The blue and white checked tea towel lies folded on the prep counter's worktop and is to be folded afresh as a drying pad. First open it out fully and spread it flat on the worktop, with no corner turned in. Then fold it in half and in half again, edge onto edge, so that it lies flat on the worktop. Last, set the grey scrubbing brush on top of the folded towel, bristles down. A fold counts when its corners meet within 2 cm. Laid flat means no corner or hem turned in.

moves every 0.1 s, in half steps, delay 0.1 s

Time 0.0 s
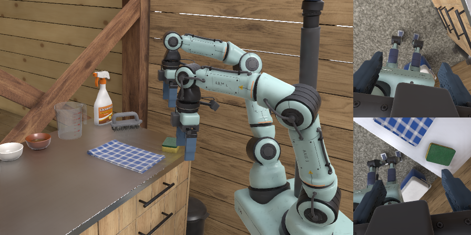C519 R499592560500600500479500598094e571554565 L512607482500600500479500598094e576556444

hold
R500494500 L500492500
R497478500e498480501 L497476500e497478497
R496456498e497458500 L494456499e495454494
R494438499500500503500e498436501 L494438499500500503500e492432491
R493434498e500428500 L493436498e493424488
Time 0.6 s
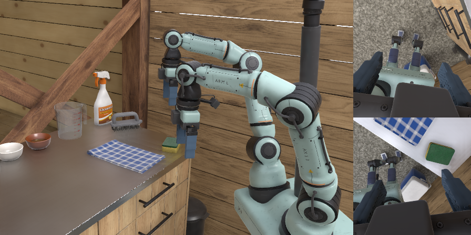C519 R499589560500600500479500598094e571552565 L512604482500600500479500598094e576554444

R497444500500500500500e503430500 L496444498500500500500e493424485
R503460500e506440501 L503460500e493432485
R507480502 L507482502500500497500
R504496502500500497500
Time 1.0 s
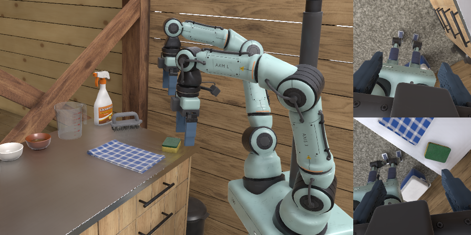C519 R499579560499600500479500598094e571539565 L511594482499600500479500598094e574540441

hold
hold
hold
hold
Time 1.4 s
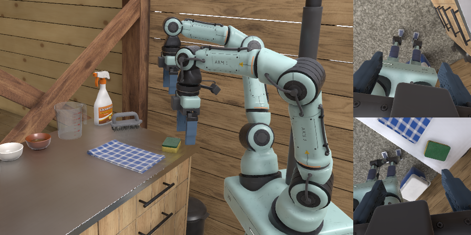C519 R500579561500600500479500598094e572539565 L512594482500600500479500598094e574539441

hold
R480534482500484500489
R463570468500468500479
R448600455500454500500
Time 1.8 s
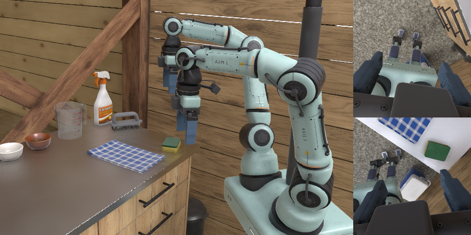C519 R498581559500600500476500597073e570539565 L512594482500600500479500598094e574539441

R441612450500448500489
R438614450498448501500
R440614448498446501490
R440614448498448501500
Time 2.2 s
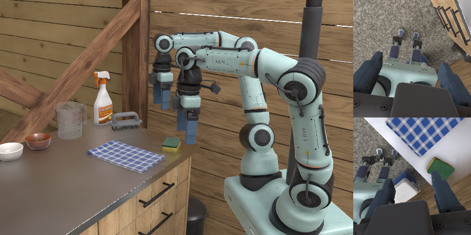C519 R489598552501600500451500587052e562540564 L512594482500600500479500598094e574539441

R441614450498448501507
R442618452501454502500
R446622456501458502517
R450626458501462502500
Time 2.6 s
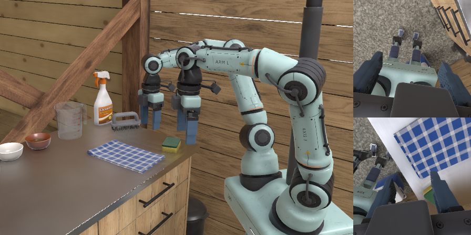C519 R480616544500600500429500571069e550544561 L512594482500600500479500598094e574539441

R454624460498466501506
R461610465498472501500
R467590473498478501500
R479558481
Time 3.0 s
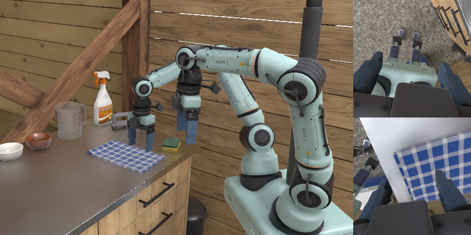C519 R473635538500600500418500557075e539549558 L512594482500600500479500598094e574539441

hold
hold
hold
hold
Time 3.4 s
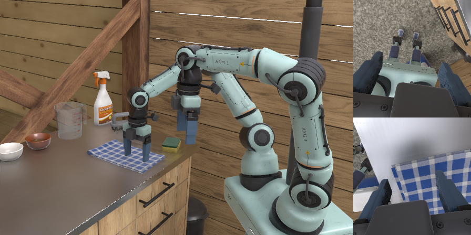C519 R471640536500600500415500553075e536550558 L512594482500600500479500598094e574539441

R500504500500500500463
R497508500
R497512500
R497514500
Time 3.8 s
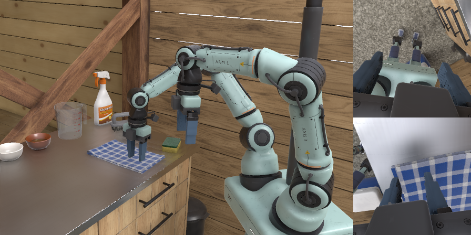C519 R471641536500600500415500553038e536551557 L512594482500600500479500598094e574539441

R497516500
R496516498
R496516498
R499516498
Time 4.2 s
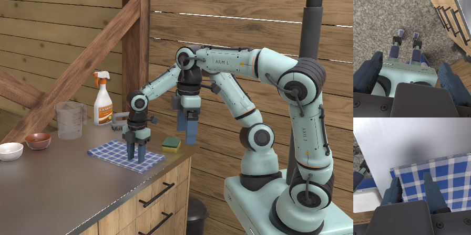C519 R470644536500600500415500553038e534552557 L512594482500600500479500598094e574539441

R500516500
R500516500
R500516500
R500516500
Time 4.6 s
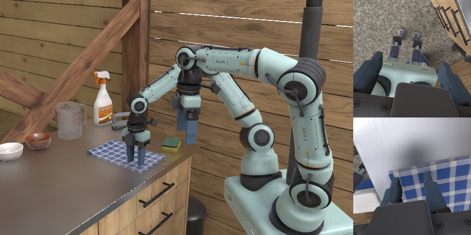C519 R470646536500600500415500553038e534552557 L512594482500600500479500598094e574539441

R500516500
R500516500
R500516500
R500516500
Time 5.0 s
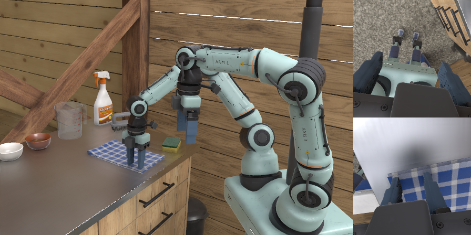C519 R470649536500600500415500553038e532553557 L512594482500600500479500598094e574539441

R500516500
R500516500
R500516500
R500516500
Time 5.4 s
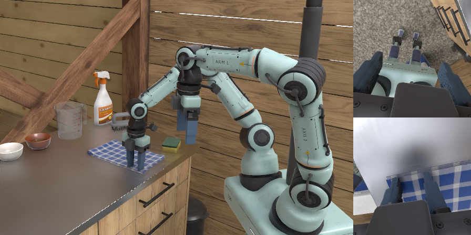C519 R470651536500600500415500553038e532554557 L512594482500600500479500598094e574539441

R500500500
hold
hold
hold
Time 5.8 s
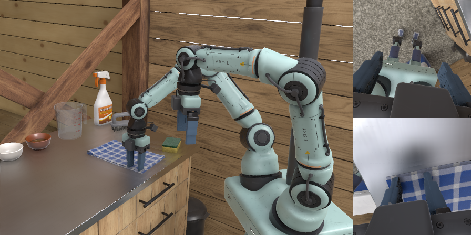C519 R470651536500600500416500553038e532554557 L512594482500600500479500598094e574539441

hold
hold
R500500500500500500490
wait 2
R499502498
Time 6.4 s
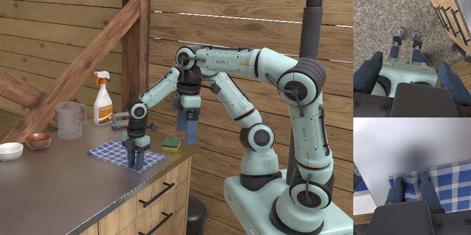C519 R470650536500600500416500553028e532554557 L512594482500600500479500598094e574539441

R499502498500500500490
R500502500
R501500502500500500491
R500502500
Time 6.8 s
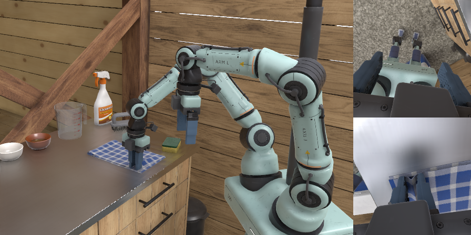C519 R470651536500600500416500554009e532554557 L512594482500600500479500598094e574539441

R500502500500500500495
hold
R500500500
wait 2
R499502498500500500490
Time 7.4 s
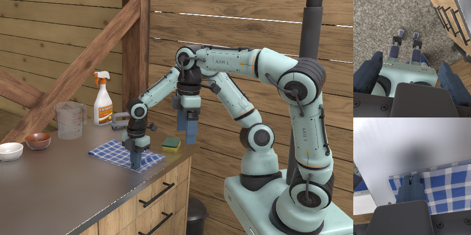C519 R470650536500600500416500553003e532554557 L512594482500600500479500598094e574539441

hold
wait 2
R499484506
R497466515500498500500
R491446530
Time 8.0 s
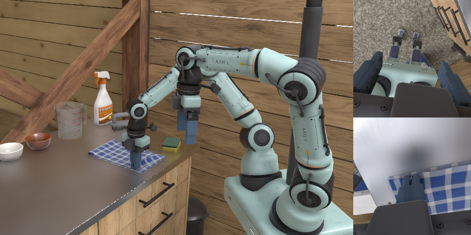C519 R470650536500600500415500553003e532553557 L512594482500600500479500598094e574539441

R483438545
R471438560
R465448570
R461466579
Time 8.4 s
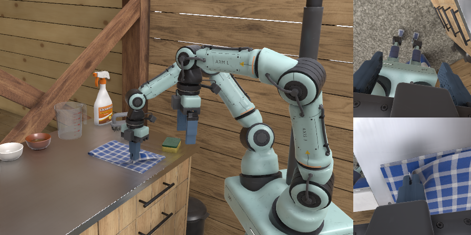C519 R467641543500600500415500553003e534552559 L512594482500600500479500598094e574539441

R459490580
R459514580
R459532580
R460542577
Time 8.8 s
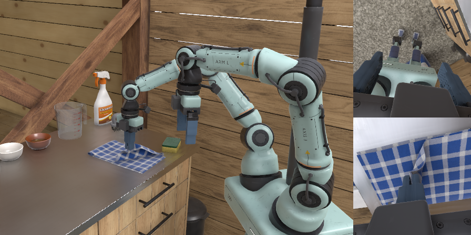C519 R461639555500600500415500553003e531556562 L512594482500600500479500598094e574539441

R461544573500500500515
R470534555
R481520536501500502525
R490508519
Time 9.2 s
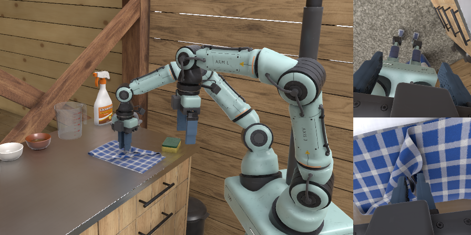C519 R455645566500600499415501553030e526562565 L512594482500600500479500598094e574539441

R496500511501500502506
R498490507
R500474503
R505444491
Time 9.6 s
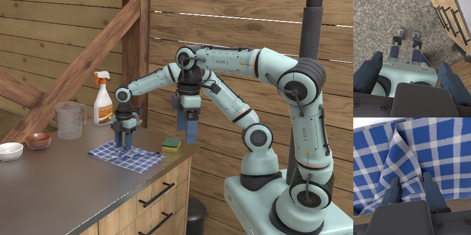C519 R455645568500600500415500553038e526562565 L512594482500600500479500598094e574539441

R513424471500500500512
R527430444
R541456420500500500511
R550482403
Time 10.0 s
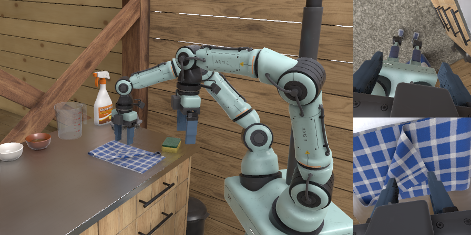C519 R457635563500600500415500553061e530557563 L512594482500600500479500598094e574539441

R555496393500500500512
R555502390
R555510393
R548536407
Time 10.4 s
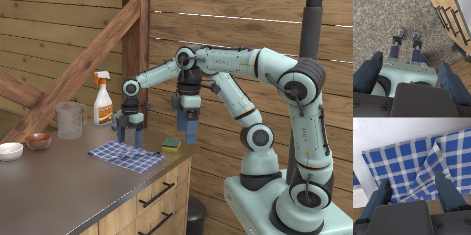C519 R465634547499600500415499553073e536551559 L512594482500600500479500598094e574539441

R539560427
R525556454
R512538477499500498503
hold
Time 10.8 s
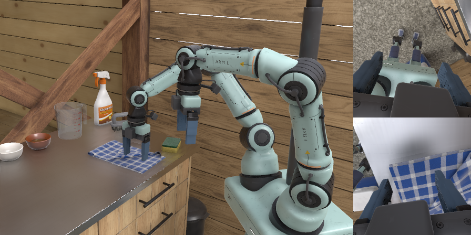C519 R471641536500600500415499553073e535551557 L512594482500600500479500598094e574539441

hold
hold
hold
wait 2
R500502500500500500462
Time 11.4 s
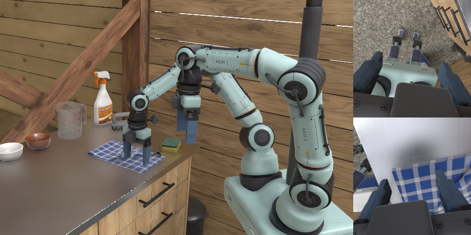C519 R471643535500600500415500553076e535551557 L512594482500600500479500598094e574539441

R500506500
R500510500
R500512500
R500514500
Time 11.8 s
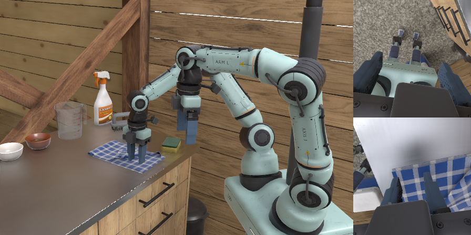C519 R471643535500600500415500553038e535551557 L512594482500600500479500598094e574539441

R502514499
R502514499
R500514500
R500514500
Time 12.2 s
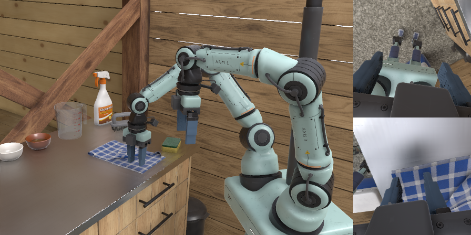C519 R471645535500600500415500553038e534552557 L512594482500600500479500598094e574539441

R500516500
R501516502
R501516502
R500514500
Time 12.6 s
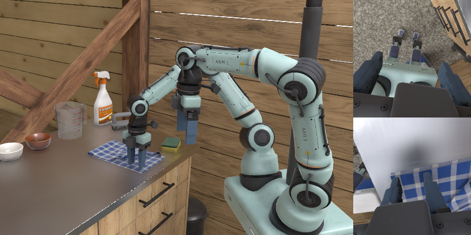C519 R471648535500600500415500553038e533553557 L512594482500600500479500598094e574539441

R500514500
R500514500
R500514500
R500514500
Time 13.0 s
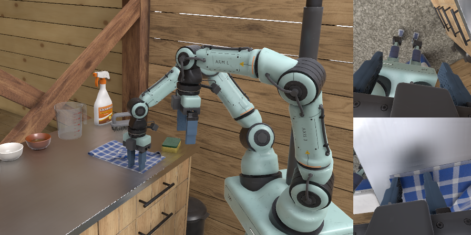C519 R471650535500600500415500553038e532553557 L512594482500600500479500598094e574539441

R500514500
R500512500
R500500500
hold
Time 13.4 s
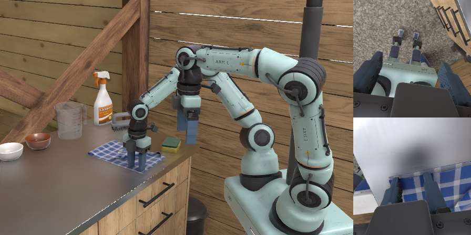C519 R471651535500600500415500553038e532554557 L512594482500600500479500598094e574539441

hold
hold
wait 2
R500500500500500500490
hold
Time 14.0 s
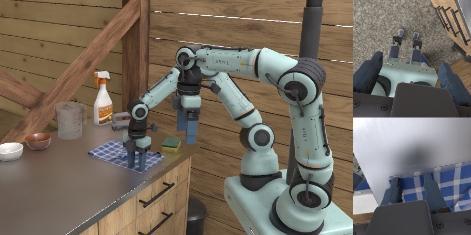C519 R471651535500600500415500553038e532553557 L512594482500600500479500598094e574539441

R499500498
hold
R499502498500500500490
R500502500
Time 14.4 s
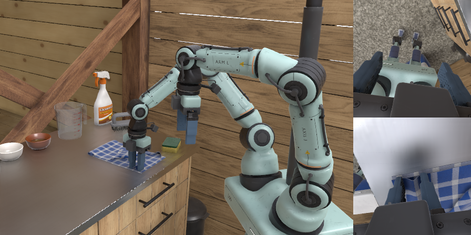C519 R471651535500600500415500553018e532554556 L512594482500600500479500598094e574539441

R501502502500500500491
hold
R500500500500500500495
hold
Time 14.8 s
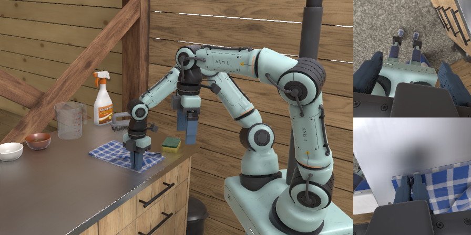C519 R471651535500600500415500553003e532553557 L512594482500600500479500598094e574539441

R500500500
hold
hold
R500502500500500500490
hold
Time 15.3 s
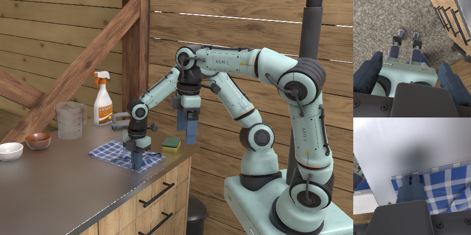C519 R471651535500600500415500553003e532553557 L512594482500600500479500598094e574539441

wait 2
R496472511
R492440522 L498502501500498500496
R480406539500502500500 L491506508500492500500
R472386551 L484512515500482500492
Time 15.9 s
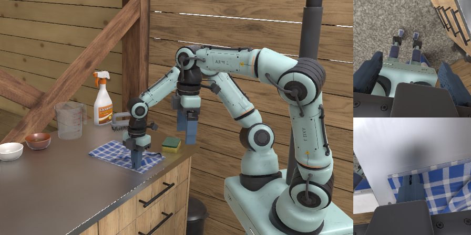C519 R470646537500600500415500553003e534552558 L512594482500600500479500598090e574539441

R463382562500504500500 L475520523500472500500
R455382565500506500500 L467526529500466500495
R450382569500508500500 L461528532500460500500
R446382570500508500500 L459530536500458500495
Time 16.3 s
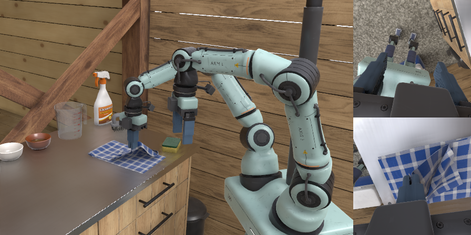C519 R465628546500600500416500555003e536551559 L508597486500600500465500594080e569541445

R443386572501508502500 L456536538500456500500
R441392577502508506500 L452546542500454500500
R435406582504510515500 L442564550500452500500
R430418588507512525500 L433582557501448502500
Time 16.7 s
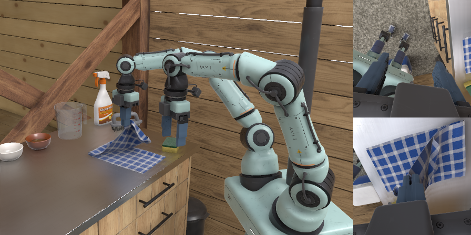C519 R456610557499600500419499558003e531555559 L501603491501600500444500583075e562544451

R425430592508512532500 L427596562500446500500
R424436590508512535500 L425602566500448503500
R435446579507512531500 L427600575498454501500
R447458561505510525500 L433594586500464503500
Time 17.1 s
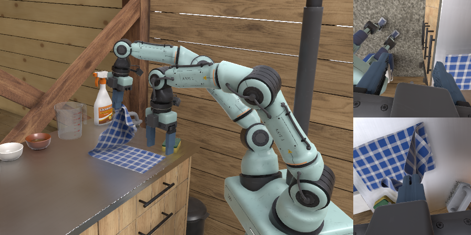C519 R445599571483599504424484563003e526560560 L490617501501600500423501564075e551551462

R466474541503508516500 L440586598
R481486521502506509500 L448580607501488502500
R494494508501506504500 L450576613
R498498501500506503500 L454574615
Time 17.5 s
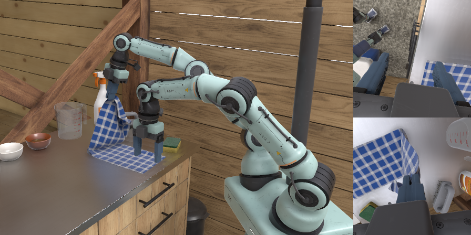C519 R439595577475597507428477566003e524563561 L481630516500600500415500553075e541564476

R500500500498506501500 L458566604
L467554586
R500500500 L479534556
L488518530
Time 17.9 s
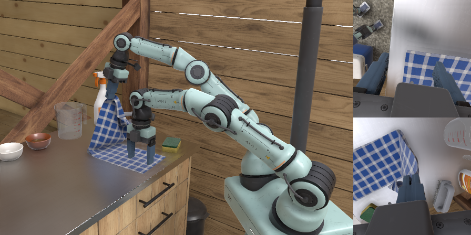C519 R439595577475596507430477568003e524562561 L474640531500600500415501553075e535581489

hold
hold
hold
hold
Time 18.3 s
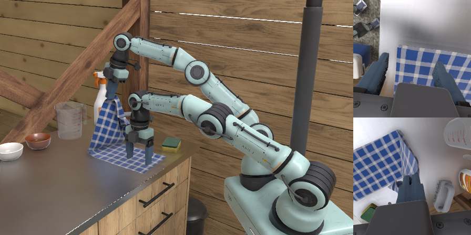C519 R439595577475596507431477568003e524562561 L473642534500600500415500553075e535583491

hold
hold
hold
hold
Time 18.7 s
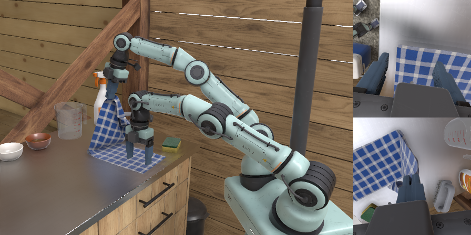C519 R439595577475596507430477568003e524562561 L473642534500600500415500553075e535583491

hold
hold
hold
hold
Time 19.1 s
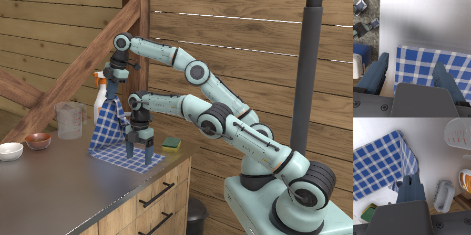C519 R439595577475596507430477568003e524562561 L473642534500600500415500553075e535583491

hold
L500502500500500500463
L500506500
L500510500
L500514500
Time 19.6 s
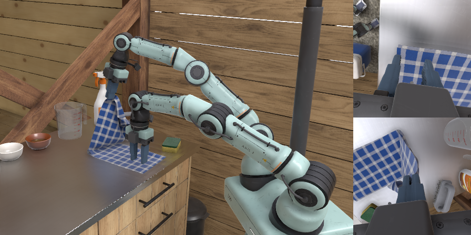C519 R439595577475596507430477568003e524562561 L473642534500600500415500553038e535583490

L499516498
L499516498
L499516498
L498516501
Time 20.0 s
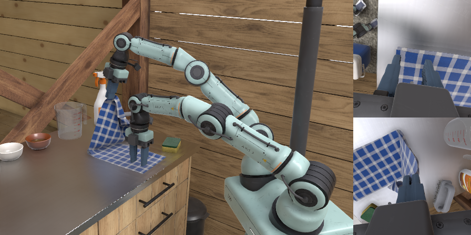C519 R439595577475596507430477568003e524562561 L473645534500600500415500553038e534584490

L498516501
L500514500
L500514500
L500514500
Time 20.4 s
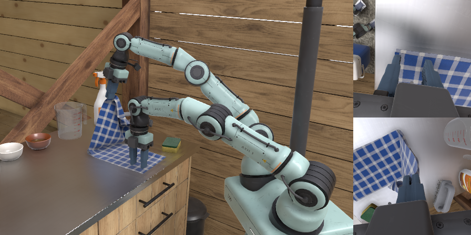C519 R439595577475596507430477568003e524562561 L473647534500600500415500553038e534584490

L500516500
L500516500
L500516500
L500514500
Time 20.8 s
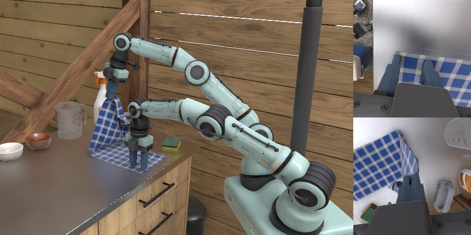C519 R439595577475596507430477568003e524562561 L473650534500600500415500553038e534584490

L500516500
L500516500
L500514500
L500500500
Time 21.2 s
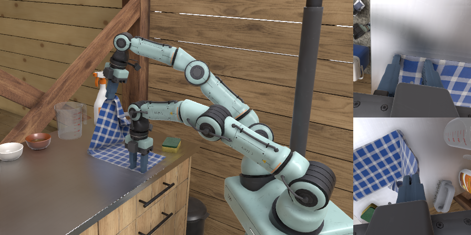C519 R439595577475596507430477568003e524562561 L473651534500600500415500553038e534585490

hold
hold
hold
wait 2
L500500500500500500491
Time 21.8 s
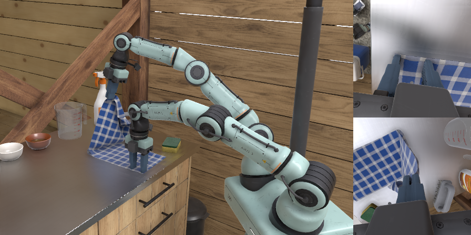C519 R439595577475596507430477568003e524562561 L473651534500600500415500553038e534585490

hold
hold
hold
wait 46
L500502500500500500490
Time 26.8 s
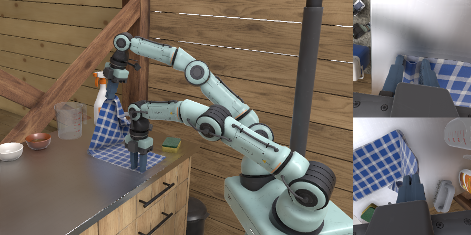C519 R439595577475596507430477568003e524562561 L473651534500600500415500553029e534585490

hold
L501502502500500500490
hold
L500500500500500500492
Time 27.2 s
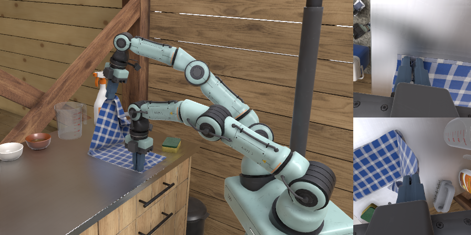C519 R439595577475596507430477568003e524562561 L473651534500600500415500553008e534585490

hold
hold
hold
hold
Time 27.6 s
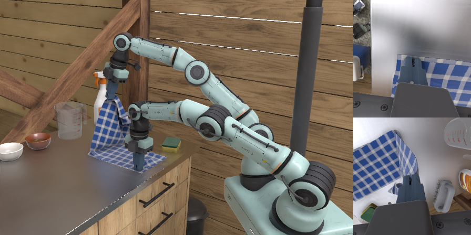C519 R439595577475596507430477568003e524562561 L473651534500600500415500553002e534585490

hold
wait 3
R500498500 L499496498
R500492500501500502500 L495468491
R502482499501500504500 L492434484501502502500
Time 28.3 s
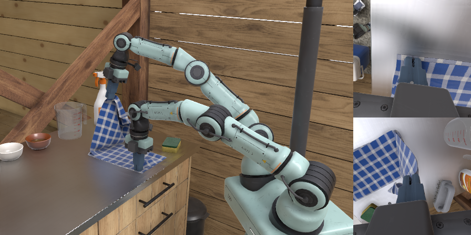C519 R439595577475596507431477568003e524562561 L473651534500600500415500553002e534585490

R512472493499502506500 L485400469501506504500
R524466488497502505500 L484388459502512506500
R524472488 L488412463
R516482492
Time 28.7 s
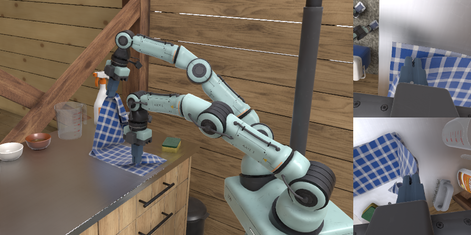C519 R441591576472596506432476569003e528558561 L471637529498600501417498556002e535579487

hold
L500496497498502501500
L499498498
hold
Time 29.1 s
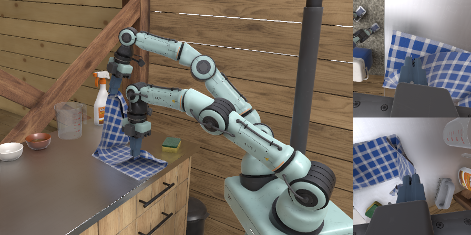C519 R442589576472596506432476569003e529558561 L470633527497600501418497558002e535578486

R500500500
L500500500
hold
hold
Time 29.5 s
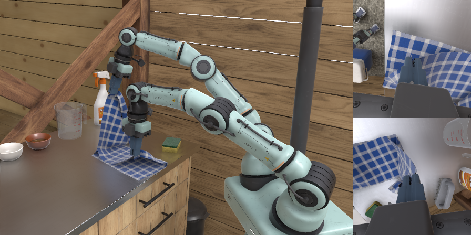C519 R442589576472596506432476569003e529558561 L470633527497600501419497558002e535578486

hold
hold
hold
hold
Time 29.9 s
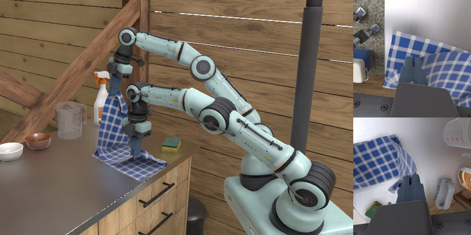C519 R442589576472596506432476569003e529558561 L471633527497600501419497558002e535578486

hold
hold
hold
hold
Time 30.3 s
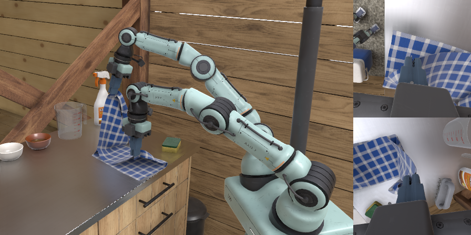C519 R442589576472596506432476569003e529558561 L471633527497600501419497558002e535578486

hold
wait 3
R527484486495502497500 L494468471500514503500
R554470471489504496500 L490434441498528507500
R578454457485506494500 L486402413499540511500
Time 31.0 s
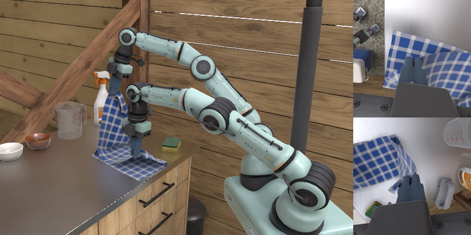C519 R443589576472596505432476569003e529557561 L470632527497600501419497559002e535577486

R589448451482506494500 L487392402499544511500
R593448450482506494500 L486390401499546511500
R592450451481506492500 L484390402496546511500
R590450452481508492500 L484392402497546513500
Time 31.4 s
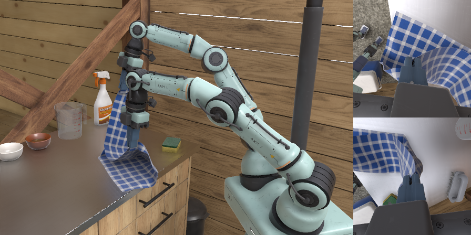C519 R457581568475597497434485573003e544547562 L468615511490600502437492577002e539565473

R590450452481508492500 L484392402497544513500
R592450451482508494500 L483392397497546513500
R595454448483506495500 L484394395495548512500
R601466446486506496500 L480406387489550514500
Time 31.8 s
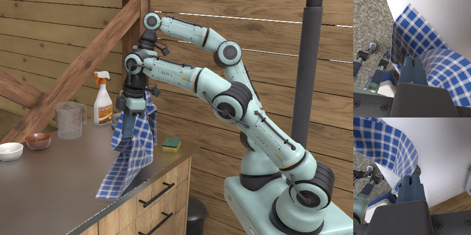C519 R469574561478597489436494577003e552543563 L466600498485599503455490589002e541561467

R608480443492508496500 L478420378484550518500
R616494439495508497500 L476434367478552521500
R619502437499510498500 L474440361476554522500
R620506435499508498500 L473444359475554523500
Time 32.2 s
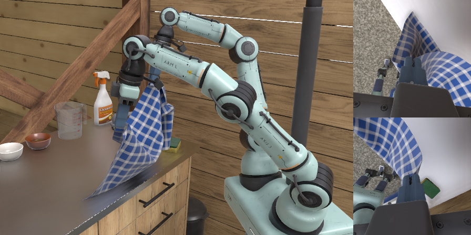C519 R485570553479597485439499579003e568539565 L462586480477597502481494598002e542558459

R619508437499508498500 L473446359475554523500
R619512437499508498500 L473448359475554523500
R614520440499508498500 L474458364474552519500
R592550451500508500500 L478500391481544505500
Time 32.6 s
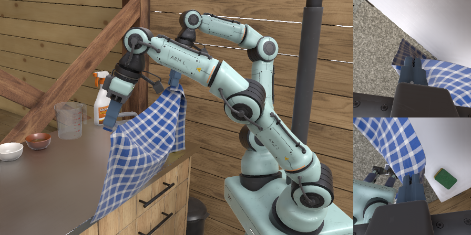C519 R506571542478596485443500582003e590539567 L458577455464593498513508599002e546555447

R563582467500506500500 L485546425487534490500
R533596483 L491578461494524479500
R515588493499504498500 L495580484497514477500
R504558499 L498556494
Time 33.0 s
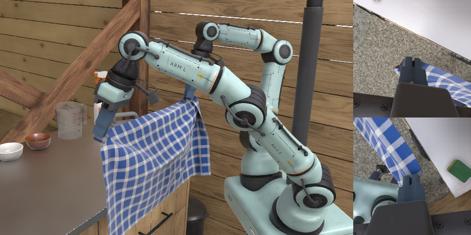C519 R516583536478596486446500584003e599541567 L456583443467594498531513594002e543559443

R503530500 L500532500
L502512499499500496500
hold
hold
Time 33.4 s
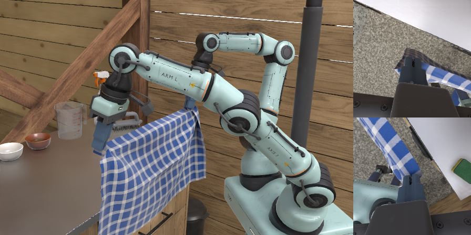C519 R516588536478596486447500585003e600541568 L456588443472596498534512593002e541561443

hold
L500500500
hold
hold
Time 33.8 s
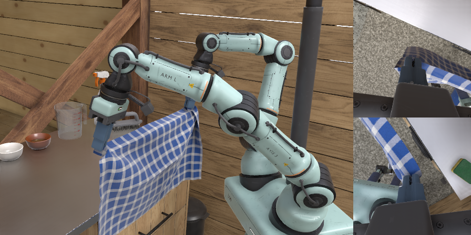C519 R516588536478596486447500585003e600541568 L455588443473596497534512593002e541561443

hold
hold
hold
hold
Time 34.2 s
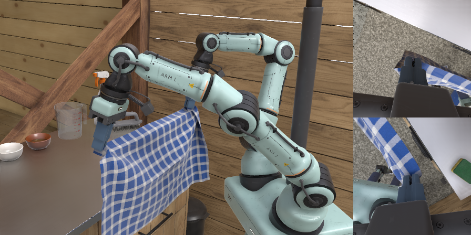C519 R516588536478596486447500585003e600541568 L455588443472596497534512593002e541561443

hold
hold
hold
hold
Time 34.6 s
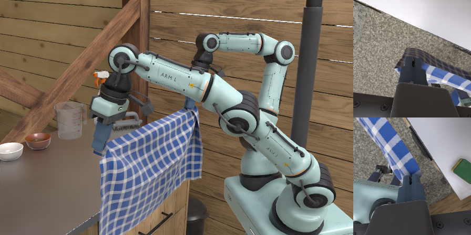C519 R516588536478596486447500585003e600541568 L455588443472596497534512593002e541561443

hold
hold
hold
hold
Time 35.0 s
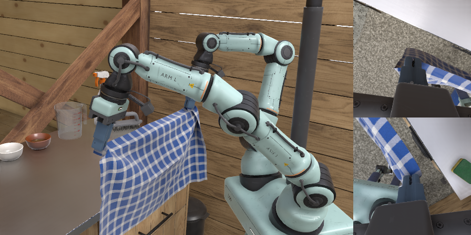C519 R516588536478596486447500585003e600541568 L455588443472596497534512593002e541561443

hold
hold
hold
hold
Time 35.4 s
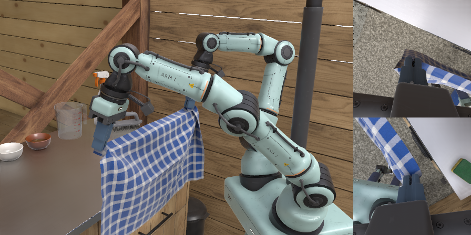C519 R516588536478596486447500585003e600541568 L455588443472596497534512593002e541561443

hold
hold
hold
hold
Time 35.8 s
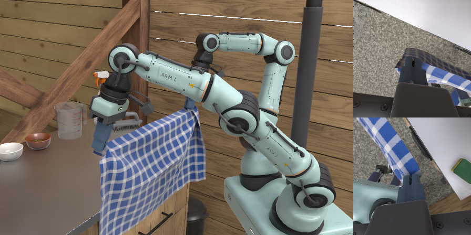C519 R516588536478596486447500585003e600541568 L455588443472596497534512593002e541561443

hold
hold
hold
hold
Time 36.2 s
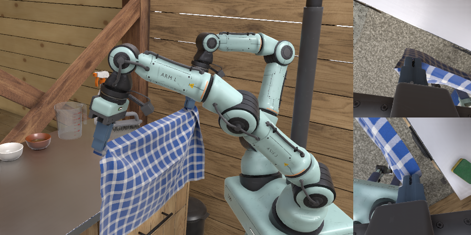C519 R516588536478596486447500585003e600541568 L455588443472596497534512593002e541561443

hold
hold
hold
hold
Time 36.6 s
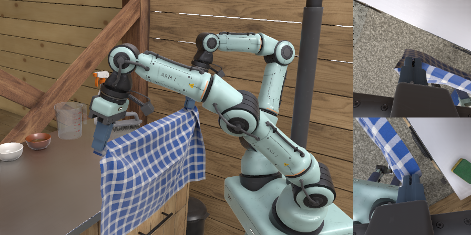C519 R516588536478596486447500585003e600541568 L455588443472596497534512593002e541561443

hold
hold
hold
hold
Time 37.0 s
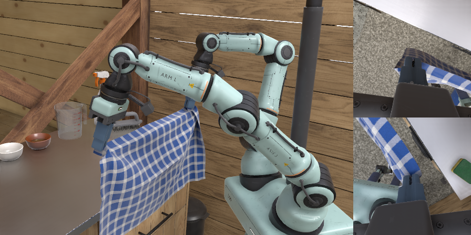C519 R516588536478596486447500585003e600541568 L455588443472596497534512593002e541561443

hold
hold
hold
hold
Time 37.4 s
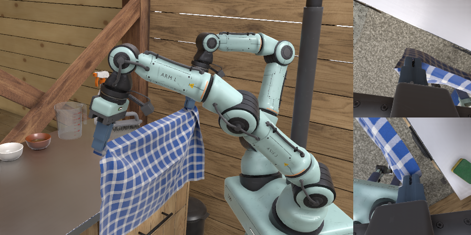C519 R516588536478596486447500585003e600541568 L455588443472596497534512593002e541561443

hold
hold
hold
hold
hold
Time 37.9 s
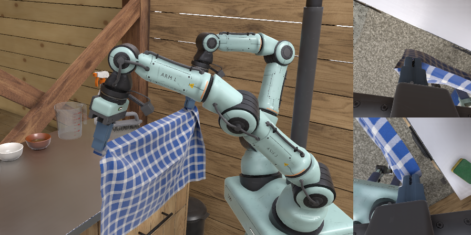C519 R516588536478596486447500585003e600541568 L455588443472596497534512593002e541561443

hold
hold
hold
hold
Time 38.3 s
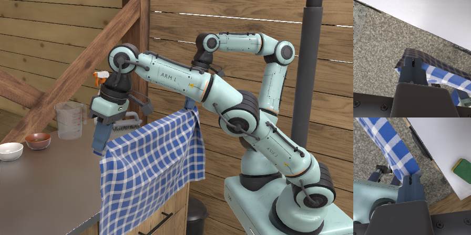C519 R516588536478596486447500585003e600541568 L455588443472596497534512593002e541561443

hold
R497522503502500499500 L496520501501502504500
R489546506 L491544502501502507500
R482578512503500497500 L485578507503502513500
R473600517503500497500 L478600511504500517500
R457606527505500496500 L467608519504500520500
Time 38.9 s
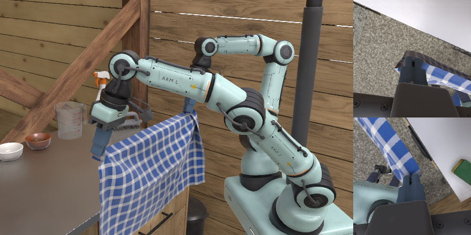C519 R515593537478597486447500585003e599541567 L454593443470595498534513593002e544558440

R442602537505500496500 L457602527506502523500
R427594549506500498500 L447594536506502526500
R418590554506502498500 L439590539506502526500
R415586557507502496500 L437586543504502527500
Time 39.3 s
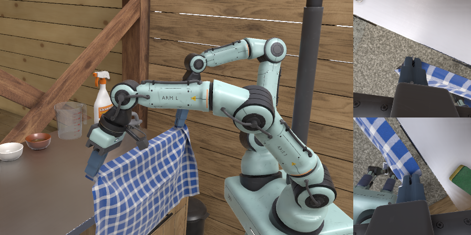C519 R506611543481597489447499585003e587539567 L447611447457590501532514594002e546557437

R413582558 L436582545504502527500
R412578559507500496500 L434576546506502529500
R409572559506500498500 L433568547507502531500
R404566563507500496500 L430558550507502533500
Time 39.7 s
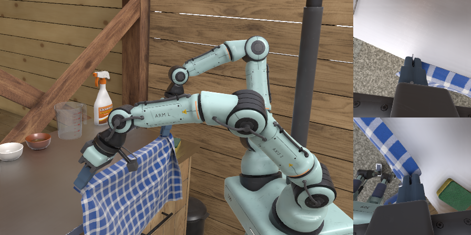C519 R492624551483598492447497585003e570539566 L437624454445583504531517594002e541561439

R399560567507502496500 L427550549506502536500
R398554568509502495500 L427544552506502536500
R398552568507502496500 L427540552508502535500
R397550566507500496500 L425536554508502535500
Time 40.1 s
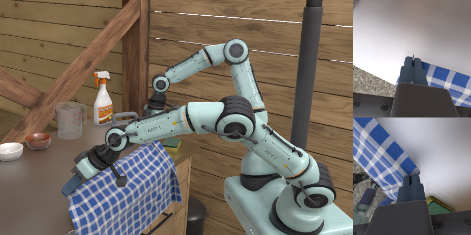C519 R477633561485599496447496585003e551544565 L426632462430572507528519594002e536567445

R395546568507500496500 L423532555507500533500
R394542569507500496500 L422524556506500529500
R392536570 L422518556504500527500
R392534570506500498500 L421512555505502525500
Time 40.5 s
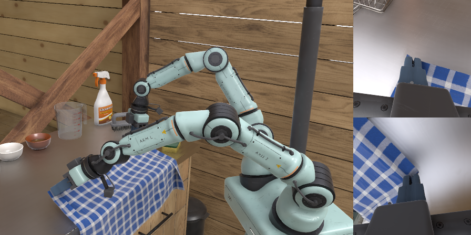C519 R461640572488599499447494585003e535554565 L414637470420559509525520595002e529576454

R392532570506500498500 L422512556503502523500
R397530566 L424510552504502520500
R406526562504500499500 L431510549502500519500
R424522552504500499500 L442508540503500516500
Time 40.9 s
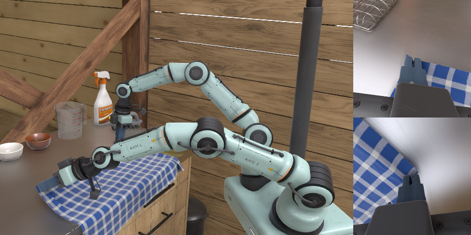C519 R444645582490599502447493584003e520570567 L402639479413549512524520595002e523590461

R441516538 L457504530503500513513
R463510525 L473500514502500509500
L486496501501500507514
L493494495
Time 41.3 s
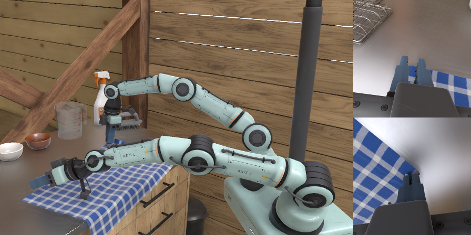C519 R435648588490599503447492584003e513582567 L395639483410543512523521595028e521601463

L496490493500500503506
L498488494
L496480493
L502466493
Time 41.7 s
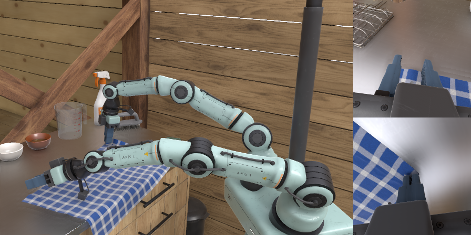C519 R435648588490599503447492584003e513582567 L395638482410541512522521595036e521601462

L509450495
L525438495
L535436495
L532452495
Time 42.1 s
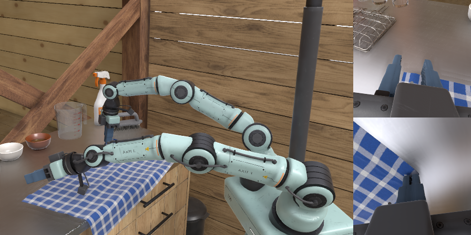C519 R435648588490599503447492584003e513582567 L396632482410541512522521595036e522596462

L521472494
hold
hold
hold
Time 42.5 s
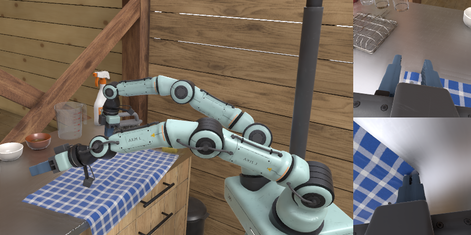C519 R435648588490599503447492584003e513582567 L400626481410541512522521595036e525585461

hold
hold
hold
hold
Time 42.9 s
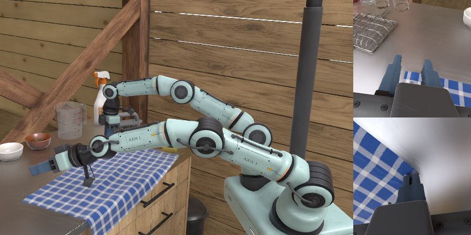C519 R435648588490599503447492584003e513582567 L400626481410541512522521595036e525585461

L531506529506496492505
L561512556510490484511
L589514580515486477500
L598514585515482477503
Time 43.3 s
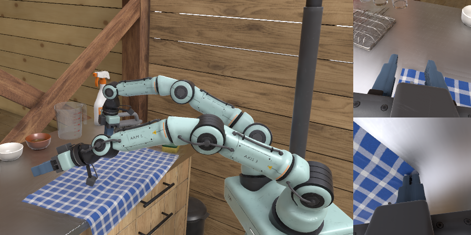C519 R435648588490599503447492584003e513582567 L405627486411545512521517596047e529578468

L600522584517482476500
L600532584515484477500
L597548581514486479500
L591562580510488481500
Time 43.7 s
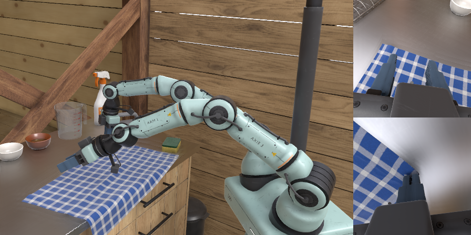C519 R435648588490599503447492584003e513582567 L420631499417555508514506599050e538570482

L581574571509490485500
L569580560505492488500
L547580539504494492500
R500500500500504500500 L523570522
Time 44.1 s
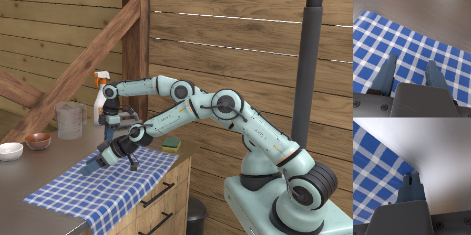C519 R435648588490599503447492584003e513582567 L432642510421561506509501600050e544571494

R496500501500516503500 L496550508502502499500
R492500499497530505500 L477528503500506500500
R486498499496546508500 L459512500500510500500
R483500498493556511500 L450506499500512500500
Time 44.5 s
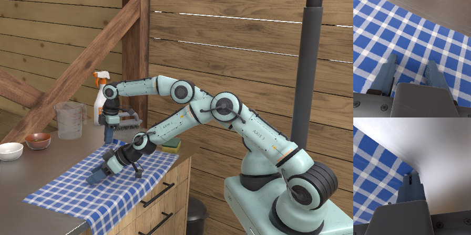C519 R435648588489599504452492587003e513582567 L433649512421561507509500600050e543575496

R482500497493562511500 L443506497500514500500
R480502498493564511500 L441506497499514498500
R479500496495566512500 L438506497499514498500
R480500498493568514500 L437506495499516498500e440556420
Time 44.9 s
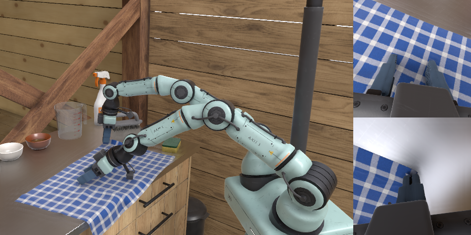C519 R432648588485599504481493598003e513581565 L425649512422561512516500599050e536579488

R479500496493570514500 L437504495500516500500
R480500498493568514500 L437504492500514500500
R480502498493562511500 L440504493500512500500
R482502500495554509512 L447504492500510500500
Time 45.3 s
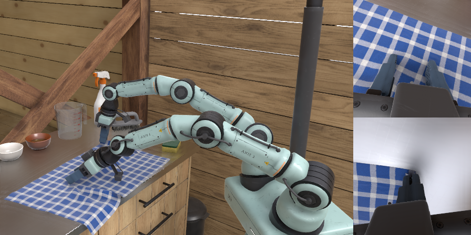C519 R429648588480598508522497597003e512581563 L415649512424561519525500597050e526590475

R485502504497538505500 L462504492
R488502507498522504522
R495502512
R503502516498502501503
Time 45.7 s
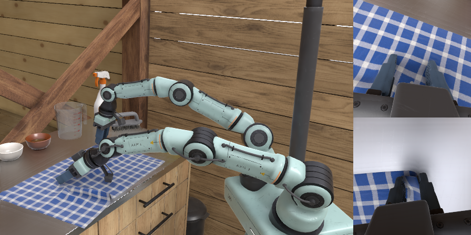C519 R427648588478597510542500591027e511582562 L409649511424561522528500596050e523598473

R513504523500500500500
R523506531
R530508537
R533508543
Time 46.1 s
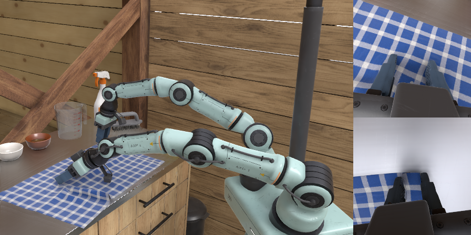C519 R429649592478597510542500591030e513580564 L409649511424561522528500596050e523598473

R531510542
R529510538
R523510531
R518504522
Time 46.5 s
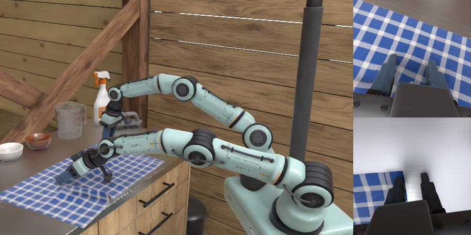C519 R433650598478597510542500591030e516577567 L409649511424561522528500596050e523598473

R510490512
R505472506500500500507
R500446500
R496432495
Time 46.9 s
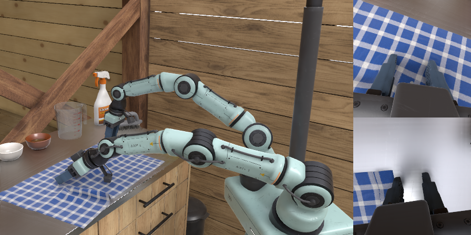C519 R435648600478597510542500591037e517576568 L409649511424561522528500596050e523598473

R496442495
R497466497
hold
hold
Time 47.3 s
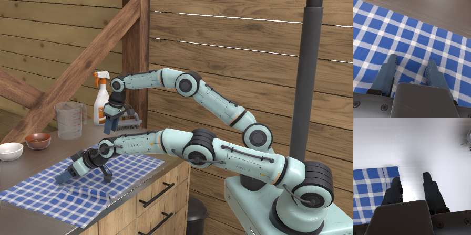C519 R435640600478597510542500591037e518574567 L409649511424561522528500596050e523598473

hold
hold
R526500471495504491507
R551502443490508482515
R575502415486512473500
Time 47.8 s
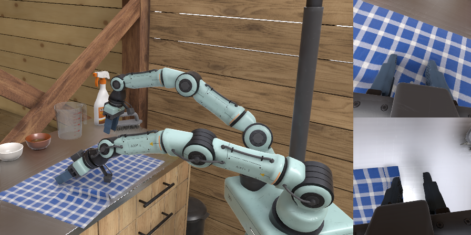C519 R436640598480597509543500590052e518572566 L409649511424561522528500596050e523598473

R585504405484514471505
R586510404486514473500
R585520408488512476500
R580534414
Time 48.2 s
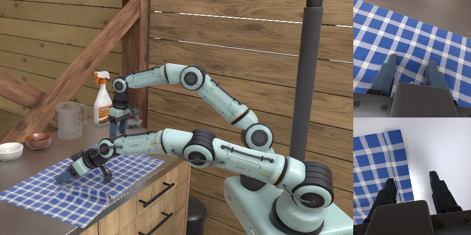C519 R449641584494600503549501587057e523564562 L409649511424561522528500596050e523598473

R569546423
R549554447
R530554470497500497500
R516540492499500498500
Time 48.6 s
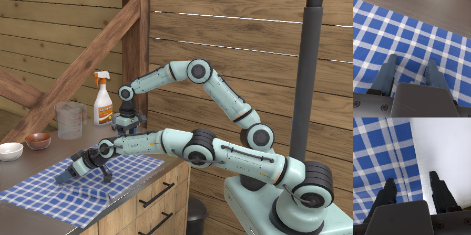C519 R459646573499600501551500586057e527559560 L409649511424561522528500596050e523598473

R509524505
R510510512
R510504518
R510500518
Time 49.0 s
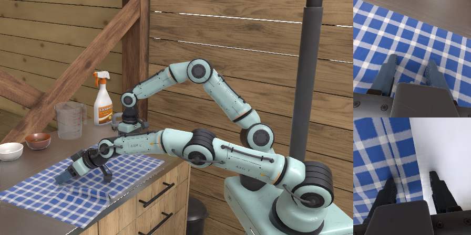C519 R461652573500600500551500586057e527559561 L409649511424561522528500596050e523598473

R510498518
R508494516
R510490515
R510484518
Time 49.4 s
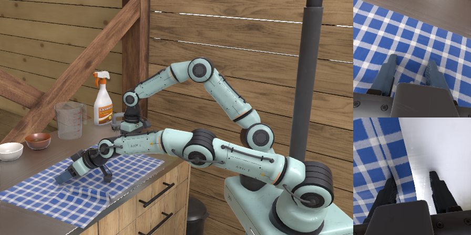C519 R463651576500600500551500586057e528558562 L409649511424561522528500596050e523598473

R512480521
R515480524
R516486526
R517496527
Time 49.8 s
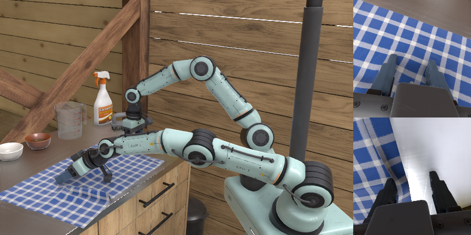C519 R464648579500600500551500586057e530557563 L409649511424561522528500596050e523598473

R517506530
R518514532
R518520532
R513520525
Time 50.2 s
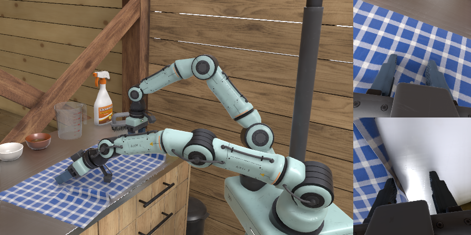C519 R467649584500600500551500586057e532557565 L409649511424561522528500596050e523598473

R508518516
R505512509
hold
hold
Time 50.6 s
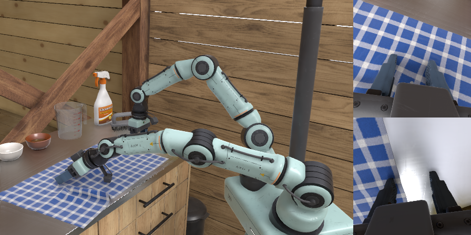C519 R469651586500600500551500586057e532557566 L409649511424561522528500596050e523598473

hold
L503468495
L508436488499500498500
L514422460499494496500
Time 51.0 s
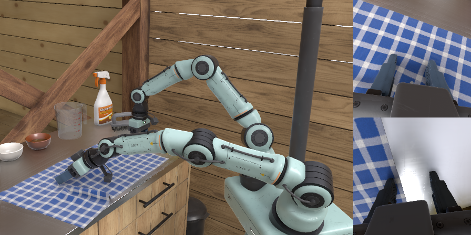C519 R469651586500600500551500586057e532557566 L410646511424561522528500596050e523596472

R500502500 L524438429498486491500
L530466398499478486500
L533484383497474484500
L535494376497472484500
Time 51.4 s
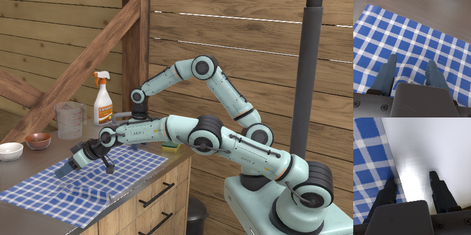C519 R469652586500600500551500586057e532557566 L414638498426566515519499598050e526583466

L534498374497470484500
L536498373497470484500
L534504377497472484500
L527530403498478488500
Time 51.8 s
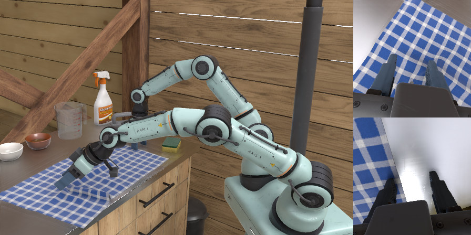C519 R469652586500600500551500586057e532557566 L419638479430572503504500600050e530575460

R500504500 L518558436498486491500
L509574467
L501570486
L492548494500502500500
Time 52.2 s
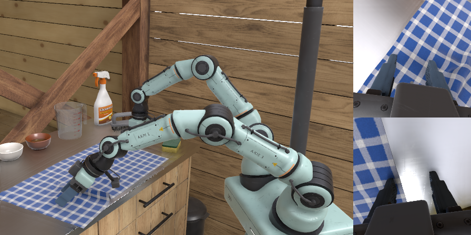C519 R469652586500600500551500586056e532557566 L421645471433574498498500600050e530575459

L482526494500506500500
L470510491500512500500
L459504487502516499500
L453504484502518499500
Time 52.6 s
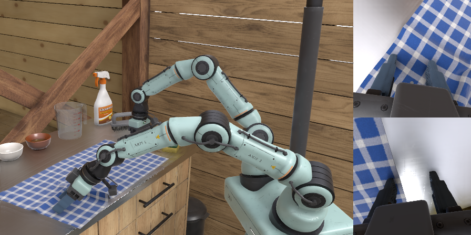C519 R469652586499600500551500586057e532557566 L418649470433574502503500600050e527581456

L453504484500516500500
L457504486500516500500
R500498500 L464500488500512500500
R500476500 L476478489500510500500
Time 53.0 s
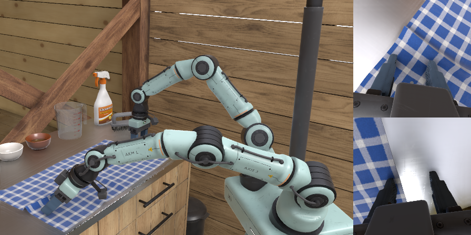C519 R469652586499600500551500586057e532557566 L411649467433574507511500599050e523591452

R497450500502500499495 L492454494499506498497
R489432499503500503500 L527436501498508494500
R482430497504500505492 L564432509497512490500
R473440496505500509500 L597444514496518485500
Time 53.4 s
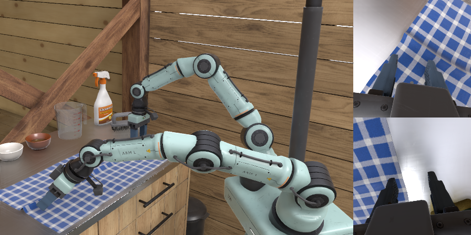C519 R468643586499600501551500586047e534555565 L413642467436576510515501599047e524587450

R468450493506500511495 L615456514496520483494
R465456492507500512500 L626462516496522480500
R462458492507500512496 L630464517496522480497e570404453
R462458492507500512500 L632466519495524478500
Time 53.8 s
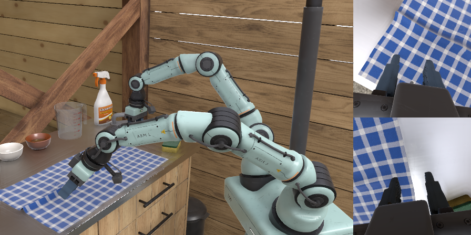C519 R463636585493600504551500586038e535553564 L431635469444582515526501597038e534569443

R464460494506500511500 L625468517495522481500
R474472493 L591478513496516485500
R485484497
R494496499501500502500 L521496504
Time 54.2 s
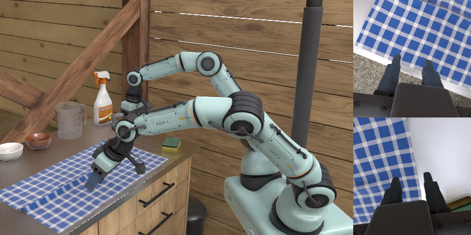C519 R458631584488599507551500586038e535553563 L447631472452586517535501594038e543560439

L507500502500502497500
R500500500
hold
R495500494500498503500 L499502498
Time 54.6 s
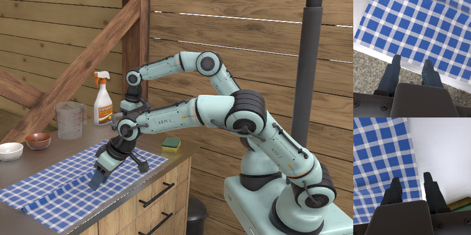C519 R458631584488599507551500586038e535553563 L448631472453587518536500593038e543559438

R466500468502490512500 L490508498499500496500
R432502436505478525500 L481516495497500490500
R404502408508470532500 L472522492494500487500
R391502395508466538500 L470524488494500487500
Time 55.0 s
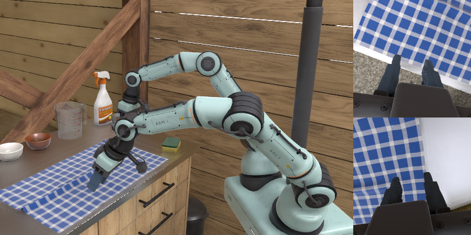C519 R450631577478597508544503590038e534553561 L445632471457589517536500593038e540562439

R387500391509466539500 L468524490494500487500
R389502392507464541500 L470524491494500487500
R387500391507464541500 L470526491493500485500
R385502388507464541500 L470526491495500484500
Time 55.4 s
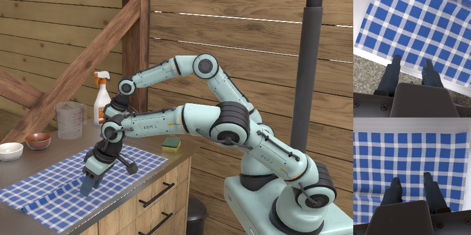C519 R433631560457590505525506597038e529555556 L441636470463592514536500593038e534570443

R383502389509464542500 L468526490495500484500
R386504389509464542500 L470526491494500487500
R389512392508468538500 L477530493496500488500
R391522395507470533500 L483532495496500493500
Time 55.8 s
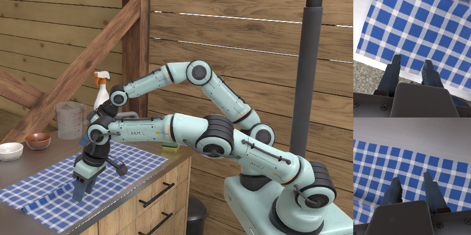C519 R415632543439579499505505600038e522561549 L436640468471595511536500593038e527581448

R394536398506476529500 L489536496
R396546401505478525500 L495538497
R401556408505482522500 L497540497
R410564416502484519500 L500542500
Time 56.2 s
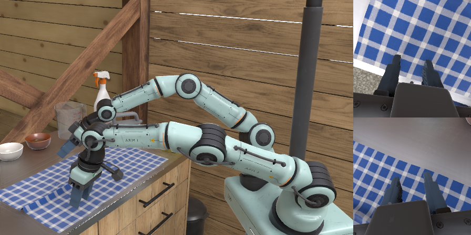C519 R399638528429570493492502600038e512574542 L435646468473596511536500593038e525586449

R436570441503488513500 L500536500
R463568468 L500528500
R484550490501498504500 L500516500
R492528499
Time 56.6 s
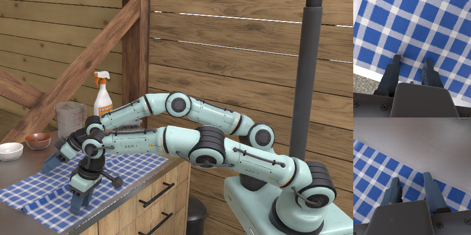C519 R391648520425566490487500599038e506587538 L435651468473596511536500593038e524587449

R488512504500504500500
R482504510500506500500
R477504513500506500500
R476498515500506500500 L500500500
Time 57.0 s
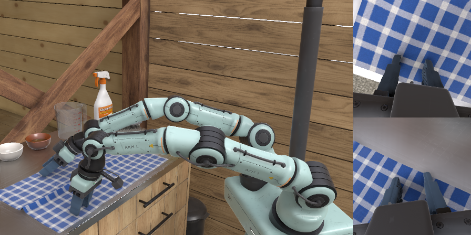C519 R389649521425566491489500599038e505590537 L435651468472596510536500593038e524587449

R482474512 L501476502
R492448512499506498500 L505448503
R511432520499514496500 L524430519500506500500
R528434531499524493500 L549428535500510500500
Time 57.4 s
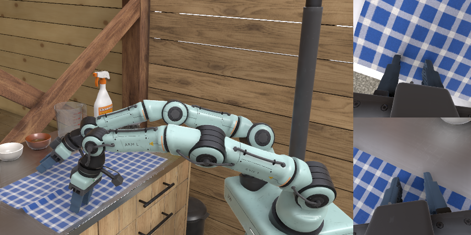C519 R387643523425566494492500600038e504592536 L435645468473596511536500593038e525584449

R544448547498534488500 L570440551501514502500
R551458556497540487500 L582446559501516502500
R553464562496544485500 L586450561501518502500
R551468559497542487500 L583454561501518502500
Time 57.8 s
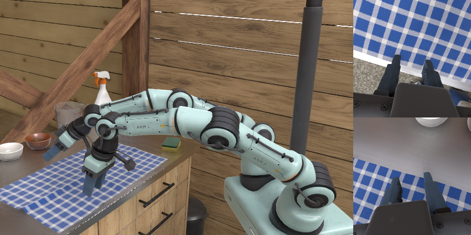C519 R394636531430571507511502599038e509581534 L447636477473595513544500590038e533570447

R538476544500530490500 L561468543
R523486525501518494500
L513494510
R501500502
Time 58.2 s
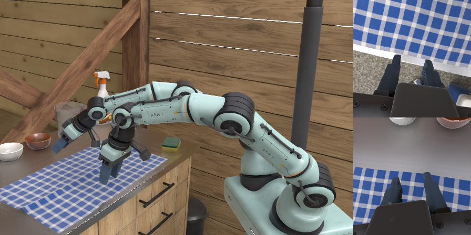C519 R399633536434573516525501597038e511576533 L454632482473595515548500588038e539563446

L501500502
hold
hold
hold
L465502485503492510500
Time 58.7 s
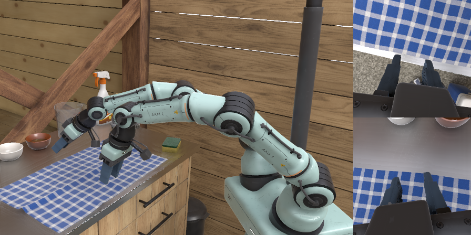C519 R399633536434574516525501597038e511576533 L454632482473595515548500588038e539563446

L430504472506484521500
L399508456510476528500
L385508452512474534500
L383508448512474534500
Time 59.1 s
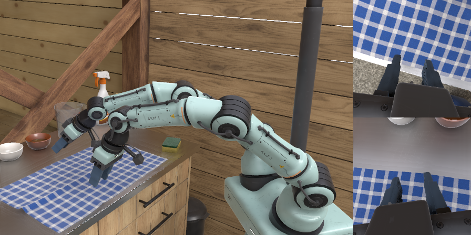C519 R399633536434574516525501597038e511576533 L442633477461591516539501592038e536567445

L383508451513474535500
L381520450511474532500
L381536450510476531500
L385556452509480526500
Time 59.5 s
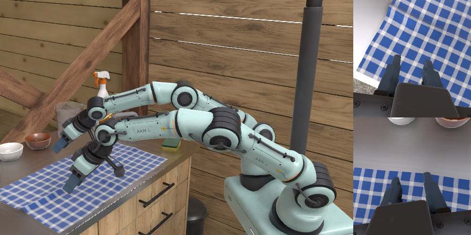C519 R399633536434574516525501597038e511576533 L424635470444581514526501596038e530576446

L396570455508484522500
L426574470505488516500
L458572480
L484550490
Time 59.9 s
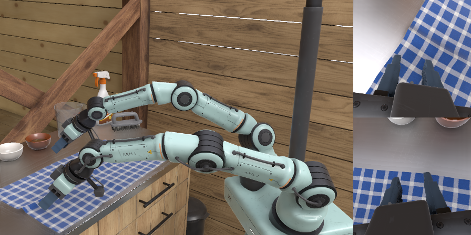C519 R399633536434574516525501597038e511576533 L411646464435575513519500598038e523592447

L496530493
L506512492
L509498492
L512470493
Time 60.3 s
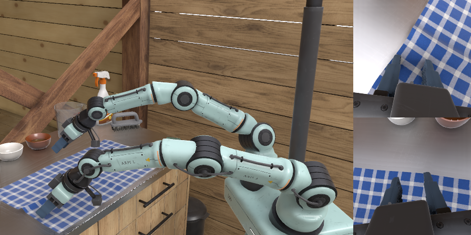C519 R399633536434574516525501597038e511576533 L411649463434574512518500598038e523592446

R498502501499500498500 L514440501500502497500
R498506504499502498500 L540430527497510490500
R498510510499506496500 L573444554493518482500
R496516511499508496500 L600468575488524473500
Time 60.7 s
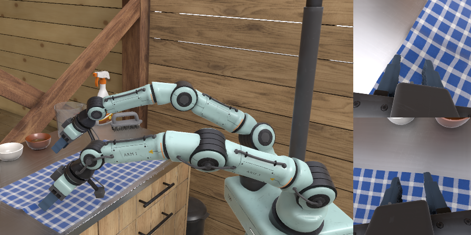C519 R398634537435574516526501597038e510577533 L416641465438577514522500598038e526584446

R497516513499508493500 L614482583489528470500
R496518514499508493500 L619490586487528469500
R496518514499508493500 L621492587487528469500e532444510
R496518514499510496500 L622494589486528467500e528454516
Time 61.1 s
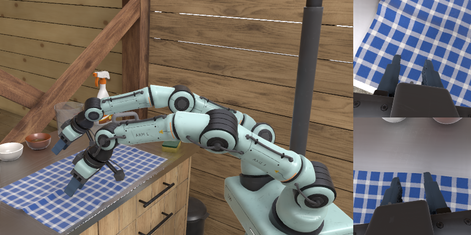C519 R398636539439577519530501595038e508582533 L433638478452586517536502593038e532572447

R496520511499510496500 L618494587487528469500e524462519
R496520511499508496500 L615502590489526470500
R496524511499506496500 L607510590491524474500
R496528508 L592526587
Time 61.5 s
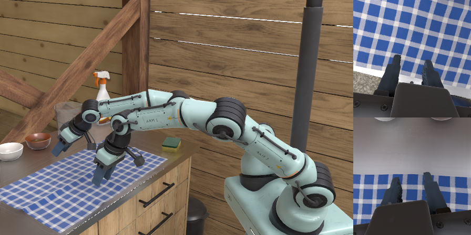C519 R397639540441578521535500594038e506587533 L451638492469594516549501587038e535567451

R498532504 L572536578
L544534554
R500514500500502500500
hold
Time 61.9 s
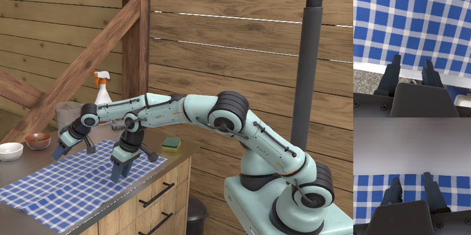C519 R397643541442579522535500594038e505589533 L460643502473595516552500585038e537565454

hold
hold
hold
R497516500 L498522501
R494532499 L497540503
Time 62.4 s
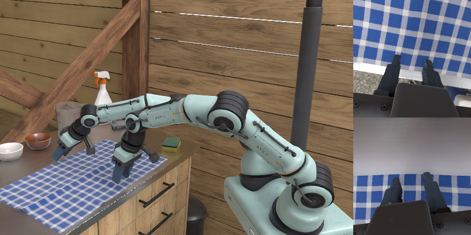C519 R397644541442579522536500593038e505589533 L460643502474595516552500585038e536565455

R494542499 L497550503499500498500
R496538501 L498544501
R498524501 L500528500
R500514500 L500514500
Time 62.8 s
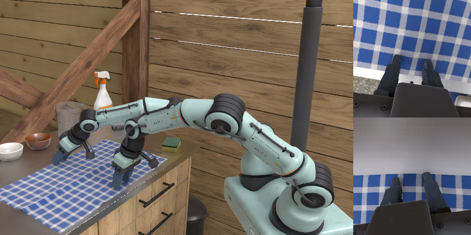C519 R396649541442579522536500593038e504593533 L460650503474595516552500585038e534567456

hold
hold
hold
R500508500500500497490 L500506500500500500490
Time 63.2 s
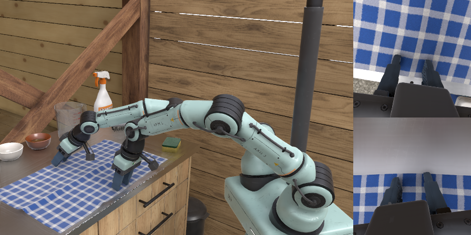C519 R396649541442578522536500593038e504593533 L460651503474595516552500585038e534568456

hold
hold
hold
R500506500499500498490 L500506500499500498490
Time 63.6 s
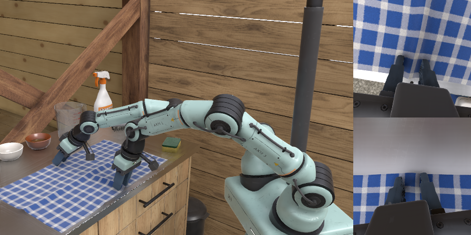C519 R396649541442578523536500593028e504593533 L460651503473595516552500585028e534567456

hold
R502508499499500498491 L500506500499500498491
R500508500
R499506498500500500495 L499506498500502500495
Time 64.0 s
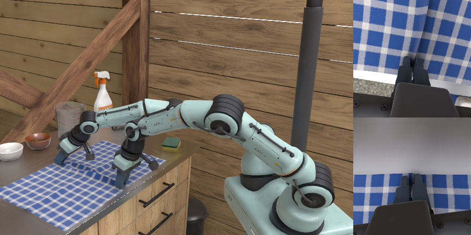C519 R396649541442579522536500593009e504593533 L460651503474595516552500585008e534567456

R499508498500500500495
R500508497 L500506497
L499506498
R499506498499500498500
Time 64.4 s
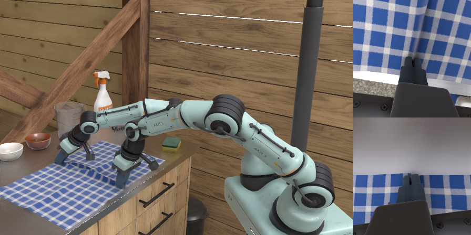C519 R396649541442578523536500593003e504593533 L460651503473595517553500585002e534567456

hold
hold
hold
hold
R504478502496508501500 L500476497
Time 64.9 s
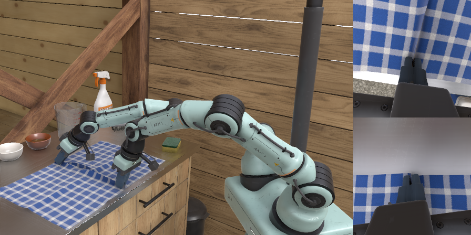C519 R396649541442578522536500593003e504593533 L460651503474595517553500585002e534568456

R511448504491516502500 L502446493501504502500
R521412506487526503500 L505408488503508503500
R532388510484532503500 L507384484502512506500
R550386516482538500500 L508382475500520503500
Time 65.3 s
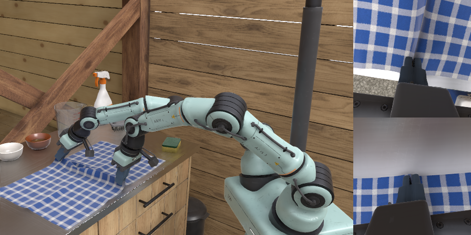C519 R398642542443579524544504590003e506587532 L460642502473595518555500584002e538563453

R563390521481540495500 L506386469496528501500
R577394525480540491500 L505392462494536499500
R583396525481540490500 L506396459493540498500
R588396526483540488500 L506396459493540498500
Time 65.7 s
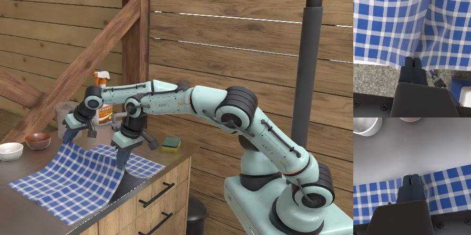C519 R407624545450583526561512578002e512574534 L461625497475595520566502575002e541560449

R588398526483540488500 L506398459493540498500
R587398527481540487500 L504398461493540498500
R587400527481538487500 L504398461492540499500
R587400527481538487500 L504398461492540499500
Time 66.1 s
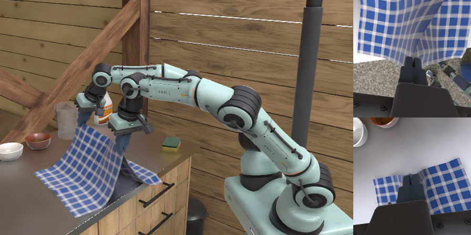C519 R421608549461588528577515562002e519565536 L462609491480596521581504559002e541560448

R590402525481540487500 L505402462490540498500
R596418517481542490500 L507420468490542500500
R603438509481542490500 L508440475487542503500
R611460500480542491500 L509460482487542506500
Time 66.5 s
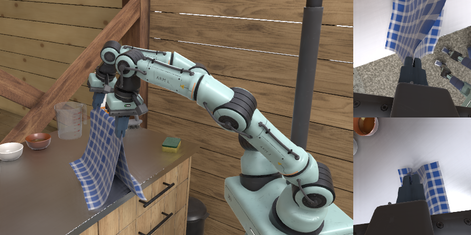C519 R433595552471592526588515545002e522560538 L463595486485597521590505542002e539562451

R616472493481542490500 L510470487485540507500
R616478490480544491500 L510478490485540510500
R616482490481544490500 L510482490485540510500
R616482490481544490500 L510482490484540508500
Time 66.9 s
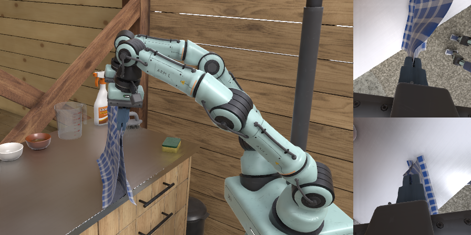C519 R452589551482596521597514520002e538547543 L464589483485598516598512518002e539562454

R619482491482542491500 L511482491484542508500
R619482491482542491500 L509482492484542508500
R619482491480544491500 L509482492484542508500
R620482489480544491500 L511482491482542507500
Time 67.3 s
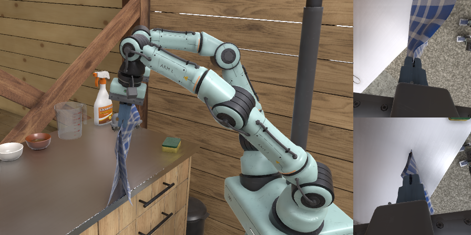C519 R470586550490598515599511496002e551541551 L466586482484598511598517495002e540561455

R619482488480544491500 L510480490484542505500
R619484488481544490500 L511482491484542505500
R619488488482542491500 L512486490484540503500
R617508485486540493500 L522508495486538496500
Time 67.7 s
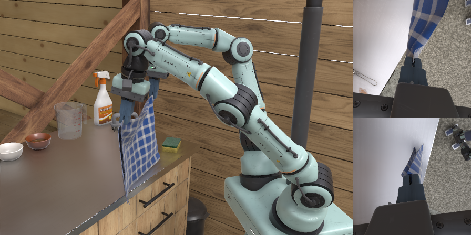C519 R486584548496600506597506475002e561540561 L467584480483598507595519474002e541560455

R616532480491536495500 L532532497489534486500
R610552477495532497500 L538554500491530479500
R602562476499528498500 L541562500491526476500
R588558478499522498500 L537558501492522478500
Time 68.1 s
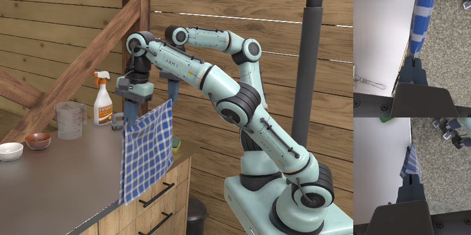C519 R506588545500600500589500454002e574544578 L472588480490599503588510454002e542558452

R569548483500516500500 L530548502495516481500
R545530489499510498500 L518532500497510487500
L510518500
R509506498
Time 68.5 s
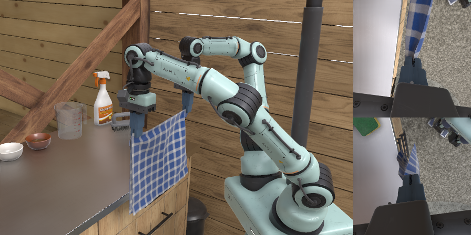C519 R517595543500600500585500447002e579547583 L476595480499600500584501446002e542559451

hold
R501500502500500500500
hold
hold
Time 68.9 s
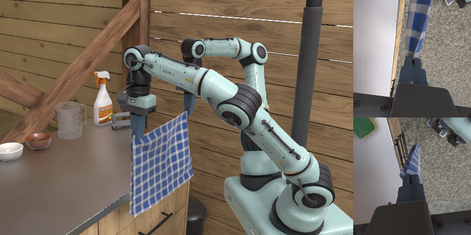C519 R517596543500600500584500446002e580547583 L477596480500600500584500446002e542559451

R500500500
hold
hold
hold
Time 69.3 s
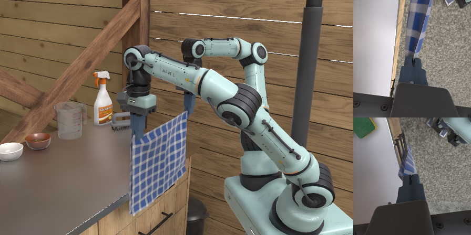C519 R517596543500600500584500446002e580547583 L477596480500600500584500446002e542559451

hold
hold
hold
hold
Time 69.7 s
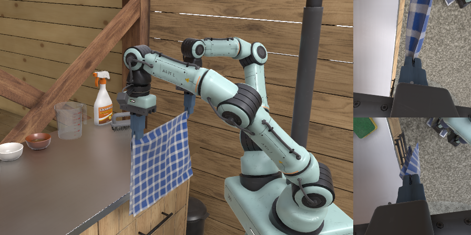C519 R517596543500600500584500446002e580547583 L477596480500600500584500446002e542559451

hold
hold
hold
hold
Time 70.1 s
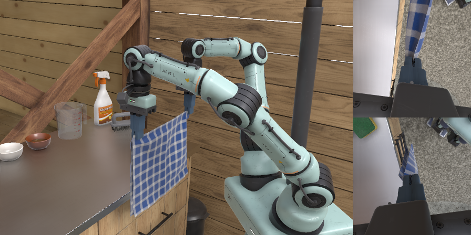C519 R517596543500600500584500446002e580547583 L477596480500600500584500446002e542559451

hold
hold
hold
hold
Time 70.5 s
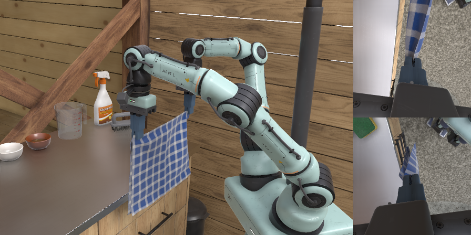C519 R517596543500600500584500446002e580547583 L477596480500600500584500446002e542559451

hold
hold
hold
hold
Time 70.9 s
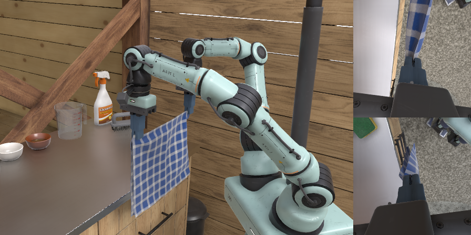C519 R517596543500600500584500446002e580547583 L477596480500600500584500446002e542559451

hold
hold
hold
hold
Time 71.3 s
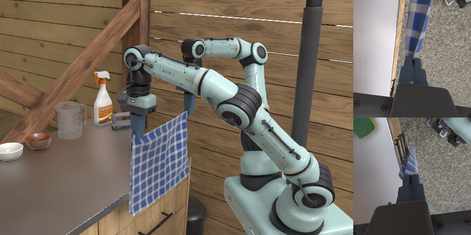C519 R517596543500600500584500446002e580547583 L477596480500600500584500446002e542559451

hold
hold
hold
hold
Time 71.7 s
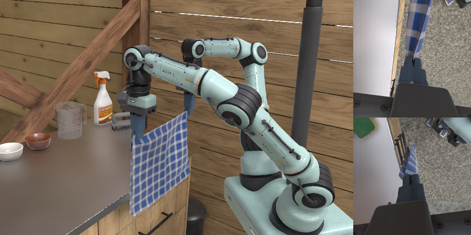C519 R517596543500600500584500446002e580547583 L477596480500600500584500446002e542559451

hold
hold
R486520509 L486520509501500502500
R473542517 L473542517501500504500
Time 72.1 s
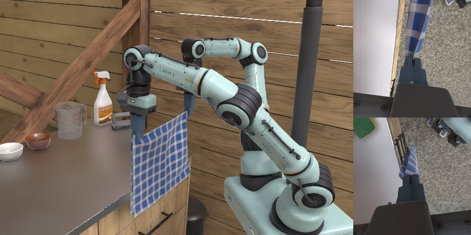C519 R517596543500600500584500446002e580547583 L476596480500600500584500446002e542559451

R456566528 L457568527502500506500
R447580536 L447582533504500507500
R442590540 L441590538505500509500
R439596539 L438594541506500511500
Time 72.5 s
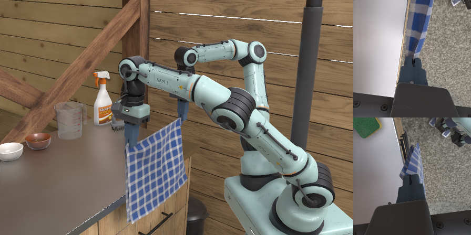C519 R510607547500600500584500446002e577545580 L469607485497600502584504446002e538563453

R438596541 L438596541509500514500
R438596541499500498500 L439596539510500515500
R439594539497500497500 L439594539512500518500
R438592541496500495500 L439592539515500521500
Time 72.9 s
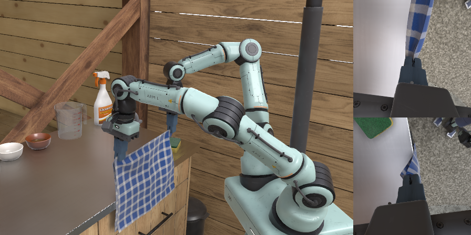C519 R500622553502600499584498446002e569542572 L460622491490599507583512446002e533570454

R435588543496502495500 L435588543516500526500
R428582548495502494500 L430584544518500529500e477538488
R422576550494502492500 L426576548521500532500
R419568553492500491500 L421568552521502532500
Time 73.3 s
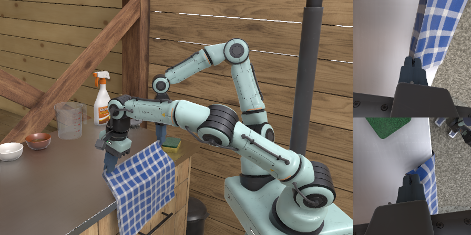C519 R490635560506600497584493446003e553542558 L449636498476596515581528448002e529575453

R415560557493500488500 L416558556522500534500
R413552558493500488500 L413550558521500532500
R410542558491500489500 L413540558521500532500
R413534555491500489500 L415532554518500529500
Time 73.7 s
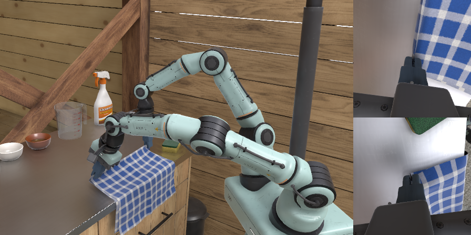C519 R479643568512599493583487446003e537548551 L438643505462589525575545452002e526582455

R426526545492498491500 L427524547516500526500
R442520537494498492500 L441518538511500520500
R465514523 L463510525507500512500
L482504512504500507500
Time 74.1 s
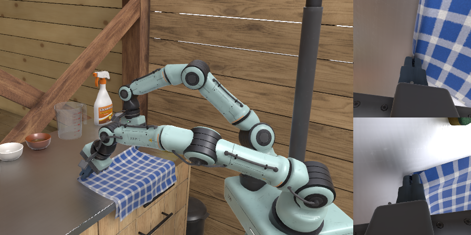C519 R467647575517598489583480447003e522562552 L427647512452581532568558456002e523591460

hold
hold
L499500498
R500500500
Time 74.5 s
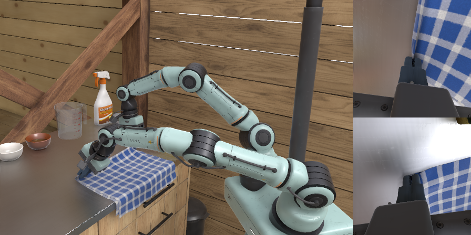C519 R466647576517598489583479448003e520565553 L425648513450580533567560456002e522594462

hold
hold
hold
hold
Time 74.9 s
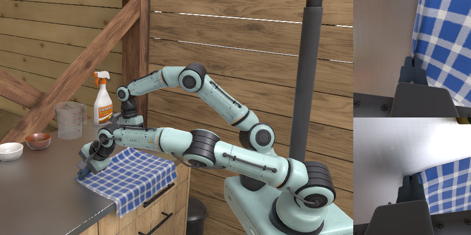C519 R466647576517598489583479447003e520565553 L425648513450580533567560456002e522594462

hold
hold
hold
hold
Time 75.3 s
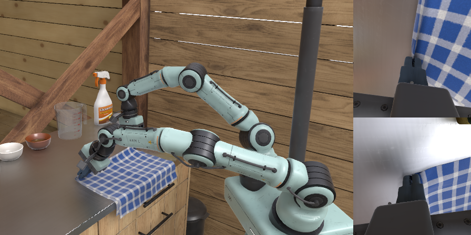C519 R466647576517598489583479447003e520564553 L425648513450580533567560456002e522594462

hold
R497498503500502500510 L497500503500500500510
R495498504500502500520 L495498504500500500519
R489496506 L489496509
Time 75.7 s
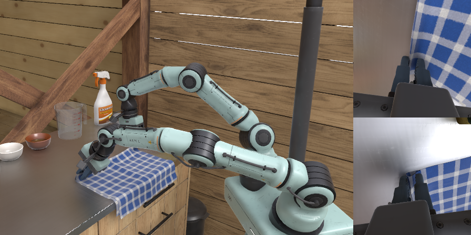C519 R466647576517598489582479447022e520565553 L425648513450580533567560456021e522594462

R485496510500500500504 L485494510501500502505
R480492511 L482492512502498506500
R482486512 L482486512504498507500
R485476510 L485476513503498510500
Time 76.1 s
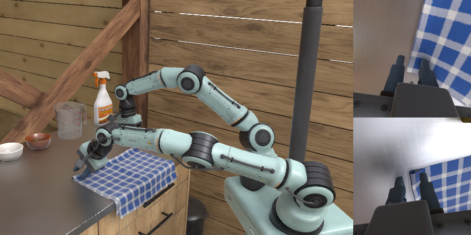C519 R463646577517598489582479447026e519566554 L423647515449579533566561457026e522597465

R486466509500500500504 L488466507503498510503
R493450504 L494450505
R502440499 L502438499
R515432490 L515434490499500496500
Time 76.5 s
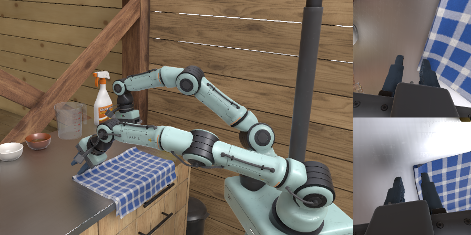C519 R462640578517598489582479447030e518567555 L421640516444576534564565458029e522594466

R527436483 L527434483497502490500
R526452484 L526454484
R517474489
hold
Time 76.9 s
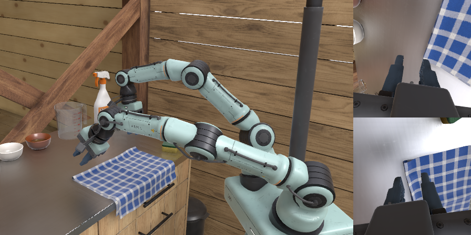C519 R465631576517598489582480447030e523561554 L425632514448579533566562457029e524589465

R502498499
hold
hold
R496500495501492504503 L515496487503500503500
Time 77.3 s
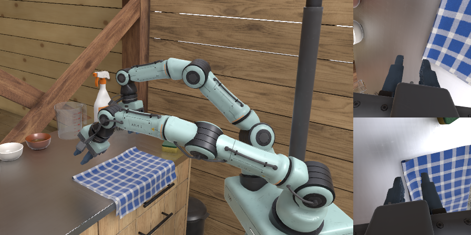C519 R465631576517598489582479447030e523561554 L425631514448579533566561457029e524589464

R492500491502484506500 L529496476505500506500
R489500486503478510500 L545494463506500511500
R489498483504474512500 L556494454507500512500
R486498480506468513500 L571494445510500515500
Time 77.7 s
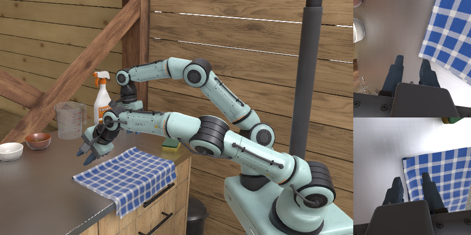C519 R464631575515598491587483453033e524560553 L429631510445576535564565458029e526582456

R483498476507462518506 L588492433512502518500
R480498472508456519500 L601492425515502519500
R476498468508450522503 L609494421516502520505
R474500462505444519500 L610504429518502522500
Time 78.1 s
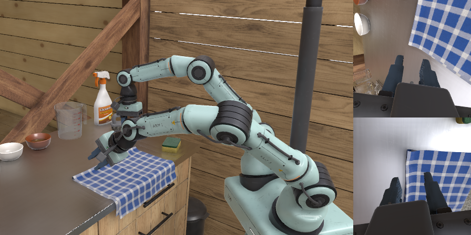C519 R462631571507600497595492471043e527557551 L441629500438568539557573463031e536567441

R470504457503436513503 L606514437519502526506
R467506450502430509500 L599524447520502528500
R463508448501426504503 L592528451523500531506
R462508444501424502500 L584530452523500531500
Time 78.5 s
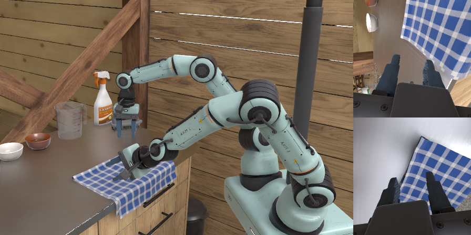C519 R456631563500600500600500510048e528555549 L459632490429552547544585471046e552551440

R463510442500422500500 L580532453522498534505
R463514442500422500500 L574540460521500532500
R463520442500422500500 L567550468519500533505
R463530439500422500500 L556564483521500532500e425568484
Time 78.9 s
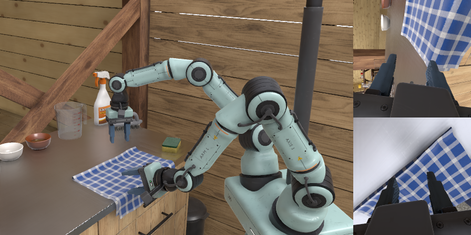C519 R451633554500600500587500549048e524559547 L471638483421534552528594482056e551552438

R463538439500424500500 L545574492521500532503
R466540443500430500500 L536576499520498530500
R471536452500440500500 L528568503517500524500
R482524468500460500500 L520546502511500517500
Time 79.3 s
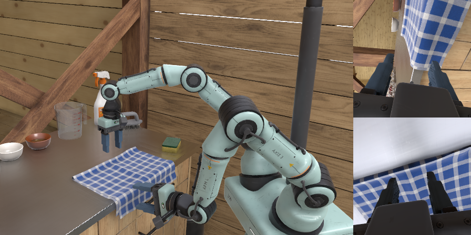C519 R445639545500600500562500579048e519564544 L478649482417516554513599491059e537567437

hold
R498504494
hold
hold
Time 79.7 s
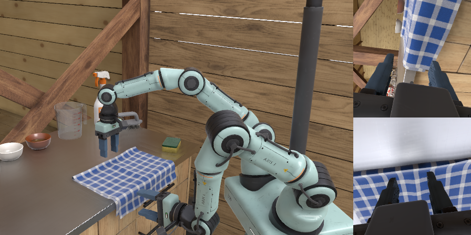C519 R444641543500600500554500584048e517566543 L479652482417511554509599494059e534572437

R500502497500500500504
R502514483500504500500
R503528469500506500500
R500536472500508500500
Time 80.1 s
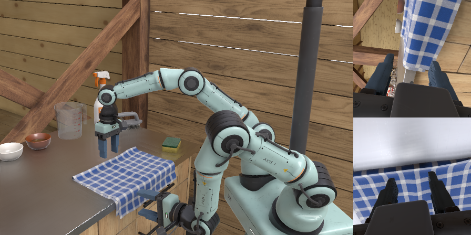C519 R444642542500600500555500583052e517566542 L479652482417511554509599494059e534572437

R496536485
R489526499
R486520509
R483512511
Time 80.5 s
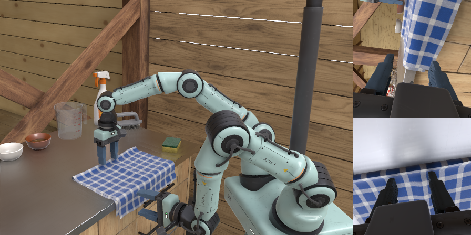C519 R443647540500600500557500582052e515568541 L479652482417511554509599494059e534572437

R482510512
R482508512
R483510511
R483512511
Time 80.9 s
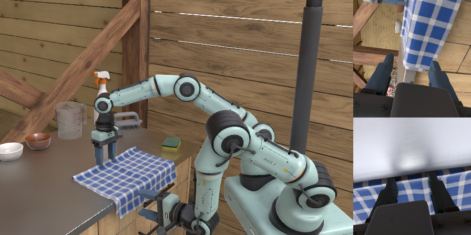C519 R441648542500600500557500582052e513572542 L479652482417511554509599494059e534572437

R486514509
R491518508
R493518504
R495512504
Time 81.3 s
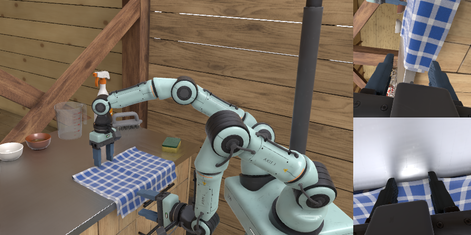C519 R439651543500600500557500582052e512574542 L479652482417511554509599494059e534572437

R497510503
hold
hold
hold
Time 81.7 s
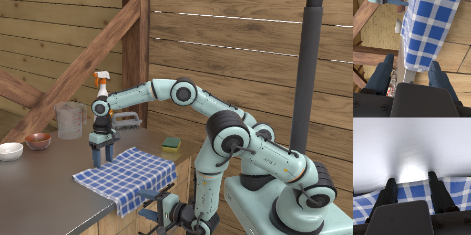C519 R438651543500600500557500582053e511575542 L479652482417511554509599494059e534572437

hold
hold
hold
hold
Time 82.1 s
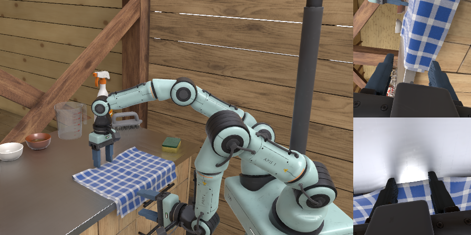C519 R438651543500600500557500582053e511575542 L479652482417511554509599494059e534572437

hold
hold
hold
hold
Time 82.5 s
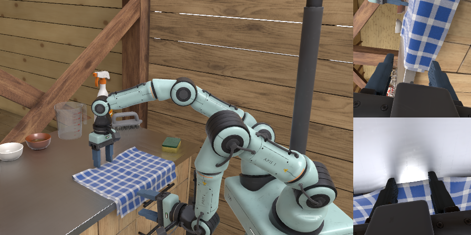C519 R438651543500600500557500582053e511575542 L479652482417511554509599494059e534572437

hold
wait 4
R502498499 L506500511501500502500
R506492498 L512502521
R515490490 L522502539503500503500
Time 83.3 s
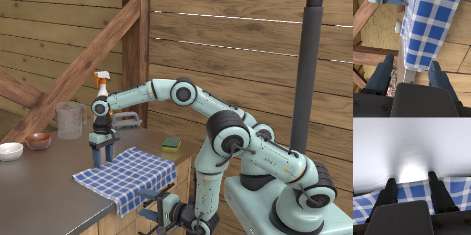C519 R438651543500600500557500582052e511575542 L479652483417511554509599494059e533572437

R524492485 L529502551
R523502484 L537502561503500503500
R517512489 L539500564504500505500
L539502564504500505500
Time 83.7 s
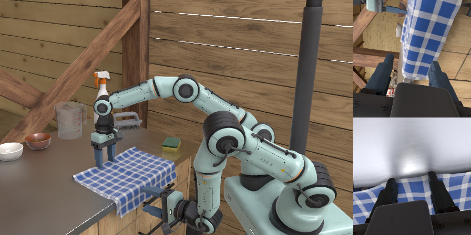C519 R442651541500600500557500582052e514571541 L484652490417509555507600495059e531574442

R502510499500500500490 L538502565
L536502563501500504500
R500506500500500500490 L537500561501500504500
R502506499500500500492 L530500553503500503500
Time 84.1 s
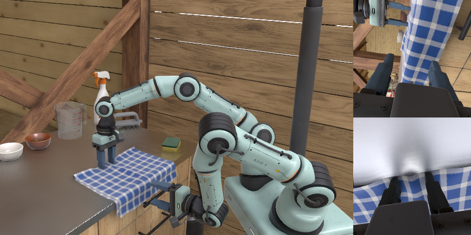C519 R442651541500600500557500582042e514571541 L490652500416506555505600497059e528578449

R502506499500500500490 L525500544503500503500
R502506499499500498490 L517502527
R500506500499500498490 L510502515
R500506500499500498490
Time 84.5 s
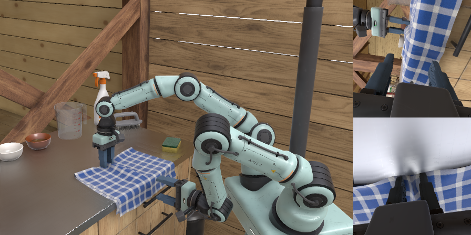C519 R442651541500600500557500582023e514571541 L494652507416504555504600498059e527580453

R500506500500500500490
R500506500500500500493
R501506502500500500493
R501506502500500500495
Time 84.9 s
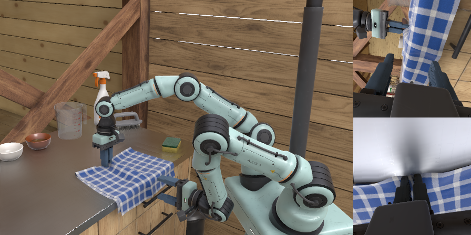C519 R442651541500600500557500582004e514571542 L494652507416504555503600498059e527580453

hold
hold
R498504501
R497500503502500499490
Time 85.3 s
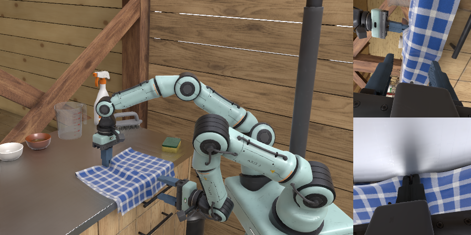C519 R442651541499600500557501582003e514570542 L494653507416504555503600498059e527580453

R492496506
R483496511
R474496519
R466498522
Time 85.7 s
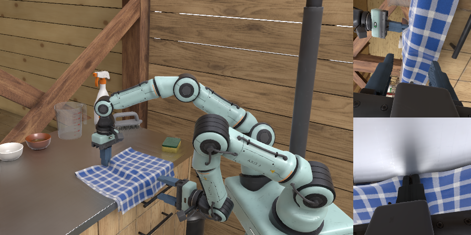C519 R440651542500600500557500582003e513573542 L494652507416504555503600498059e527580453

R462500526
R461500524
R464502522
R474502516
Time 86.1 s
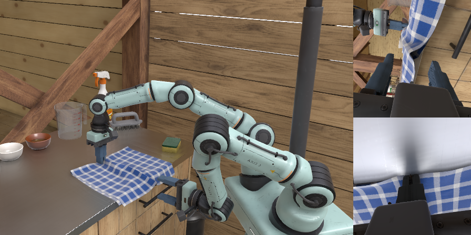C519 R434651546500600500557500582003e508580543 L494652507416504555503600498059e527580453

hold
hold
R498500501
hold
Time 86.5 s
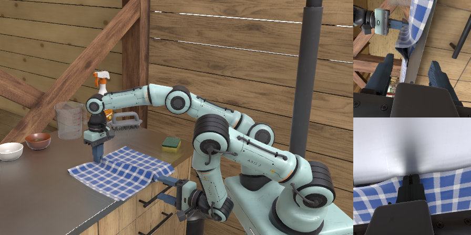C519 R433651547500600500557500582003e507583543 L494652507416504555503600498059e527580453

hold
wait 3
L479498471500500500494
L457498445500500500488
L439498418
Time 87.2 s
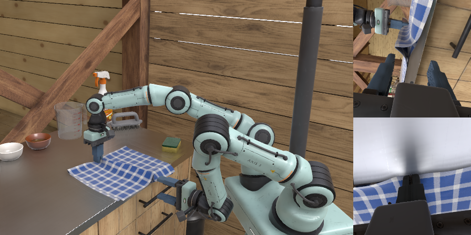C519 R433651547500600500557500582003e507584543 L491652504416504555503600498047e527579451

L435498411500500500494
L432498408
L429498410500500500494
L421496422
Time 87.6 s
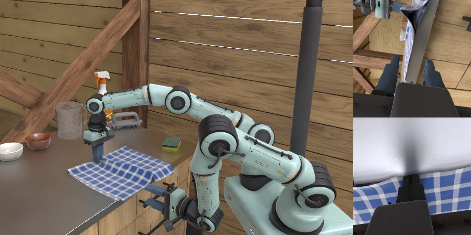C519 R433651547500600500557500582003e507583543 L481652491416504555503600498035e530577442

L413496444500500500496
L420496475
L433498498
L458500509
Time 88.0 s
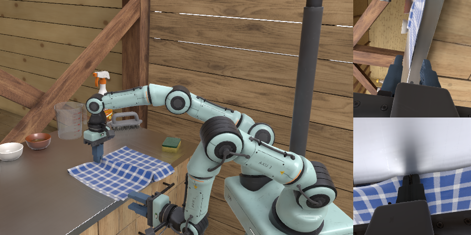C519 R433651547500600500557500582003e507583543 L469651484416503555503600498031e530577439

hold
hold
L498500501500500500489
hold
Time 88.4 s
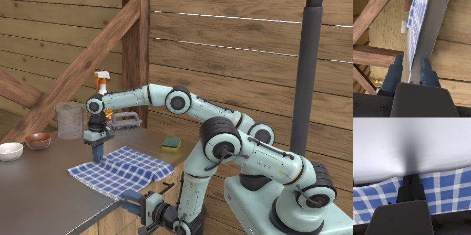C519 R433651547500600500557500582003e507583543 L466651485416504555503600498020e530577439

hold
hold
L500500500500500500489
hold
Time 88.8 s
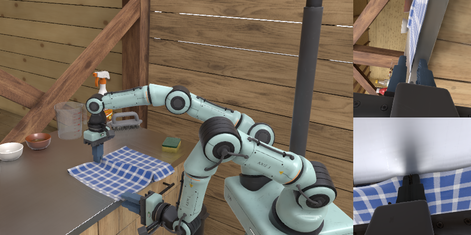C519 R433651547500600500557500582003e507583543 L466651485416504555503600498009e530577439

L500500500500500500491
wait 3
L499498498
L499492498
L496484498
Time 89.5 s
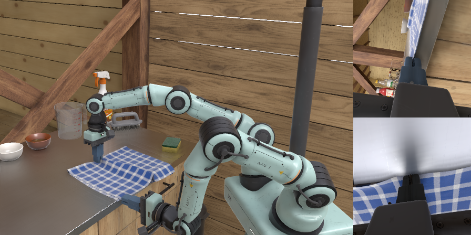C519 R433651547500600500557500582003e507583543 L466651485416504555503600498002e530577439

L492482496
L488482495
L485488494
L485492494
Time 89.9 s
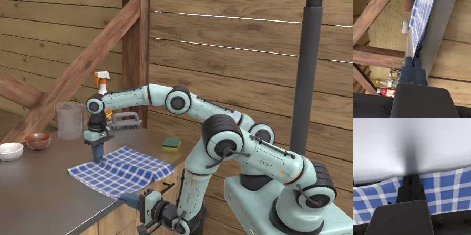C519 R433651547500600500557500582003e507583543 L465649485416504555503600498002e531575439

L489498496
hold
hold
hold
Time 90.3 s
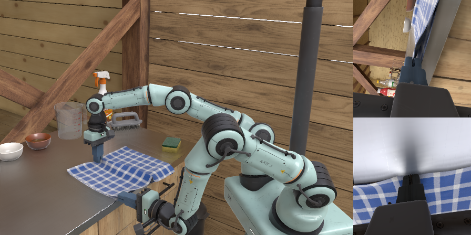C519 R433651547500600500557500582003e507583543 L463648484416504555503600498002e531575439

hold
L500498500500500500510
L500494500500500500512
L503494497
L507494496
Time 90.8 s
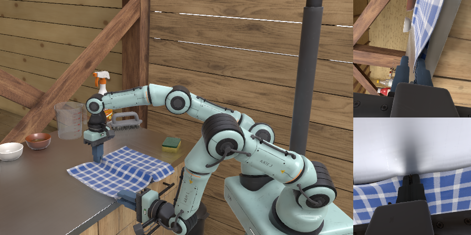C519 R433651547500600500557500582003e507583543 L463648484416504555503600498014e532574439

L518498490
L531500485500500500518
L549508491
L563516505500500500504
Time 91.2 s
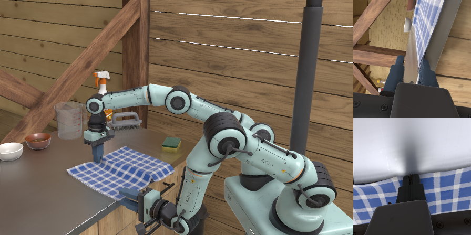C519 R433651547500600500557500582003e507583543 L465647483416504555503600498032e532574438

L565520532
L561520556500500500504
L552516573
L545516580500500500497
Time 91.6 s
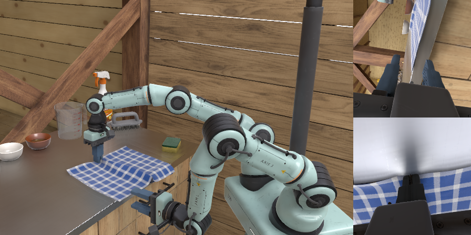C519 R433651547500600500557500582003e507583543 L476650487416504555503600498040e531575440

L522510580
L497508575500500500497
L475502561
L467500545
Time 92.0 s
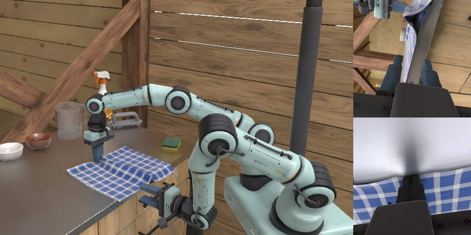C519 R433651547500600500557500582003e507583543 L479652498416504555503600498034e529577446

L475498526
hold
hold
L498500501500500500488
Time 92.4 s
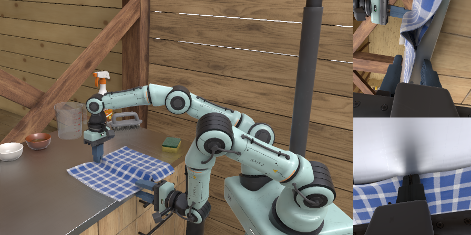C519 R433651547500600500557500582003e507583543 L475652504416504555503600498034e528578449

hold
hold
hold
L500500500500500500488
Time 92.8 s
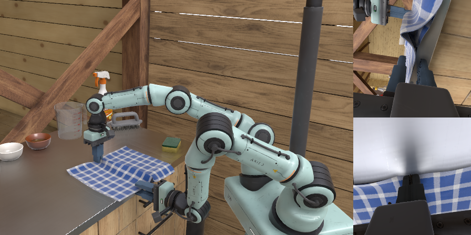C519 R433651547500600500557500582003e507583543 L475652504416504555503600498022e528578449

hold
L499500498500500500490
L500500500
hold
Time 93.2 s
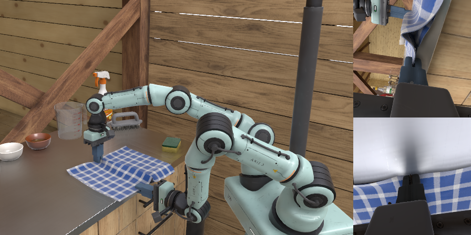C519 R433651547500600500557500582003e507583543 L475652504416503555503600498003e528578449

hold
L499500498
L497492497
L494482492
L487478487
L480478482
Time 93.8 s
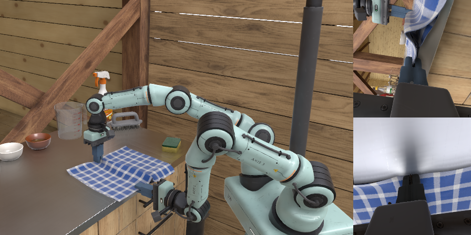C519 R433651547500600500557500582003e507583543 L474650503416504555503600498003e529576449

L475486479
L472492479
L478498482
L480498485
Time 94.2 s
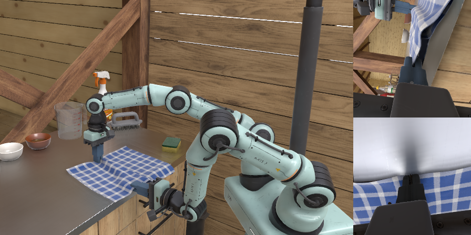C519 R433651547500600500557500582003e507583543 L470648500416504555503600498003e530575446

hold
L493500495
hold
hold
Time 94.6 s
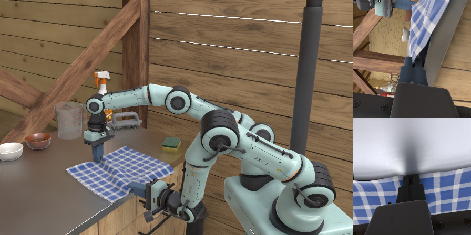C519 R433651547500600500557500582003e507583543 L469648499416504555503600498003e530575446

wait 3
L500498500500500500510
L502494499500500500512
L505494496
L511498494
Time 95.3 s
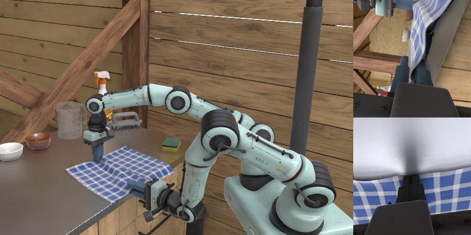C519 R433651547500600500557500582003e507583543 L469647499416504555503600498015e530574446

L518498488
L527500483500500500507
L535502477
L542506479500500500515
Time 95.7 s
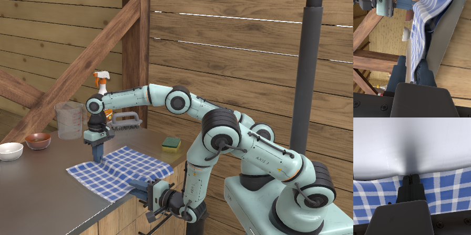C519 R433651547500600500557500582003e507583543 L472647497416504555503600498022e531573444

L548514492
L551522512500500500507
L546526534
L536522548
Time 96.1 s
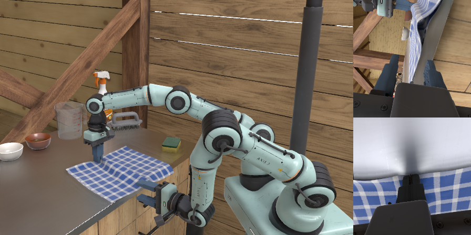C519 R433651547500600500557500582003e507583543 L479649496416504555503600498044e530575445

L524516542
hold
hold
hold
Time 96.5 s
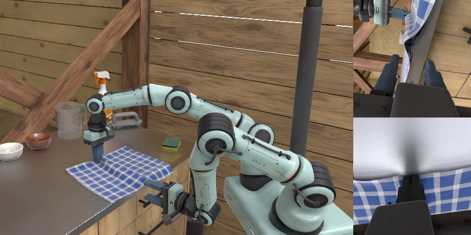C519 R433651547500600500557500582003e507583543 L483652502416504555503600498044e528578448

hold
L491478486492500491493
L482458471485500479486
L470442457480500470500
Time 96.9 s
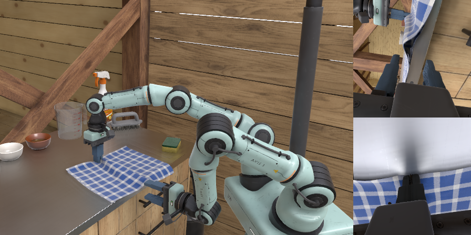C519 R433651547500600500557500582003e507583543 L483652502416505555504600498036e529577448

L464442452478500466497
L447458458477500465500
L430474465477500465496
L415488472477500465500
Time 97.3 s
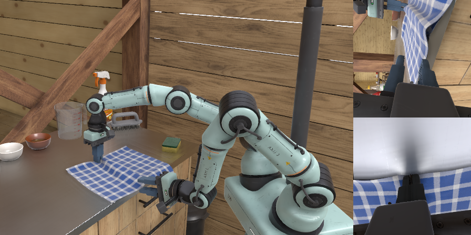C519 R433651547500600500557500582003e507583543 L476643495419527553522596485022e545557442

L408496472477498465497
L407504475477498465500
L411512477478498466500
L430524484483498476500
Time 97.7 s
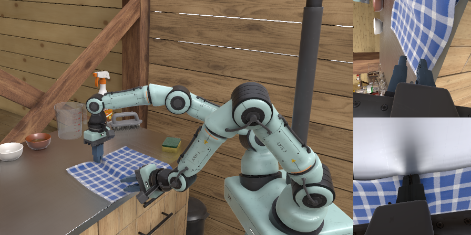C519 R433651547500600500557500582003e507583543 L462642491426547549539588474020e546556441

L452532492
L476532499495500494500
L488526502
R502500499 L492516499
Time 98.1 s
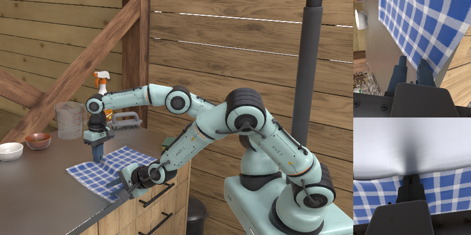C519 R433651547500600500557500582003e507583543 L454646489430556545547583469020e542560441

L489508493
R503500497 L486506489
R505500496 L479506484
R505500496 L476506481
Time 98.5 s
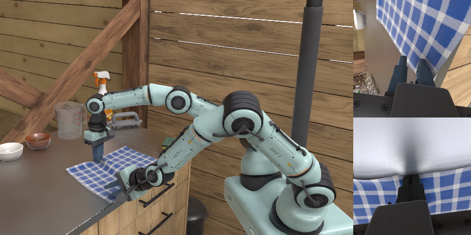C519 R433651547500600500557500582003e507583543 L453647489430556545546583469019e541561439

R505500496 L480502482500500500503
R503500497 L501484486504500505500
L528468493508502509504
L563468498515504521500
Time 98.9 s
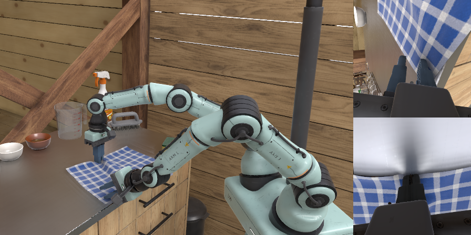C519 R434651546500600500557500582003e508582543 L451646487430555546546584470025e542562437

L589478502521506529504
L609496501523506535500
L613506503526506538507
L604520513526506538500
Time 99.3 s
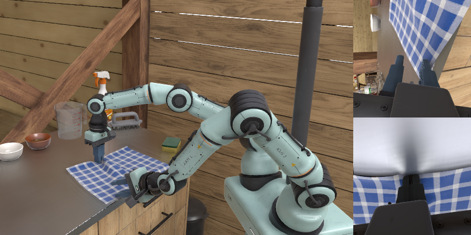C519 R434651546500600500557500582003e508582543 L464643487425539553532592478036e545559435

L589532533528506537508
L573544551528508537500
L558548561529508536500
L539538548522506526500
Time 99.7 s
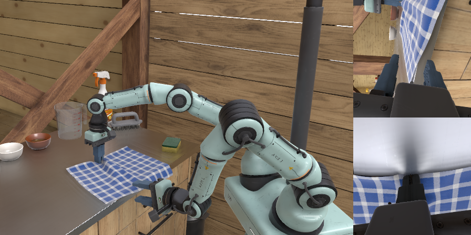C519 R434651546500600500557500582003e508581543 L477647491421519559515598489044e538566434

hold
hold
hold
hold
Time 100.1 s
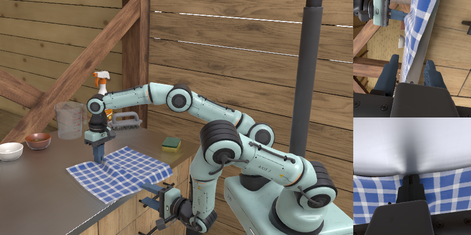C519 R434651546500600500557500582003e508581543 L482652497422504562503600498044e530579436

hold
L488500523500500500506
R500500500500500500510 L476500543
R503500503500500500507 L466502553
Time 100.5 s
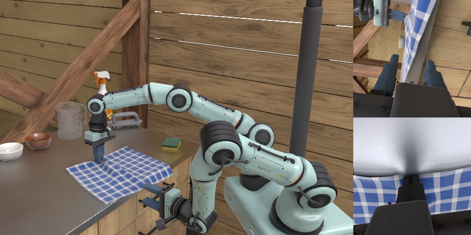C519 R434651546500600500557500582003e508581543 L481652497422504562503600498050e530579437

R502500506 L467504545500500500486
R505500506 L476502527
R505500506500500500504 L487498513500500500486
R504506505
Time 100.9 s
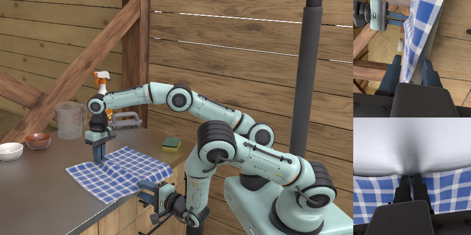C519 R434651547500600500557500582010e508581543 L476652504422504562503600498024e528580441

R503510503 L497498500500500500488
L497498500
R500508500500500500494 L498500501500498500495
L500500500500498500495
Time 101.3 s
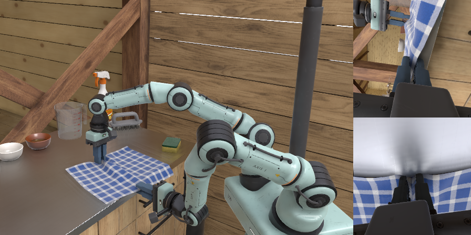C519 R435651547500600500557500582014e509580544 L476652505422504562503600498003e528580442

R498506501500500500495 L500502500e501504494
R500506500
L500502500
hold
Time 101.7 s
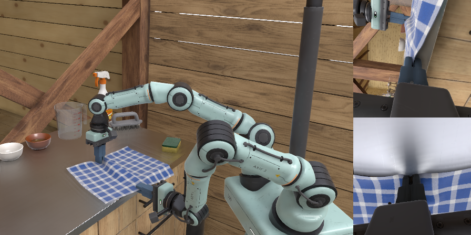C519 R434651547499600500557500582004e509580544 L476652505421504561503600498003e528580441

R500504503
R500500503
R501496502
hold
R500496500
hold
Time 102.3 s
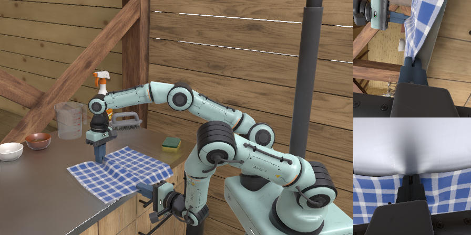C519 R435651547500600500557500582004e509580544 L476652505421503561503600498003e528580441

hold
hold
R495474497 L494474499
R489448496500500503500 L489444496
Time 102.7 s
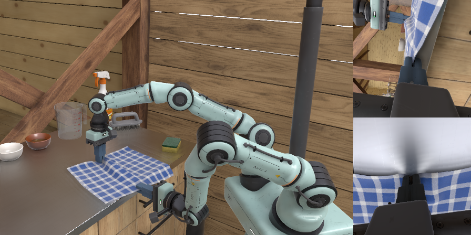C519 R435651547500600500557500582004e509580544 L476652505421504561503600498003e528580441

R482414491499500508500 L482408494
R476394486500498513500 L478388489499500498500
R464388475501498523500 L469384484495496494500
R450392464501496533500 L460388476493492488500
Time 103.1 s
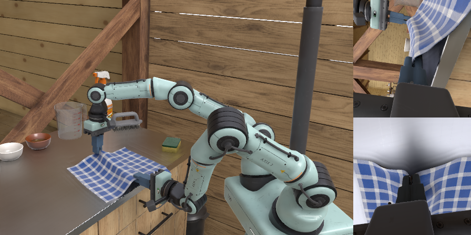C519 R431636546494600500557503582004e510578543 L472637503421505561504600497003e537567439

R439398454503496542500 L454396473489490483500
R434402448502496547500 L451402468489486480500
R433404446502496550500 L452404467488486479500
R433406446502496550500 L452406467488486479500
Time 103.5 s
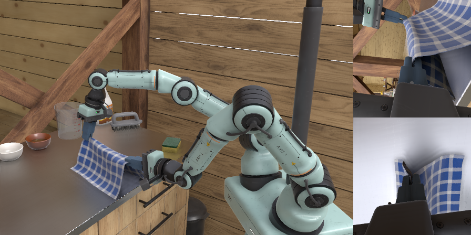C519 R421621538471596501553515584004e513572539 L465621499418516555514599492003e550554437

R433406446502496550500 L452406470486486480500
R432406445502496550500 L451406468486486480500
R430406446502496550500 L451406468486486480500
R438412453501496546500 L456414471486486480500
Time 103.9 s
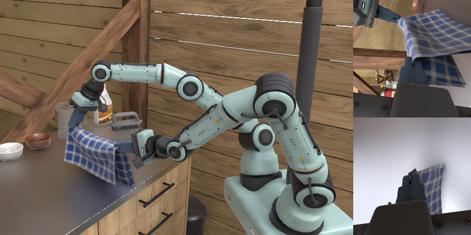C519 R411606530447585501546527585004e516568535 L457607494417528548525596486003e560547436

R462448482500498526500 L479448499490488482500
R491490518500500503500 L506490529491492486500
R522532555498502481500 L533532563
R543554578495504468500 L549554582497498497500
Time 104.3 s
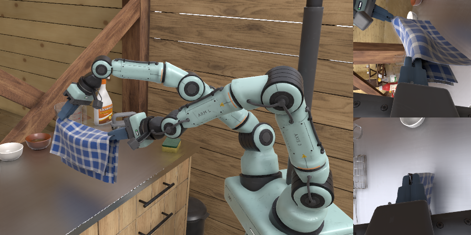C519 R407602529441581501543530585004e516569535 L456602496417537542533593483003e563544442

R556560591492502462500 L558562592
R563558596487502462500 L562558594
R565558599484500464500 L564558597
R567560601479498468500 L565560599
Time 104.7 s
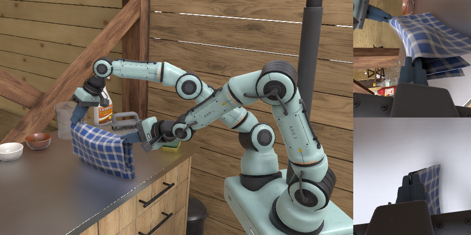C519 R416611544457590497549526583004e515569544 L465611510417537542534593483003e563543454

R565562599478496474500 L565564599
R563566596478496479500 L563568593
R558572590477496488500 L559574588
R556580584478498495500 L556580581
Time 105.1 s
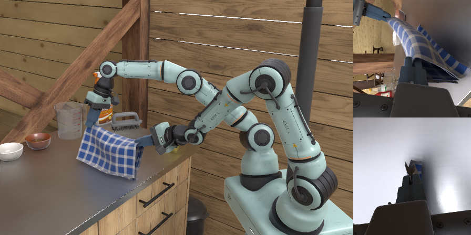C519 R426621559469594486551529581004e518568555 L475621525417537542533593483003e563544468

R550586578477498503500 L552586576
R548590572478500508500 L548590572e474542586
R544594567484500508500 L546596569
R541596562488500507500 L541596562
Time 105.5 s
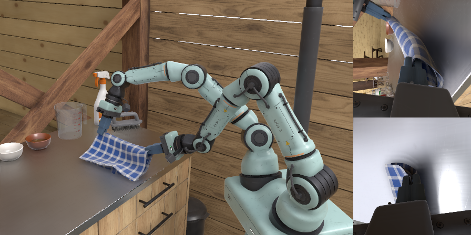C519 R433634571467591474550540577003e523565566 L482634537417537541533593483003e559550481

R535586552 L536586553
R527568543 L527568540
R519542526 L517544524
hold
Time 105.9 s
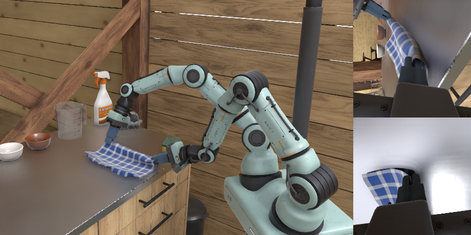C519 R438646578466590472549543576003e525567571 L487646544417537542533593483003e556558492

hold
R500502500 L501502502
hold
hold
R493472495 L495472494
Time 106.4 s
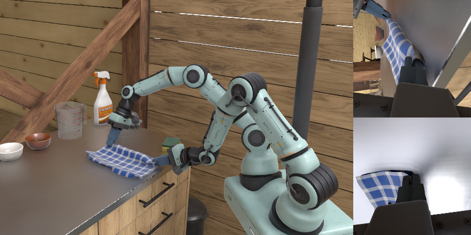C519 R439647578466590472549542576003e525567572 L487647545417537542533593483003e556558493

R487442487 L489442486
R479410478502500499500 L481410477
R476392468503500497500 L476392471
R473386460509500495500 L471386462
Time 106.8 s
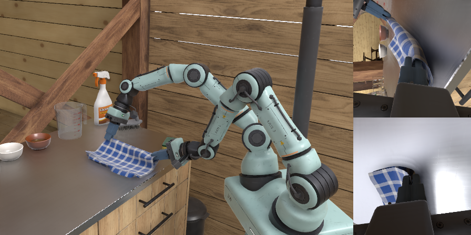C519 R436636576466590473549542577003e525565569 L485637542417537542533593483003e560552486

R470384457512502493500 L467384457
R468386451515500490500 L467384450
R467386447516502492500 L465386448
R463388442517502502500 L464386444
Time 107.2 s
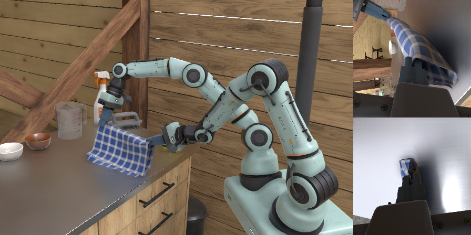C519 R432621570469593478550535579003e523565564 L481621536417538542534593483003e565545477

R462390438517504512500 L461390439
R458392433516506523500 L457392435
R455398429516506529500 L455400429
R447424417511506530500 L444424416
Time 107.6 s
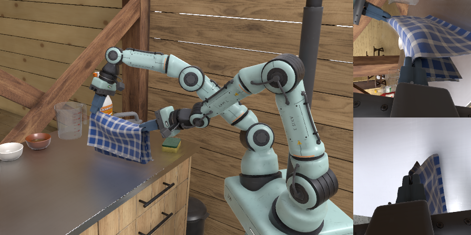C519 R425602559462592488550531581003e520565554 L474602525417538542534593483003e572539463

R440454407508504529500 L438454406
R435482401504502527500 L435482401
R437494404502502524500 L437494404
R447500419501500520500 L449500418
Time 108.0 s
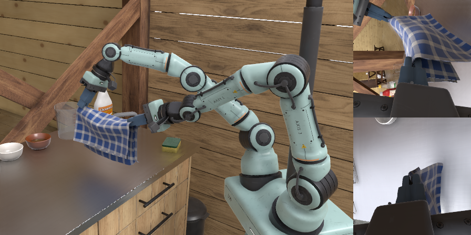C519 R416596544449586493547535581003e519565546 L464596511417538542534593483003e570540452

R459500438500500516500 L461500436
R474500462500500510500 L477500462
hold
L495500494
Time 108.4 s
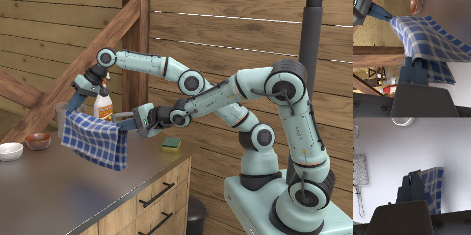C519 R411596536443582493544538581003e517567542 L459596503417538542533593483003e567541446

R500500500
hold
hold
R500500500
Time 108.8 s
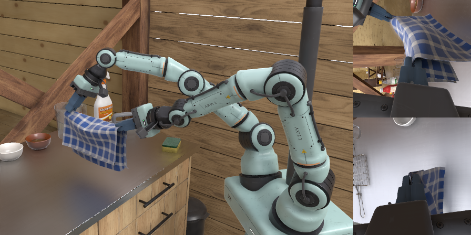C519 R411596536443582493544538581003e517566542 L459596503417538542534593483003e567541446

hold
hold
hold
hold
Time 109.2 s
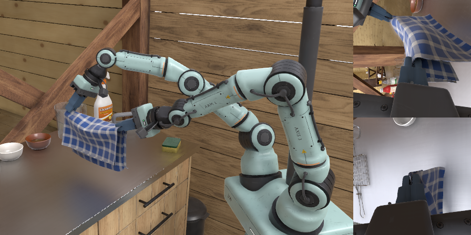C519 R411596536443582493544538581003e517566542 L459596503417538542534593483003e567541446

hold
hold
hold
hold
hold
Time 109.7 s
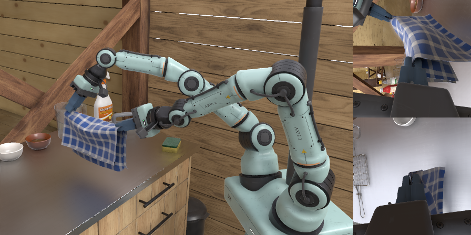C519 R411596536443582493544538581003e517566542 L459596503417538542534593483003e567541446

R494506489500500503500 L495506491
R486512480498500504500 L486512480
R478522466498500507500 L478524466
R473530457498500507500 L472530456
R470536454498498507500 L470536454
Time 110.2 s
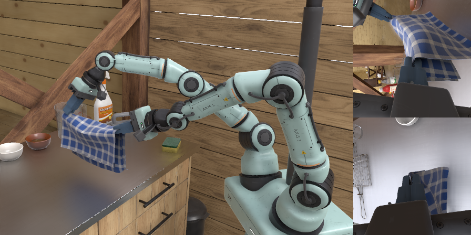C519 R408599532441580492543540581003e516568540 L457599499417538542534593483003e564543443

R473538457497498505500 L473536457
R479534468 L480536470
R486532480498500501500 L488532482
R497526497500500497500 L500528497
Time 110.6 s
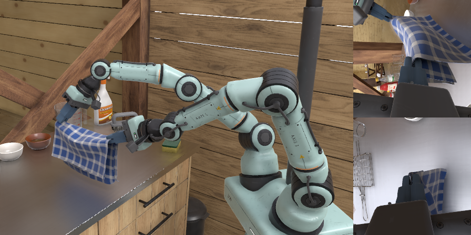C519 R404605527439579491542542581003e514571538 L453605493417538542534593483003e560546439

R509524511501500492500 L509524511e491506502
R518520529503500487500 L520520528
R528520544503500482500 L528520544
R538520559504500479500 L538520559
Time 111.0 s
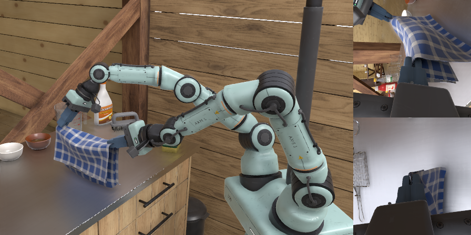C519 R406608530444582492544538581003e513572539 L455608496417538542534593483003e559547440

R547522573504500473500 L545522571
R553524581503500472500 L553524581
R557524588504498471500 L558524587
R559524591500498472500 L559526588
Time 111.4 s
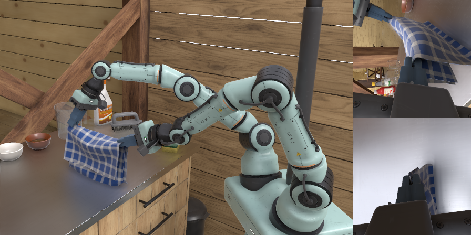C519 R414611541456589494549530582003e514571544 L462612508417537542533593483003e560545448

R559526591497498471500 L561526590
R558526587494498474500 L557526585
R550524578494498477500 L552524579
R540526558490498482500 L540526558
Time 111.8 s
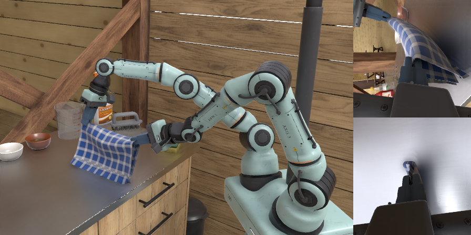C519 R422615555469595491552525582003e514572551 L471616521417538542534593483003e561544458

R526528538488498489500 L527530540
R510538515486498496500 L511538517
R501546502486498501500 L502546506
R505554506487500506500 L506554511
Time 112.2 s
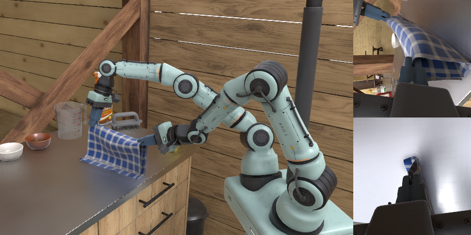C519 R426620560473595486552527581003e514573555 L475620526417537542533593483003e560545463

R515560521486500509500e527470527 L516560526
R530564546486500509500e537464539 L532566549
R541570562486500509500 L543570565e472534567
R547572573486500509500 L551574575
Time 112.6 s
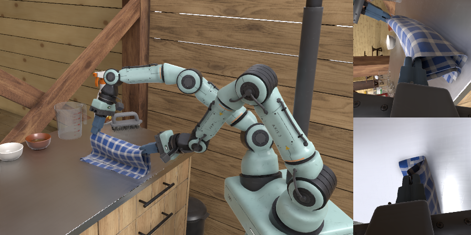C519 R429630564469593478550536579003e519568561 L478631532417537542533593483003e555550470

R549574576486500509500 L552574576
R547572573 L551572575
R544566567 L547566570
R536554556 L540554558
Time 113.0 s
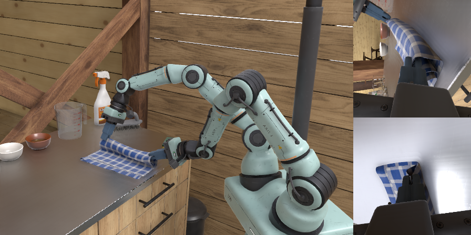C519 R436642576466590472549542576003e524567569 L486642543417537542533593483003e552556483

R528542544 L530542543
R518524529 L519526526
hold
R504504505
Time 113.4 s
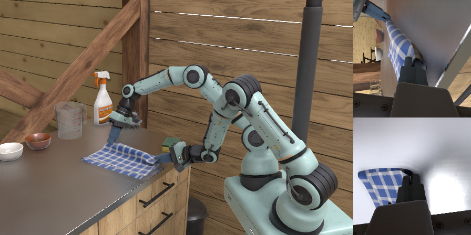C519 R439647581466590472549542576003e525567573 L489647549417537542533593483003e551560490

L501502502
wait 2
R495486491 L495490494
R488468479 L490476485
R476440461 L477452469
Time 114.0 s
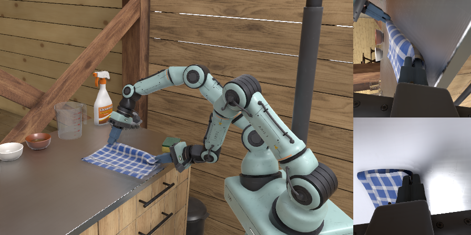C519 R439646581466590472549542576003e525567573 L489647549417538542533593483003e552560490

R462416444 L469430456
R453398430504500499500 L460412445
R448390424507500496500 L457400437
R448390424511500494500 L455398436
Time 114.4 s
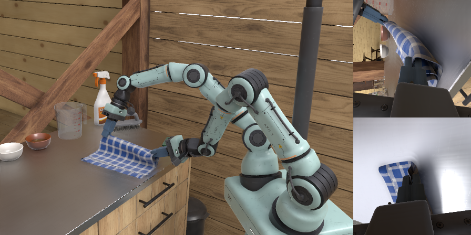C519 R433632571467591474549540577003e523566566 L484634541417537542533593483003e555552479

R449396425512500493500 L458402439
R452412428515502496500 L460416445
R456430430514504501500 L463434448
R460456435511504507500 L465460451
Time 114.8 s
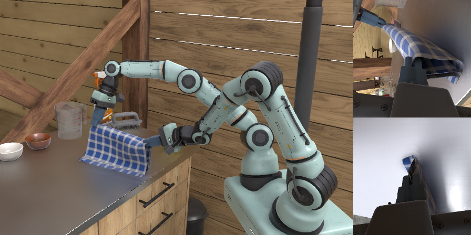C519 R425617560469593481551533579003e517570557 L478621532417538542534593483003e560545467

R463478442505504509500 L466480453
R470500454 L474502462e485504469
R477516469 L480518472e478510479
R488530482500500500500 L490530485
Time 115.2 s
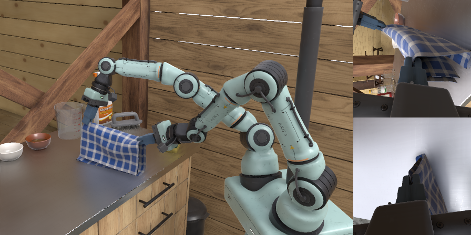C519 R420615552465592483551533579003e514572552 L473619526417538542534593483003e559545462

R494540492499498496500 L496538495
R501544502499498493500 L503542503
R505542509499498493500 L505540509
R505532509499498493500 L506528508
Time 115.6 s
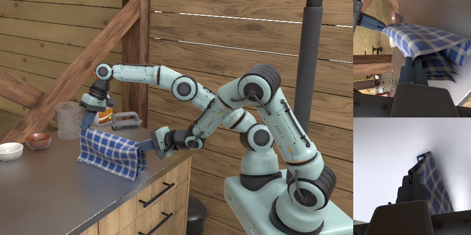C519 R420621552468593483551532580003e513575552 L473625525417538542534593483003e555548463

L505516506
hold
hold
hold
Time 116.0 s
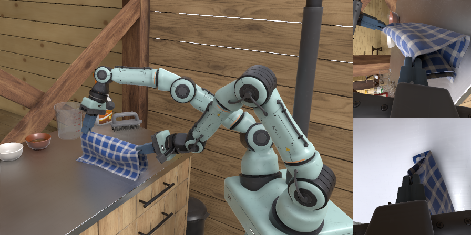C519 R420624552470594483551531580003e512576553 L473627526417538542534593483003e554549464

hold
R504504505502498499500 L505502509
R506510511499496498500 L511504520500498500500
R511520520496494498500 L516510536
R514528530491490502500 L522516549500496500500
R519542542488486504500 L527526561500496500500
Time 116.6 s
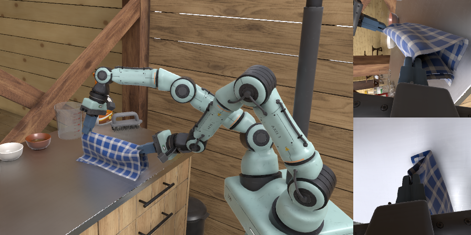C519 R421625554471594481550532581003e512576555 L475628529417537541534593483003e554549468

R523552551487484506500 L533538569500496500500
R527564561485484507500 L535550575500494500500
R529572567485486507500 L536564579
R530576571489488506500 L535572577500496500500
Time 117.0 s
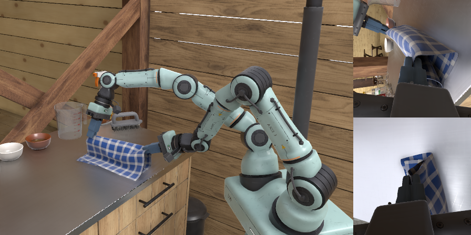C519 R424633562470591472542539582003e515575563 L480634540416538539534593484003e554553480

R530574568494490502500 L533572572500496500500
R526562557 L527564558e489548566
R519546542500496500500 L521550545e491540549
R513530525 L513532528
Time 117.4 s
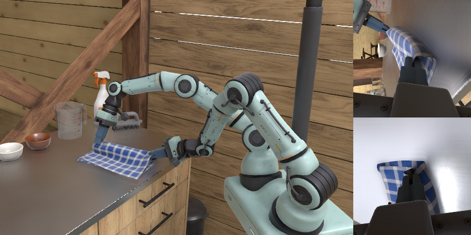C519 R429644572470590467537542583003e517577570 L484644551415538537534593485003e552561491

hold
hold
hold
L500500500
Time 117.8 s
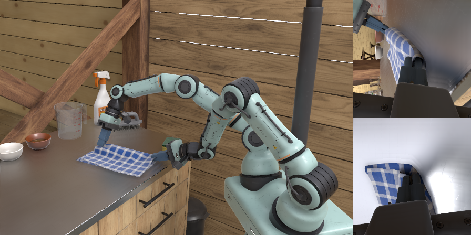C519 R430647574470590468537542583003e517578571 L486647553415538537534593485003e551563493

hold
R500500503
R502500509
R505502516500500500510 L500500500500500500510
R507502518500500500509 L500498500
R507500515500500500514 L502496499500500500503
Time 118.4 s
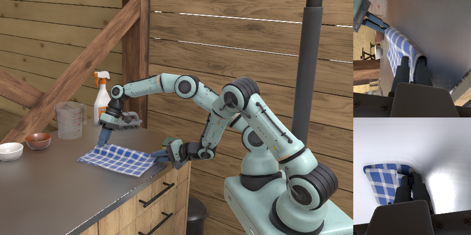C519 R431647576470590468537542583013e517578571 L486647553415538537534593485013e552563493

R506498513 L502492499
R506496513500500500504 L504492499
R506494513 L512492496
R506488513 L522492489
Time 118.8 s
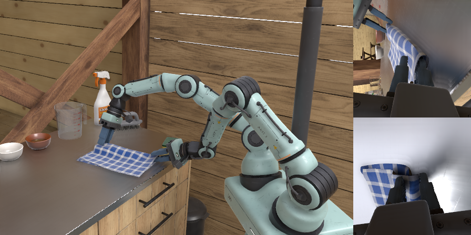C519 R432647578470590468537542583026e518578572 L486646553415538537534593485016e552562493

R506472513 L536490484
R507456515500500500504 L545486479
R506438513 L555478476
R506430511500500500510 L564474474500500500504
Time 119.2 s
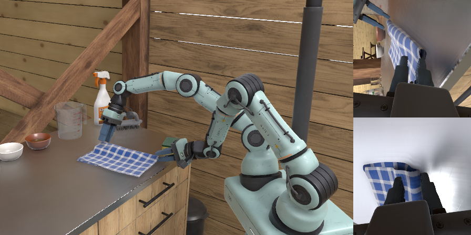C519 R433641580470590468537542583030e519576573 L492644550415538537535593485016e555558491

R502432506 L573470469
R501442502 L574472468
R500462500 L557480474
hold
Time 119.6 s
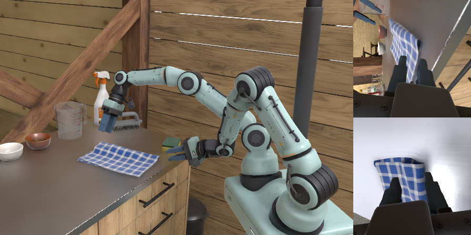C519 R433632581470590468537542583040e520574572 L503640546415538537534593485020e561552488

R500492500
hold
hold
hold
hold
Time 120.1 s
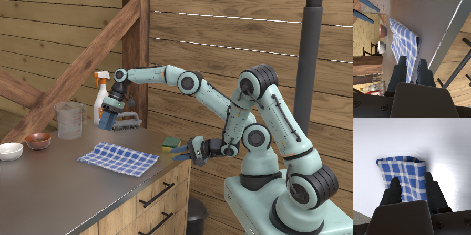C519 R433631581470590468537542583040e520574572 L505639545415538537534593485020e562552488

R506504495508472501505 L496502480501504504504
R511508491517444502511 L495502455504508507510
R517512486525420503500 L490504428504510512500
R517512483528412503505 L485504412507514512508
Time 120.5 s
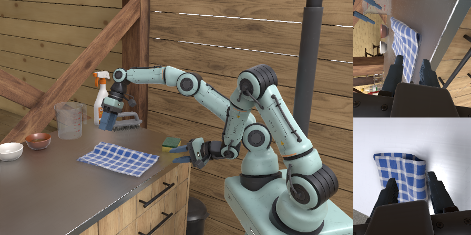C519 R434631580475591468523538590051e519576572 L504640541415535539532594485030e561552487

R520512484530410502500 L477512405509514514500
R519512485530408502506 L466518404510516515509e432528442
R519512485530408502500 L457524406510516515500e423538444
R519514485530408502505 L451528408510516515509e421546441
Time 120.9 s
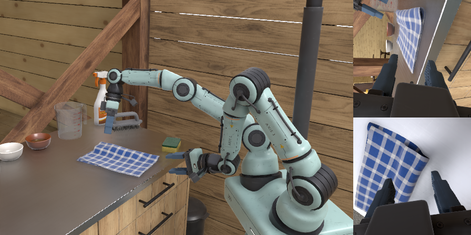C519 R437634577490596475471521593062e514581569 L499642525416526548522597487047e551554477

R520512484530408502500 L448528411510516515500
R520512484530408502505 L452528416509516514504
R521512485530408502500 L459524428507514512500
R520514486528410503503 L469518443505510509500
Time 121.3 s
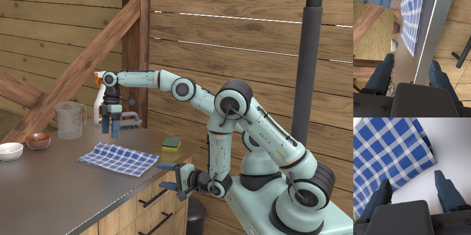C519 R440635575498599488430507571072e514578565 L492646512419517556514599490060e540562468

R517534489524422501500 L480512462504506505500
R514556491520440502500 L489506480503504503500
R509566498513462500500
R508564504
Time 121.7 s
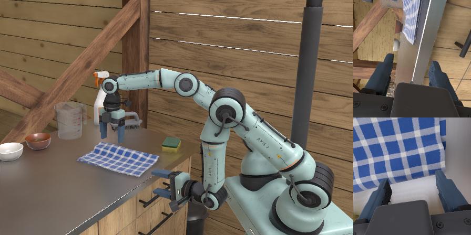C519 R443642573500600499409500541075e516573562 L489647507420514558512599492060e537565464

R505554509
R506544511500498500500
R505532509
R502518506
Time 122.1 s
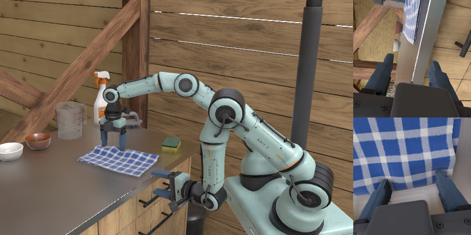C519 R443649575500600500407500538075e516574563 L489647507420514559511599492060e537565464

R500510503
R500502500
R500492500
R500476500
R500452500
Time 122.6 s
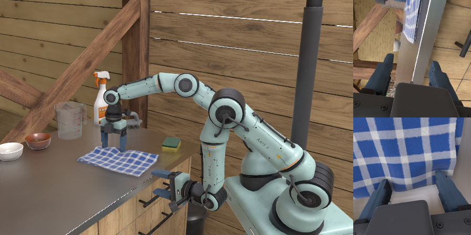C519 R444650575500600500407500538075e516575564 L489647507420514559511599492060e537565464

R500434500
R502442499
hold
R500486500
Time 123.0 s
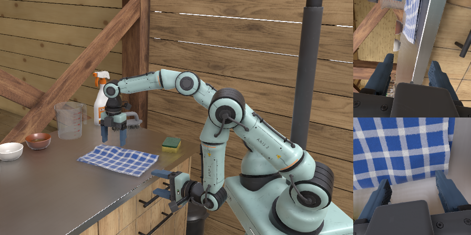C519 R444642575500600500407500538075e517572563 L489647507420514559511599492060e537565464

hold
hold
hold
R504466533500514503493
R506432565501526504486
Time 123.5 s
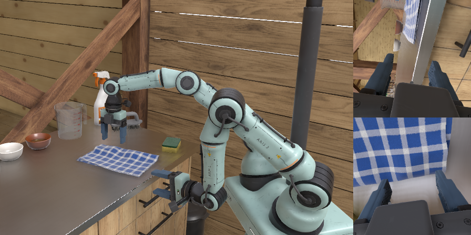C519 R443641575500600500407500538075e517572563 L489647507420514559511599492060e537565464

R510402598502538509500
R511396612503544510500
R514414628507552518500
R514436641509558526500
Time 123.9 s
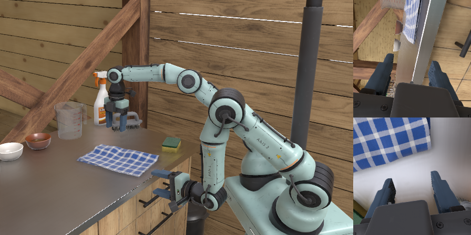C519 R445627589496600501416496555061e519572568 L489647507420514559511599492060e537565464

R516460652511564532500
R517476659512564537500
R517494659512558534500
R516510652511548530500
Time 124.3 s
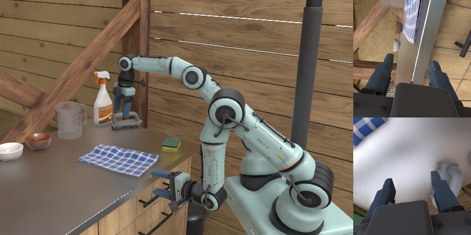C519 R447620612481598511441480578061e526567574 L489647507420514559511599492060e537565464

R514524628508532519500
R511532599
R507526562
hold
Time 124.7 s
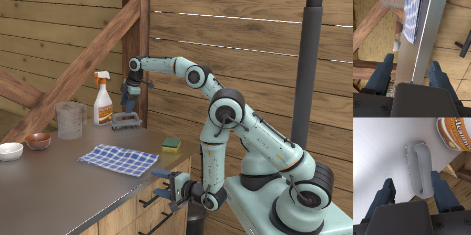C519 R449624632474595518458472586061e527571580 L489647507420514559511599492060e537565464

hold
hold
hold
R489530514503498503495
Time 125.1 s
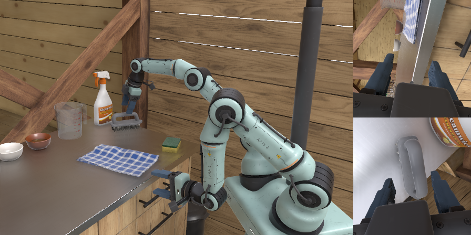C519 R449625634473595519458471586061e527572581 L489647507420514559511599492060e537565464

R476558527505498503500
R470576530
R473572524
R483548514
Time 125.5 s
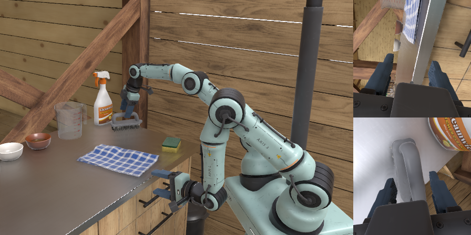C519 R446634638472594520458469585056e524579583 L489648507420514559511599492060e537565464

R492526506501500502500
hold
R498502501501500502480
hold
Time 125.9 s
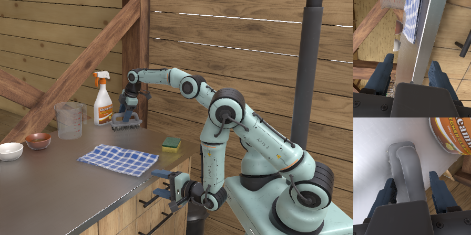C519 R445637639471593521458468585042e523581584 L489647507420514559511599492060e537565464

hold
hold
R500500500500500500480
hold
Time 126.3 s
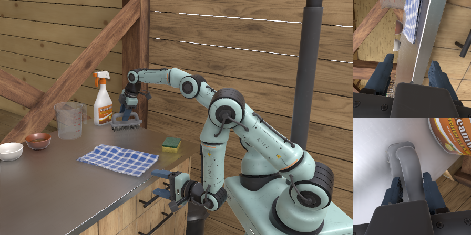C519 R445637639471593521458468585026e523580584 L489647507420514559511599492060e537565464

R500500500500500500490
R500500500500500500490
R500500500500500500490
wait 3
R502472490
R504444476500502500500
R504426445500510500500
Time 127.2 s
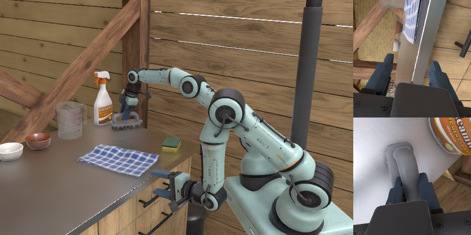C519 R445635638471593521458468585026e524579583 L489648507420514559511599492060e537565464

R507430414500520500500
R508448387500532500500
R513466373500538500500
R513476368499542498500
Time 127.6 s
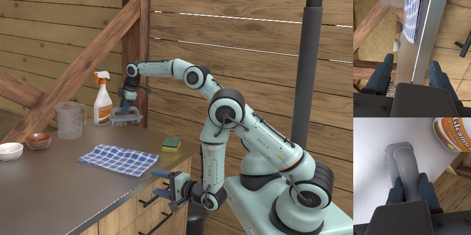C519 R446625623474593525470468590026e527566573 L489647507420514558511599492060e537565464

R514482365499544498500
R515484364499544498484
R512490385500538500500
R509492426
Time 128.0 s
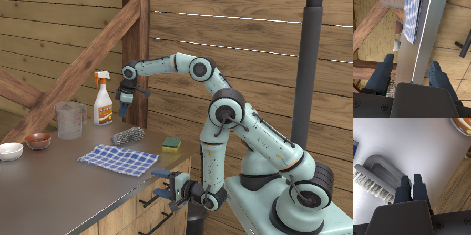C519 R448623602480593530491468594000e530557563 L489647507420514559511599492060e537565464

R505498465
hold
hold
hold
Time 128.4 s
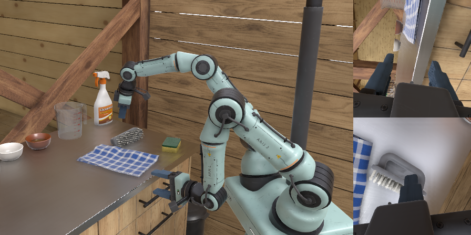C519 R448622598482593531496468595000e531556561 L489647507420514559511599492060e537565464

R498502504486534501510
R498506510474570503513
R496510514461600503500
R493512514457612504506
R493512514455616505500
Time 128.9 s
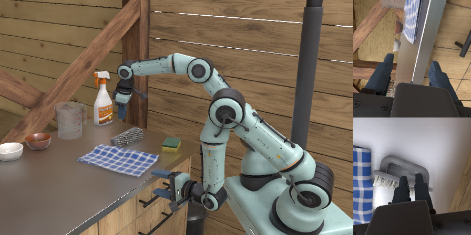C519 R448623599490597523529481594019e524563562 L489647507420514559511599492060e537565464

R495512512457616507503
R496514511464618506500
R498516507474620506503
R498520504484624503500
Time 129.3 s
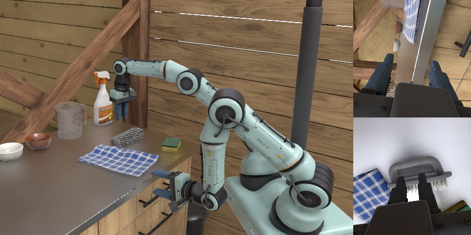C519 R447625601496600505580500560025e517575567 L489647507420514559511599492060e537565464

R500522500490626500500
R499522498493626498500
R500526500494626499503
R500538500495626497500
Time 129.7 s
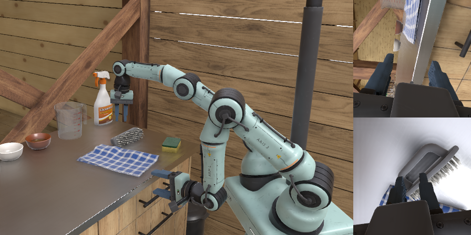C519 R447628601497600502600503498028e515578568 L489647507420514559511599492060e537565464

R500548500495620497500
R500542500496588495500
hold
hold
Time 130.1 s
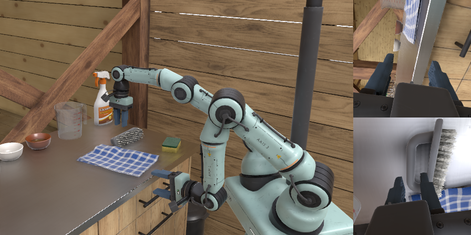C519 R447635601500600500582500443028e514581568 L489647507420514559511599492060e537565464

R500504500500506500500
hold
hold
hold
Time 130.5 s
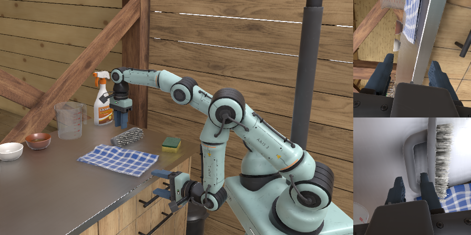C519 R447635601500600500579500438028e514581568 L489647507420514559511599492060e537565464

R498504501500502500500
R497508503500504500500
R497512505500506500500
R497514505500508500500
R497514505500508500500
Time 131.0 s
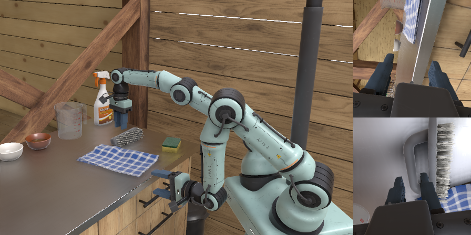C519 R447637602500600500578500437028e513582568 L489647507420514559511599492060e537565464

R498516504
R498516501
R500516500
R500516500
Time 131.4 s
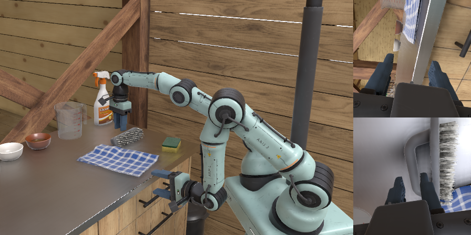C519 R446639603500600500576500435028e513583568 L489647507420514559511599492060e537565464

R500516500499500498500
R500516500
R500516500
R500516500
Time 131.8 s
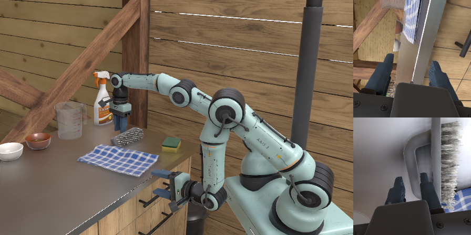C519 R446641602501600499576499435028e512584568 L489647507420514559511599492060e537565464

R500516500
R500516500499500498500
R500516500
R500516500
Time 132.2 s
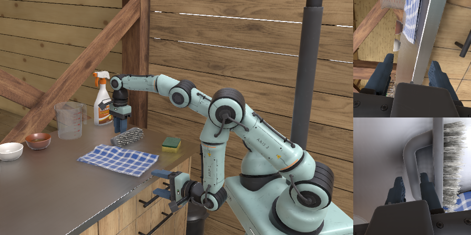C519 R446644602501600499576499435028e512585568 L489647507420514559511599492060e537565464

R500516500
R500516500
R500516500499500498500
R500516500
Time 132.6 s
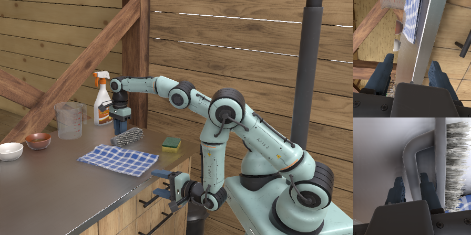C519 R446646602502600499576498435028e512586568 L489647507420514559511599492060e537565464

R500518500
R500516500
R500516500
R500516500
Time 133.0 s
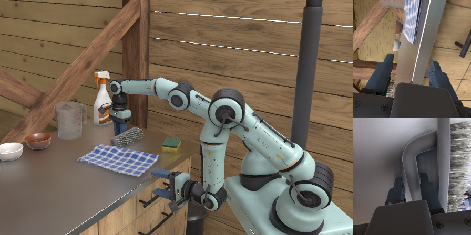C519 R446649602502600498576497435028e511587569 L489647507420514559511599492060e537565464

R500514500499500498500
hold
hold
hold
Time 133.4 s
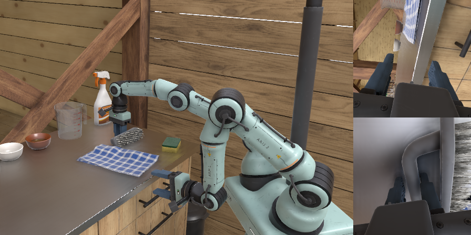C519 R446651602503600498576496435028e511588569 L489647507420514559511599492060e537565464

hold
R500500500500500500489
R503500500500500500479
R502498499
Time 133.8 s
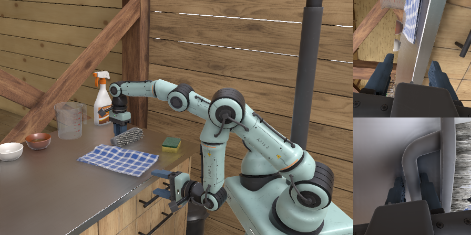C519 R447651602503600498576496435018e511588569 L489647507420514559511599492060e537565464

R502500499501500502491
R500502500500500500491
R500502500500500500491
hold
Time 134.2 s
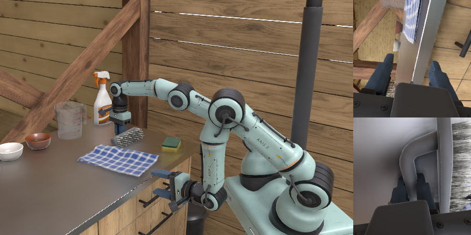C519 R447651602503600498575496435018e511587569 L489647507420514559511599492060e537565464

R500500500
R500484500501500502500
R499466498503500503500
R499438498506498508500
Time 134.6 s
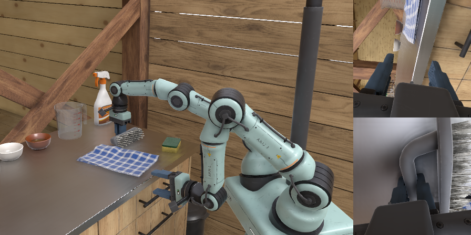C519 R447649602502600498575497434018e512587569 L489648507420514559511599492060e537565464

R499416493509494511500
R500410484515484521500
R503414475521474529500
R505424465525464537500
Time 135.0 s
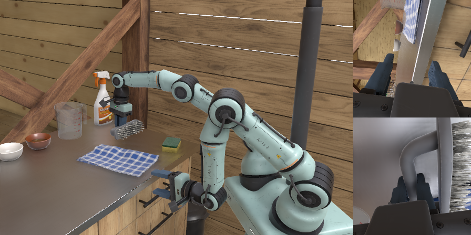C519 R446637601493600505579508440017e517573564 L489647507420514559511599492060e537565464

R509430457527458543500
R508440450522452546500
R508452447519448549500
R507460442516444549500
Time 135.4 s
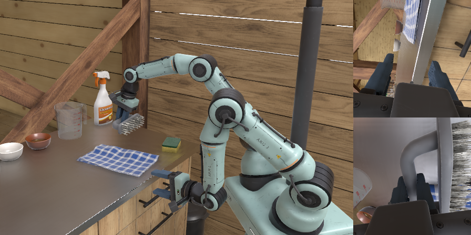C519 R447627594467594513586535462017e534553560 L489647507420514559511599492060e537565464

R506466441515444550500
R506470441511444548500
R506476444505446545500
R505480449502450540500
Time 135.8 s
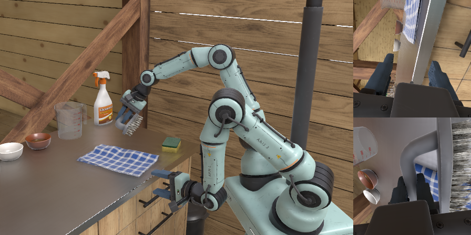C519 R448623586444583506582556488017e546546563 L489647507420514559511599492060e537565464

R505484455499454537500
R504486458499458534500
R504490461498458533500
R504490458495456532500
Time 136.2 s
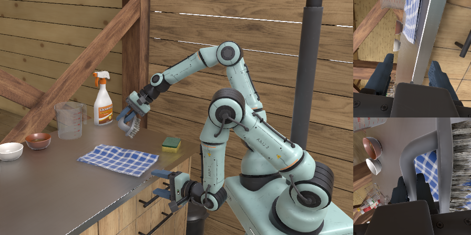C519 R449620578429569488569572508017e555544568 L489647507420514559511599492060e537565464

R503490453494452536500e501510523
R501490448490446539500
R501492445486442540500
R503492441483438540500
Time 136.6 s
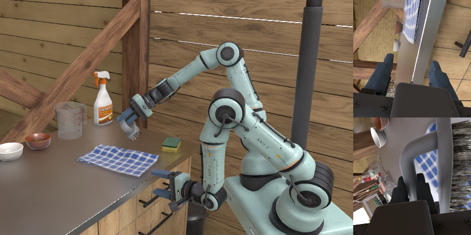C519 R450620570424554465550584520017e554546572 L489647507420514559511599492060e537565464

R503494438479436538500
R505500434477434535500
R505506434476432530500
R507510435475434526500
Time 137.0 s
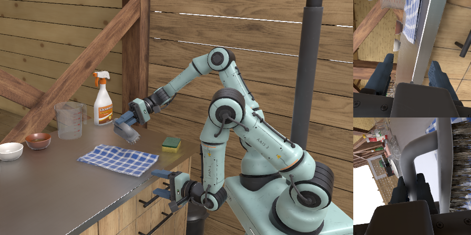C519 R450619560433534434525594523017e545553577 L489647507420514559511599492060e537565464

R507514440475436520500
R508514447479446515500
R506512457482454512500
R504508471488468507500
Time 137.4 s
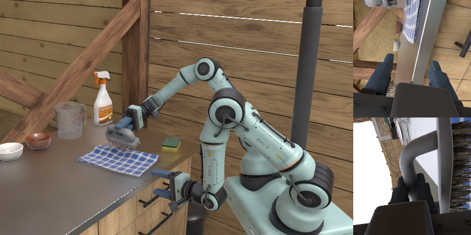C519 R451621551455520413510598517017e534565582 L489647507420514559511599492060e537565464

R502504483
R502502493497492503500
hold
hold
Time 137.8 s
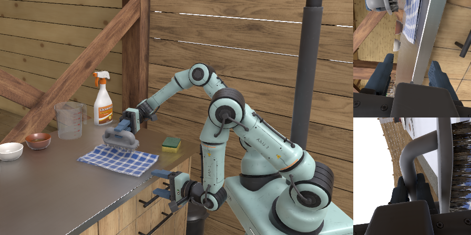C519 R451622549461516409506599515017e531568583 L489647507420514559511599492060e537565464

hold
R495510491493500504500
R493522482487500506500
R491534476479500509500
R491538479478500508500
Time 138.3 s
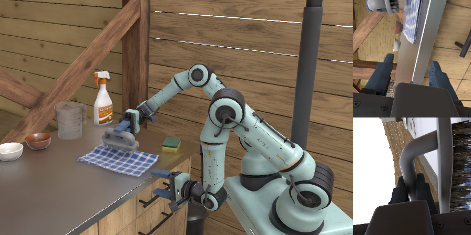C519 R451623548461513409505599512017e530570583 L489647507420514559511599492060e537565464

R493538485481502508500
R495532491
R498524494493500504500
R500518497
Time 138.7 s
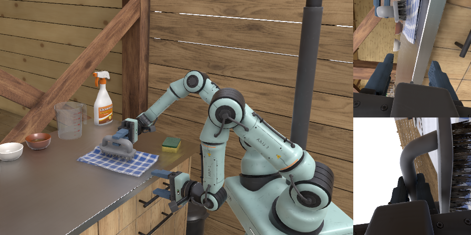C519 R450629545461501408500600501017e526578586 L489647507420514559511599492060e537565464

R500512500
R501508504500500500510
R502504506500500500505
R505502509500500500510
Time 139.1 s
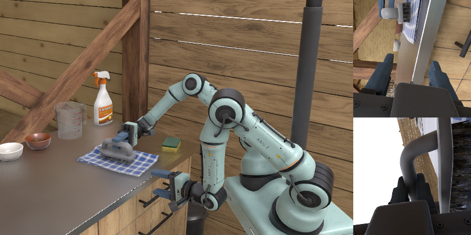C519 R450631545461500408500600500028e525580586 L489647507420514559511599492060e537565464

R504502512
R507502515500500500509
R507504518
R508504516
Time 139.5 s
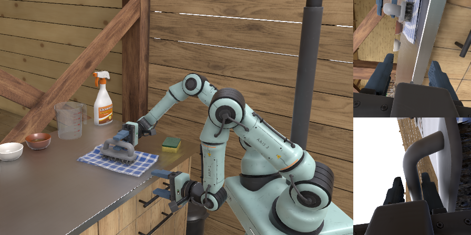C519 R451632547461500408500600500032e526580587 L489647507420514559511599492060e537565464

hold
hold
hold
hold
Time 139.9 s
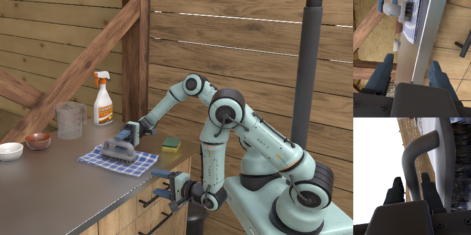C519 R451632549461500408500600500032e526580587 L489647507420514559511599492060e537565464

R507500518 L497500490
R515498537 L493498475
R526496564 L487496456
R533490579503500500513 L483496441
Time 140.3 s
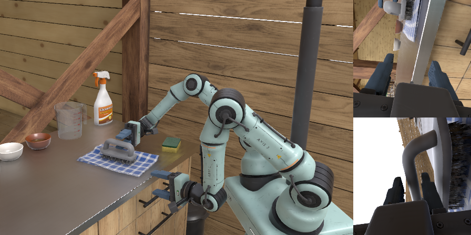C519 R453632553461500408500600500032e527580589 L488647504420514558511599492060e537564462

R537474583512500496500 L481494433
R536454582521500491523 L480494428
R534432576528500487500 L480494428
R531422570534500485509 L480494428
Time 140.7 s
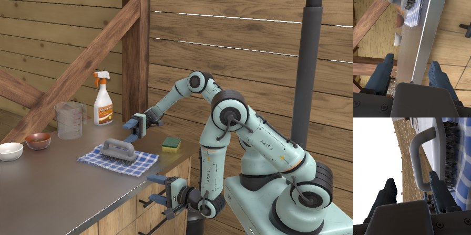C519 R459626566461509408504600508056e533575590 L485646494420514559511599492060e537563455

R529418564537500485500 L482496437
R526420557537500485505 L485496450
R521430548533500486500 L492498468
R515442537527500488500
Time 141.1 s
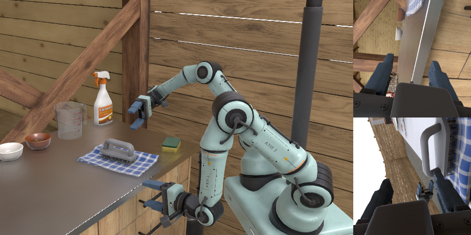C519 R463614575463530412511596527070e539564587 L483646485420514559511599492060e538563450

R510462525
R506480513509500495500 L499500498
hold
hold
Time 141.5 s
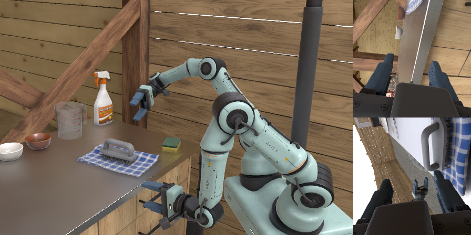C519 R464609578464537415515593534070e541562585 L483646484420514559511599492060e538563449

hold
hold
hold
hold
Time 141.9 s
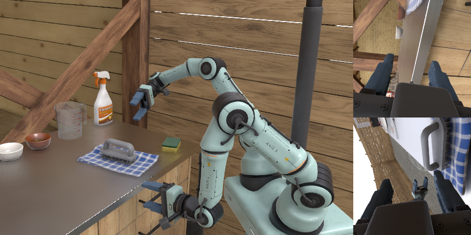C519 R464609578464538415515593535070e541562585 L483646484420514559511599492060e538563449

hold
hold
hold
hold
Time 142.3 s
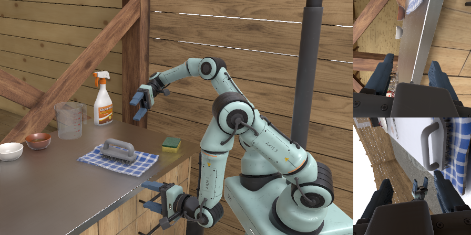C519 R464609578464538415515593535070e541562585 L483646484420514559511599492060e538563449

done
